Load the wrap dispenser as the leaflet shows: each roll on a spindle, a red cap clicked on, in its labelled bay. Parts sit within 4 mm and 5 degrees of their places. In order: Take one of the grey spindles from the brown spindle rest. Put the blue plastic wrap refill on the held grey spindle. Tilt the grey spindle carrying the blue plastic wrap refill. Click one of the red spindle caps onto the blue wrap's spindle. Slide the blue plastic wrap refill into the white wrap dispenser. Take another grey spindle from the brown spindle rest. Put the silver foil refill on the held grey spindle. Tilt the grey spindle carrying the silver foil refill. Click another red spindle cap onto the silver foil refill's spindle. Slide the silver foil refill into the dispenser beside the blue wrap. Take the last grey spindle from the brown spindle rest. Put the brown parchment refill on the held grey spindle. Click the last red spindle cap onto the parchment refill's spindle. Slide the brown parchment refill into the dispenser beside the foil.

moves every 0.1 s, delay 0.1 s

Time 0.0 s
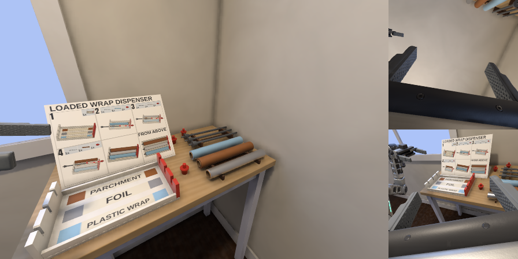C524 R557511282417515553554497584110e617573255 L440527300587520544454506588110e389584252 E500524

hold
R500498500 L500498500
R500493500e500493500 L500493500e500493500
R500486500e499487500 L500486500e501486500
R500481500e499481500 L500480500e500480500
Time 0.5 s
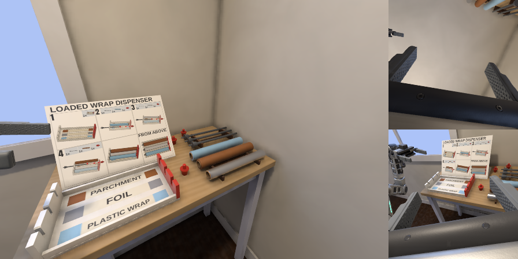C524 R557511282417515553554497584110e617574255 L440526300587520544454506588110e389584252 E500524

R500476500e502476500 L500476500e498476501
R500475500e503474499 L500475500e497475501
R500478500e501478499 L500478500e499478500
R500478500e500479500 L500479500e500479500
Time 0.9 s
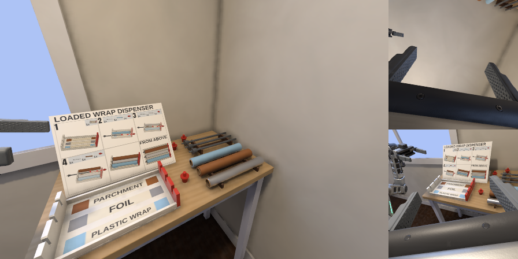C524 R557510282417516553554497584110e618572255 L440525300587520544454506588110e388582252 E500524

R500479500e500479501 L500480500e501480500
R500480500e500481500 L500480500e500480500
R500480500e500480500 L500479500e500480500
R500479500e500479500 L500479500e500479500
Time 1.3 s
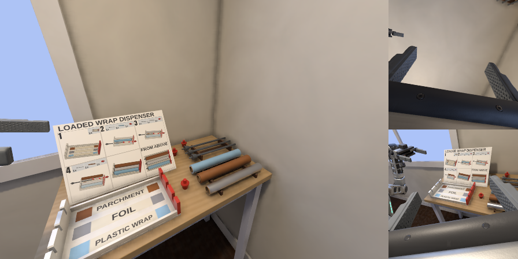C524 R557510282417516553554497584110e618573255 L440525300587520544454506588110e388583252 E500524

R500480500e499480500 L500481500e501481500
R500480500e499481500 L500481500e501481500
R500481500e499482501 L500481500e501481499
R500485500e496486501 L500485500e503484498
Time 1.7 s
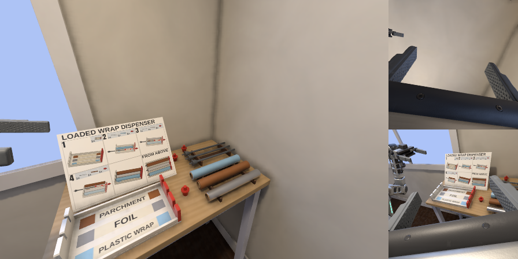C524 R557510282417516553554497584110e618572255 L440525300587520544454506588110e388582252 E500524

R500492500e496493501 L500491500e503491498
hold
hold
hold
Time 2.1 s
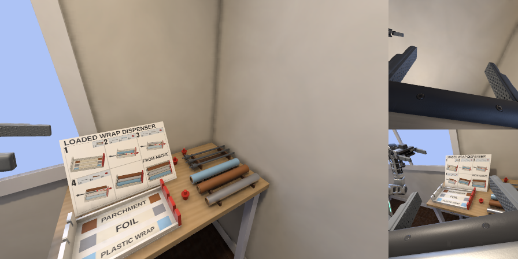C524 R557512282417516553554497584110e617574255 L440527300587520544454506588110e389584252 E500524

hold
L500500500
B503500500
B514500500
B529500500
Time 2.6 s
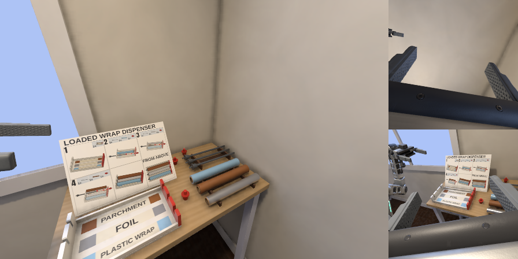C524 R557511282417515554554497584110e617574256 L440527300587520545454506588110e389584253 E500524

B543500500
B551500499
B552500499
B547500500
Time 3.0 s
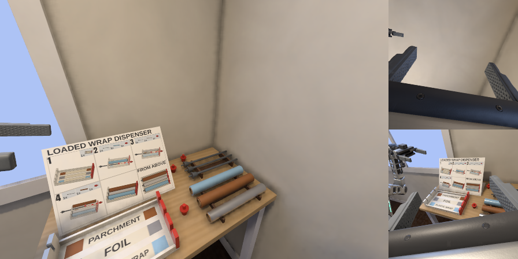C524 R557511282417516554554497584110e617573252 L440527300587520544454506588110e389584248 E500524

B536500500
B521500500
B507500502
B501500511
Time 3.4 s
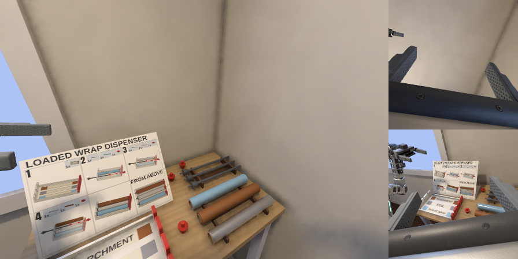C524 R557511282417516553554497584110e617573254 L440527300587520544454507588110e389584251 E500524

B502500526
L499500501 B507500540
B511500552
R499500501 L499500500 B513501561
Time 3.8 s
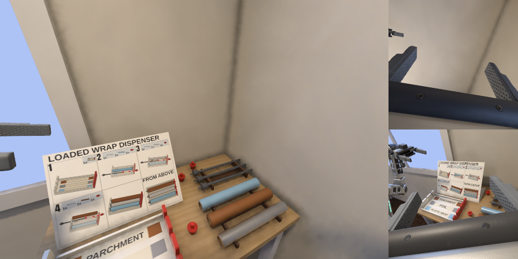C524 R557511282417515553554497584110e617573255 L440527300587520544454506588110e389584252 E500524

R499500501 B513501568
B513501570
B513501568
B512501564
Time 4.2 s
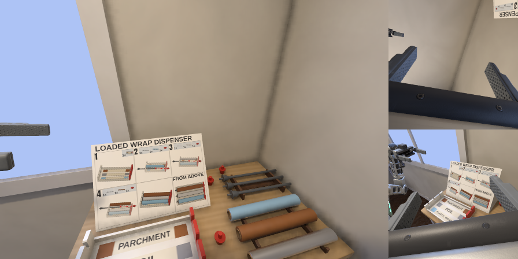C524 R557511282417515553554497584110e617573255 L439527300587520544454506588110e389584252 E500524

B511500556
B509500546
R501500499 B506500533
L501500500 B503500518
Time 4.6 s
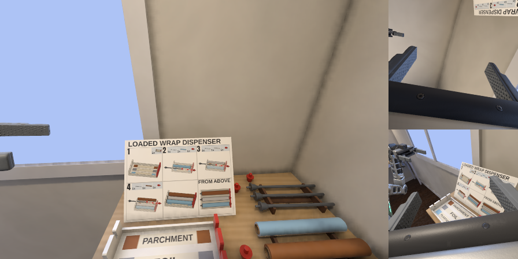C524 R557511282417516553554497584110e617573255 L440527300587520544454506588110e389584251 E500524

hold
R501500499
hold
L500500501
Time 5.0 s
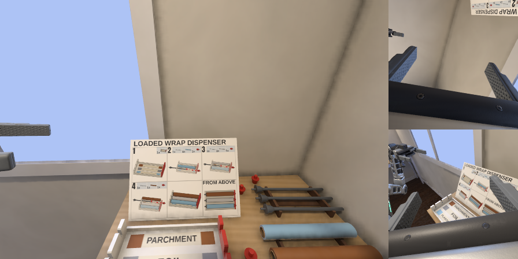C524 R557511282417516553554497584110e617574255 L440527300587520544454506588110e389584252 E500524

hold
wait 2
E498507
E491528
E483555
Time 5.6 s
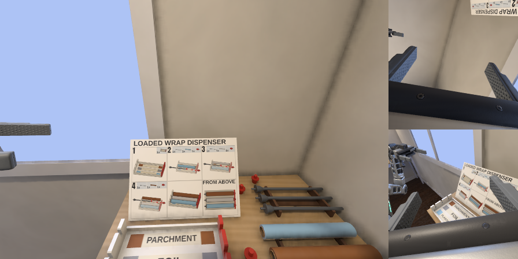C524 R557511282417516553554497584110e617573256 L440527300587520545453506588110e389584252 E500524

E478571
E480566
hold
hold
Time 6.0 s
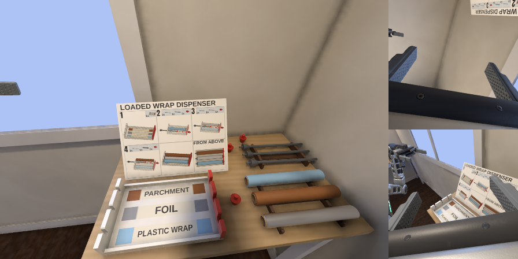C539 R553506288413516547547497588110e614568266 L434521296583520551447506584110e388578244 E495539

hold
hold
hold
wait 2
R500501506500499497460 L503499499498502498460
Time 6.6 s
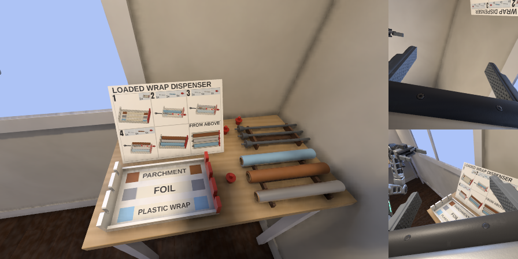C543 R551504290412516545545497589110e614567269 L433520296582520553445506583110e387577243 E494543

R500501513500499495460 L507497498495504496460
R500501521500498492460 L511495497492507493460
R500502527500497489460 L514494495490509491460
R501503531500497487467 L515494494490510490460
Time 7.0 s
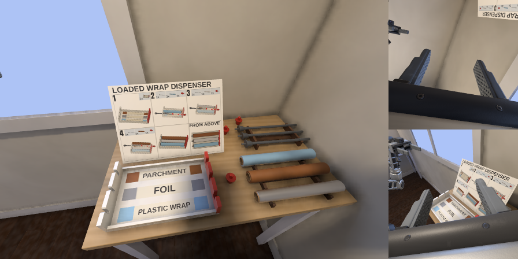C543 R551505295412522543542494590061e616563269 L436519295587519546451516586064e387576244 E494543

R502504533500497486500 L515493495490510489488
R505507535499498486500 L515493496489509489500
R509511536498499486500 L514493497489509489500
R513515536498500486500e506474499 L513493499489508489500
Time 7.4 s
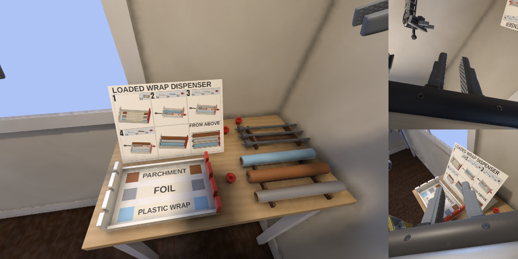C543 R552507310417541538536486592028e622549267 L442516293595510531468537587022e388576246 E494543

R516518535498500487500e499485509 L511493501488507489500
R518522533498501488500 L510493504488506488500
R519524531497501488500 L509493506488505488500
R521526528496501488500 L507494508487504488500
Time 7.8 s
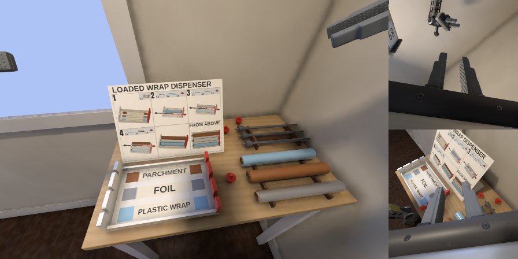C543 R559515325427558536533482593028e623541269 L448512293598498519486556582022e390577249 E494543

R522527525497501489500 L506494510487502488500
R523529522497501490500 L506495512487501488500
R524531520496501490500 L505497513487501488500
R524532517496500491500 L504500516487500488500
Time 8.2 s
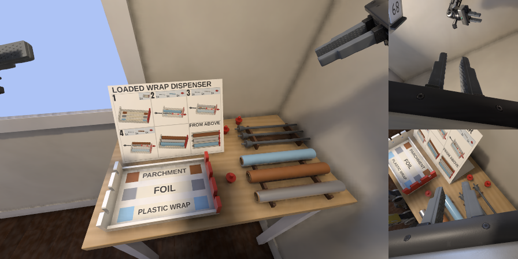C543 R570529338440573533530483594028e620542274 L451509298597481517503574567022e393581250 E494543

R523533515496499491500 L503501519487499488500
R523534513496499491500 L503503520487498488500
R521536511495498491500 L503506522487497489500
R519538508495496492500 L502508524487495489500
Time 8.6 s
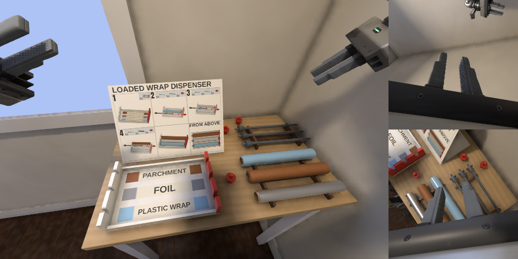C543 R579542344448581528527485595028e620543274 L452510305592469522515584553022e396584249 E494543

R517539507495495492500 L501510526486494489500e509509494
R513540505495494493500 L502513526486494490500
R508540504495493493500 L503516526486493491500
R503541502495492494500 L502519526486492492500
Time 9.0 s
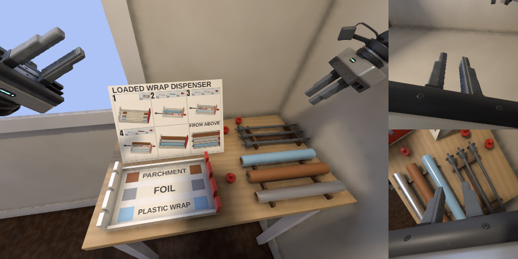C543 R587560347457588517518490598028e619546275 L453515317584460537526589536022e399588246 E494543

R499541501496491495500 L502523526487491493500
R497542502498490497500 L503527526487490494500
R498541503500491499500 L504529526486490495500
R500539507504492502500 L505532525486489496500
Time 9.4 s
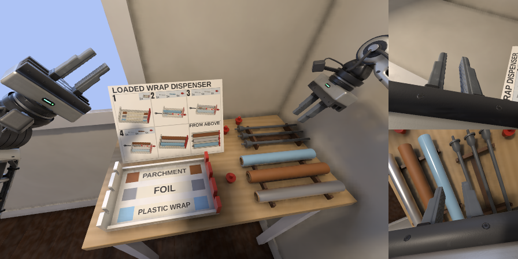C543 R587578348462592506503495600028e617551276 L455525329573461556533592521022e399589242 E494543

R502536509507494505500 L505534523487488497500
R503528508507496506500 L504528516490490498500e478479497
R501520507506498505500 L507517508494495499500e470466504
R500516506505498504500 L505516507495495499500e463450510
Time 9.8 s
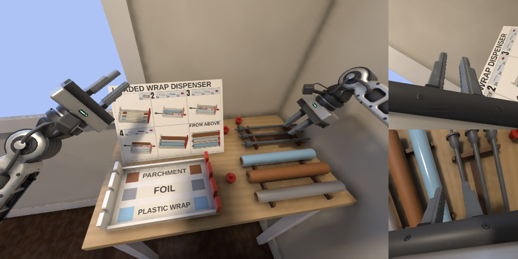C543 R588594351456589509494487599028e616556275 L457539338561470573535593509022e392583239 E494543

R500516506505498504500 L500520510494493500500e471454511
R499520507507498505500 L501528511491490501500e486470514
R498525508508497506500 L506536511489488502500e496485517
R498523507507497505500 L510542509488487504500
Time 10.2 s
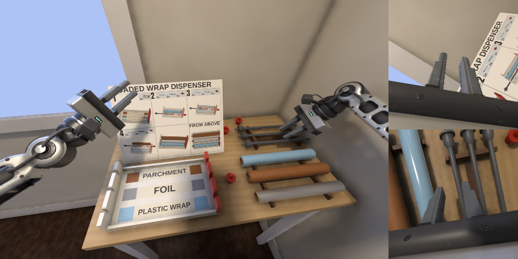C543 R587603354448584517492476597028e615561273 L459549343551479583535594503022e381565246 E494543

R499517505505498504500 L512542505489486506500
R500509502503499502500 L512537500490486507500
L513533496491486508500
L513528491492486508500
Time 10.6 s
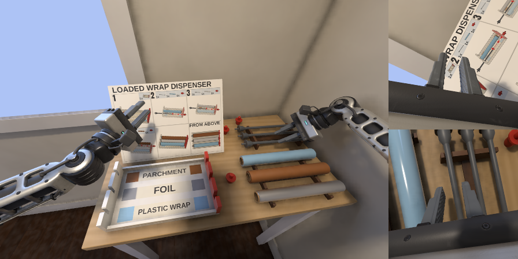C543 R587610356443580520491469595028e613564273 L463565344535495593528596495022e384567252 E494543

R500500500 L513524487493486509500
L513519484494486510500
L513515482494486510500e529521515
L513514481495486510500e532521514
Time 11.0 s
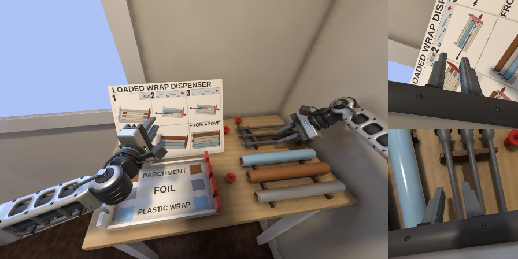C543 R587610356444580521490469595028e614564273 L469576339515509599516598489022e394577258 E494543

L512512481496487510500
L510510484496489508500
L507507488497492506500
L503504494498495504500
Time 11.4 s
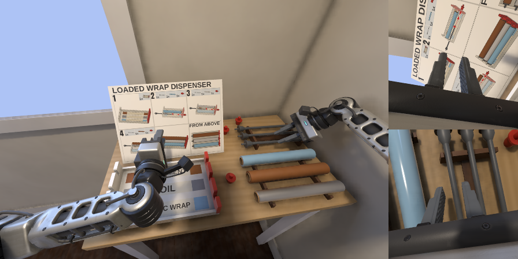C543 R587610356444580521490469595028e613564273 L475582330493517598503599483022e410587264 E494543

hold
L500500500
hold
hold
R499505501500500501500
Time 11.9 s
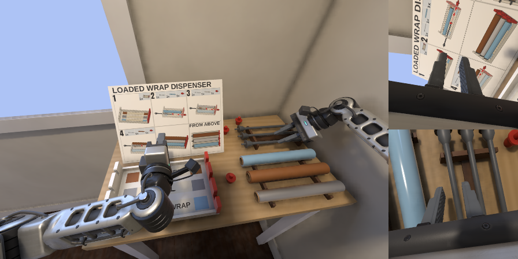C543 R587610356444580521490469595028e613564273 L476582329489518598501598482022e412588264 E494543

R499511503
R499516505
R499517506
R499516505
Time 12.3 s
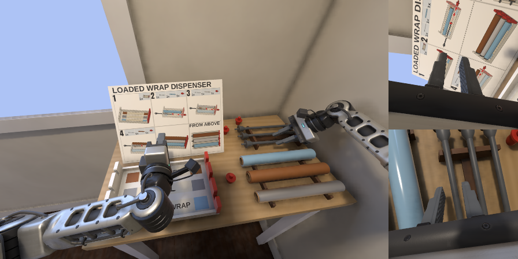C543 R586614357443579520491469595028e612566274 L476582329489518598502598482022e412588264 E494543

R500514504
R500509503
hold
hold
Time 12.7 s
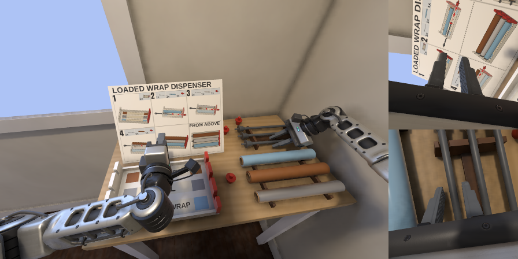C543 R586620359443579520491469595028e608568277 L476582329489518598502598482022e412587264 E494543

R500500500500500500472
hold
hold
hold
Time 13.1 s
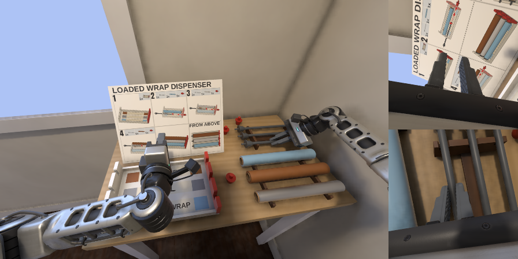C543 R586620359443579520491469595011e608568277 L476582329489518598502598482022e412587264 E494543

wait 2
R501490500
R500481499
R493475498
R486473497
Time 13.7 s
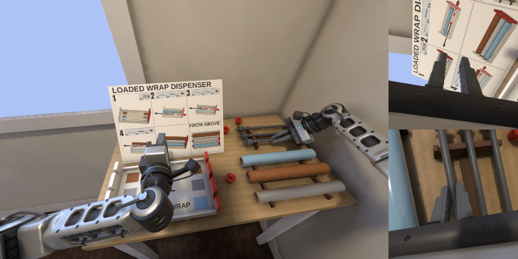C543 R586616359443579521491469595011e610566276 L476582329489518598502598482022e412587264 E494543

R475470495e505498496
R466468493e504499495
R461470491e504496498
R459472491
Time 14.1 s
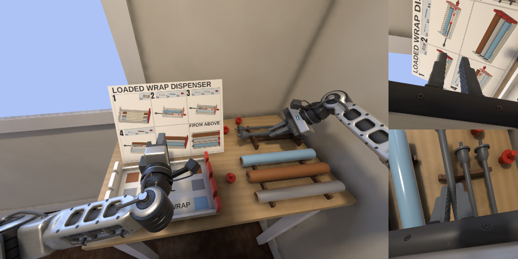C543 R573601356443580521491469595011e613564274 L476582329489518598502598482022e412587264 E494543

R457473490
R456475490
R455477490
R455480490
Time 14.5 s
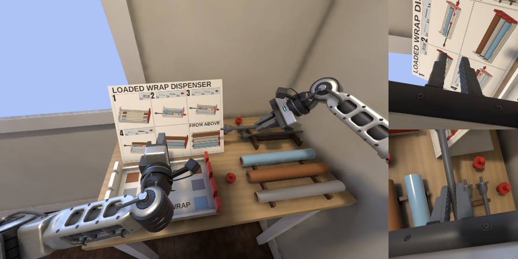C543 R554590352443580521491469595011e612563276 L476582329489518598502598482022e412587264 E494543

R453485490
R451489490500499501500
R451495489
R451500489
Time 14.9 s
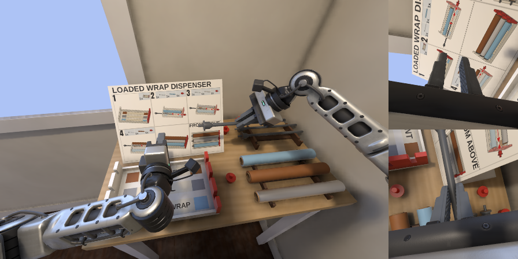C543 R533584347443579520490469595011e605566283 L476582329489518598502598482022e412587264 E494543

R452502490500500500500
R455503490
R466503492
R478503495e484508506
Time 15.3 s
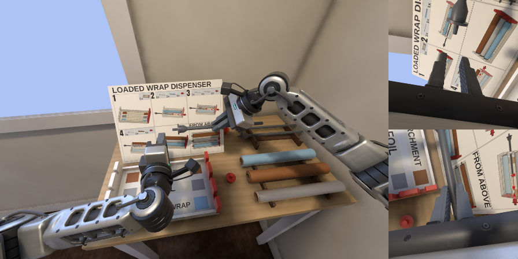C543 R514584343443580520490469595011e597569289 L476582329489518598502598482022e412587264 E494543

R489501497
hold
R500500500
hold
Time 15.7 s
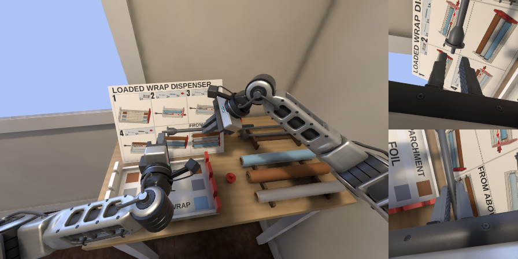C543 R508585342443579520490469595011e592571291 L476582329489518598502598482022e412587264 E494543

L500500501
L499501507
L498502514
L497503517501501500500
L498503517
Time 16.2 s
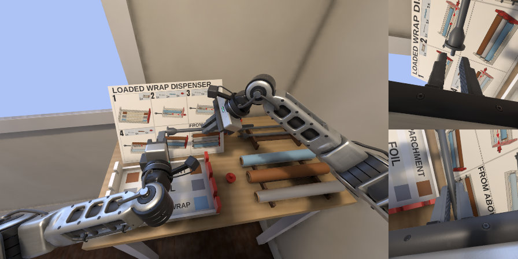C543 R508585342443579520490469595011e592571291 L475583332489518598502598482022e412587265 E494543

L498502516
L499502515
L502502510
L504501505
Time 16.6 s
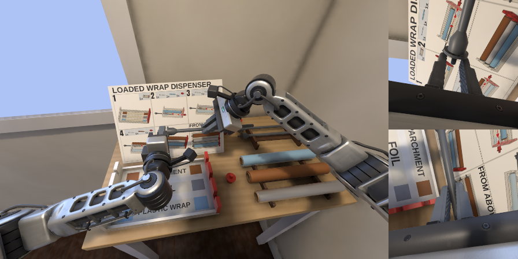C543 R508585342443579520490469595011e592571291 L474584340490517598501599483022e411585266 E494543

hold
L501500500
L501500500500500500478
hold
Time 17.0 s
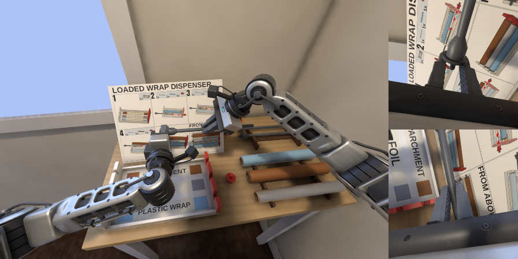C543 R508585342443579520490469595011e592571291 L475584341490517598502599483022e412586267 E494543

hold
L500500499
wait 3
R500500500500500500521
hold
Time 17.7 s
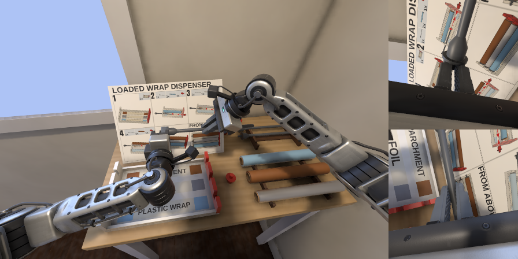C543 R508585342443579520490469595011e592571291 L475584341490517598502599483006e412586267 E494543

hold
hold
R500495498
R501485495
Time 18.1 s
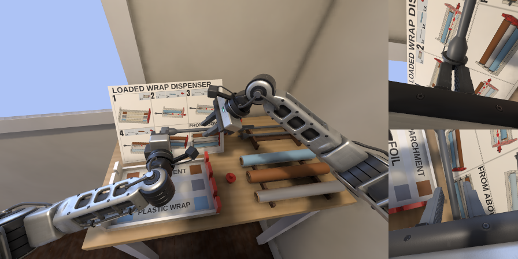C543 R508585342443579520490469595032e592571291 L475584341490517598501599483006e412586267 E494543

R510480493 L495500499
R526483491498499501500 L485500497e485494495
R539493492497499502523 L473501494e473490488
R546506495497499502500 L461502492e464486480
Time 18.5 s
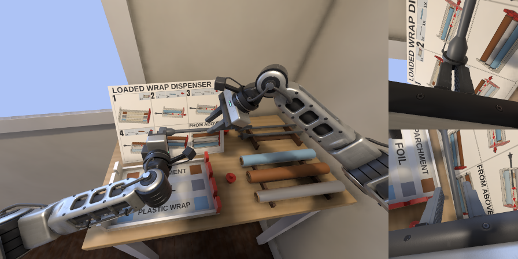C543 R516578338442579518490471595032e600567287 L471584340490517598501599483006e406583264 E494543

R549514497497499502500 L454504490e459482473
R550516498496499502500 L451503490e458476469
R550516497496499502500 L450503490e461472467
R550516497497499502500 L450503489e464468466
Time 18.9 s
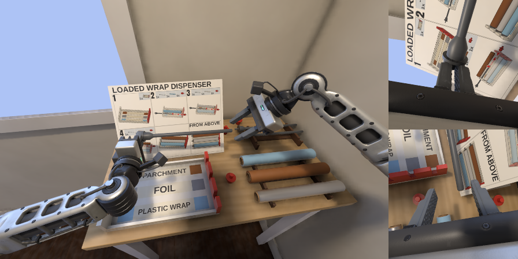C543 R538584337439578513490475596055e613564273 L450586335490517598501599483006e387573251 E494543

R550516497497499501500 L450503489
R550515498496499501500 L450503490
R550516498496499502500 L451503490
R550517498497499502500 L453503490
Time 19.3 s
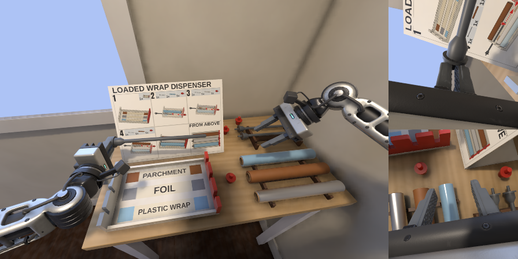C543 R558590336437577509489479597055e619560265 L431587331490517598501599483006e377561239 E494543

R546522498497499501500 L460503492
R538528500496499501500 L471502494
R526530501496499501500 L483501497
R511527502498499501500 L493500499
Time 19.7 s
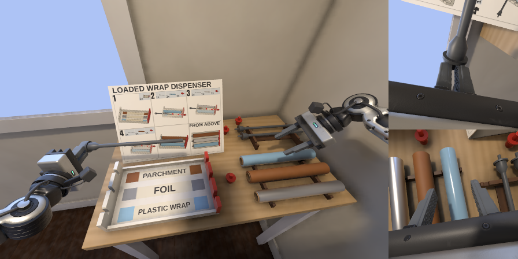C543 R578599335434575504488484598055e621558261 L413588327490517598501599483006e372547229 E494543

R501518502
R499508501
hold
hold
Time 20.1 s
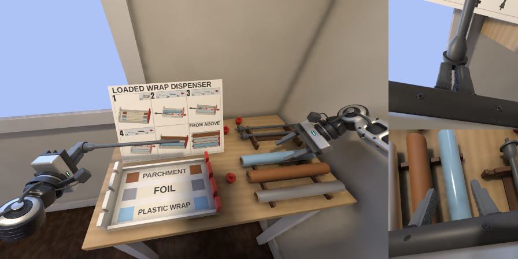C543 R581607336433575502487486598055e619562263 L412588327490517598501599483006e372546228 E494543

R500508502499500500500 L500500500
R500516503
R499520503
R499521503
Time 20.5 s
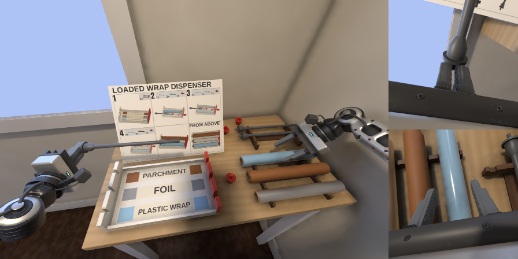C543 R581611337433575502487486598055e618564264 L412588327490517598501599483006e372546228 E494543

R499519503
R500516503
R500509501
R500503500
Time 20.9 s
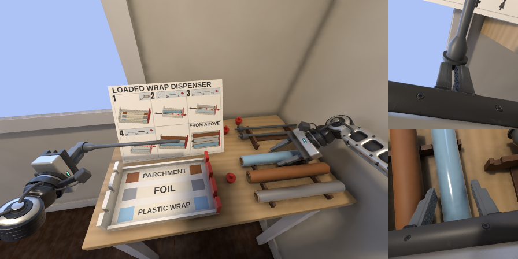C543 R580620338433574502487487598055e615568266 L412588327490517598501599483006e372546228 E494543

hold
R500500500500500500485
hold
hold
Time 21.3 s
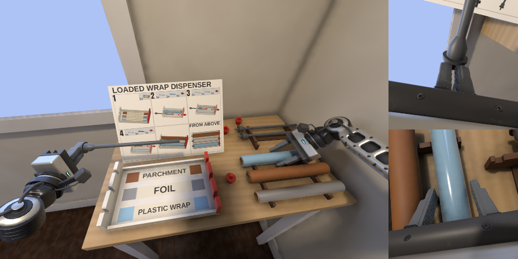C543 R580620338433575502487486598041e615568266 L412588327490517598501599483006e372546228 E494543

R500500500500500500497
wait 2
R500491500
R500482500
R497475500
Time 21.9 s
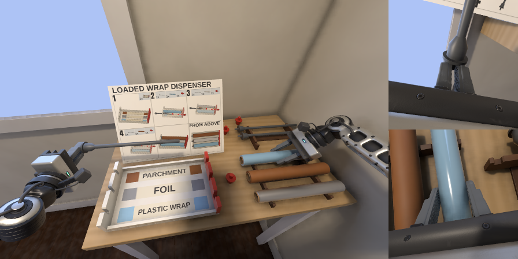C543 R580618338433575502487486598041e615567266 L412588327490517598501599483006e372546228 E494543

R492472500502500500500
R484467500504501500500
R476464500505501501500
R468467500505500501500
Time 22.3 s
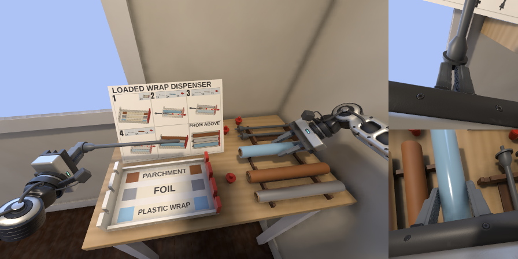C543 R575604338434575505488483598041e618563264 L412588327490517598501599483006e372546228 E494543

R461473500506500501500
R456480499506500502500
R454486499506500502500e493511505 L500500500500500499500
R453489499506501501500
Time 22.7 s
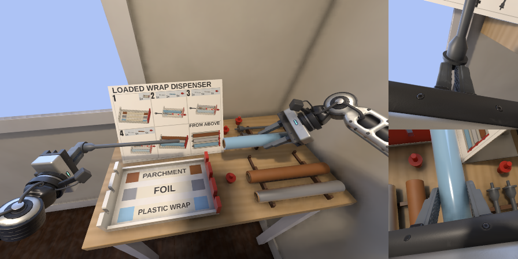C543 R554593338433573513489473596041e618563264 L412588327490517598502599483006e372546228 E494543

R453491499506501501500
R455492499505500501500
R459492499505500501500
R468493499504500501500
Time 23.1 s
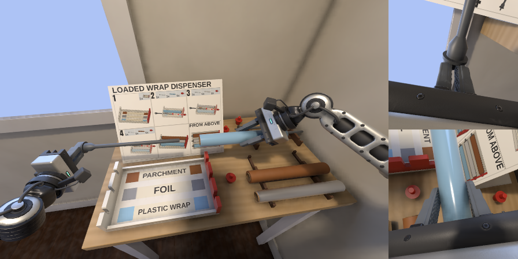C543 R537590337432571519490466593041e614567268 L412588327490517598502599483006e372546228 E494543

R479496499502500501500
R490498499501500501500
hold
hold
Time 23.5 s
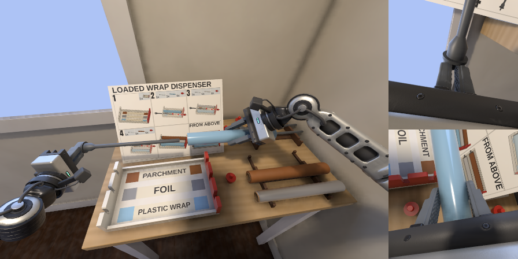C543 R529588337431570521490463592041e610570272 L412588327490517598502599483006e372546228 E494543

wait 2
R497500500 L502500500
R493500499 L503500500
R489500499 L505500500
R487500499 L506499500
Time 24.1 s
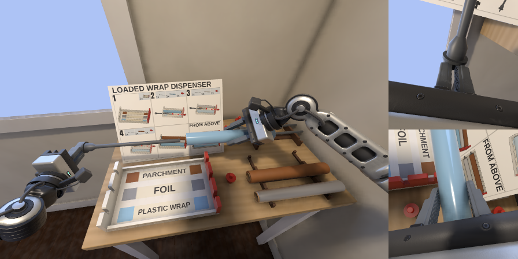C543 R527589337431570521490463592041e610570272 L412588327490517598502599483006e372546228 E494543

R485499498 L507499501
R482498497 L509500501
R474494497501500498500 L512500501502500499500
R467491497501500497500 L515499502503500497500
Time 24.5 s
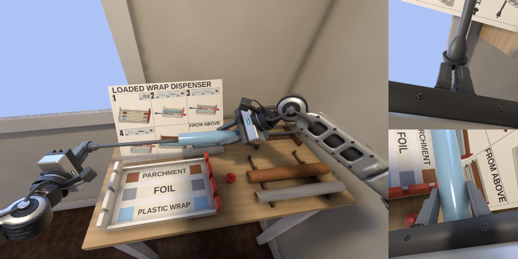C543 R519588336432570521490463592041e604573278 L416588328490517598502599483006e373550230 E494543

R459490496500500497500 L518499502504500496500
R454490495500500496500 L521499502505500496500
R451491494501500496500 L523500502505499496500e509522513
R452493494501500496500 L522499502505499496500e510521513
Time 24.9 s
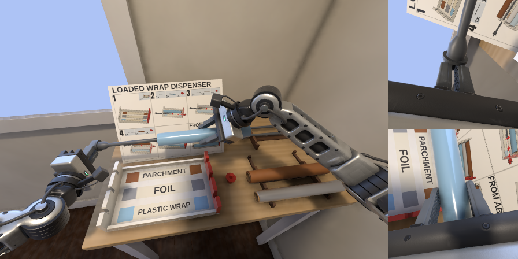C543 R503584334436573521488463592041e593574287 L424588328491512599507599489006e375556233 E494543

R457496495500500497500 L520499502505500497500e509518510
R464498496500500497500 L517499502504500497500
R473499497 L513499502503500498500
R480500498501499499500 L509500501502500499500
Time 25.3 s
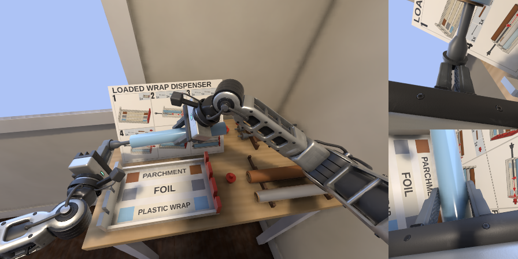C543 R484583332440577522486463592041e576574297 L432588329490505599512599496006e379565238 E494543

R486500498500499499500 L506500500502500499500
R489499498500500499500 L505500500
R492500499 L504500500501500499500
R494501499 L503500500501500499500
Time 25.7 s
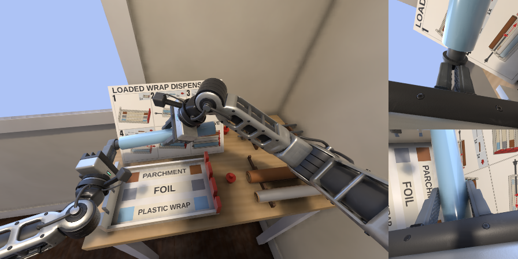C543 R476583331441578522485463592041e569573299 L436587330490502599513599499006e381568240 E494543

R497500500 L502500500
hold
hold
R500500500500500499516
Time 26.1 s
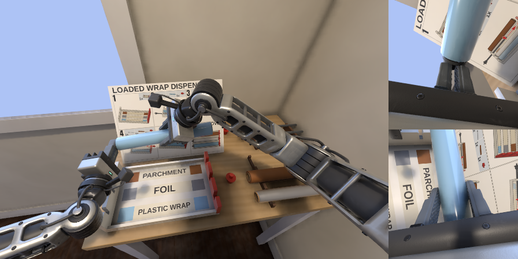C543 R475583331441578522485463592041e568573300 L436588330490502599514599500006e382569240 E494543

hold
R500500500500500500500
hold
R500498499e498503499
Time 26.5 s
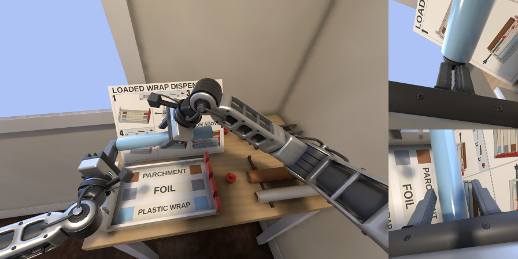C543 R474583331442578522485463592057e568573300 L436588330490502599513599499006e382569240 E494543

R499490495
R500481491
R509471489499501501500
R521468488498502502500
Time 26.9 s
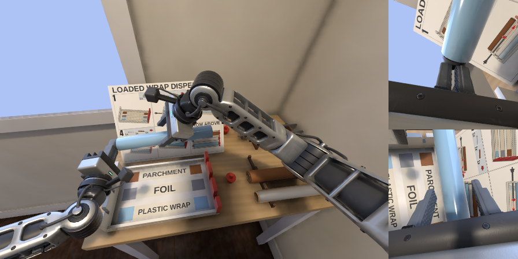C543 R476575328441578522486464592057e567571301 L436587330490502599513599500006e382569240 E494543

R535476491497503502500
R546486496497504503500
R551492498496504504500e542504481
R552493499495504504500 L501499500500500498500
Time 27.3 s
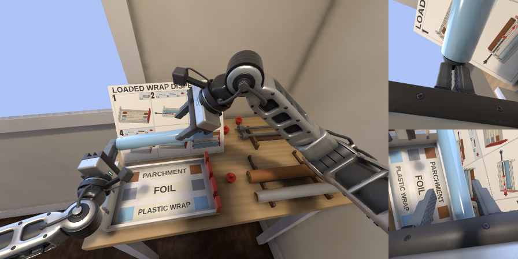C543 R492567326439576522492466594057e578569299 L436587330490502599513599500006e381569240 E494543

R552494500495504503500 L503499500500500495500
R552495502496504503500 L506498500501501492500
R552498507496505504500 L509497500501501488500
R549502514495505504500e531498471 L511496499500501484500
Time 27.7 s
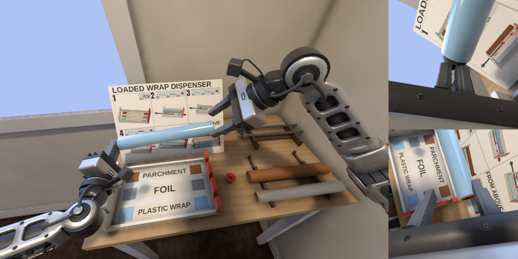C543 R515565326436574521500472596057e597569288 L438587330491502600521598500006e382570240 E494543

R543509523494505504500e520501477 L511496500500501482500
R537515531494506505475 L511496500501502482500
R528520538495505504500 L512496500501502482500
R520523542496505504500 L512496500501501482500
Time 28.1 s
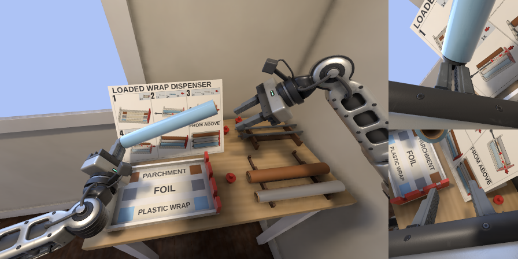C543 R534571340432571520510482598032e606569278 L444585330494504600549587500006e384573241 E494543

R512526544496505503500 L512496500501501483500
R508527544496505503500 L512496500501502483500
R506527545497504503500 L512496500500502482500e504505503
R506528545497504503500 L511496499500502482500e504505503
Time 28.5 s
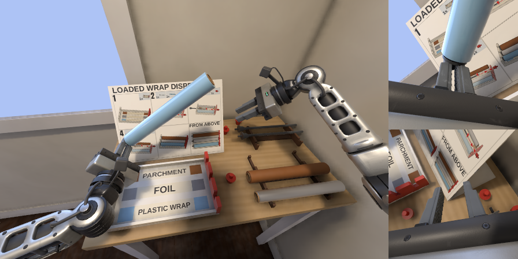C543 R539581357430569520517489598032e602571282 L449584330497504600567574499006e386576241 E494543

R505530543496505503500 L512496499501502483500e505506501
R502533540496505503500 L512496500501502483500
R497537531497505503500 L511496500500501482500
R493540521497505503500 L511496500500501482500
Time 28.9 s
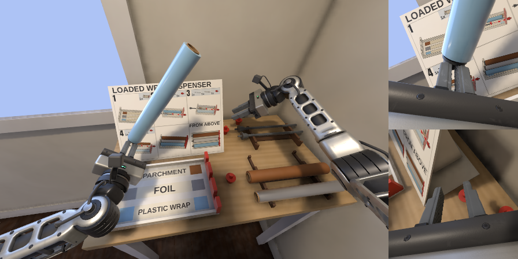C543 R541595375427566520524496597032e591570292 L454582330501504600584554497006e389579242 E494543

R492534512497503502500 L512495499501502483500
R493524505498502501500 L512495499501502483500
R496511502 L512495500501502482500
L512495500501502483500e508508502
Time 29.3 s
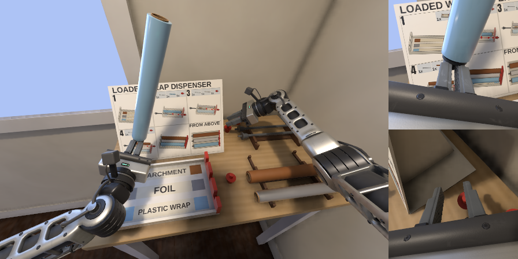C543 R538608379426564521528501596032e582572296 L460580329504502600597525495006e393584242 E494543

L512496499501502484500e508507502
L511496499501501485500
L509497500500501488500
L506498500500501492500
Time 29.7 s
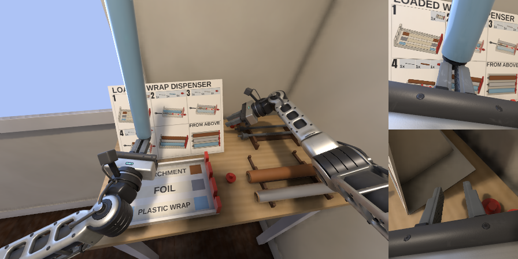C543 R538608379426564521528500596032e582572296 L464579329506500600600505494006e396586242 E494543

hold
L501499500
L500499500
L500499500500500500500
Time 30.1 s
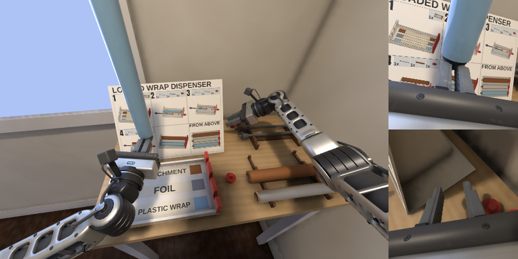C543 R538608379426564521528500596032e582572296 L465578329507500600600500493006e398588242 E494543

R501500501500501500500
R506500506500504500500
R512500512500508500500
R519500519500512500500 L500500500
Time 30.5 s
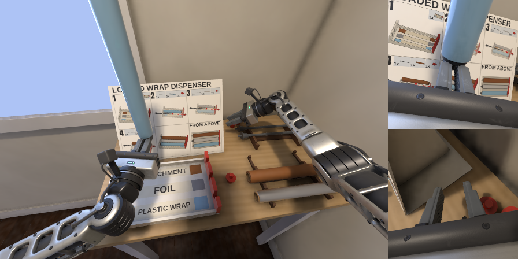C543 R540608381427564525532500595032e583572296 L465578329507500600600500493006e398588242 E494543

R522500523500515500500
R519500520500513500500
R514500514500509500500
R507500507500505500500
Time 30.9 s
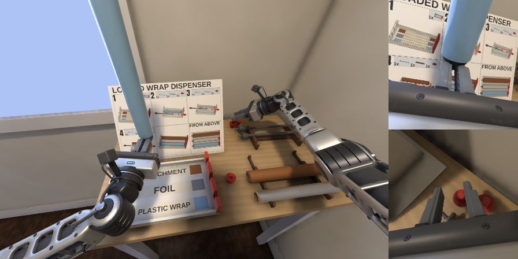C543 R548608390433564538550501587032e583569297 L465578329507500600600500493006e398588242 E494543

R502500502
hold
hold
R498506500501500499500
R496513501
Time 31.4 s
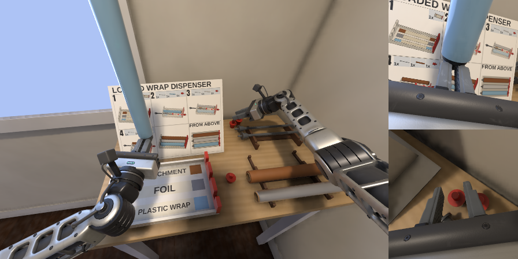C543 R549608391435564540552500585032e583569297 L465578329507500600600500493006e398588242 E494543

R496515501
R498513501
R499512500
R500511500
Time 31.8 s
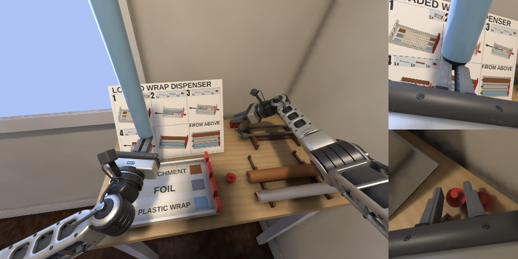C543 R548615392435564540552500585032e580570298 L465578329507500600600500493006e398588242 E494543

hold
hold
R500500500
R500501500500500500468
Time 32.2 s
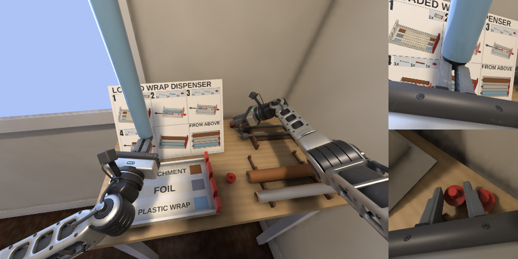C543 R548617392435564540552499585032e579570298 L465578329507500600600500493006e398588242 E494543

hold
hold
hold
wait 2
R500488500
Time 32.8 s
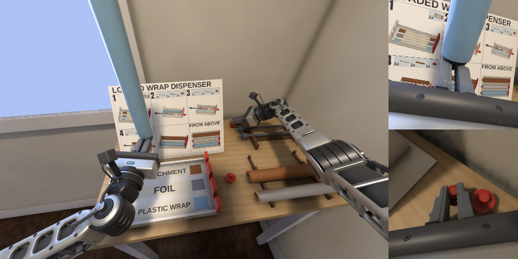C543 R548617392435564540552499585013e579570298 L465578329507500600600500493006e398588242 E494543

R500476499
R498463495e513502493
R494455490
R489454482
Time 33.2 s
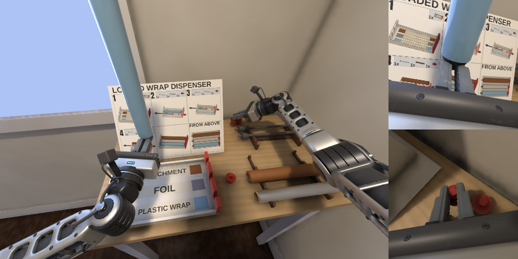C543 R547607391435564540552499585013e583570296 L465578329507500600600500493006e398588242 E494543

R484457474
R482459470
R481460469
R480460468500500501500
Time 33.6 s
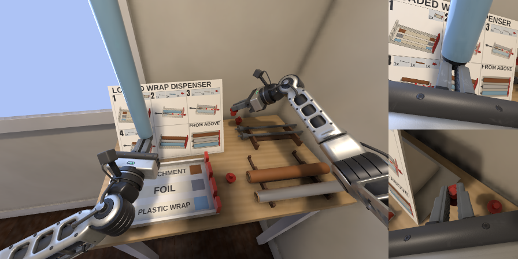C543 R540586379436565541553499585013e594571289 L465578329507500600600500493006e398588242 E494543

R480460469
R480460470e505495500
R480459471500500500500e502493504
R480459471e500490507
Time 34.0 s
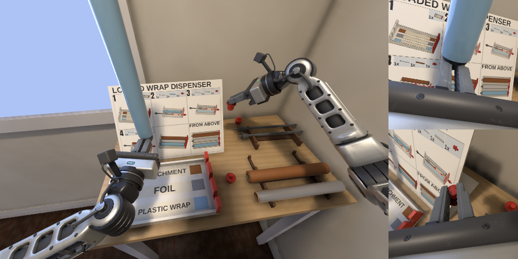C543 R533570367435564541553499585013e597570288 L465578329507500600600500493006e398588242 E494543

R481458472
R480458473499500501500
R479458474
R479457475500500500500
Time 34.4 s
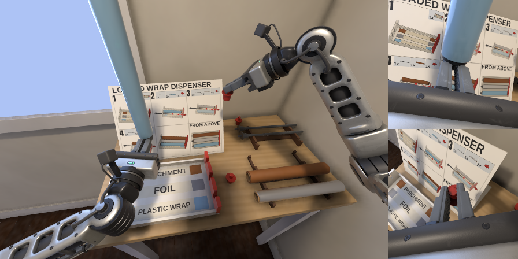C543 R524552354436564541554499584013e596564292 L465578329507500600600500493006e398588242 E494543

R480457475
R480457476500501500500
R479456477
R479455478
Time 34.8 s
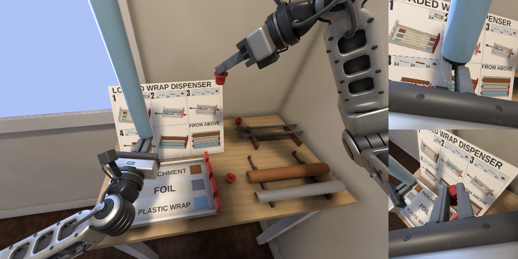C543 R515532343436565542555499584013e591553301 L465578329507500600600500493006e398588242 E494543

R479455478
R479456478e485455512
R479456479e492449506 Le500501499
R480455479e488451503
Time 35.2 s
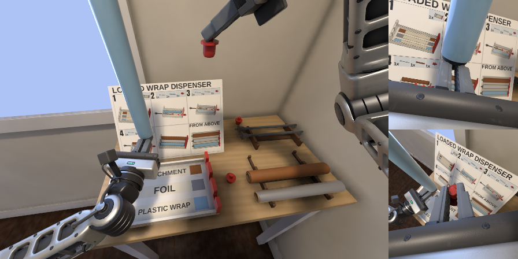C543 R504510332437565542555499584013e581530309 L465578329507500600600500493006e398588242 E494543

R478456478500500501500e486450499
R472460480e479454498
R467465482500501500500
R459478488
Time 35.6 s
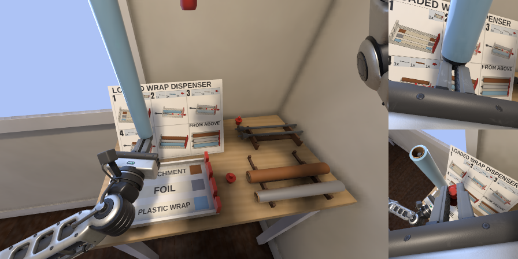C543 R495494324436565542555500584013e575514308 L465578329507500600600500493006e398588242 E494543

R455490494
R463497498
R475500499
R488500499
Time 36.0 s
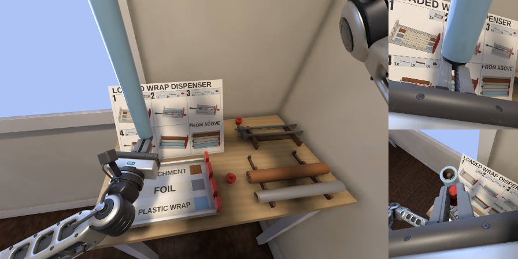C543 R477487320437565542556500583013e561504308 L465579329507500600600500493006e398588242 E494543

hold
R500500500
hold
R499500501
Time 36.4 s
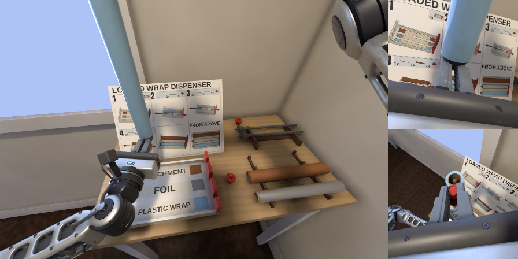C543 R474487320437565543556500583013e558504308 L465578329507500600600500493006e398588241 E494543

R493500505
R486501509
R481501513500501501500
R479502515
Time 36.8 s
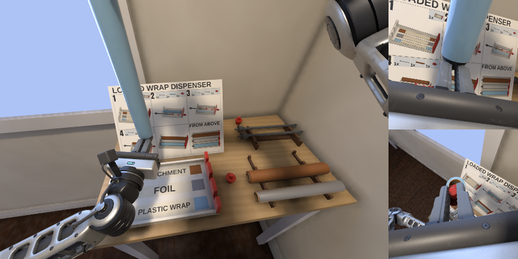C543 R468488324437565543556500583013e554503308 L465579329507500600600500493006e398588242 E494543

R485505511
R492508505
R497510502
R499511500
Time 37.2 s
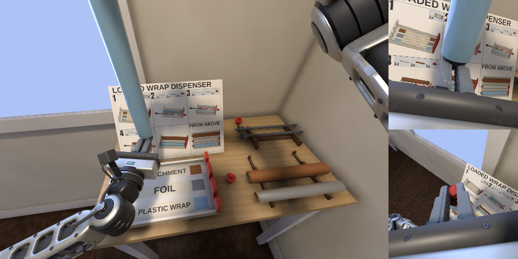C543 R464491327436564543556500583013e551504308 L465578329507500600600500493006e398588242 E494543

R500510500
R501509500
R501505500
R500502500
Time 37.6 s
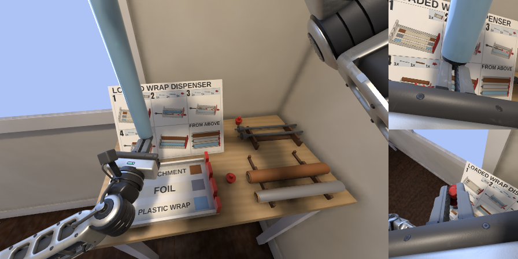C543 R464495327436564543556500583013e553507309 L465579329507500600600500493006e398588241 E494543

hold
hold
R500505499
R500510499
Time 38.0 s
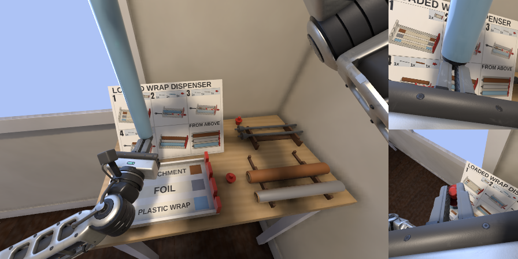C543 R464495327436564543556500583013e553507309 L465578329507500600600500493006e398588242 E494543

R501512500
R500514500
R499516500
R499518500
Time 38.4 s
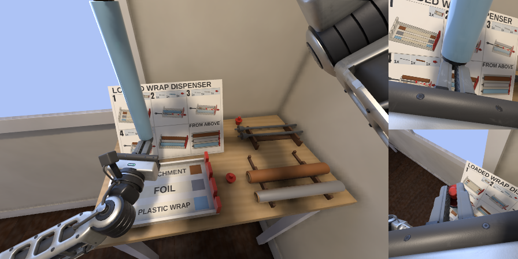C543 R464498327435562544556500583013e555511310 L465580329507501600600500493006e398588241 E494543

hold
R499515500
hold
hold
R498508501
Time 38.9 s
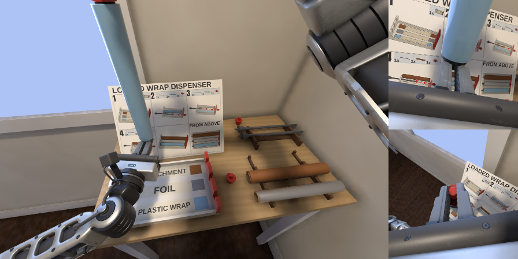C543 R464499327435561544556500583013e555511310 L465581329507501600600500493006e398588241 E494543

R498502501
R498498500
R499496500
R499498501
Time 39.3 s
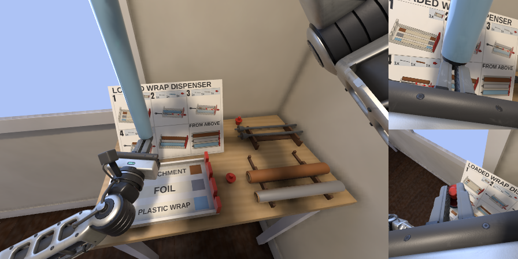C543 R464497327436563543556500583013e554509310 L465579329507500600600500493006e398588242 E494543

hold
R500501500
hold
R500500500500500500516
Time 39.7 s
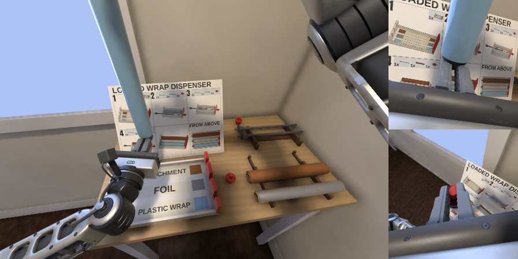C543 R464496327436564543556500583013e553508309 L465578329507500600600500493006e398588242 E494543

hold
hold
R500500500
R501499499
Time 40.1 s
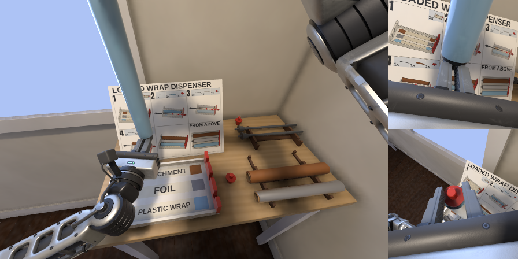C543 R464496327436564543556500583029e553508309 L465578329507500600600500493006e398588242 E494543

R506494496
R512490492
R522492485501498499500 L497500500500500504500
R530498479501495498500e519505501 L494502500500499508500
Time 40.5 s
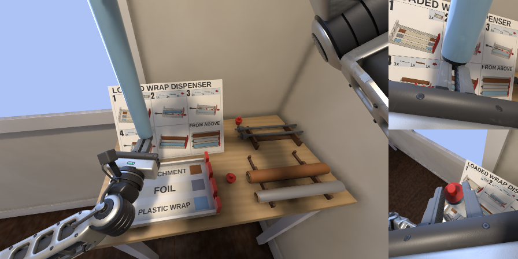C543 R468494324436564543556500583029e557507309 L465579329507500600600501493006e397587241 E494543

R533510477501493496500 L491503500500499512500
R532521477502492495500 L489503500500498516500e489490502
R529528477502490495500 L487503500500498518500
R525532479502489494500 L487504500500498518500
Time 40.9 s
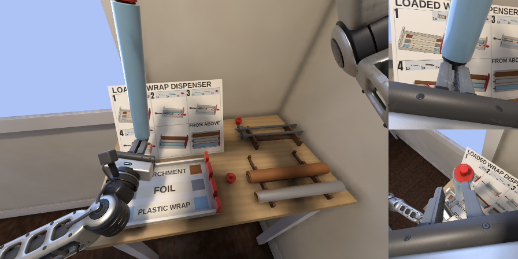C543 R482499314435566538546495588029e568514310 L461580329505501600597522495006e393583242 E494543

R512539486502489494500 L487504500499498517500
R498544493502489494535 L486503501499498517500
R488544499502490494500 L487504501500498517500
R482543502502491495500 L487504500500498517500
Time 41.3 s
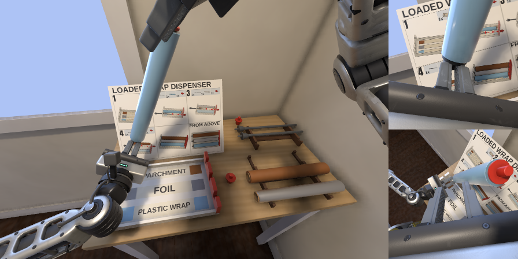C543 R485517309436571530530488594047e572526311 L455582329501504600587549497006e389579241 E494543

R480542504502491495500 L487503500500498517500
R480542505502491495500 L488503500500498517500e492490502
R482542507502491496500 L488503500500498516500e493491502
R485542509503490496500 L487503500500498516500
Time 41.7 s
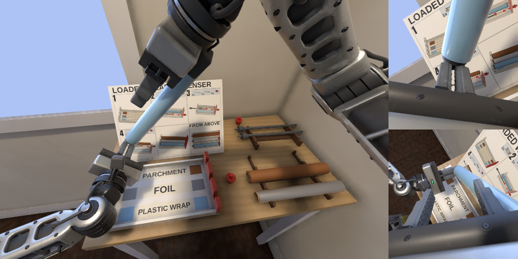C543 R477534311438574524518483597064e569534312 L450583329498504600573569499006e387576242 E494543

R489542512503490495500 L487503500500498517500
R493542516502491495500 L487504500499498517500
R497541521502491495500 L487504501499498517500
R501539523502491495500 L487503501500498516500
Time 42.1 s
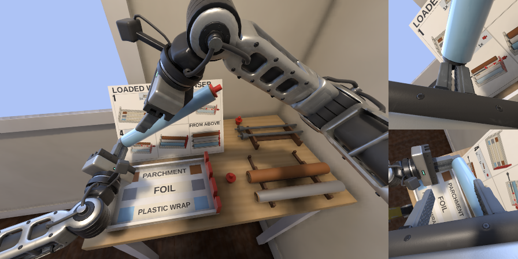C543 R472552316440578518502479598064e569544311 L444585330494504600551586500006e384573241 E494543

R502536522502493496500 L487503500500498516500
R503533519502494497500 L488503500500499515500
R504528515501496498500 L491502500500499511500
R503523511501498499500 L493501500500499507500
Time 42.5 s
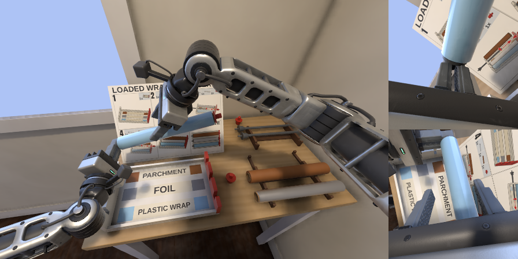C543 R473569326443581513489477597064e570551309 L438587330491503600525597500006e382570240 E494543

R502522507
R502521506 L499499500501500500500
R503519505
R503516504
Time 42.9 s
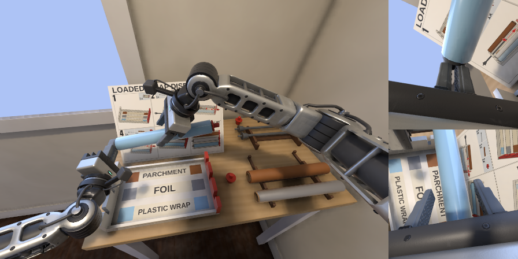C543 R474579330444582513486476596064e572555308 L436587330490502599517598500006e381569239 E494543

R501509502
hold
hold
R500499500500500500476
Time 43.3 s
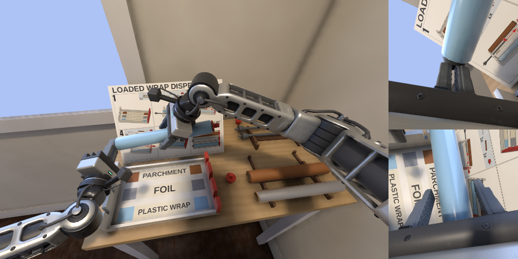C543 R474584331444582513487476596064e573557307 L436587330490501599517598500006e382569239 E494543

hold
hold
R500500500500500500497
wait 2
L501500500500500500519
hold
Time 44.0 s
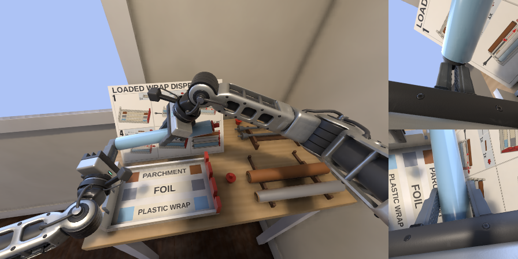C543 R474583331444582513487476596042e573557307 L436587330490501599517598500006e382569239 E494543

hold
hold
L496501498
L488502495
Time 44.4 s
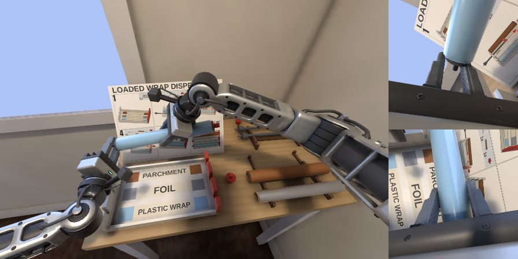C543 R475584331444582513486476596042e573557307 L436587330490501599517598500025e381569239 E494543

R500502495499500501500 L478500495499500501500
R500507485496500501500 L468497496499501503500
R500514474493500502500 L464491502498502506497
R500520463491499503500 L464482510497503510500
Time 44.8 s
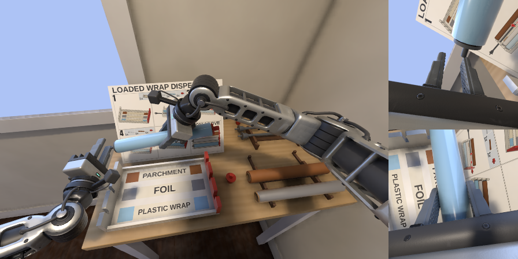C543 R474586327443582509487480597042e574560305 L425587328491503600514599499025e375557233 E494543

R500524456489499503500 L466477515496503511500
R500525454488499503500 L468478515496503511500
R499525454488499504500 L474482512497502509500
R500525456489500504500 L481487508498501507500
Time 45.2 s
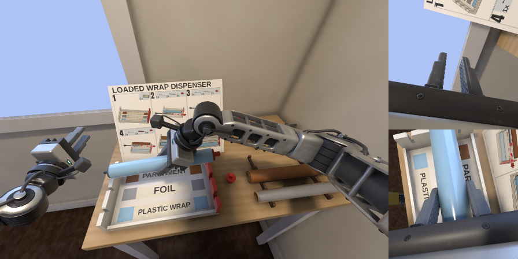C543 R474595310439579497486493599042e577568300 L412578334495506600500600493022e372545229 E494543

R500521463490500503500 L489492505499501504500
R500514472493499502500
R500509484496499501500
R500504494 L500501500
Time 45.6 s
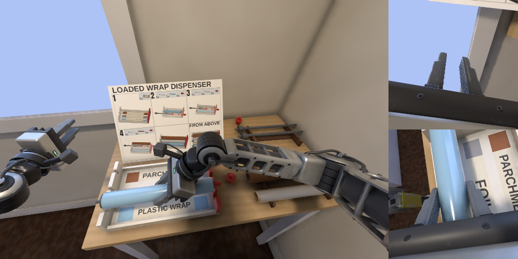C543 R474605293435575485486508599042e580576293 L407574336496508600493599492022e371541227 E494543

hold
hold
hold
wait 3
R501498500
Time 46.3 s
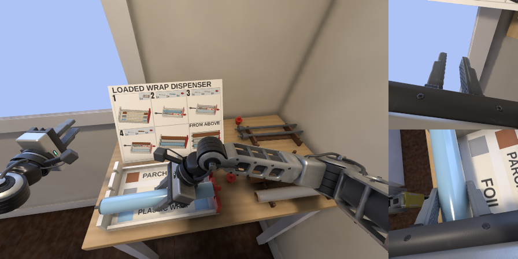C543 R474606292435575484486508599042e580577293 L407574336496508600493599492022e371541227 E494543

hold
hold
R500500501
R500501501
R500505500499500502500
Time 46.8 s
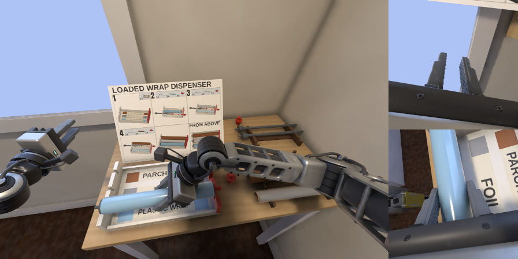C543 R474606292435575484486508599042e580576293 L407574336496508600493599492022e371541227 E494543

R500510499499501503500
R500514499
R500514499
R500515499
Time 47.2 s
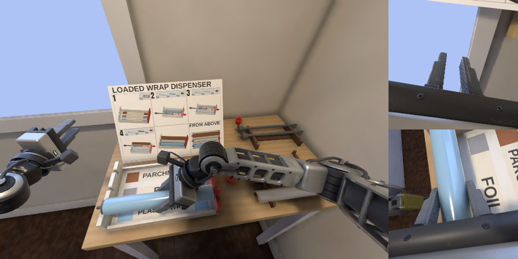C543 R474611292433573484486509599042e582579290 L407574336496508600493599492022e371541227 E494543

R500515500
R500513500
R500511500
R501507500
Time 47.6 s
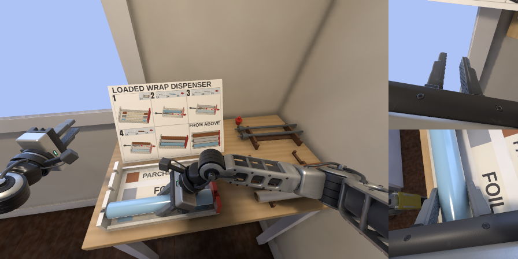C543 R474617292433573484486509599042e582581288 L407574336496508600493599492022e371541227 E494543

hold
hold
hold
R500499500500500500510
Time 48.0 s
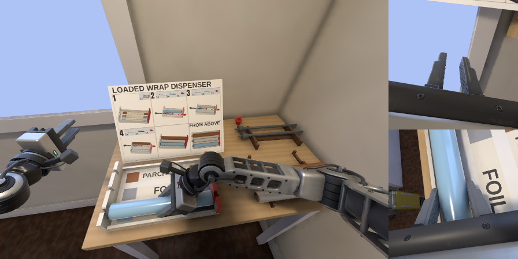C543 R474618292434573484486509599042e582581288 L407574336496508600493599492022e371541227 E494543

R500499500500500500508
hold
hold
R500495501
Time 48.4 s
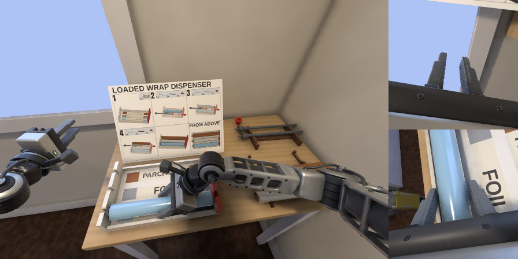C543 R474618292434573484486509599050e582581288 L407574336496508600493599492022e371541227 E494543

R500485501
R500475502
R501469503
R507467506502500500500
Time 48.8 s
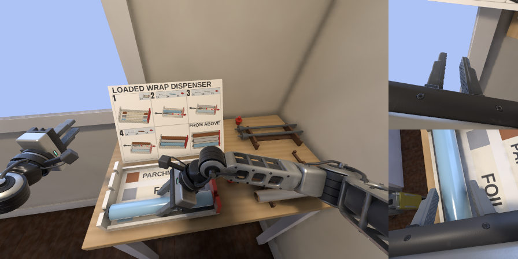C543 R474612293433573484486509599050e582579290 L407574336496508600493599492022e371541227 E494543

R518465510505500499500
R530470515507501498500
R540483521507501497500
R545494525507501497478
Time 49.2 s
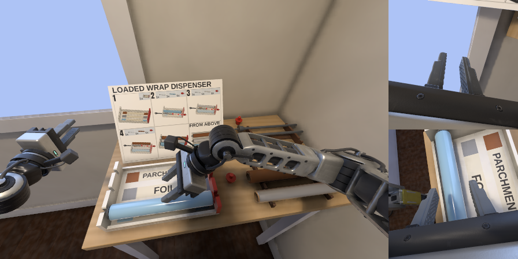C543 R482597297435575490487502599050e588571293 L407574336496508600493599492022e371541227 E494543

R547500526507501498500
R547503527507501498500
R547503527507501497500
R547503527507502497500
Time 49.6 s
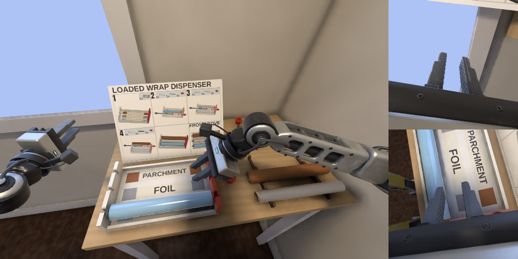C543 R503596309437578499489492599028e604563285 L407574336496508600493599492022e371541227 E494543

R547504527507502498500
R548504527507501498500
R548503527507501497500
R547503527508501497500
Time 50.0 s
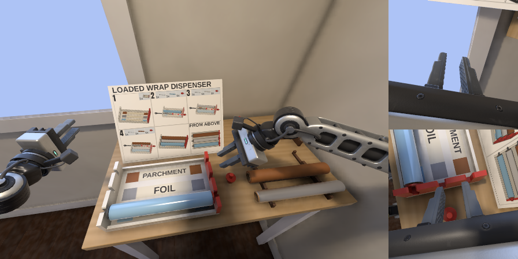C543 R524597321440580509491481598028e616555275 L407574336496508600493599492022e371541227 E494543

R547503526508501498500
R547503526507501498500
R547503527507501497500
R547503527507501497500
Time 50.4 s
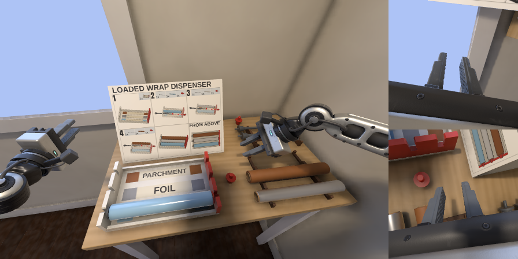C543 R545599332443580520491471595028e622549267 L407574336496508600493599492022e371541227 E494543

R548503527507502497500
R548503527508502498500
R547503527508501498500
R547503527507501497500
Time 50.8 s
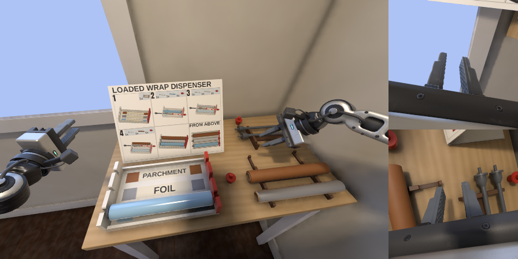C543 R566600345447579530492460591028e625546263 L407574336496508600493599492022e371541227 E494543

R546504527507501497500
R542509529508501497500
R535517530508502497500
R523520527507502498500
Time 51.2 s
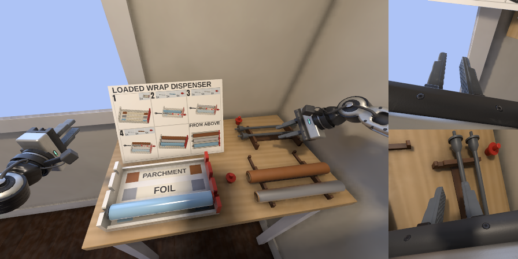C543 R587602357450577539492451587028e623548265 L407574336496508600493599492022e371541227 E494543

R508520520505501498500
R500515512e493507509
R499506505501500499500
hold
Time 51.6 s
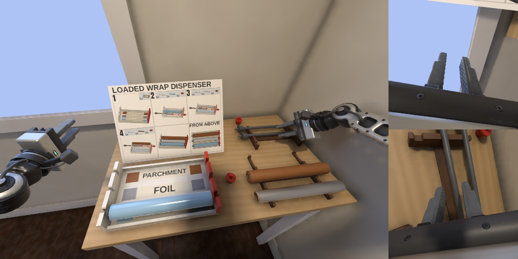C543 R593610366453575546492445583028e619554270 L407574336496508600493599492022e371541227 E494543

hold
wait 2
R500501499
hold
hold
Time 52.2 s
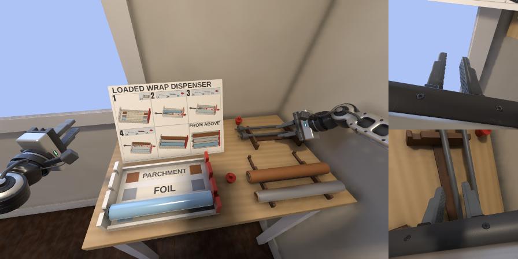C543 R593611366453575546492444583028e619554270 L407575336496508600493599492022e371541227 E494543

hold
R499506504
R498512508
R498515510
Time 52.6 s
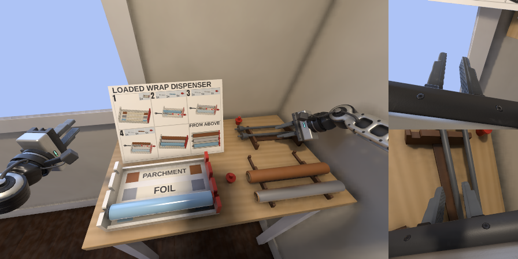C543 R592613367453575546492444583028e619555271 L407574336496508600493599492022e371541228 E494543

R499515510
R499514509
R499512508
R500507505
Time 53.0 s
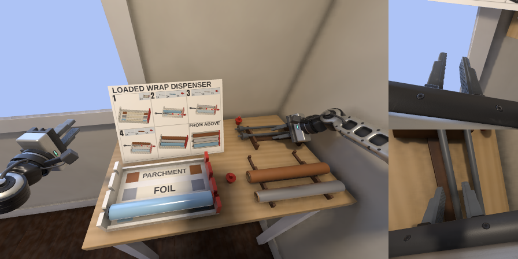C543 R592619371453575546492444583028e614559276 L407574336496508600493599492022e371541227 E494543

hold
hold
R500499500500500500472
hold
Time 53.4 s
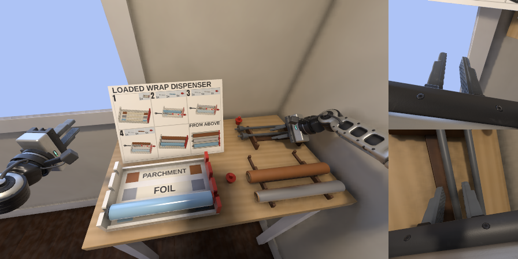C543 R592620372453575546492444583013e612560277 L407574336496508600493599492022e371541227 E494543

R500500500
hold
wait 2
R500490499 L506501499
R500480498 L514501498
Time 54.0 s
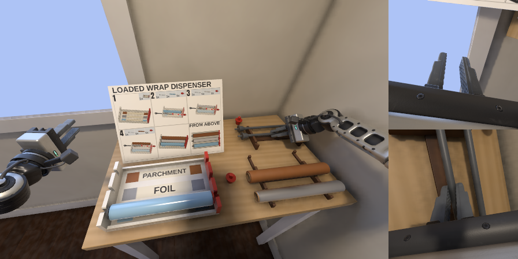C543 R592620372453575546492444583011e612560277 L407574336496508600493599492022e371541227 E494543

R501473492 L522502498499499499500
R500471484499500501500 L528504497
R493469476498500501500 L533504496499499499500e505519517
R482469471497500500500 L536504496498499499500e508523520
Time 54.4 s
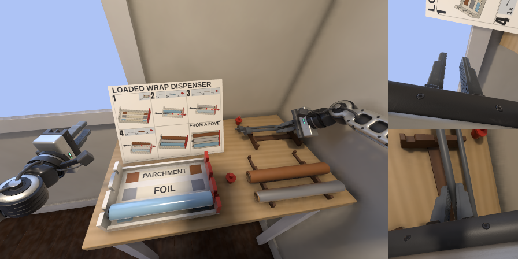C543 R591607367453576546492445583011e618554272 L417576335495509599494599490022e372547231 E494543

R467475474495500500500 L537503497498499499500e510527521
R455482481495499500500 L537505496498499498500
R450488486495499500500 L537504497499499498500
R449490488495500500500 L537504497499499499500
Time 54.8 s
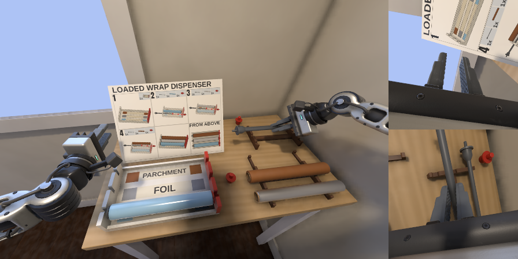C543 R576597357454579540491450586011e623547266 L434577333493512599497599488022e376558240 E494543

R448490488495500500500 L537504496499499499500
R448489488495500500500 L537504496499499499500
R449489488495500500500 L537504496499499499500
R449490488495500500500 L537504496498499499500e531525523
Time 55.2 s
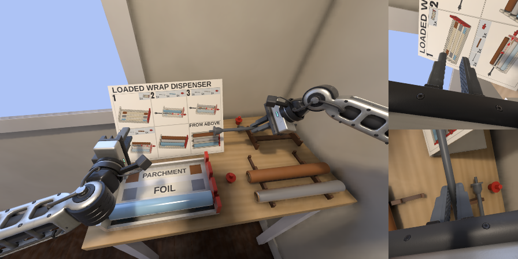C543 R553593351454582534491457590011e620549272 L451579332492514599498599486022e386572250 E494543

R448490488495499500500e480505527 L537505496498499498500e533523522
R448490488495499500500 L536504497499499498500e535522518
R450490488495500500500 L533504497499499499500e534519514
R454491489495500500500 L529503497499499499500e530514512
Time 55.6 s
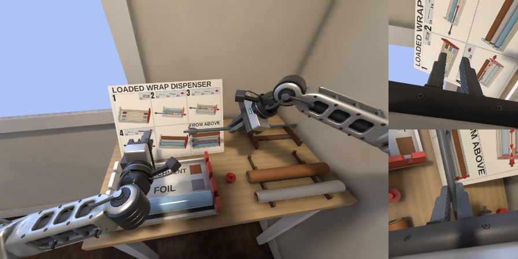C543 R530588346454585528490464593011e611552284 L467581330490516598501599484022e401583259 E494543

R464492492496500500500 L522503497
R475495494 L514501498
R487498497499500500500 L507501499
hold
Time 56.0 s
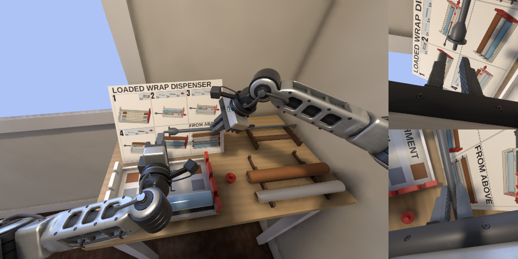C543 R515586343455586524490469594011e601554293 L475582329490517598502599483022e411588263 E494543

R500499500
hold
L500500501
L499502508
L497503515
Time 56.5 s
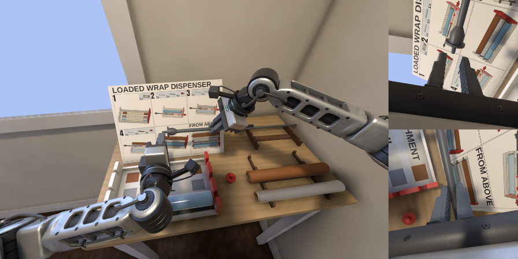C543 R515586343455586523490469595011e601554294 L476582329490517598502599483022e412588263 E494543

L497504518499500499500
L497504517
L498503516500500500500
L499502515
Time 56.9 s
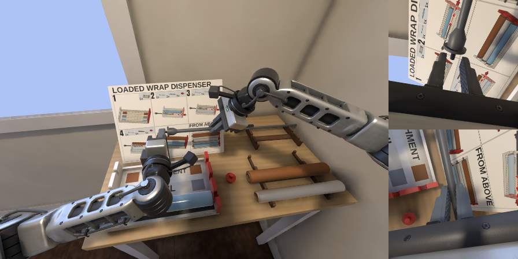C543 R515586343455586523490469595011e601554294 L474584336490518598503598482022e411587264 E494543

L502502510
L504501505
L503500502
hold
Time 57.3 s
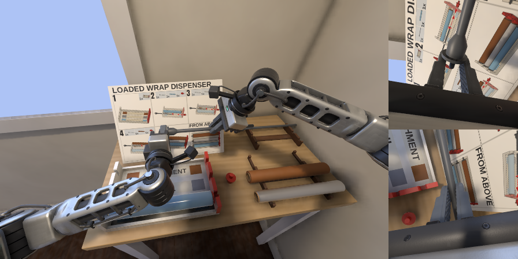C543 R515586343455586523490469595011e601554294 L475585341490518598502598483022e413586266 E494543

hold
L500500499500500500478
hold
hold
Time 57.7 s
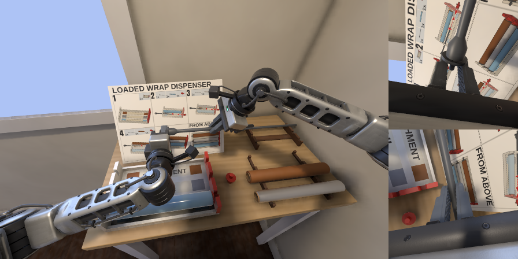C543 R515586343455586523490469595011e601554294 L475585341490517598502598483007e413586266 E494543

R500500500
hold
hold
R500500500500500500521
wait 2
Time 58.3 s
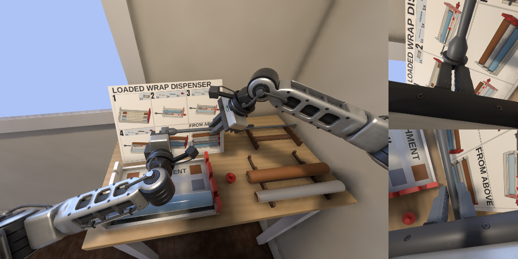C543 R515586343455586523490469595030e601554294 L475585341490518598502598483006e413586266 E494543

hold
R500495498
R501485495
R508480489
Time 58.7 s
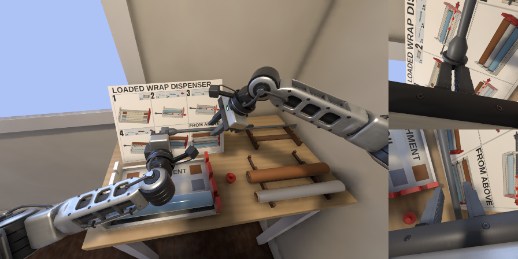C543 R515584342455586523490469595032e601553294 L475585341490518598502598482006e413586266 E494543

R519482482499500502500
R531491477497499503516 L496500499
R539504476497498503500 L488500497
R542512476497498504500 L478501495
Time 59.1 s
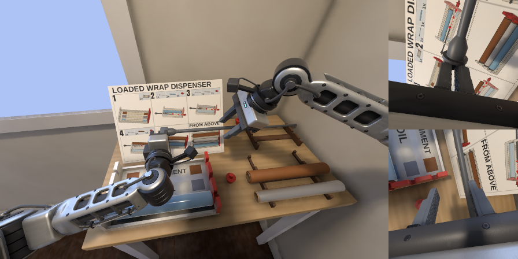C543 R525578334452585521490471595048e609550287 L474585341490518598502598483006e412586266 E494543

R542514476496499504500 L468502493e469488485
R542514476496499504500 L461502492e463483481
R542514477497498504500 L458502491
R543514477497498504500 L457502491
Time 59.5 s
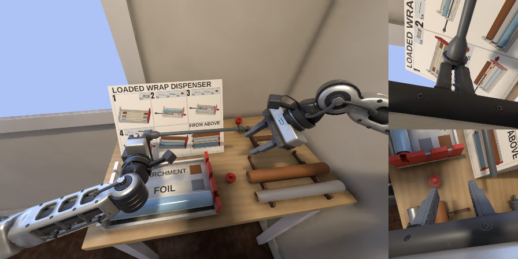C543 R544584323447583516490475596048e624543266 L459585337490518598502598482006e399581259 E494543

R543514476496499504500 L456502491
R543514476496499504500 L456503491
R543514477497498504500 L457503491
R543515477497498503500 L456502491
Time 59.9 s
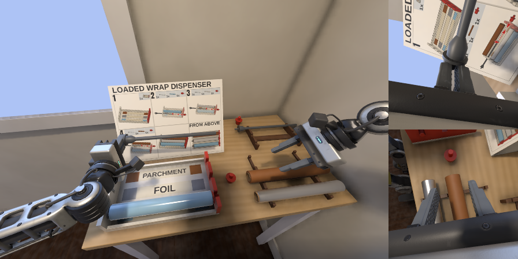C543 R564590313441580511490480597048e629529248 L440587333490518598502598482006e384571246 E494543

R543516476497498503500 L456502491
R538520479496498504500 L458503491
R531526484496498505500 L461502491
R521529491497498504500 L468502493
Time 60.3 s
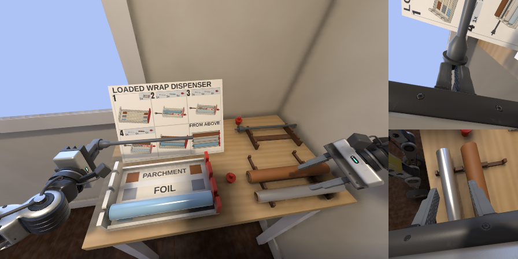C543 R582599303436577505489484598048e629520239 L421588329490518598502598483006e374555234 E494543

R509525498498499502500 L477501495
R501517501 L486501498
R499507501 L494501499
hold
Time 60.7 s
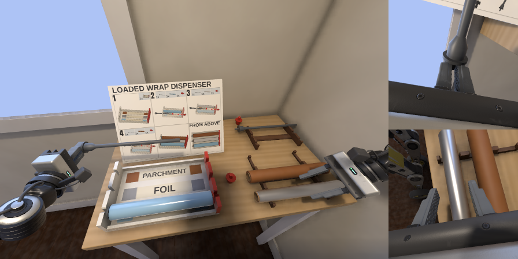C543 R585608302434575503488486598048e629524243 L412588327490518598502598482006e372546228 E494543

hold
R500500500
R500504501
R499512503
R498518504
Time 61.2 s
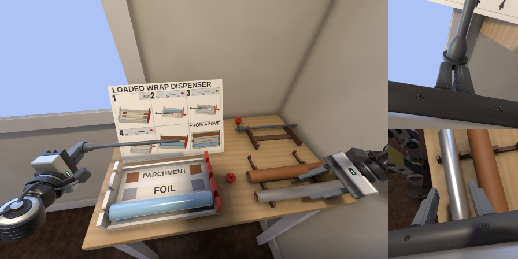C543 R585609302434575503488486598048e630526244 L412588327490518598502598482006e372546228 E494543

R499521503499499500500
R500520503
R500518503500500500500
R500513502
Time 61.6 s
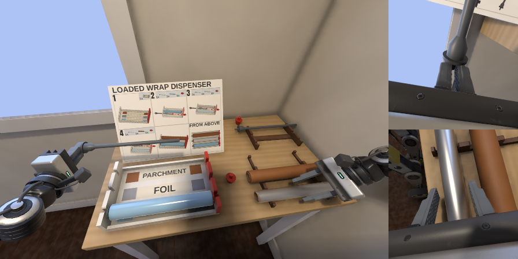C543 R585617304434575501487487598048e629531247 L412588327490518598502598482006e372546228 E494543

R500506500
R500501500
hold
R500500500500500500487
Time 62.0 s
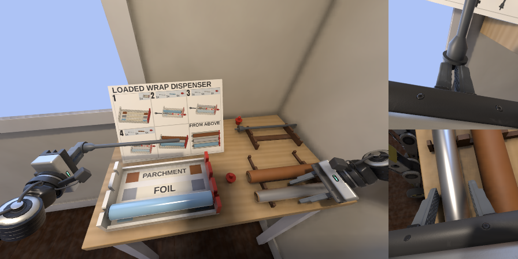C543 R585621304434575502487487598048e629533249 L412588327490518598502598482006e372546228 E494543

R500500500
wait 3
R500500500500500500497
hold
hold
R500491500
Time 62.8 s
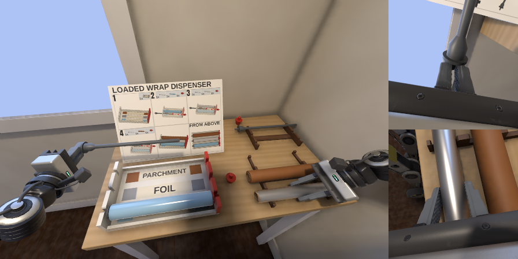C543 R585621304434575502487487598036e629533249 L412588327490518598502598482006e372546228 E494543

R499482500
R496475502501500500500
R492471505502500501500
R485467510503500501500
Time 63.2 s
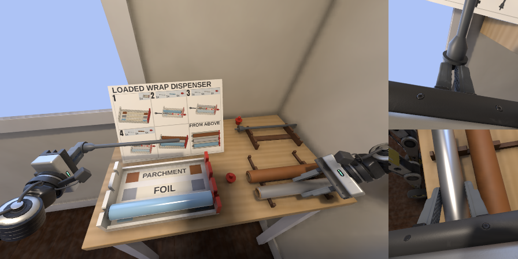C543 R583613305434575502487486598036e629529247 L412588327490518598502598482006e372546228 E494543

R477465514504500501500
R470468518505501501500
R466473521505501501500
R462480523505500501500
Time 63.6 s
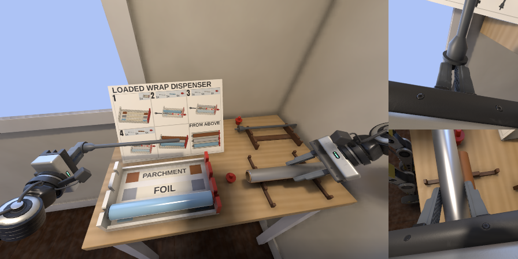C543 R570597313433574508488478597036e629528246 L412588327490518598502598482006e372546228 E494543

R459486524505500501500
R458490524505501501500
R458492524505501501500
R458493524505501501500e490523531
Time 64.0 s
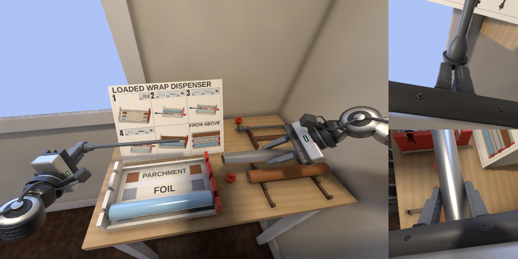C543 R552592323432572514489471595036e627538256 L412588327490518598502598482006e372546228 E494543

R459493525505501501500
R460492524505500501500
R463494521504500500500 L500499500
R472495516503501500500
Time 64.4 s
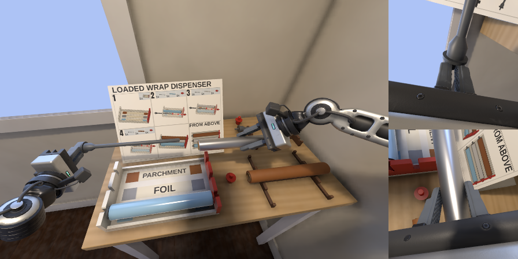C543 R536590333432571519490465593036e623545267 L412588327490518598502598482006e372546228 E494543

R482496511502501501500
R491498505
R498499501 L500500500
hold
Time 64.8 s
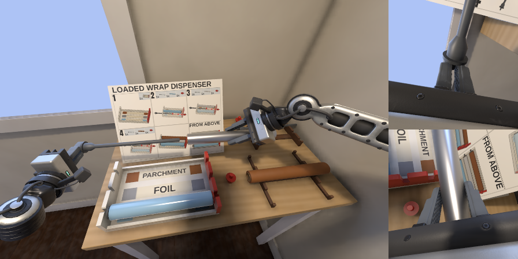C543 R529589337432570521491463592036e618549275 L412588327490518598502598482006e372546228 E494543

hold
R497500499 L502500500
R493500499 L503500500
R489499499 L505500500
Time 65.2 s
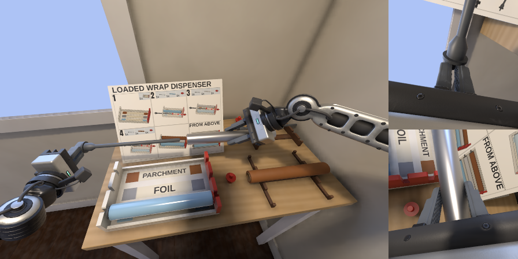C543 R528589337432570521491463592036e618549275 L412588327490518598502598482006e372546228 E494543

R487499499 L506500500
R485499498 L507499501
R482497498501500500500 L509499501501500500500
R475494497501499498500 L512499501502500499500e502508507
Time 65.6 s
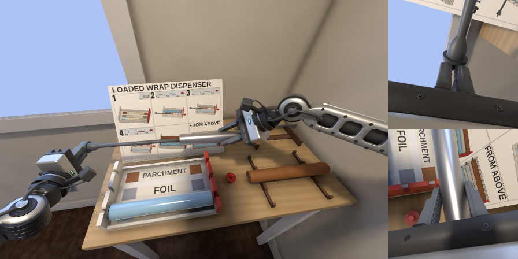C543 R520588336432570522491462592036e615551279 L416588328490517598502599483006e372549229 E494543

R467491496500500497500 L515500501503500498500
R459490495500500497500 L518499502505500497500
R453489495501500496500 L521500502505500496500
R451491495501500496500e461500534 L522500502505500496500
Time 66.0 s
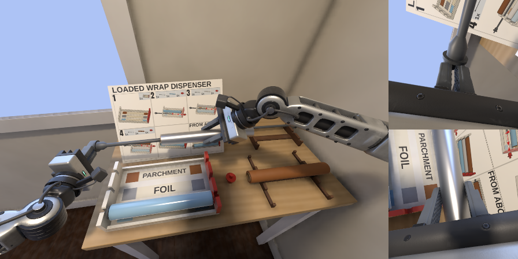C543 R506585334435573521489463592036e607553288 L422588328490512599505599488006e374554232 E494543

R452493495501500496500 L522499502505500496500
R458496495500500497500 L520499502505500496500
R464498496500500497500 L517499502504500497500
R473499497 L513499501503500498500
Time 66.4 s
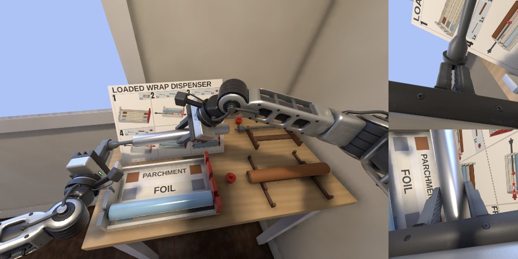C543 R486583332440577522486463592036e590553301 L432587329490506599511599496006e378564236 E494543

R480500497500500499500 L509500501503500498500
R486499498500500499500 L507500501
R489499498 L505500500501500499500
R492500499 L504499500
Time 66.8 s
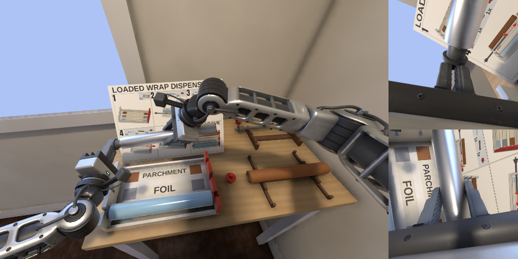C543 R476583331442578522485463592036e578554306 L436587330490502599513599499006e381569238 E494543

R494500500501500499500 L503500500
hold
R499499499500500500500
hold
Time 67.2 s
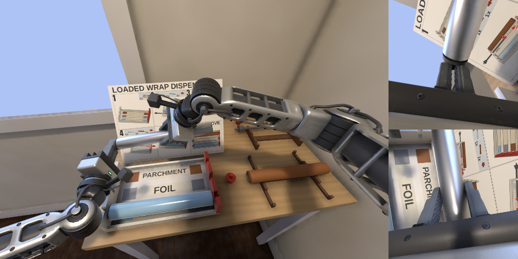C543 R475583331442579523485463592036e576553307 L436587330490502599514599499006e382570239 E494543

R501500500
R500500500500500500516
R500500500
L501498500501500499500
hold
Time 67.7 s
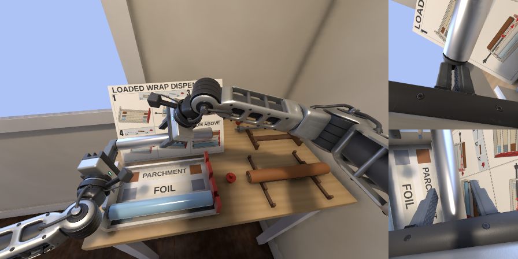C543 R475583331442578523485463592052e576553307 L436588330490503599512599499006e382569239 E494543

R500499499
R499491495
R500480491
R508470489499502501500
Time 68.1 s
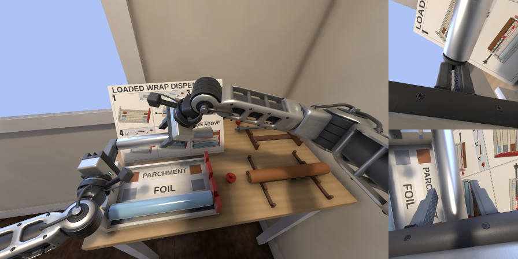C543 R474580330442578522485463592052e576551308 L436587330490502599512599499006e382570239 E494543

R520466489499504502500
R535475493498506502500
R547485498497508503500
R551490501496510504500
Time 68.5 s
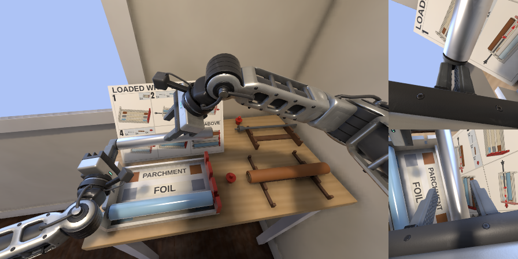C543 R483569326442578525491464593052e584547306 L437587330490502600512599499006e382570239 E494543

R552492502496510504500
R551494507497510503500 L502499500501500495500
R550498512496510503500 L505498500501500491500
R547503519496510504500 L509497500500501487500
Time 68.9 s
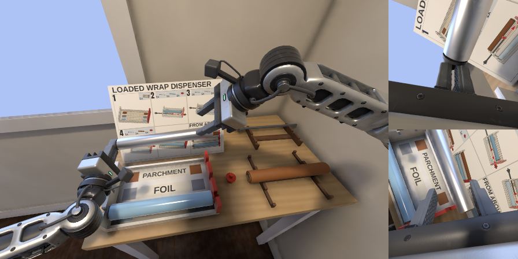C543 R506565328442575530508469595052e604546293 L437587330490502600515599500006e382570239 E494543

R545507526496511504480e526494470 L511496500500501484500
R540511532497511504500 L512496500501501482500
R535515537497511504500 L512496500501502482500
R530518540497510503500 L512496500501502482500e503505503
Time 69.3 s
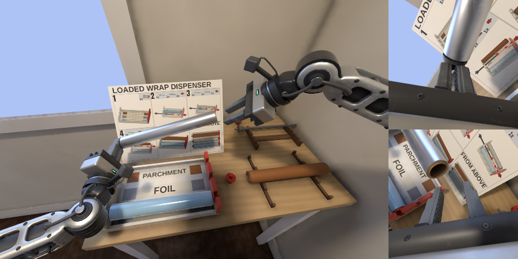C543 R526568339442573535525475594032e616545280 L441586330492503600536593500006e384573240 E494543

R527519542497510503500 L512496500501502481500e504505504
R525520542497510503500 L512496499500502482500
R525521542497510503500 L512496499500502482500
R524521542497510504500 L512496500501502482500
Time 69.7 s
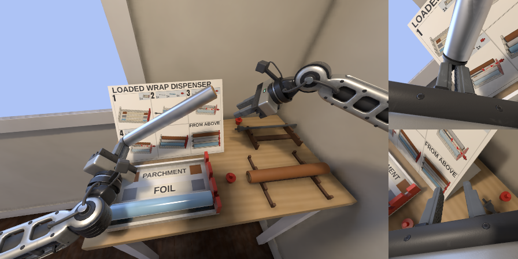C543 R539576357444572540541482590032e615547280 L447585330496504600559581499006e386575241 E494543

R524520543497510504500 L512496500501501482500
R524520543497509503500 L512495500501501482500
R524520542497509503500 L512496499501502482500
R523522542497510503500 L512496499501502482500
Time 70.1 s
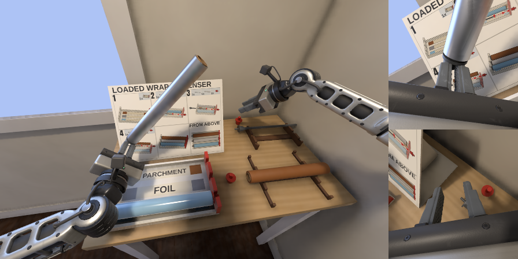C543 R550585376446571544554489584032e609552286 L452583330499504600579562498006e389579241 E494543

R520525541498511503500 L511495500500502483500
R512532534498511503500 L511495500500502483500e506505503
R505536525497510503500 L512496500501502482500
R500532515498507502500 L512495500501502482500
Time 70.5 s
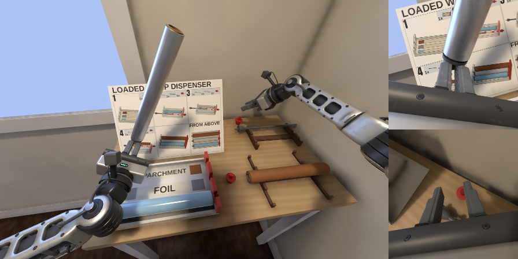C543 R558597393449571549567496574032e598556295 L457581329503503600592539496006e392582241 E494543

R497522508499505502500 L512496499501501483500
R497511503 L512495499501501484500
L511496500500502485500
R500500500 L509496500500502488500
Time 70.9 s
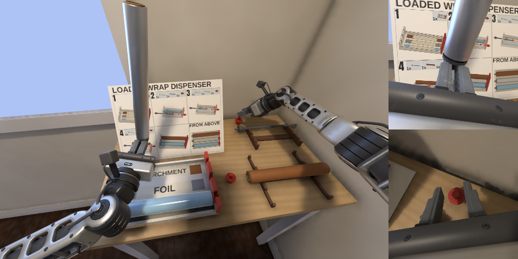C543 R558608398451571551572500569032e591559298 L463579329506501600599510494006e397587240 E494543

L506497499501501492500
L503498499501500496500
hold
hold
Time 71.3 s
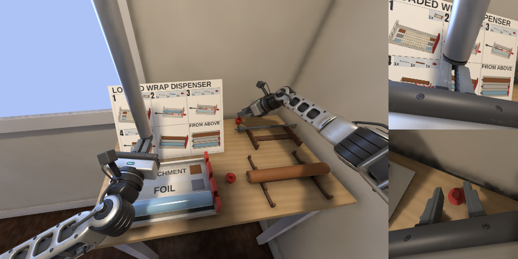C543 R558608398451571551572500569032e591560298 L465578329507499600600500493006e399589240 E494543

hold
R499506501
R497512502
R497515502
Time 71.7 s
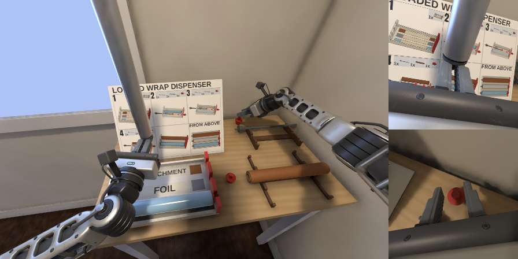C543 R558610398451571551572500569032e590560299 L465578329507500600600500493006e399589240 E494543

R498514502
R499513501
R500511500
R500506499500500499500
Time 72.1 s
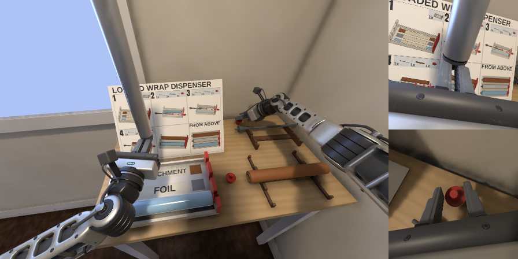C543 R557616399451571551572500569032e586562300 L465578329507500600600500493006e399589240 E494543

R500502499
R501500500
R500500500500500500468
hold
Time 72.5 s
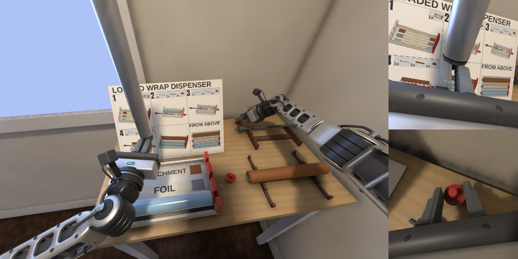C543 R557617399452571551572500569032e585562300 L465578329507500600600500493006e399589240 E494543

R500500500
hold
hold
hold
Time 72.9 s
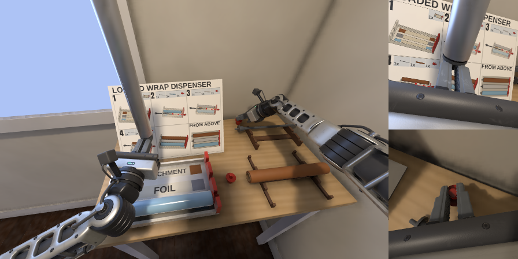C543 R557617399452571551572500569012e585562300 L465578329507500600600500493006e399589240 E494543

R500489500
R500476499
R497463496
R494456490
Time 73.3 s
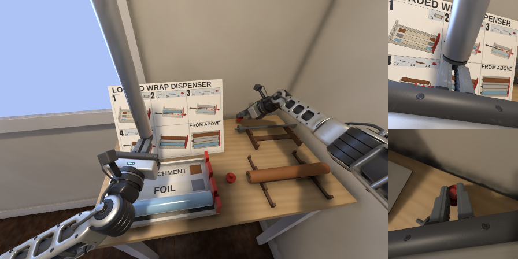C543 R556607398452571551572499569012e590559298 L465578329507500600600500493006e399589240 E494543

R488456481
R483460473
R479462469
R478463468
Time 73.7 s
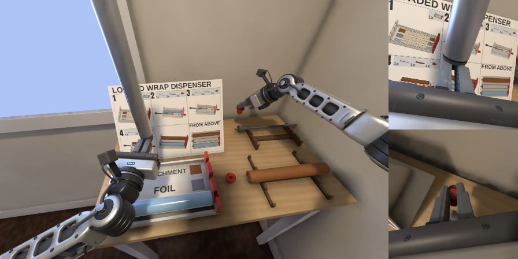C543 R551591389452571552573499569012e600554294 L465578329507500600600500493006e399589240 E494543

R478463468
R478463468
R477463468
R477463469
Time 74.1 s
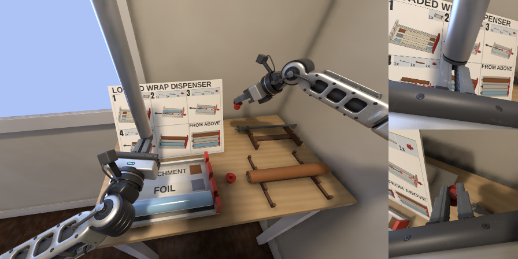C543 R541575375452571551573499569012e608548289 L465578329507500600600500493006e399589240 E494543

R478463470
R478462470
R478461471e500484504
R477461472 Le498498503
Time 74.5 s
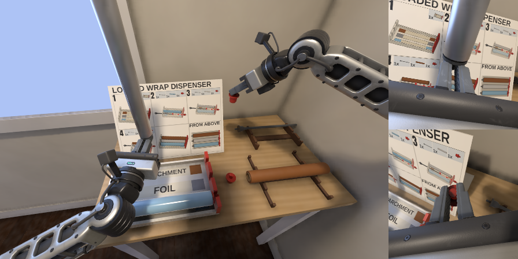C543 R532558361452571552573499569012e610543288 L465578329507500600600500493006e399589240 E494543

R477461472
R477461473
R478460474
R478460474
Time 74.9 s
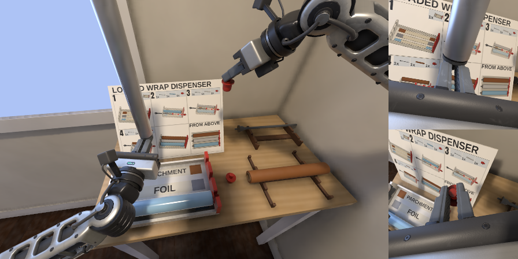C543 R521540349452571551572499569012e607535292 L465578329507500600600500493006e398588241 E494543

R477460475
R477459476
R477458477
R477458477
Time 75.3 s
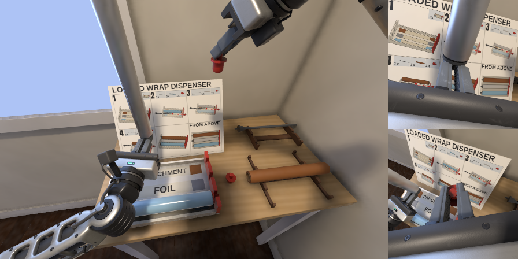C543 R510520337452571551572500569012e596522301 L465578329507500600600500493006e398588241 E494543

R477459477
R477459477
R477458477
R475459477
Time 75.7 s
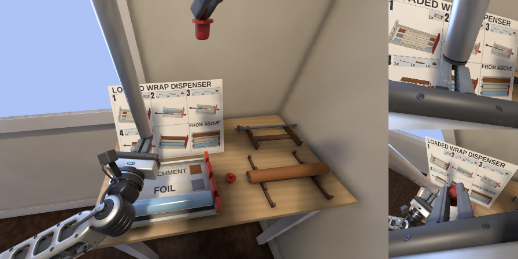C543 R500501326452571551572500569012e583507303 L465578329507500600600500493006e398588241 E494543

R471463479
R465468482
R458480488
R456491494
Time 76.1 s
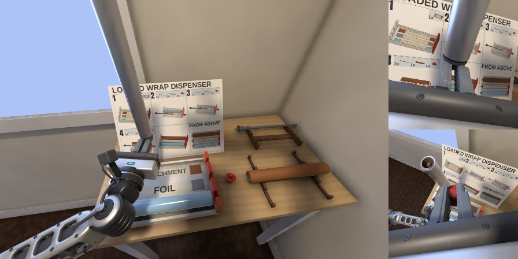C543 R484488318452571551572500569012e566493302 L465578329507500600600500493006e398588241 E494543

R464498498
R475500499
R488500500
R497500500
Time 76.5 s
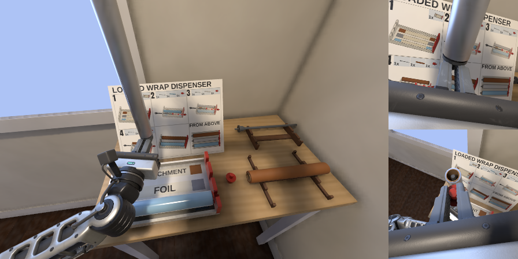C543 R473487318452571551572500569012e557491301 L465578329507500600600500493006e398588241 E494543

hold
hold
hold
R495500506
R488501513
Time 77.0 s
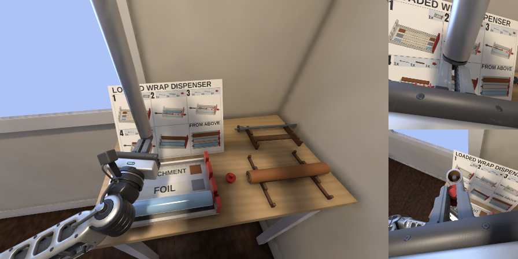C543 R472487318451571551572500569012e556491301 L465578329507500600600500493006e398588241 E494543

R483502519
R482502521500501501500
R486505515
R493508507
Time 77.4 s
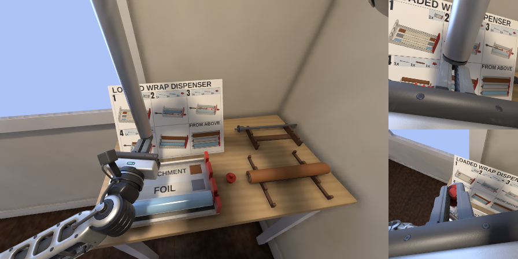C543 R466488325452571551573500569012e551491301 L465578329507500600600500493006e398588241 E494543

R498510503
R500510501
R500510500
R500510499
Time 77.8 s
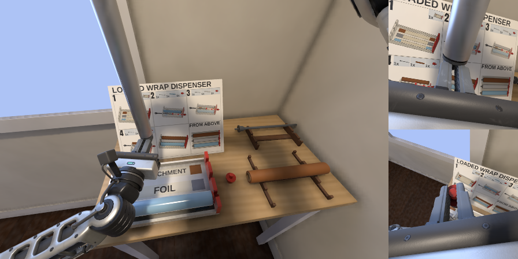C543 R464492327451571551573500569012e551493303 L465578329507500600600500493006e398588241 E494543

R500506499
hold
hold
R500505500
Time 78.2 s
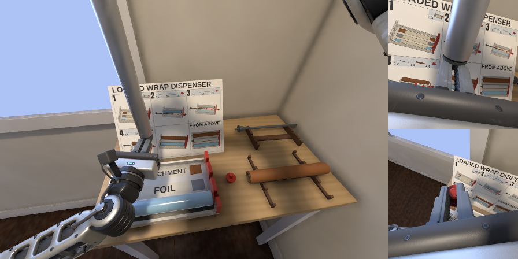C543 R464495327451571551573500569012e551495303 L465578329507500600600500493006e398588241 E494543

R500510500
R500513500
R500514499
R500516499
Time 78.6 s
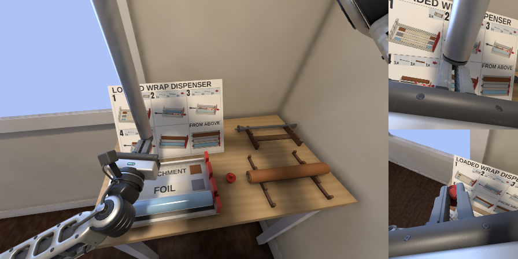C543 R464497327451570552573500569012e552496304 L465579329507500600600500493006e398588240 E494543

R500517500 L500493501
R499516500
R499515500
hold
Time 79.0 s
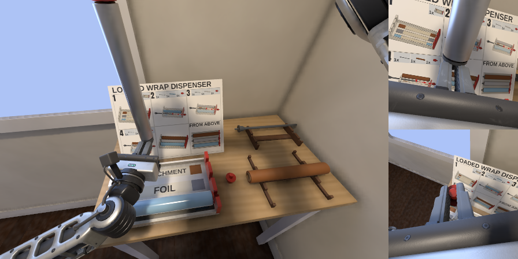C543 R464499327450569553573501568012e554498305 L465581329507501600600500493006e398588240 E494543

hold
R499508501
R498502501
R498497500
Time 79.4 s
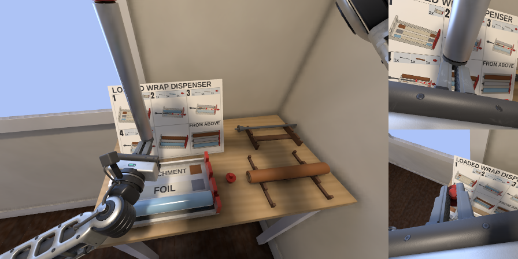C543 R464498327450569552573501569012e553497305 L465580329507501600600501493006e398588241 E494543

R499495500
R500497500
hold
hold
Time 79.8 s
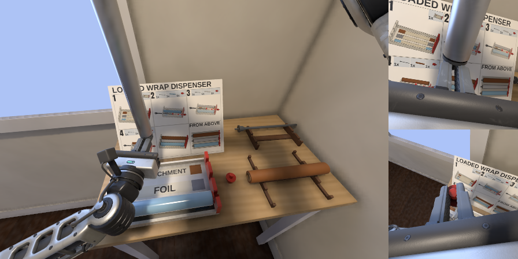C543 R464496327451570552573500569012e552496304 L465578329507500600600500493006e398588241 E494543

R500501500499500499516
hold
hold
hold
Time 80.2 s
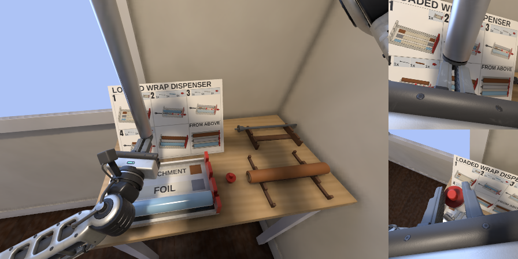C543 R464496327452571551573500569028e552496304 L465578329507499600600500493006e398588241 E494543

R503496497
R507491492
R515490486500498500500 L499500500500500502500
R525494480501496499500 L496501500500499506500
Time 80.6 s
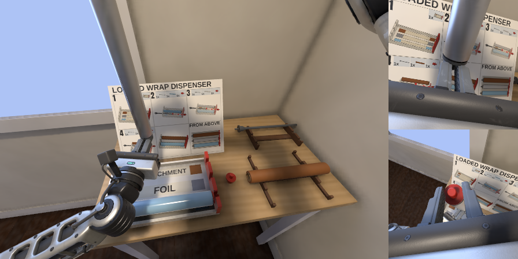C543 R465495326452571551573500569028e553494303 L465578329507500600600500493006e398588241 E494543

R531504477501493498500 L492502500500499510500
R533515477501490497500 L489503500500499514500
R531524478502488496500 L488503500500498517500
R529530480502487495500 L487504500499498518500
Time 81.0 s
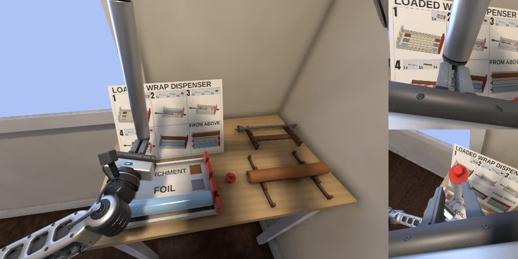C543 R480497315448571546563496577028e568500305 L461580329505501600598518495006e394585241 E494543

R520535484502486495500 L487504500499498518500
R506541490502485495500 L487503500500498517500
R493544497502486495531 L487503501500498517500e491489502
R485544501502487495500 L487504501500498517500
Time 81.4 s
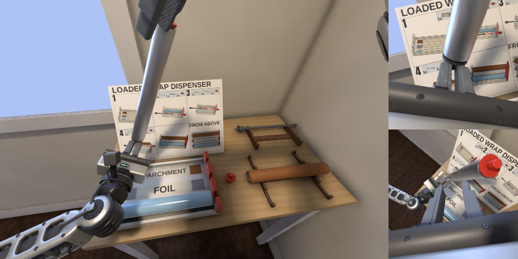C543 R486511309444573539547490588028e576509307 L456581329502503600590543497006e391582240 E494543

R481543503502487496500 L487504500500498517500
R481542504502488496500 L487503500500498516500
R482542506502488496500 L487503500500498516500
R483543507502488497500 L487503500500498516500
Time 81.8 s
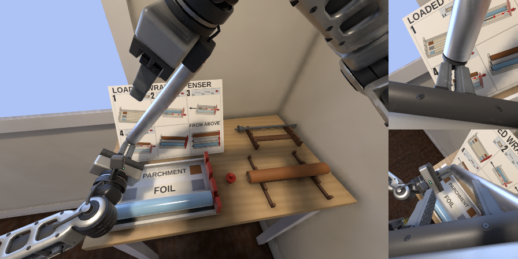C543 R478533311442576529526483595059e573523311 L450584330498504600573569499006e387577240 E494543

R487543511502488497500 L487503500500498517500
R491542514502488496500 L487503500500498517500
R495541518503488496500 L487503500500498516500
R498540521503488496500 L487503500500498516500
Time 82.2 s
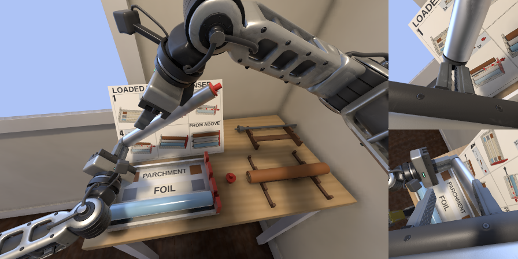C543 R473550315442579521509480598059e572532311 L445585329495503600553585500006e385575240 E494543

R502538523502489497500 L488503500500498516500e494491501
R503535521501490497500 L488502501500498515500
R503530517501493498500 L489502501500498512500
R502525512501496499500 L491502500500499509500
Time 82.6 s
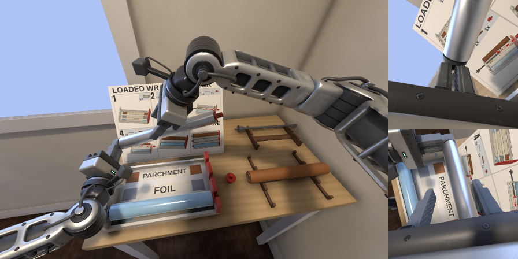C543 R473567325443581514491477597059e573542310 L439587330491502600528596501006e383571240 E494543

R503522509501498499500 L495501499500500505500
R503522507
R502521505 L500499500
R502517505
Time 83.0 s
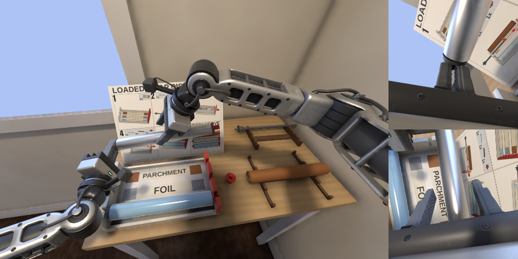C543 R474578329444582512486476596059e574547309 L436588330490502600517599500006e382570239 E494543

R502512503
R501505501
hold
hold
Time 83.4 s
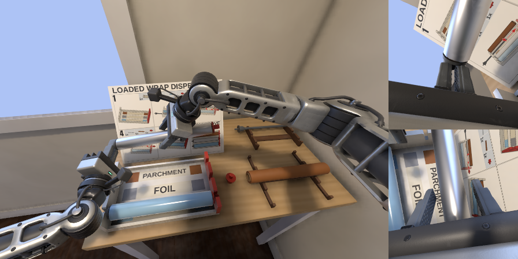C543 R474583331444582512487476596059e575550308 L436588330490502600517598500006e382570239 E494543

R500500500500500500475
hold
hold
hold
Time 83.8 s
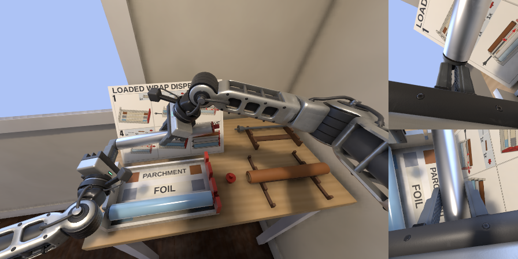C543 R474584331444582512487476596036e575550308 L436588330490502599517598500006e382570239 E494543

hold
R500500500500500500496
hold
hold
L500500500500500500519
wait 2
R499498499
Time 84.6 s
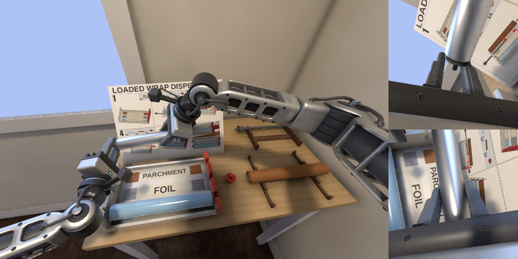C543 R475584331444582512487476596037e575550308 L436587330490502599517599500025e382570239 E494543

L496501498
L489502495
R500503496499500501500 L479500494500500501500
R499510489497499502500 L468496496499501504500
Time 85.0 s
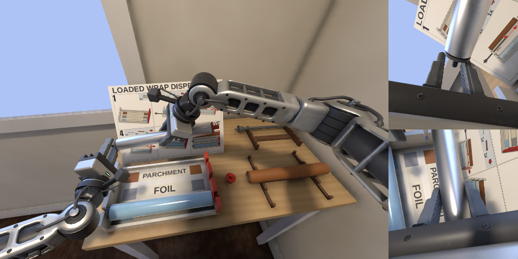C543 R474584331444582512487476596037e575550308 L434588329490502599518598500025e380568237 E494543

R498518479495499503500 L463490502498502507496
R497526470493499505500 L464482510497503509500
R497532465491499506500 L467478515496503511500
R497533464491499506500 L469478515496503511500
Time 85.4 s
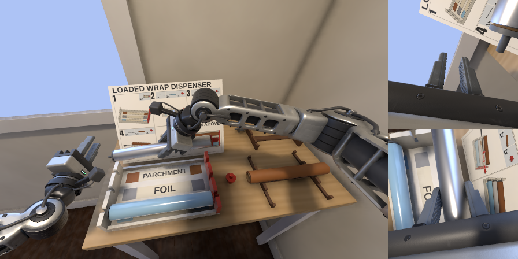C543 R473592322440580506486483598037e577556306 L419583330493504600508600497021e374553231 E494543

R497528469492499505500 L474481512497502509500
R497520477494499503500 L481486509498501507500
R499512486496499502500 L489492506499501504500
hold
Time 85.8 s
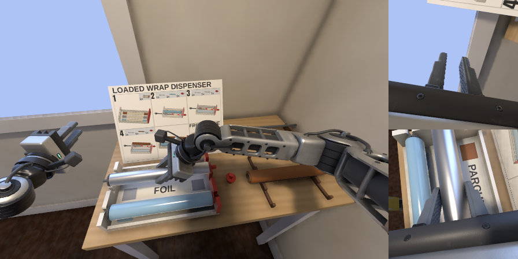C543 R472604309434575496486494599037e579566301 L408575336495508600494599492021e371542228 E494543

R500500499500500500500 L499499500
R500499500
hold
hold
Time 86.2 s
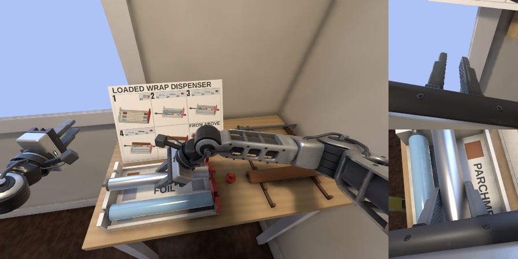C543 R472606307434575494486495599037e580567300 L407574336496508600492599492021e371541227 E494543

hold
R501498501
hold
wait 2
R500504500500500501500
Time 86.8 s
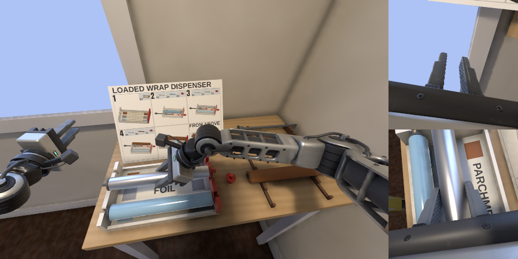C543 R472605308434575494486495599037e580567300 L407575336496508600493599492021e371541227 E494543

R500510500500500502500
R500514500500500502500
R500514500
R500514500
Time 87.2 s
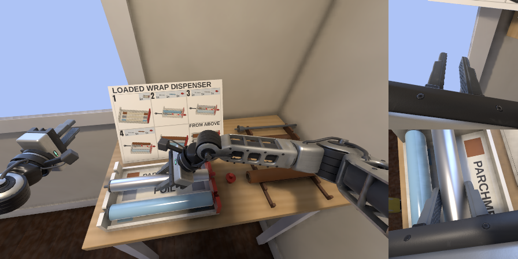C543 R472610308432573494486495599037e580569298 L407575336496508600493599492021e371541227 E494543

R500514499
R500513500
R500511500
R500506500
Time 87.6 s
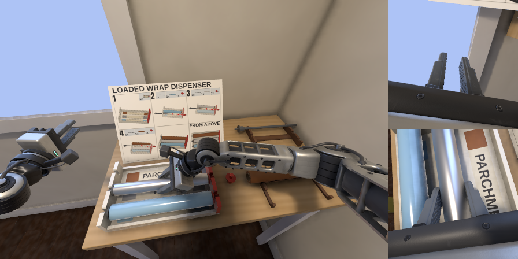C543 R472617308432573494486494599037e580572297 L407575336496508600493599492021e371541227 E494543

hold
hold
R501499500500500500510
R501499500500500500508
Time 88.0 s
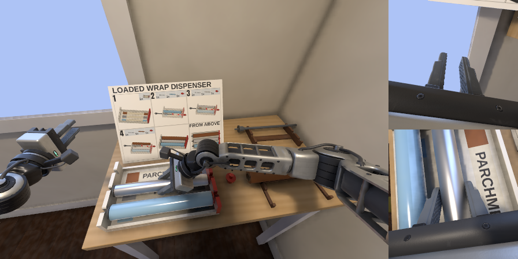C543 R472618308432573494486494599037e580572296 L407575336496508600493599492021e371541227 E494543

hold
hold
hold
hold
hold
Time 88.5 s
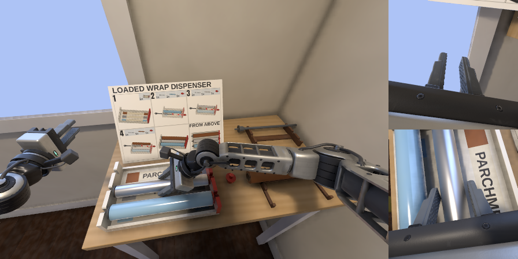C543 R472617308432573494486494599045e580572297 L407575336496508600493599492021e371541227 E494543

hold
R500499500e501497503
R500490499
R500480499
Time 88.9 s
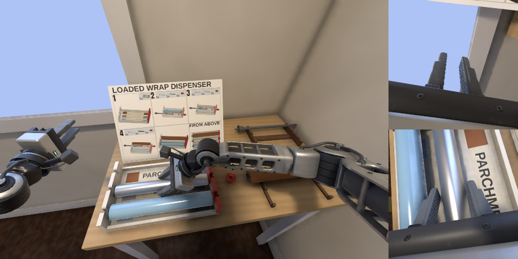C543 R472616308432573494486494599045e580571297 L407574336496508600493599492021e371541227 E494543

R501472499
R504468499
R514465502503501498500
R525466507505502496500
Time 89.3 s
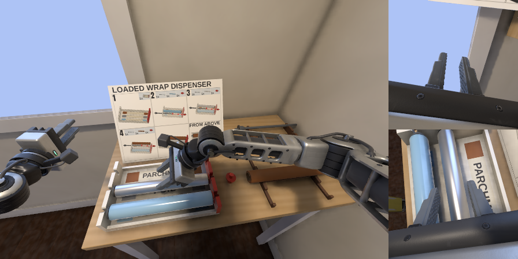C543 R474603307432574495486494599045e581566299 L407574336496508600493599492021e371541227 E494543

R536476515506502496500
R544490522506502496483
R547498526506502496500
R548502526506502496500
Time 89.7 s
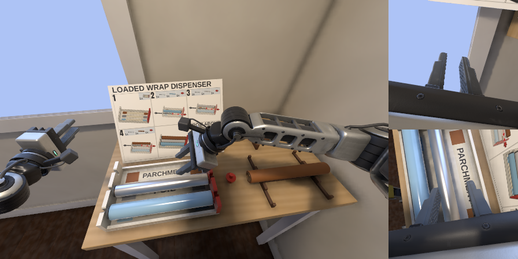C543 R491595315437578505489485598029e593558297 L407574336496508600493599492021e371541227 E494543

R548504527506502496500
R547504527505502496500e526485481
R547504527505502496500
R548504527506502495500
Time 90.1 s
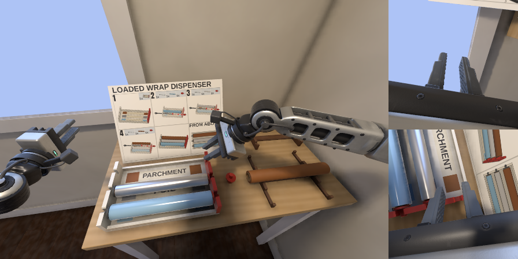C543 R512596327442581513491477597028e607552289 L407574336496508600493599492021e371541227 E494543

R548504527506502495500
R548503527506502496500
R548504527506502496500
R548504526506502496500
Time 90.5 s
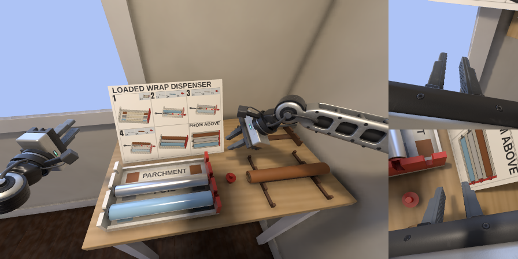C543 R536598340449583524492468594028e617547278 L407574336496508600493599492021e371541227 E494543

R547503527506502496500
R547503527506502495500
R548504527506502495500
R548503527506502496500
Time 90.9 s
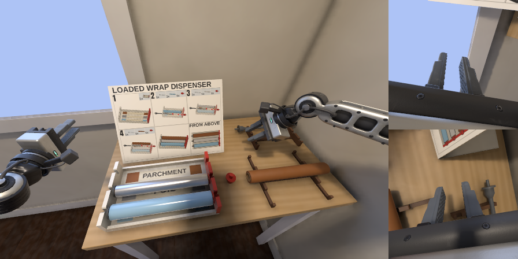C543 R555599351454583532492461592028e619545274 L407574336496508600493599492021e371541227 E494543

R548503527506502496500
R548503527506502496500
R547504527506503496500
R545507528506503495500e497499505
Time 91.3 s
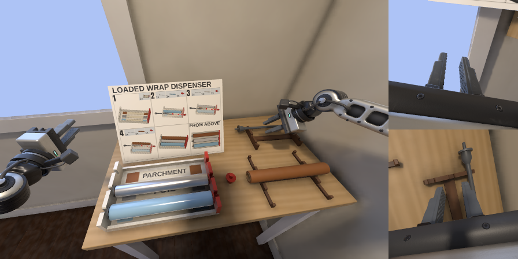C543 R576601363460582540493453588028e620545273 L407574336496508600493599492021e371541227 E494543

R539513530507502495500e493503511
R530518530507502495500e489511515
R516521523505502496500
R504518515
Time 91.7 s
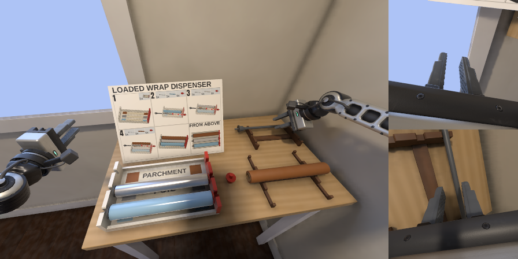C543 R592608377468580550492445583028e616549279 L407574336496508600493599492021e371541227 E494543

R499510507501501499500
R499504502
hold
hold
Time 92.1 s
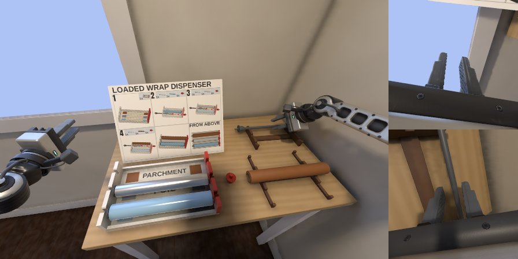C543 R592611379469580551492444583028e614550280 L407574336496508600493599492021e371541227 E494543

hold
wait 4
R499506504501499500500
R499513508
R498516510
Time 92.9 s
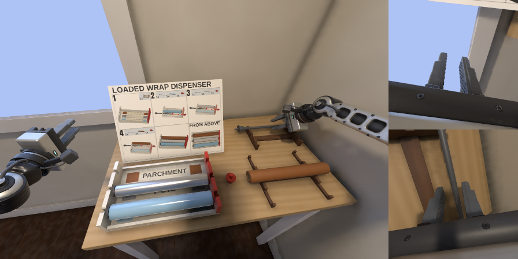C543 R592613380468580551491444582028e613552282 L407574336496508600493599492021e371541227 E494543

R499515511
R499513510500500499500
R499511508
R500506504
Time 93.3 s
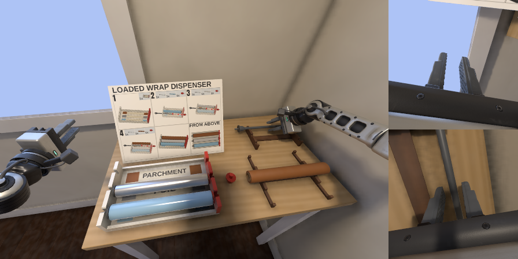C543 R591619383469580551491444582028e608555286 L407574336496508600493599492021e371541227 E494543

R500502501
hold
R500500500500500500472
hold
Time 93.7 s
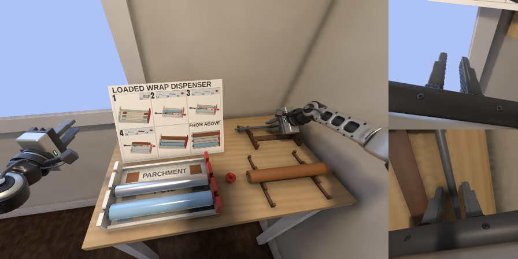C543 R591620385469580551491444582028e607556287 L407574336496508600493599492021e371541227 E494543

R500500500
hold
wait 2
R500491500 L505501499
R500481498 L512502499
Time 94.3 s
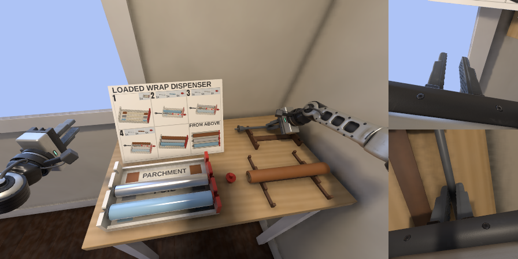C543 R591620385469580551491444582011e607556287 L407574336496508600493599492021e371541227 E494543

R502475491 L519502498499499499500
R504475481 L524503497
R505475469499500500500 L529503497499499499500
R502475461498499500500 L532504496498499499500
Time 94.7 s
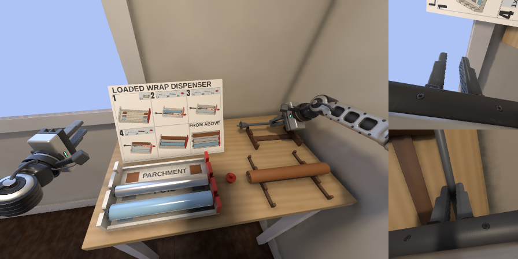C543 R592611380469580551491444582011e613551282 L414575335495509599493599491021e372546230 E494543

R488477461496499501500 L534504496499499499500e508523518
R472480466495500501500 L534504497499499499500
R459484474495500500500 L534504497499499499500
R453488481495500499500 L534504497499499499500
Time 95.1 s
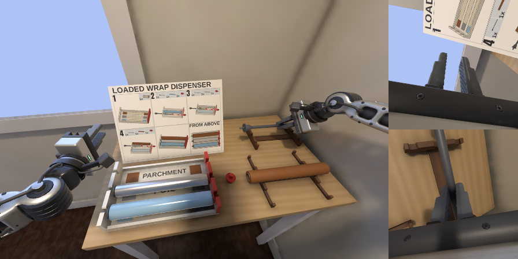C543 R587601364469582547491448585011e622543269 L429577334493511599495599489021e375557238 E494543

R451490485495500500500 L533504497499499499500
R450490487495500500500 L533504497498499498500
R450490487495500500500 L534504496
R450490487496500500500 L534504496499499499500e525525521
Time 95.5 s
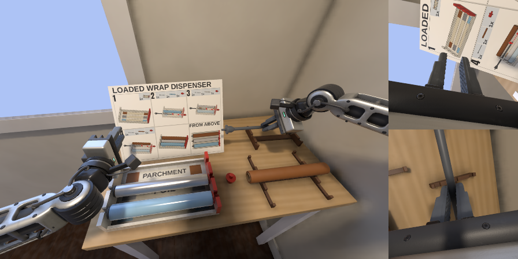C543 R566596356470586541490454588011e621543273 L444579332492513599498599487021e384570247 E494543

R450491486496500500500 L534504497499499499500
R450491486495500500500e482501526 L534503497499499499500
R451491486495500500500 L533504496499499499500
R451490487495500500500 L532504496499499499500
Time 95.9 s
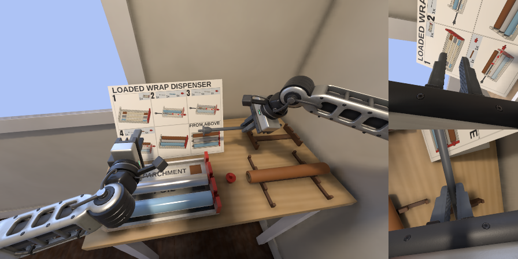C543 R541591350471589535490461592011e611544287 L461580330490515598499599485021e400583257 E494543

R452491487495499500500 L529504497499499499500
R456491488496499500500 L524503498499500499500
R466493490497500500500 L517502499499500499500
R476495493498500500500 L512501499e511502506
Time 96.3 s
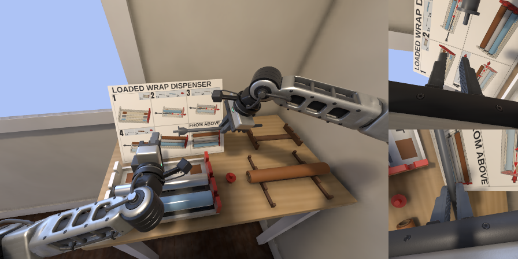C543 R522587345471591529490467594011e602545295 L472582329490516598501599484021e409588260 E494543

R488498497499500500500 L507501499
hold
hold
hold
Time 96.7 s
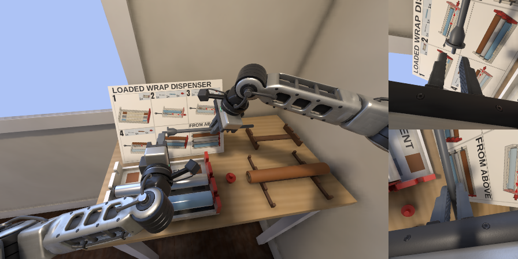C543 R516586343472592527490469594011e597545299 L476582329490517598501599483021e412589262 E494543

L499502507
L498503515499500499500
L497503518
L497504517
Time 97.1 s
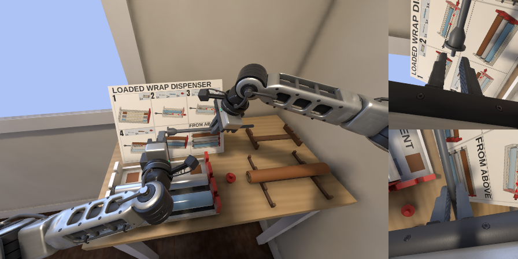C543 R516586343471592527490469594011e597545299 L475583333490518598502598482021e412589263 E494543

L498503516
L499502514
L502502510
L504501505
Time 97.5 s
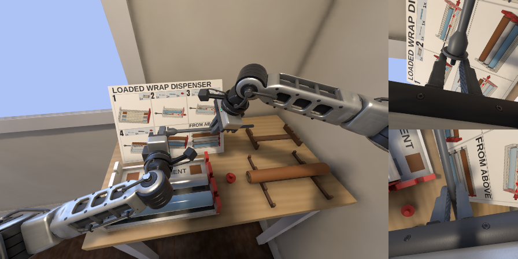C543 R516586343471592527490469594011e597545299 L474585340490518598502598482021e412587264 E494543

hold
L501500500
L500500500500500500478
hold
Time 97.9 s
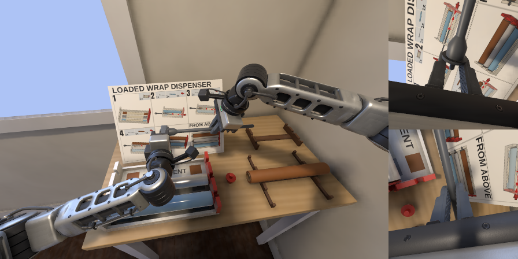C543 R516586343472592527490469594011e597545299 L475585341490518598502598482007e413587265 E494543

hold
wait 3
R500500499500500500521
hold
R500500500
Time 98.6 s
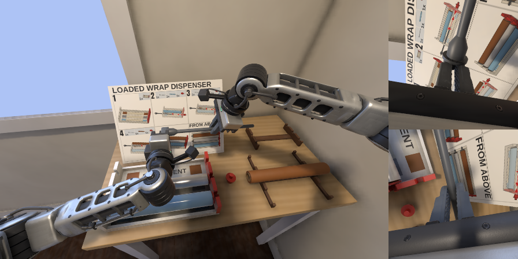C543 R516586343471592527490469594032e597545299 L475585341490518598502598482006e413587265 E494543

hold
R500494498
R500484495
R509480490499500501500
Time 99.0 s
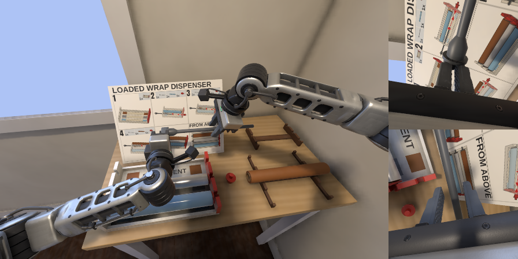C543 R516585342471592527490469595032e597545299 L475585341490518598502598482006e413587265 E494543

R523484485498499503500
R535493483497498506524 L496500499
R543506483496498507500 L486500497
R546514484496497507500 L473502494
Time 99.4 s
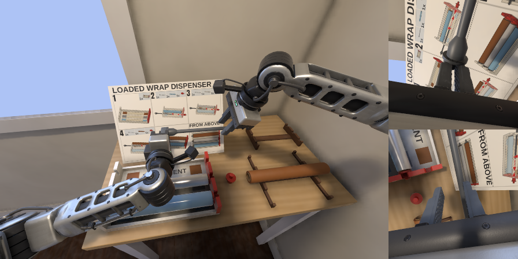C543 R525579336467591524490471595037e607542291 L475585341490518598502598482006e413587265 E494543

R546515484496497507500 L461503491e463486481
R546515484496498508500 L453502490e457479476
R546515485496498508500 L451502490e457475471
R547515485495497507500 L450503490e460471468
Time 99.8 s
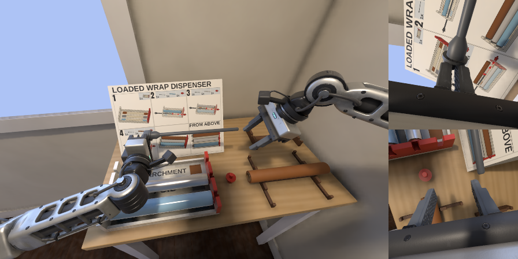C543 R546585329455588518490475596056e623540270 L459585337490518598502598482006e397581257 E494543

R547515485495497507500 L450503489e463467467
R546516485496497507500 L450502489
R546516484496497507500 L450502490
R542520486496497508500 L451503490
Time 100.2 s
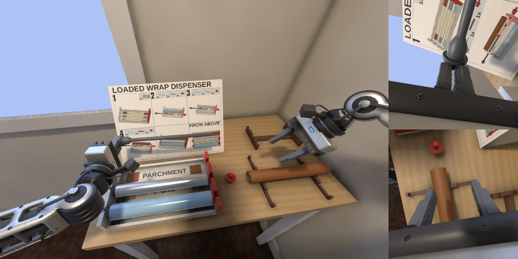C543 R567592323445583510488481597056e628534253 L436587332490518598502598482006e381567242 E494543

R535527490496497508500 L453503490
R523529494496497507500 L460502492
R509526499497498505500 L471501495
R501517501 L482501497
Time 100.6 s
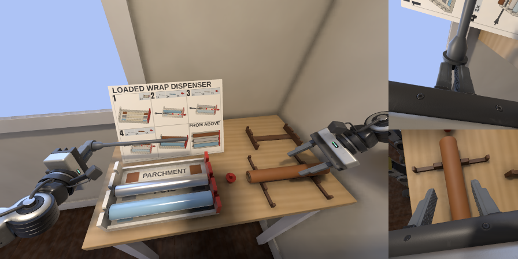C543 R582604318434575502486486598056e629535252 L415588328490518598502598482006e372547228 E494543

R499508501 L493501498501500500500
L499500499
L500500500500500500500
hold
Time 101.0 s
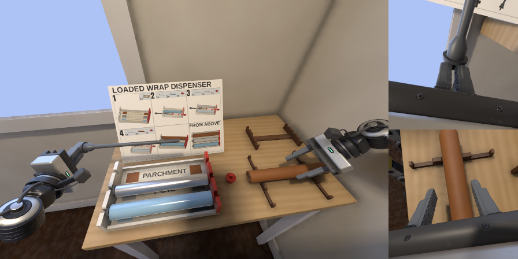C543 R582607318434575501486486598056e628536253 L411588327490517598502598483006e372546227 E494543

hold
R501507503500500501500
R502515506500501501500
R501520505
R500521504
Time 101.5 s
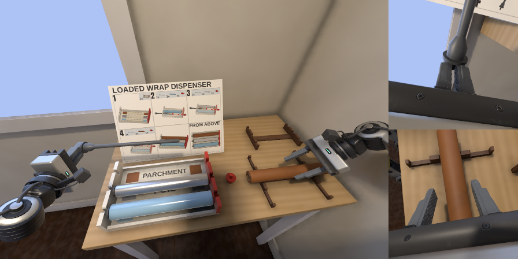C543 R583612320433574502487486598056e628538256 L411588327490517598502598483006e372546227 E494543

R500520503
R500517502
R500510501
hold
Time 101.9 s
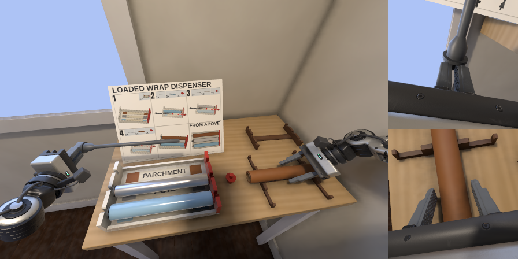C543 R583619321433574502487486598056e627542258 L412588327490517598502598483006e372546227 E494543

hold
R500499500500500500485
hold
hold
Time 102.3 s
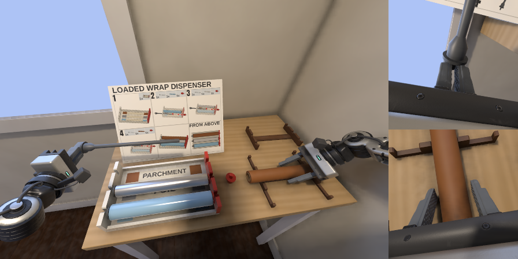C543 R583620321433574502487486598042e627542259 L412588327490517598502598483006e372546227 E494543

R500500500500500500497
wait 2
R500491500
R499481500
R496474502501500500500
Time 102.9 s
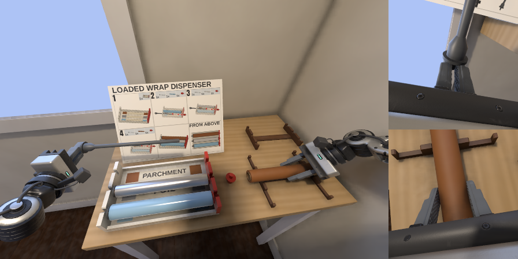C543 R583616321433575502487486598042e627540257 L411588327490517598502598483006e372546227 E494543

R490470503502500500500 L500500500
R482466506504500501500
R473464508505501501500
R465468510505501501500
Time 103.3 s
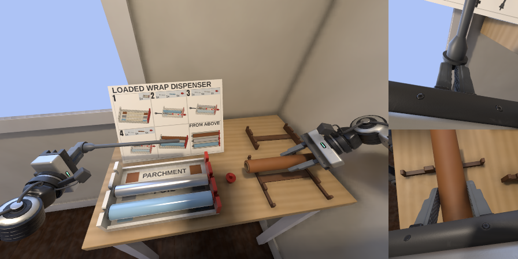C543 R577604323433574505488482598042e628537255 L412588327490517598502598483006e372546228 E494543

R459475512506500501500
R455482513506500501500
R453487514505501501500e495507519
R452489514505501502500
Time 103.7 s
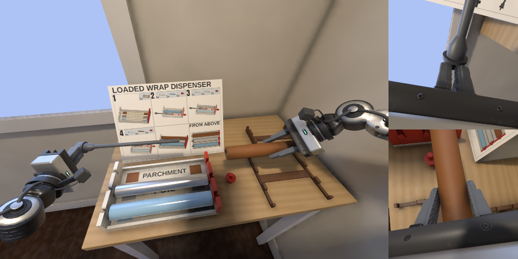C543 R558594328433573512489474596042e627538258 L412588327490517598502598483006e372546227 E494543

R452490514506500501500
R454493512506500501500
R457492512505500501500
R467494509504500501500
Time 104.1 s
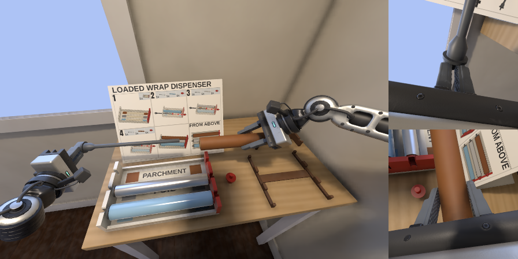C543 R537590334432571518489466593042e623542269 L412588327490517598502598483006e372546227 E494543

R479496506
R490497503501501501500
hold
hold
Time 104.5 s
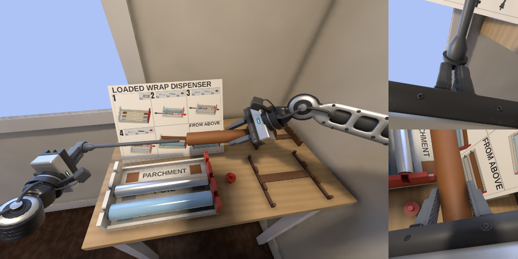C543 R529588337431569521491463592042e619545276 L412588327490517598502598483006e372546227 E494543

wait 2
R497500499 L502500500
R493500499 L503500500
R490500499 L505500500
R487499499 L506500501
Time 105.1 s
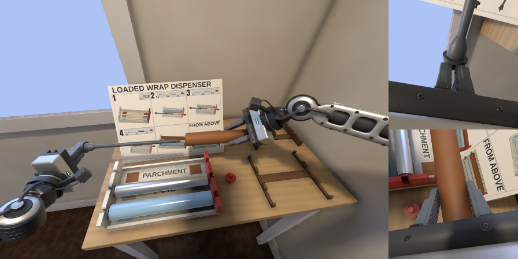C543 R527588337431569521491463592042e618545277 L412588327490517598502598483006e372547228 E494543

R484499498 L507500501
R482498498500500499500 L509499501
R475494497501500498500 L512499501502500499500
R467491496501500497500 L515499501504500497500
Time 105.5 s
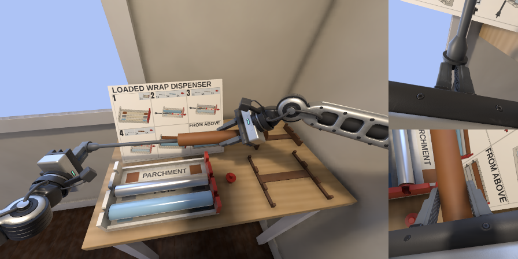C543 R520588336432570521490463592042e615546281 L416588327490517598502598483006e372549229 E494543

R459490495500500497500 L518500502505500496500
R453489495500499497500e468498533 L521499502505500496500
R451491495501499496500 L522499502505500497500
R452494495501500496500 L522499502505500497500e510521511
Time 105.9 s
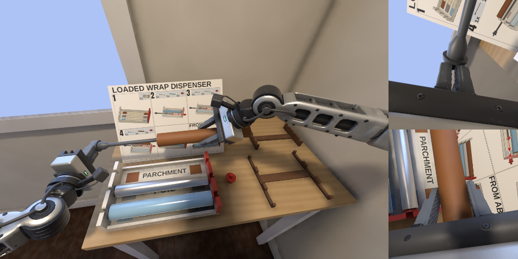C543 R503584334435573521488463592042e604547293 L423588328490511599507599489006e375557232 E494543

R457496495501500497500 L520500502505500496500e510519511
R464498496500500497500 L517499502504500497500e509516509
R473498497500500498500 L513499501503500498500
R481499497 L509499501502500498500
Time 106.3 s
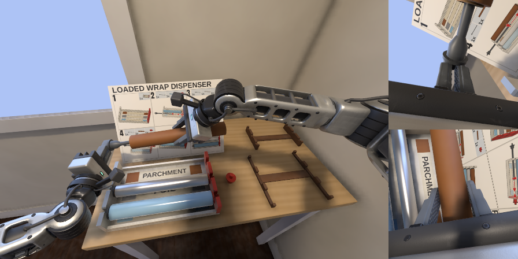C543 R482583332440577521485463592042e584546306 L433587329491504599512599497006e380567237 E494543

R486500498501500499500 L507500501
R489500499 L506500500501500499500
R491500499500500499500 L504500500
R494500499 L503500500501500499500
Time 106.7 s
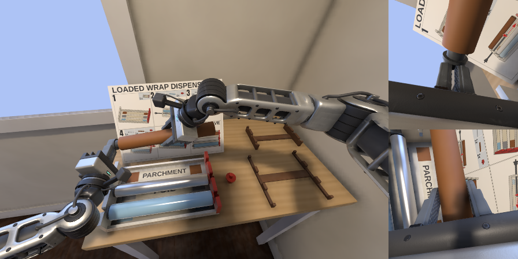C543 R476583331441578522485462591042e580546308 L436587330490503600513599499006e381569238 E494543

hold
hold
hold
R499500500500500500516
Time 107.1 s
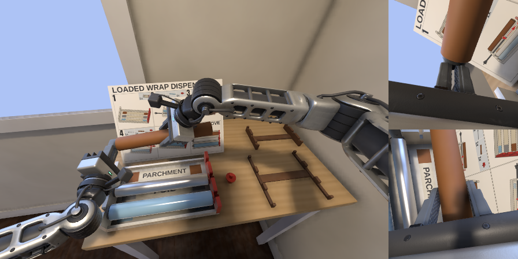C543 R475583331442578522485463592042e578546308 L436587330490502600514599500006e382570238 E494543

hold
hold
hold
R500495497
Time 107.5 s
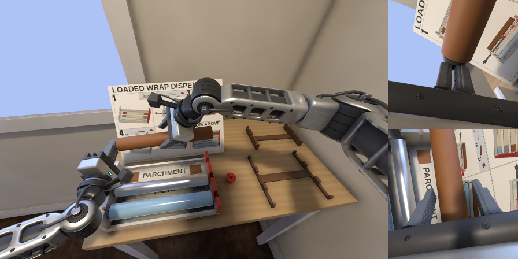C543 R474583331442578522485463592058e578546308 L436588330490502600513599499006e382570238 E494543

R499486493
R504476490500501500500
R512468488499503501500
R525469490497506503500
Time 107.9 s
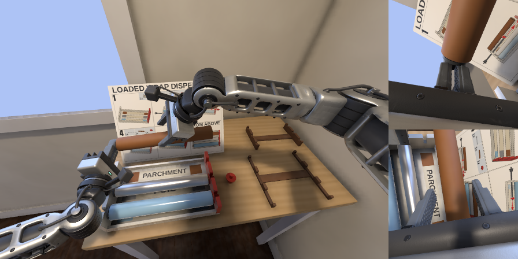C543 R477573327442578523487463592058e580542308 L436587330490502600513599499006e382570238 E494543

R540480495496509504500
R549488499496510504500
R550491501495510504500e546495472
R550494502495510504500e545494467 L502499500501500497500
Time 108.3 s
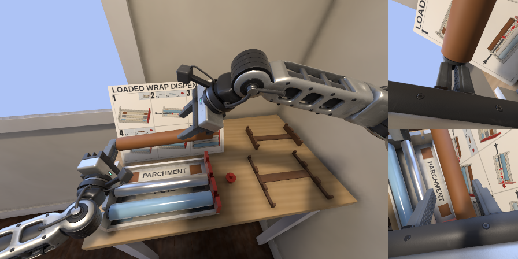C543 R494566326440576526501468595058e594540302 L436587330490502600513599499006e382570238 E494543

R550497504495511504500 L504498500501500494500
R550505506495512504500 L507497500500500489500
R547515509495513505500 L510497500500501485500
R539526511495513505474 L512496499501502483500
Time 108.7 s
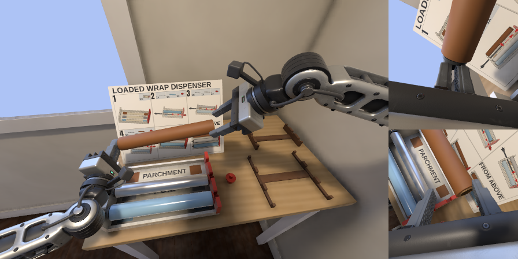C543 R518569329440574532523477595058e616540281 L439587330491503600527596500006e383572239 E494543

R530535514495512505500 L512496500501502482500
R523542514495512504500 L512496500501501482500
R519547511495512504500 L512496500500501482500
R514546500495512505500 L512496500500502482500
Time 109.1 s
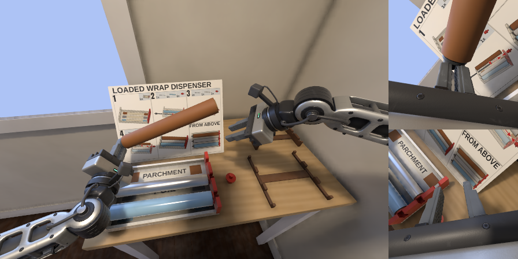C543 R530587334442572537541487590032e621543272 L445585330494504600551586500006e386576239 E494543

R510544486495513505500 L512496499501502482500
R507539474495512504500 L511496499501502482500e504506503
R503531466496511504500 L512496500501502482500e504506503
R500522466497509503500 L512495500501502482500e506507502
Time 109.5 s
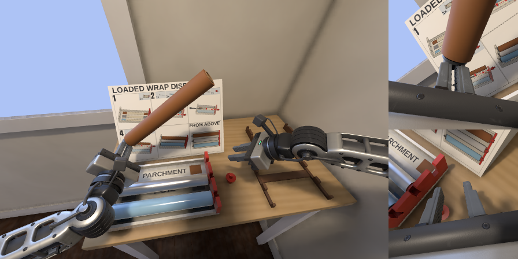C543 R533602326444571542556496583032e623546267 L449584330498504600570572499006e387577239 E494543

R499514474498506502500 L511495499501501482500
R499509485498504502500 L512496499500501483500
L512496500500502483500
R501501500500500500500 L512496500501502482500
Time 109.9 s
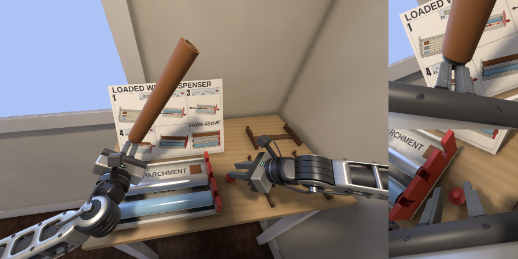C543 R533608316445571544563501578032e625547262 L455582329501504600586551497006e390581240 E494543

L511496500501502482500
R500500500 L512495500501502482500
L512495500501502483500
L512496499501502484500e509507501
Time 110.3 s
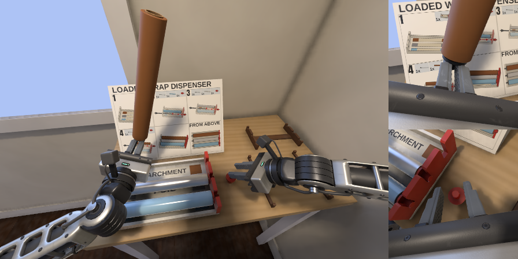C543 R533608317445571544563500578032e625547262 L461580329505501600597522495006e395586239 E494543

L511496499500501484500e509507502
L510496500500501486500e509507501
L508497500501501490500
L504498500501501495500
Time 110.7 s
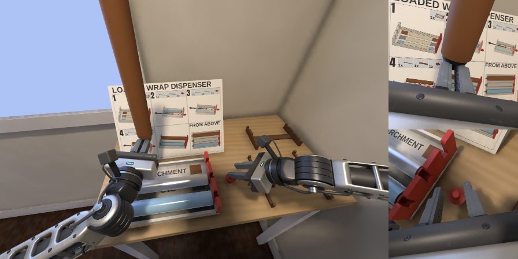C543 R533608317445571544563500578032e625547262 L465579329506500600600503494006e398589240 E494543

L502499500500500498500
hold
hold
hold
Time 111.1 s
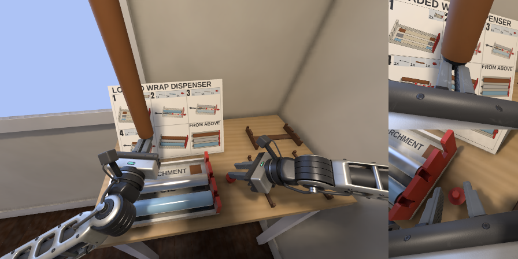C543 R533608317445571544563500578032e625547262 L465579329506500600600500494006e400590239 E494543

R499506501
R497513502
R497515502500500499500 L500499500
R498514502
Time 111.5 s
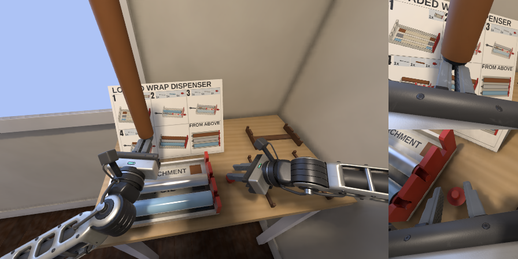C543 R532612317445571544563500578032e624549262 L465579329507500600600500493006e400590239 E494543

R500513501e498503504
R500510499
R500505500
R500502500
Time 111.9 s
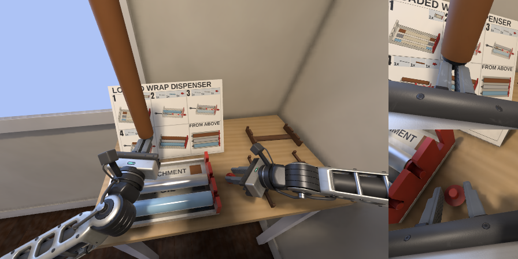C543 R532617318445571544563500578032e622552264 L465579329507500600600500493006e400590239 E494543

hold
R500500499500500500468
hold
hold
hold
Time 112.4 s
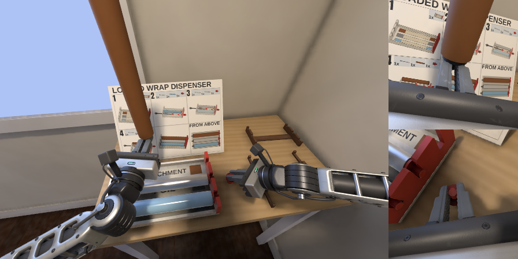C543 R532617317445571544563499578013e622552264 L465579329507500600600500493006e400590239 E494543

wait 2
R500489500
R500476502
R499465510
R498459520
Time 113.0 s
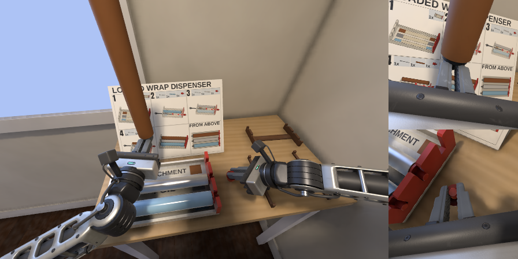C543 R532612318445571545563499578013e623550264 L465579329507500600600500493006e400590239 E494543

R497460530
R495463536
R490462536
R484461532
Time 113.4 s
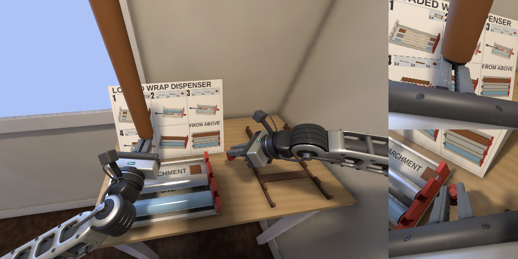C543 R530592332445571544563499578013e620546272 L465579329506500600600500494006e400590239 E494543

R475462523e482497532
R467462513
R466461503
R468458496
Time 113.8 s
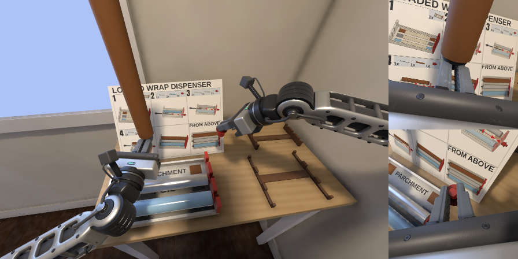C543 R519577340445571544562500578013e614545283 L465579329506500600600500494006e400590239 E494543

R473455492
R479453490
R483451489
R486450488e483473516
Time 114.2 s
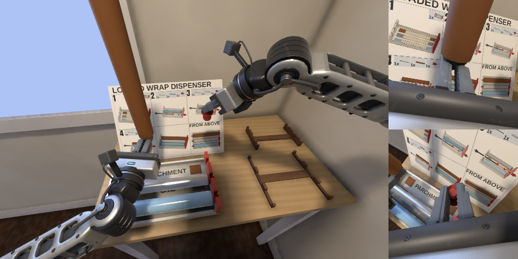C543 R508558337445571544563499578013e604539295 L465579329506500600600500494006e400590239 E494543

R488450487e483471513
R489449487e483471511
R490449487e483470509
R491450487
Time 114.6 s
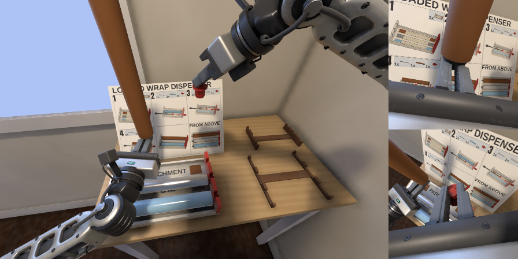C543 R502535332445571544563499578013e597527301 L465579329506500600600500494006e400590239 E494543

R491449487
R491449487
R491449487
R489449487
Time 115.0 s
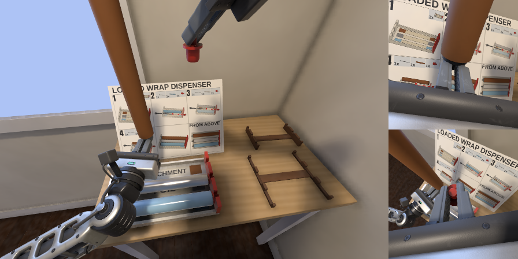C543 R497509325445571544563500578013e585509303 L465579329506500600600500494006e400590239 E494543

R483452487
R476457488
R465471492
R458487496
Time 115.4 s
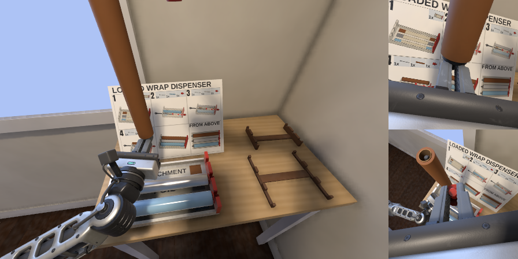C543 R490491320445571544563500578013e575498302 L465579329506500600600500494006e400590239 E494543

R463497499
R474500500
R488500500
hold
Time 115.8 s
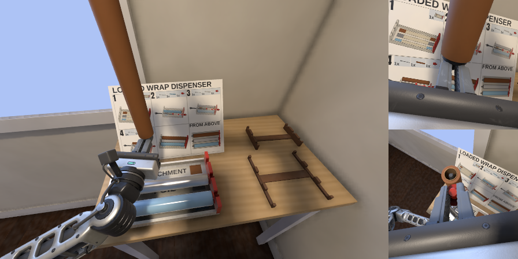C543 R475487319446571544563500578013e562492301 L465579329506500600600500494006e400590239 E494543

hold
hold
hold
R493500505
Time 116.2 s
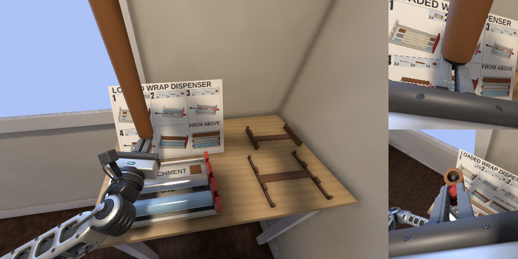C543 R474488319445571544563500578013e561492302 L465579329507500600600500493006e400590239 E494543

R486501511
R480502515
R479502516500501501500
R485505512
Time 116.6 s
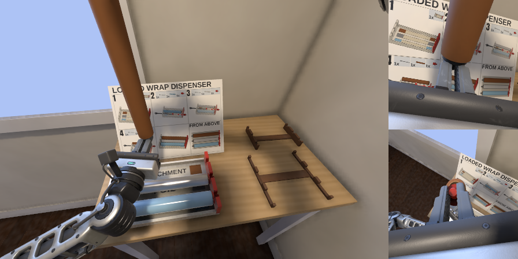C543 R466488325445571544563500578013e554492302 L465579329506500600600500494006e400590239 E494543

R493508506500500500500
R498509502
R499511500
R500511500
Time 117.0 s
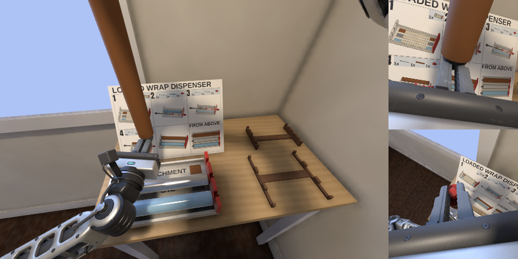C543 R464492327445571544563500578013e553493303 L465579329507500600600500493006e400590239 E494543

R500509500
R500505499
hold
hold
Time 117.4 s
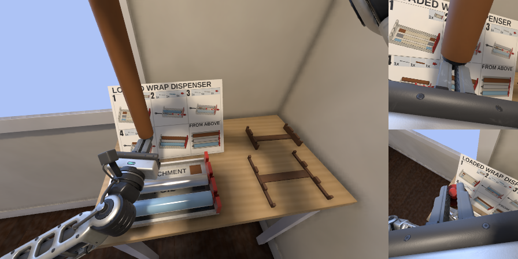C543 R464495327445571544563500578013e555495304 L465579329507500600600500493006e400590239 E494543

R501505500
R501510500
R500512500
R500514500
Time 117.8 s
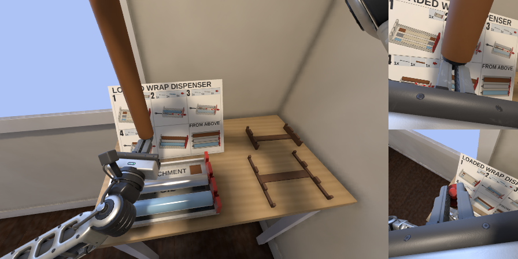C543 R464497327445570545563500578013e555497304 L465579329507500600600500493006e400590239 E494543

R500516499
R500518499
R499516500
hold
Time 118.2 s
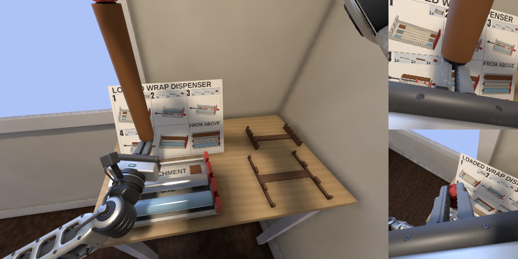C543 R465499327444569545563500578013e557498305 L465581329507501600600501493006e400590239 E494543

hold
hold
R498509500
R498502501
R498498501
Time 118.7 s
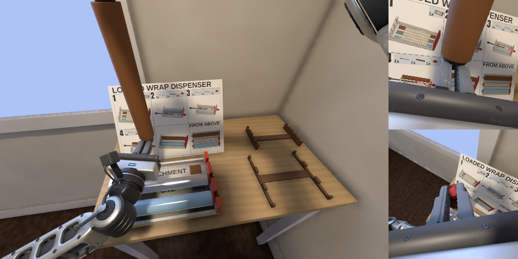C543 R465498327444570545563500578013e557498305 L465580329506500600600501494006e400590239 E494543

R499496500
R500498500
R500500500
hold
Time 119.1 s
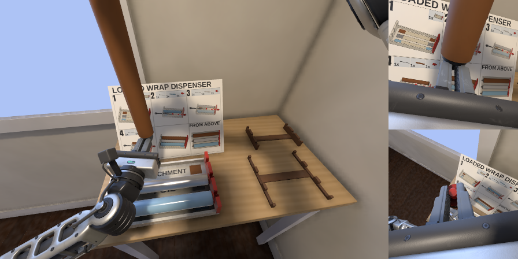C543 R464496327445570545563500578013e555496304 L465578329507500600600500493006e400590240 E494543

hold
R500500499499500499516
hold
hold
R500500500500500500500
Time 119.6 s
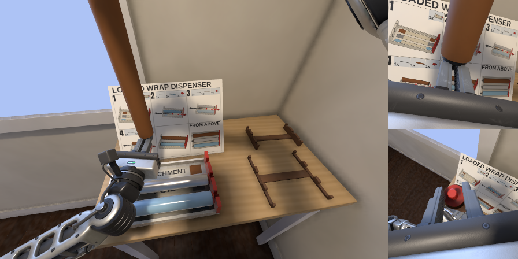C543 R464497327445571544563500578029e555496304 L465578329506499600600500494006e400590239 E494543

R501499499
R506494496
R512490491
R521492484501497499500 L497500499500500504500
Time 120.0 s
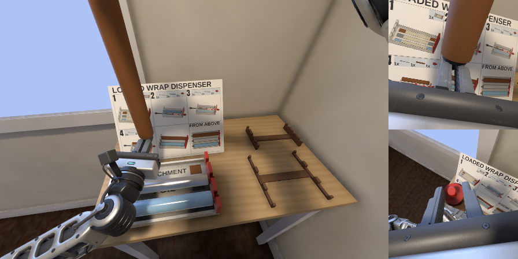C543 R466495326445571544563500577029e556496304 L465579329507500600600500493006e400590239 E494543

R529498478501495498500 L494501500500500508500
R532509476501493497500 L491503500500499512500
R533520477502490497500 L488504500500498516500
R530528479502489496500 L487503500500498518500
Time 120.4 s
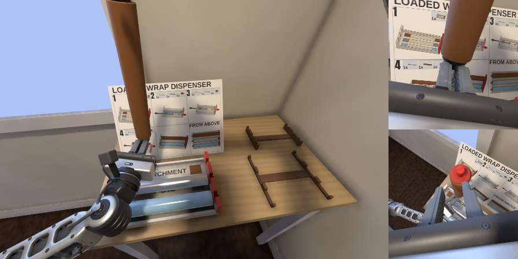C543 R478496316444572541556497583029e566497304 L462580329506501600599515494006e397588239 E494543

R525533481502488495500 L487503500500498518500
R512539486503487495500 L487504500500498517500e490489502
R499543493503487496536 L487504501499498516500
R488544500502488496500 L486503501499498517500
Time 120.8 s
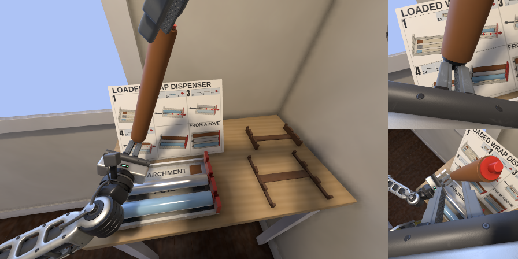C543 R487512309441573534539489591034e578507305 L456582329502503600590543497006e392583240 E494543

R482543503502490496500 L487503500500498517500
R479542503502490496500 L487503500500498517500
R480542504502490496500 L487503500500498516500
R483542507502490496500 L488503500500498516500
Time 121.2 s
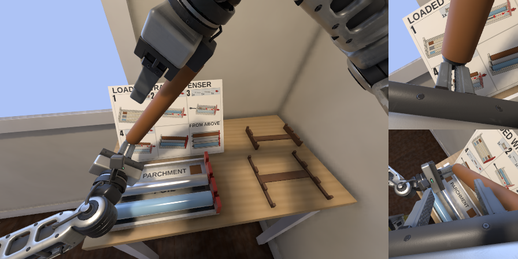C543 R479531310441576526523484596065e576518309 L450583330499504600575566499006e389579239 E494543

R485542509502489497500 L488503500500498517500
R488542513503489497500 L487503500500498517500
R492542516503489496500 L487503501500498516500e493491501
R497540520502490496500 L487503501500498516500
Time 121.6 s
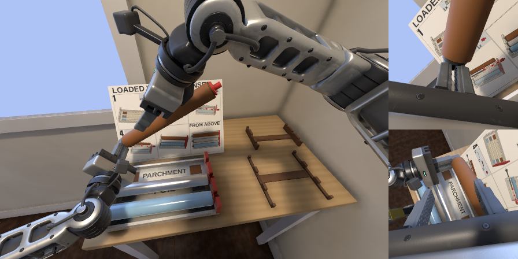C543 R472553316442579519503479598065e573532311 L444585330494503600550586500006e385575239 E494543

R500538523502490497500 L487503500500498516500
R502536523502491497500 L487503500500498516500
R503534520502493498500 L488503500500499515500
R503528514502496499500 L490502500500499511500
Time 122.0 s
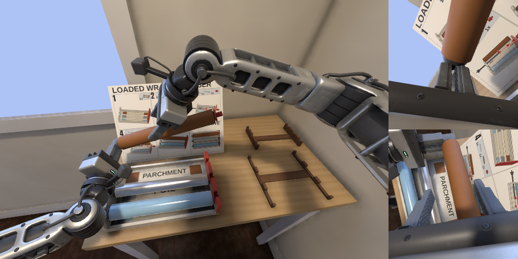C543 R472567325443581513490477597065e573539311 L439587330491502600528596500006e383572238 E494543

R503523510501498499500 L494501500500499506500
R503521508 L497500500500499502500
R503522506
R503519505
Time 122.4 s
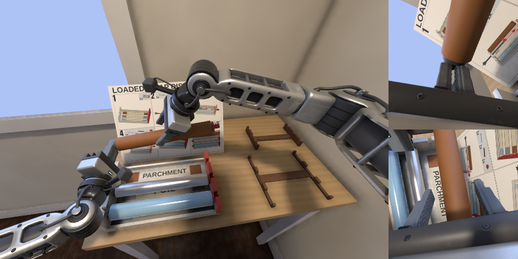C543 R474578329444582512487476596065e575545310 L436587330490502599517598500006e382571238 E494543

R502515504500499500500
R501508502
R500503500
hold
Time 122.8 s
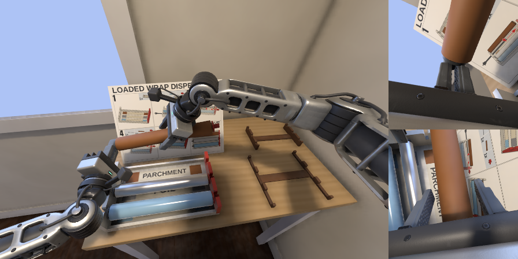C543 R475584331444582512486476596065e575548309 L436587330490502599518598500006e382571238 E494543

R500500500500501500475
hold
hold
hold
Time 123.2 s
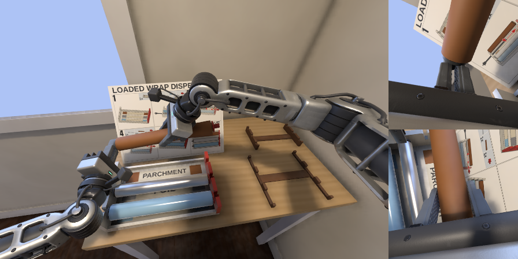C543 R475584331444582512487476596043e575548309 L436587330490502599518598500006e382571238 E494543

hold
R500499499500499500496
hold
hold
R500500500500500500500
hold
hold
L500500500500500501519
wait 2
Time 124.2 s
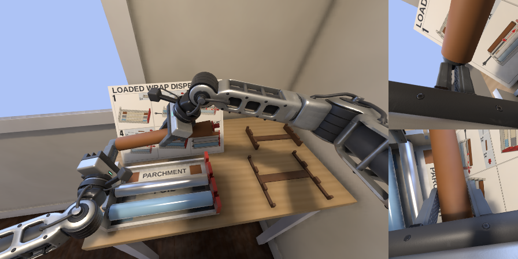C543 R475584331444582512487476596043e575548309 L436587330490502599517599500012e382571238 E494543

hold
L499500499
L492501497
R499500499 L483502495
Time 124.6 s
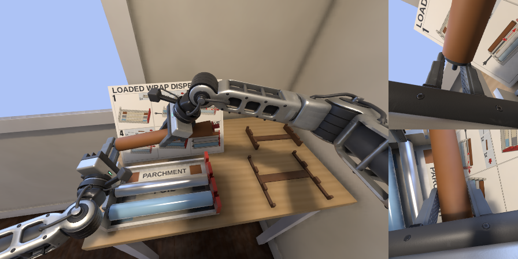C543 R475584331444582512486476596043e575548309 L436587329490502599517598500025e382571238 E494543

R498506497499500501500 L473498495499501502500
R497514494497499503500 L465493498498502505500
R495524491495499505500e503515495 L464486506498502508500
R493531488493499506500 L466480513497503510500
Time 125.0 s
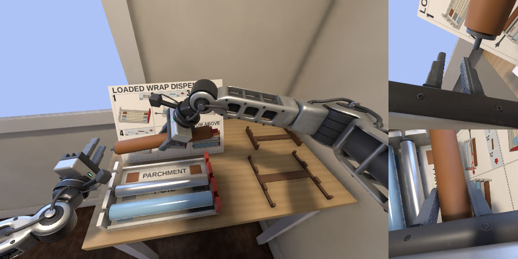C543 R473590328440580508487480597043e576552308 L421584329492503600510599498025e374556231 E494543

R493533488493499506500 L468478515496503511500
R493532488494499506500 L470479514497502511500
R495524491495499504500 L478484510497502508500
R497515494497499502500 L485490507498502505500
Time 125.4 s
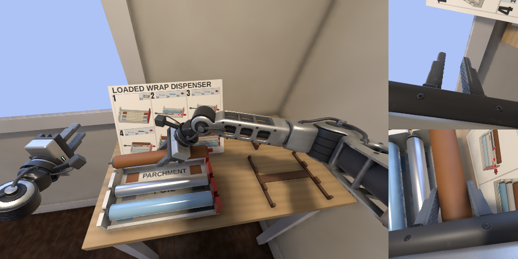C543 R470603324434575500486488598043e576560305 L409576335495507600496600493025e371545228 E494543

R499507497 L493494504
R500502499499500501500 L498498501
hold
R500499500500500500500
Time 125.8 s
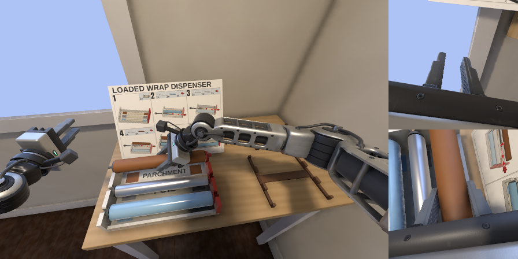C543 R469606323433574498486490598043e576563303 L407574336496508600493599492025e371541227 E494543

R500500500
R500504500500500501500
R501509501500499502500
R501513500
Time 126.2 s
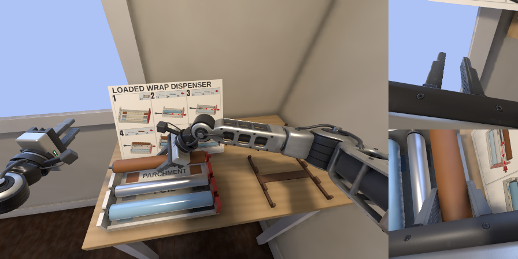C543 R470608323432573498485490598043e576565303 L407574336496508600493599492025e371541227 E494543

R500514500
R500514500
R500513500
R500513500
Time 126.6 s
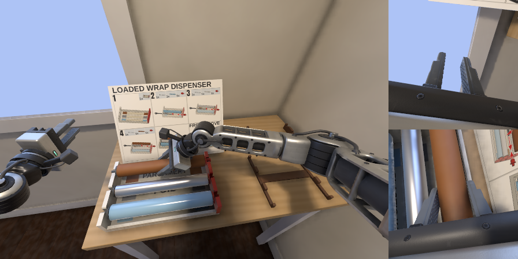C543 R470614323432573498485490598043e575567302 L407574336496508600493599492025e371541227 E494543

R500511500
R501506500
hold
hold
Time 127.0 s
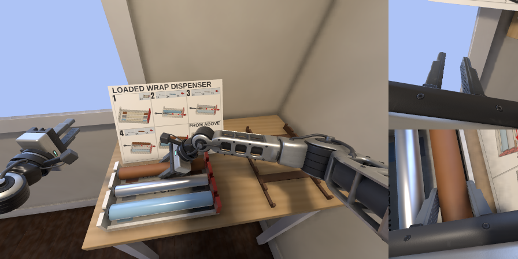C543 R470618323432573498485489598043e575569300 L407574336496508600493599492025e371541227 E494543

R500499500
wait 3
R500498500
hold
hold
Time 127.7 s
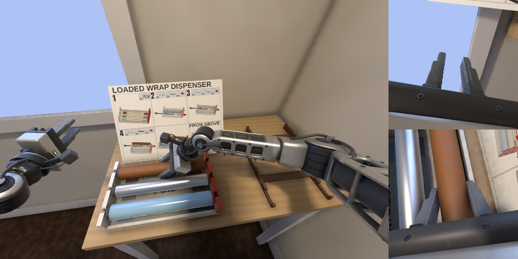C543 R470618323432573498485490598043e575569300 L407574336496508600493599492025e371541227 E494543

hold
R500499500500500500510
R500499500500500500508
hold
hold
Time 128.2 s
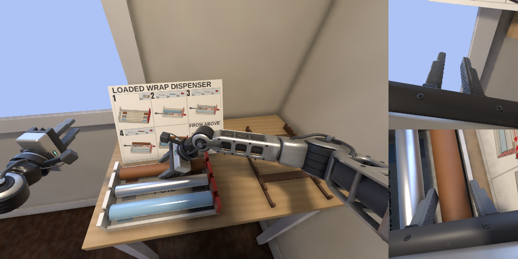C543 R469617323432573498486489598051e575569301 L407574336496508600493599492025e371541227 E494543

R501496499
R501487498
R501478498
R501473498
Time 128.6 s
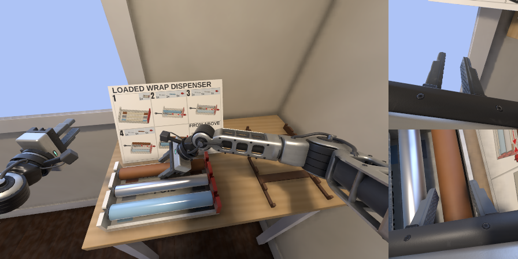C543 R470615323432573498485490598051e575568301 L407574336496508600493599492025e371541227 E494543

R505469497502500500500
R511465497503500500500
R521465500504501500500
R532469502505501500500
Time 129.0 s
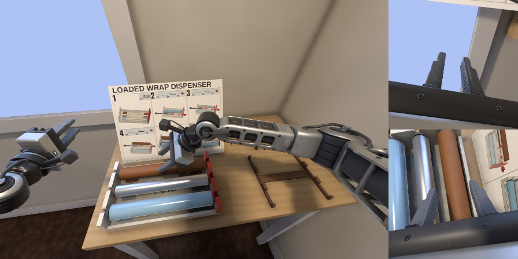C543 R474599322432573501486486598051e582560302 L407574336496508600493599492025e371541227 E494543

R540475503505500501500
R544480503505500501500
R545483504505501500500e540482479
R546484504505501500500
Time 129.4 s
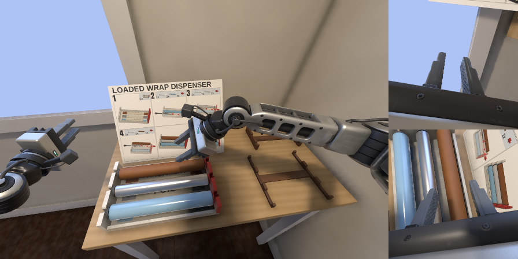C543 R489589323431572507487479597051e596555297 L407574336496508600493599492025e371541227 E494543

R546484504505500500500
R546485504505500500500
R545485505505501500500
R545485505505501500500
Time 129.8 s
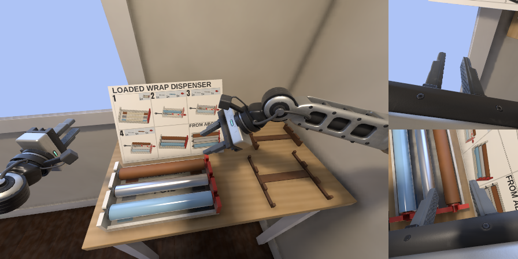C543 R510582325431571513488471595051e612547285 L407574336496508600493599492025e371541227 E494543

R546484504505500500500
R546484505505500500500
R545485505504501500500
R543486504504501500500
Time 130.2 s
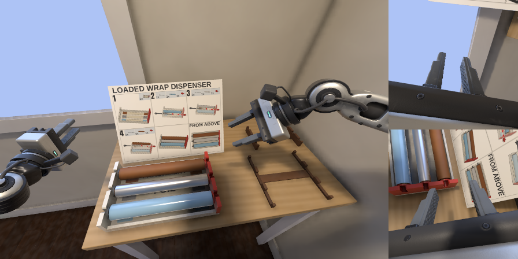C543 R530575327431570520489463592051e623540269 L407574336496508600493599492025e371541227 E494543

R536488503504500500500
R526491503503500500500
R515495502
R506498501
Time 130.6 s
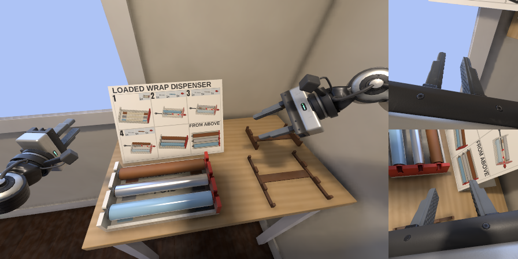C543 R546569328431568524490458590051e627535257 L407574336496508600493599492025e371541227 E494543

hold
hold
hold
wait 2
R499501499
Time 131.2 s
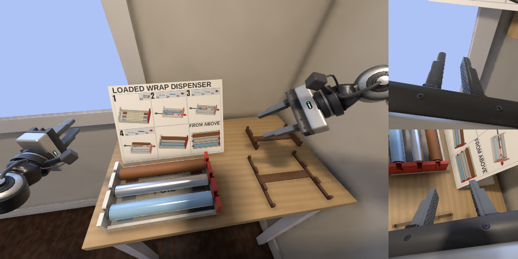C543 R548569328431568524490458590051e628534256 L407574336496508600493599492025e371541227 E494543

hold
R500501500
hold
hold
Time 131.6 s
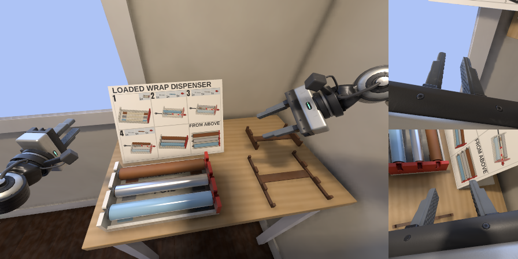C543 R548569328431568524490458590051e628534256 L407574336496508600493599492025e371541227 E494543

hold
hold
hold
hold
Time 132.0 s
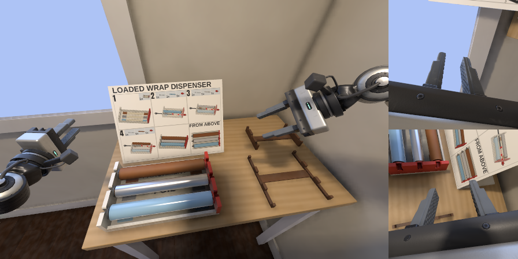C543 R548569328431568524490458590051e628534256 L407574336496508600493599492025e371541227 E494543

hold
hold
hold
hold
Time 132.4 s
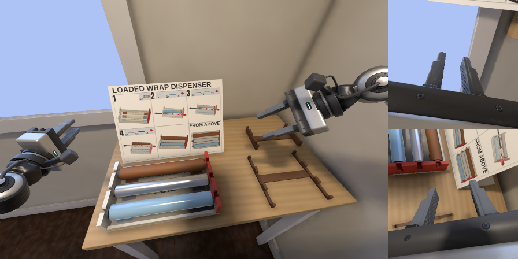C543 R548569328431568524490458590051e628534256 L407574336496508600493599492025e371541227 E494543

done
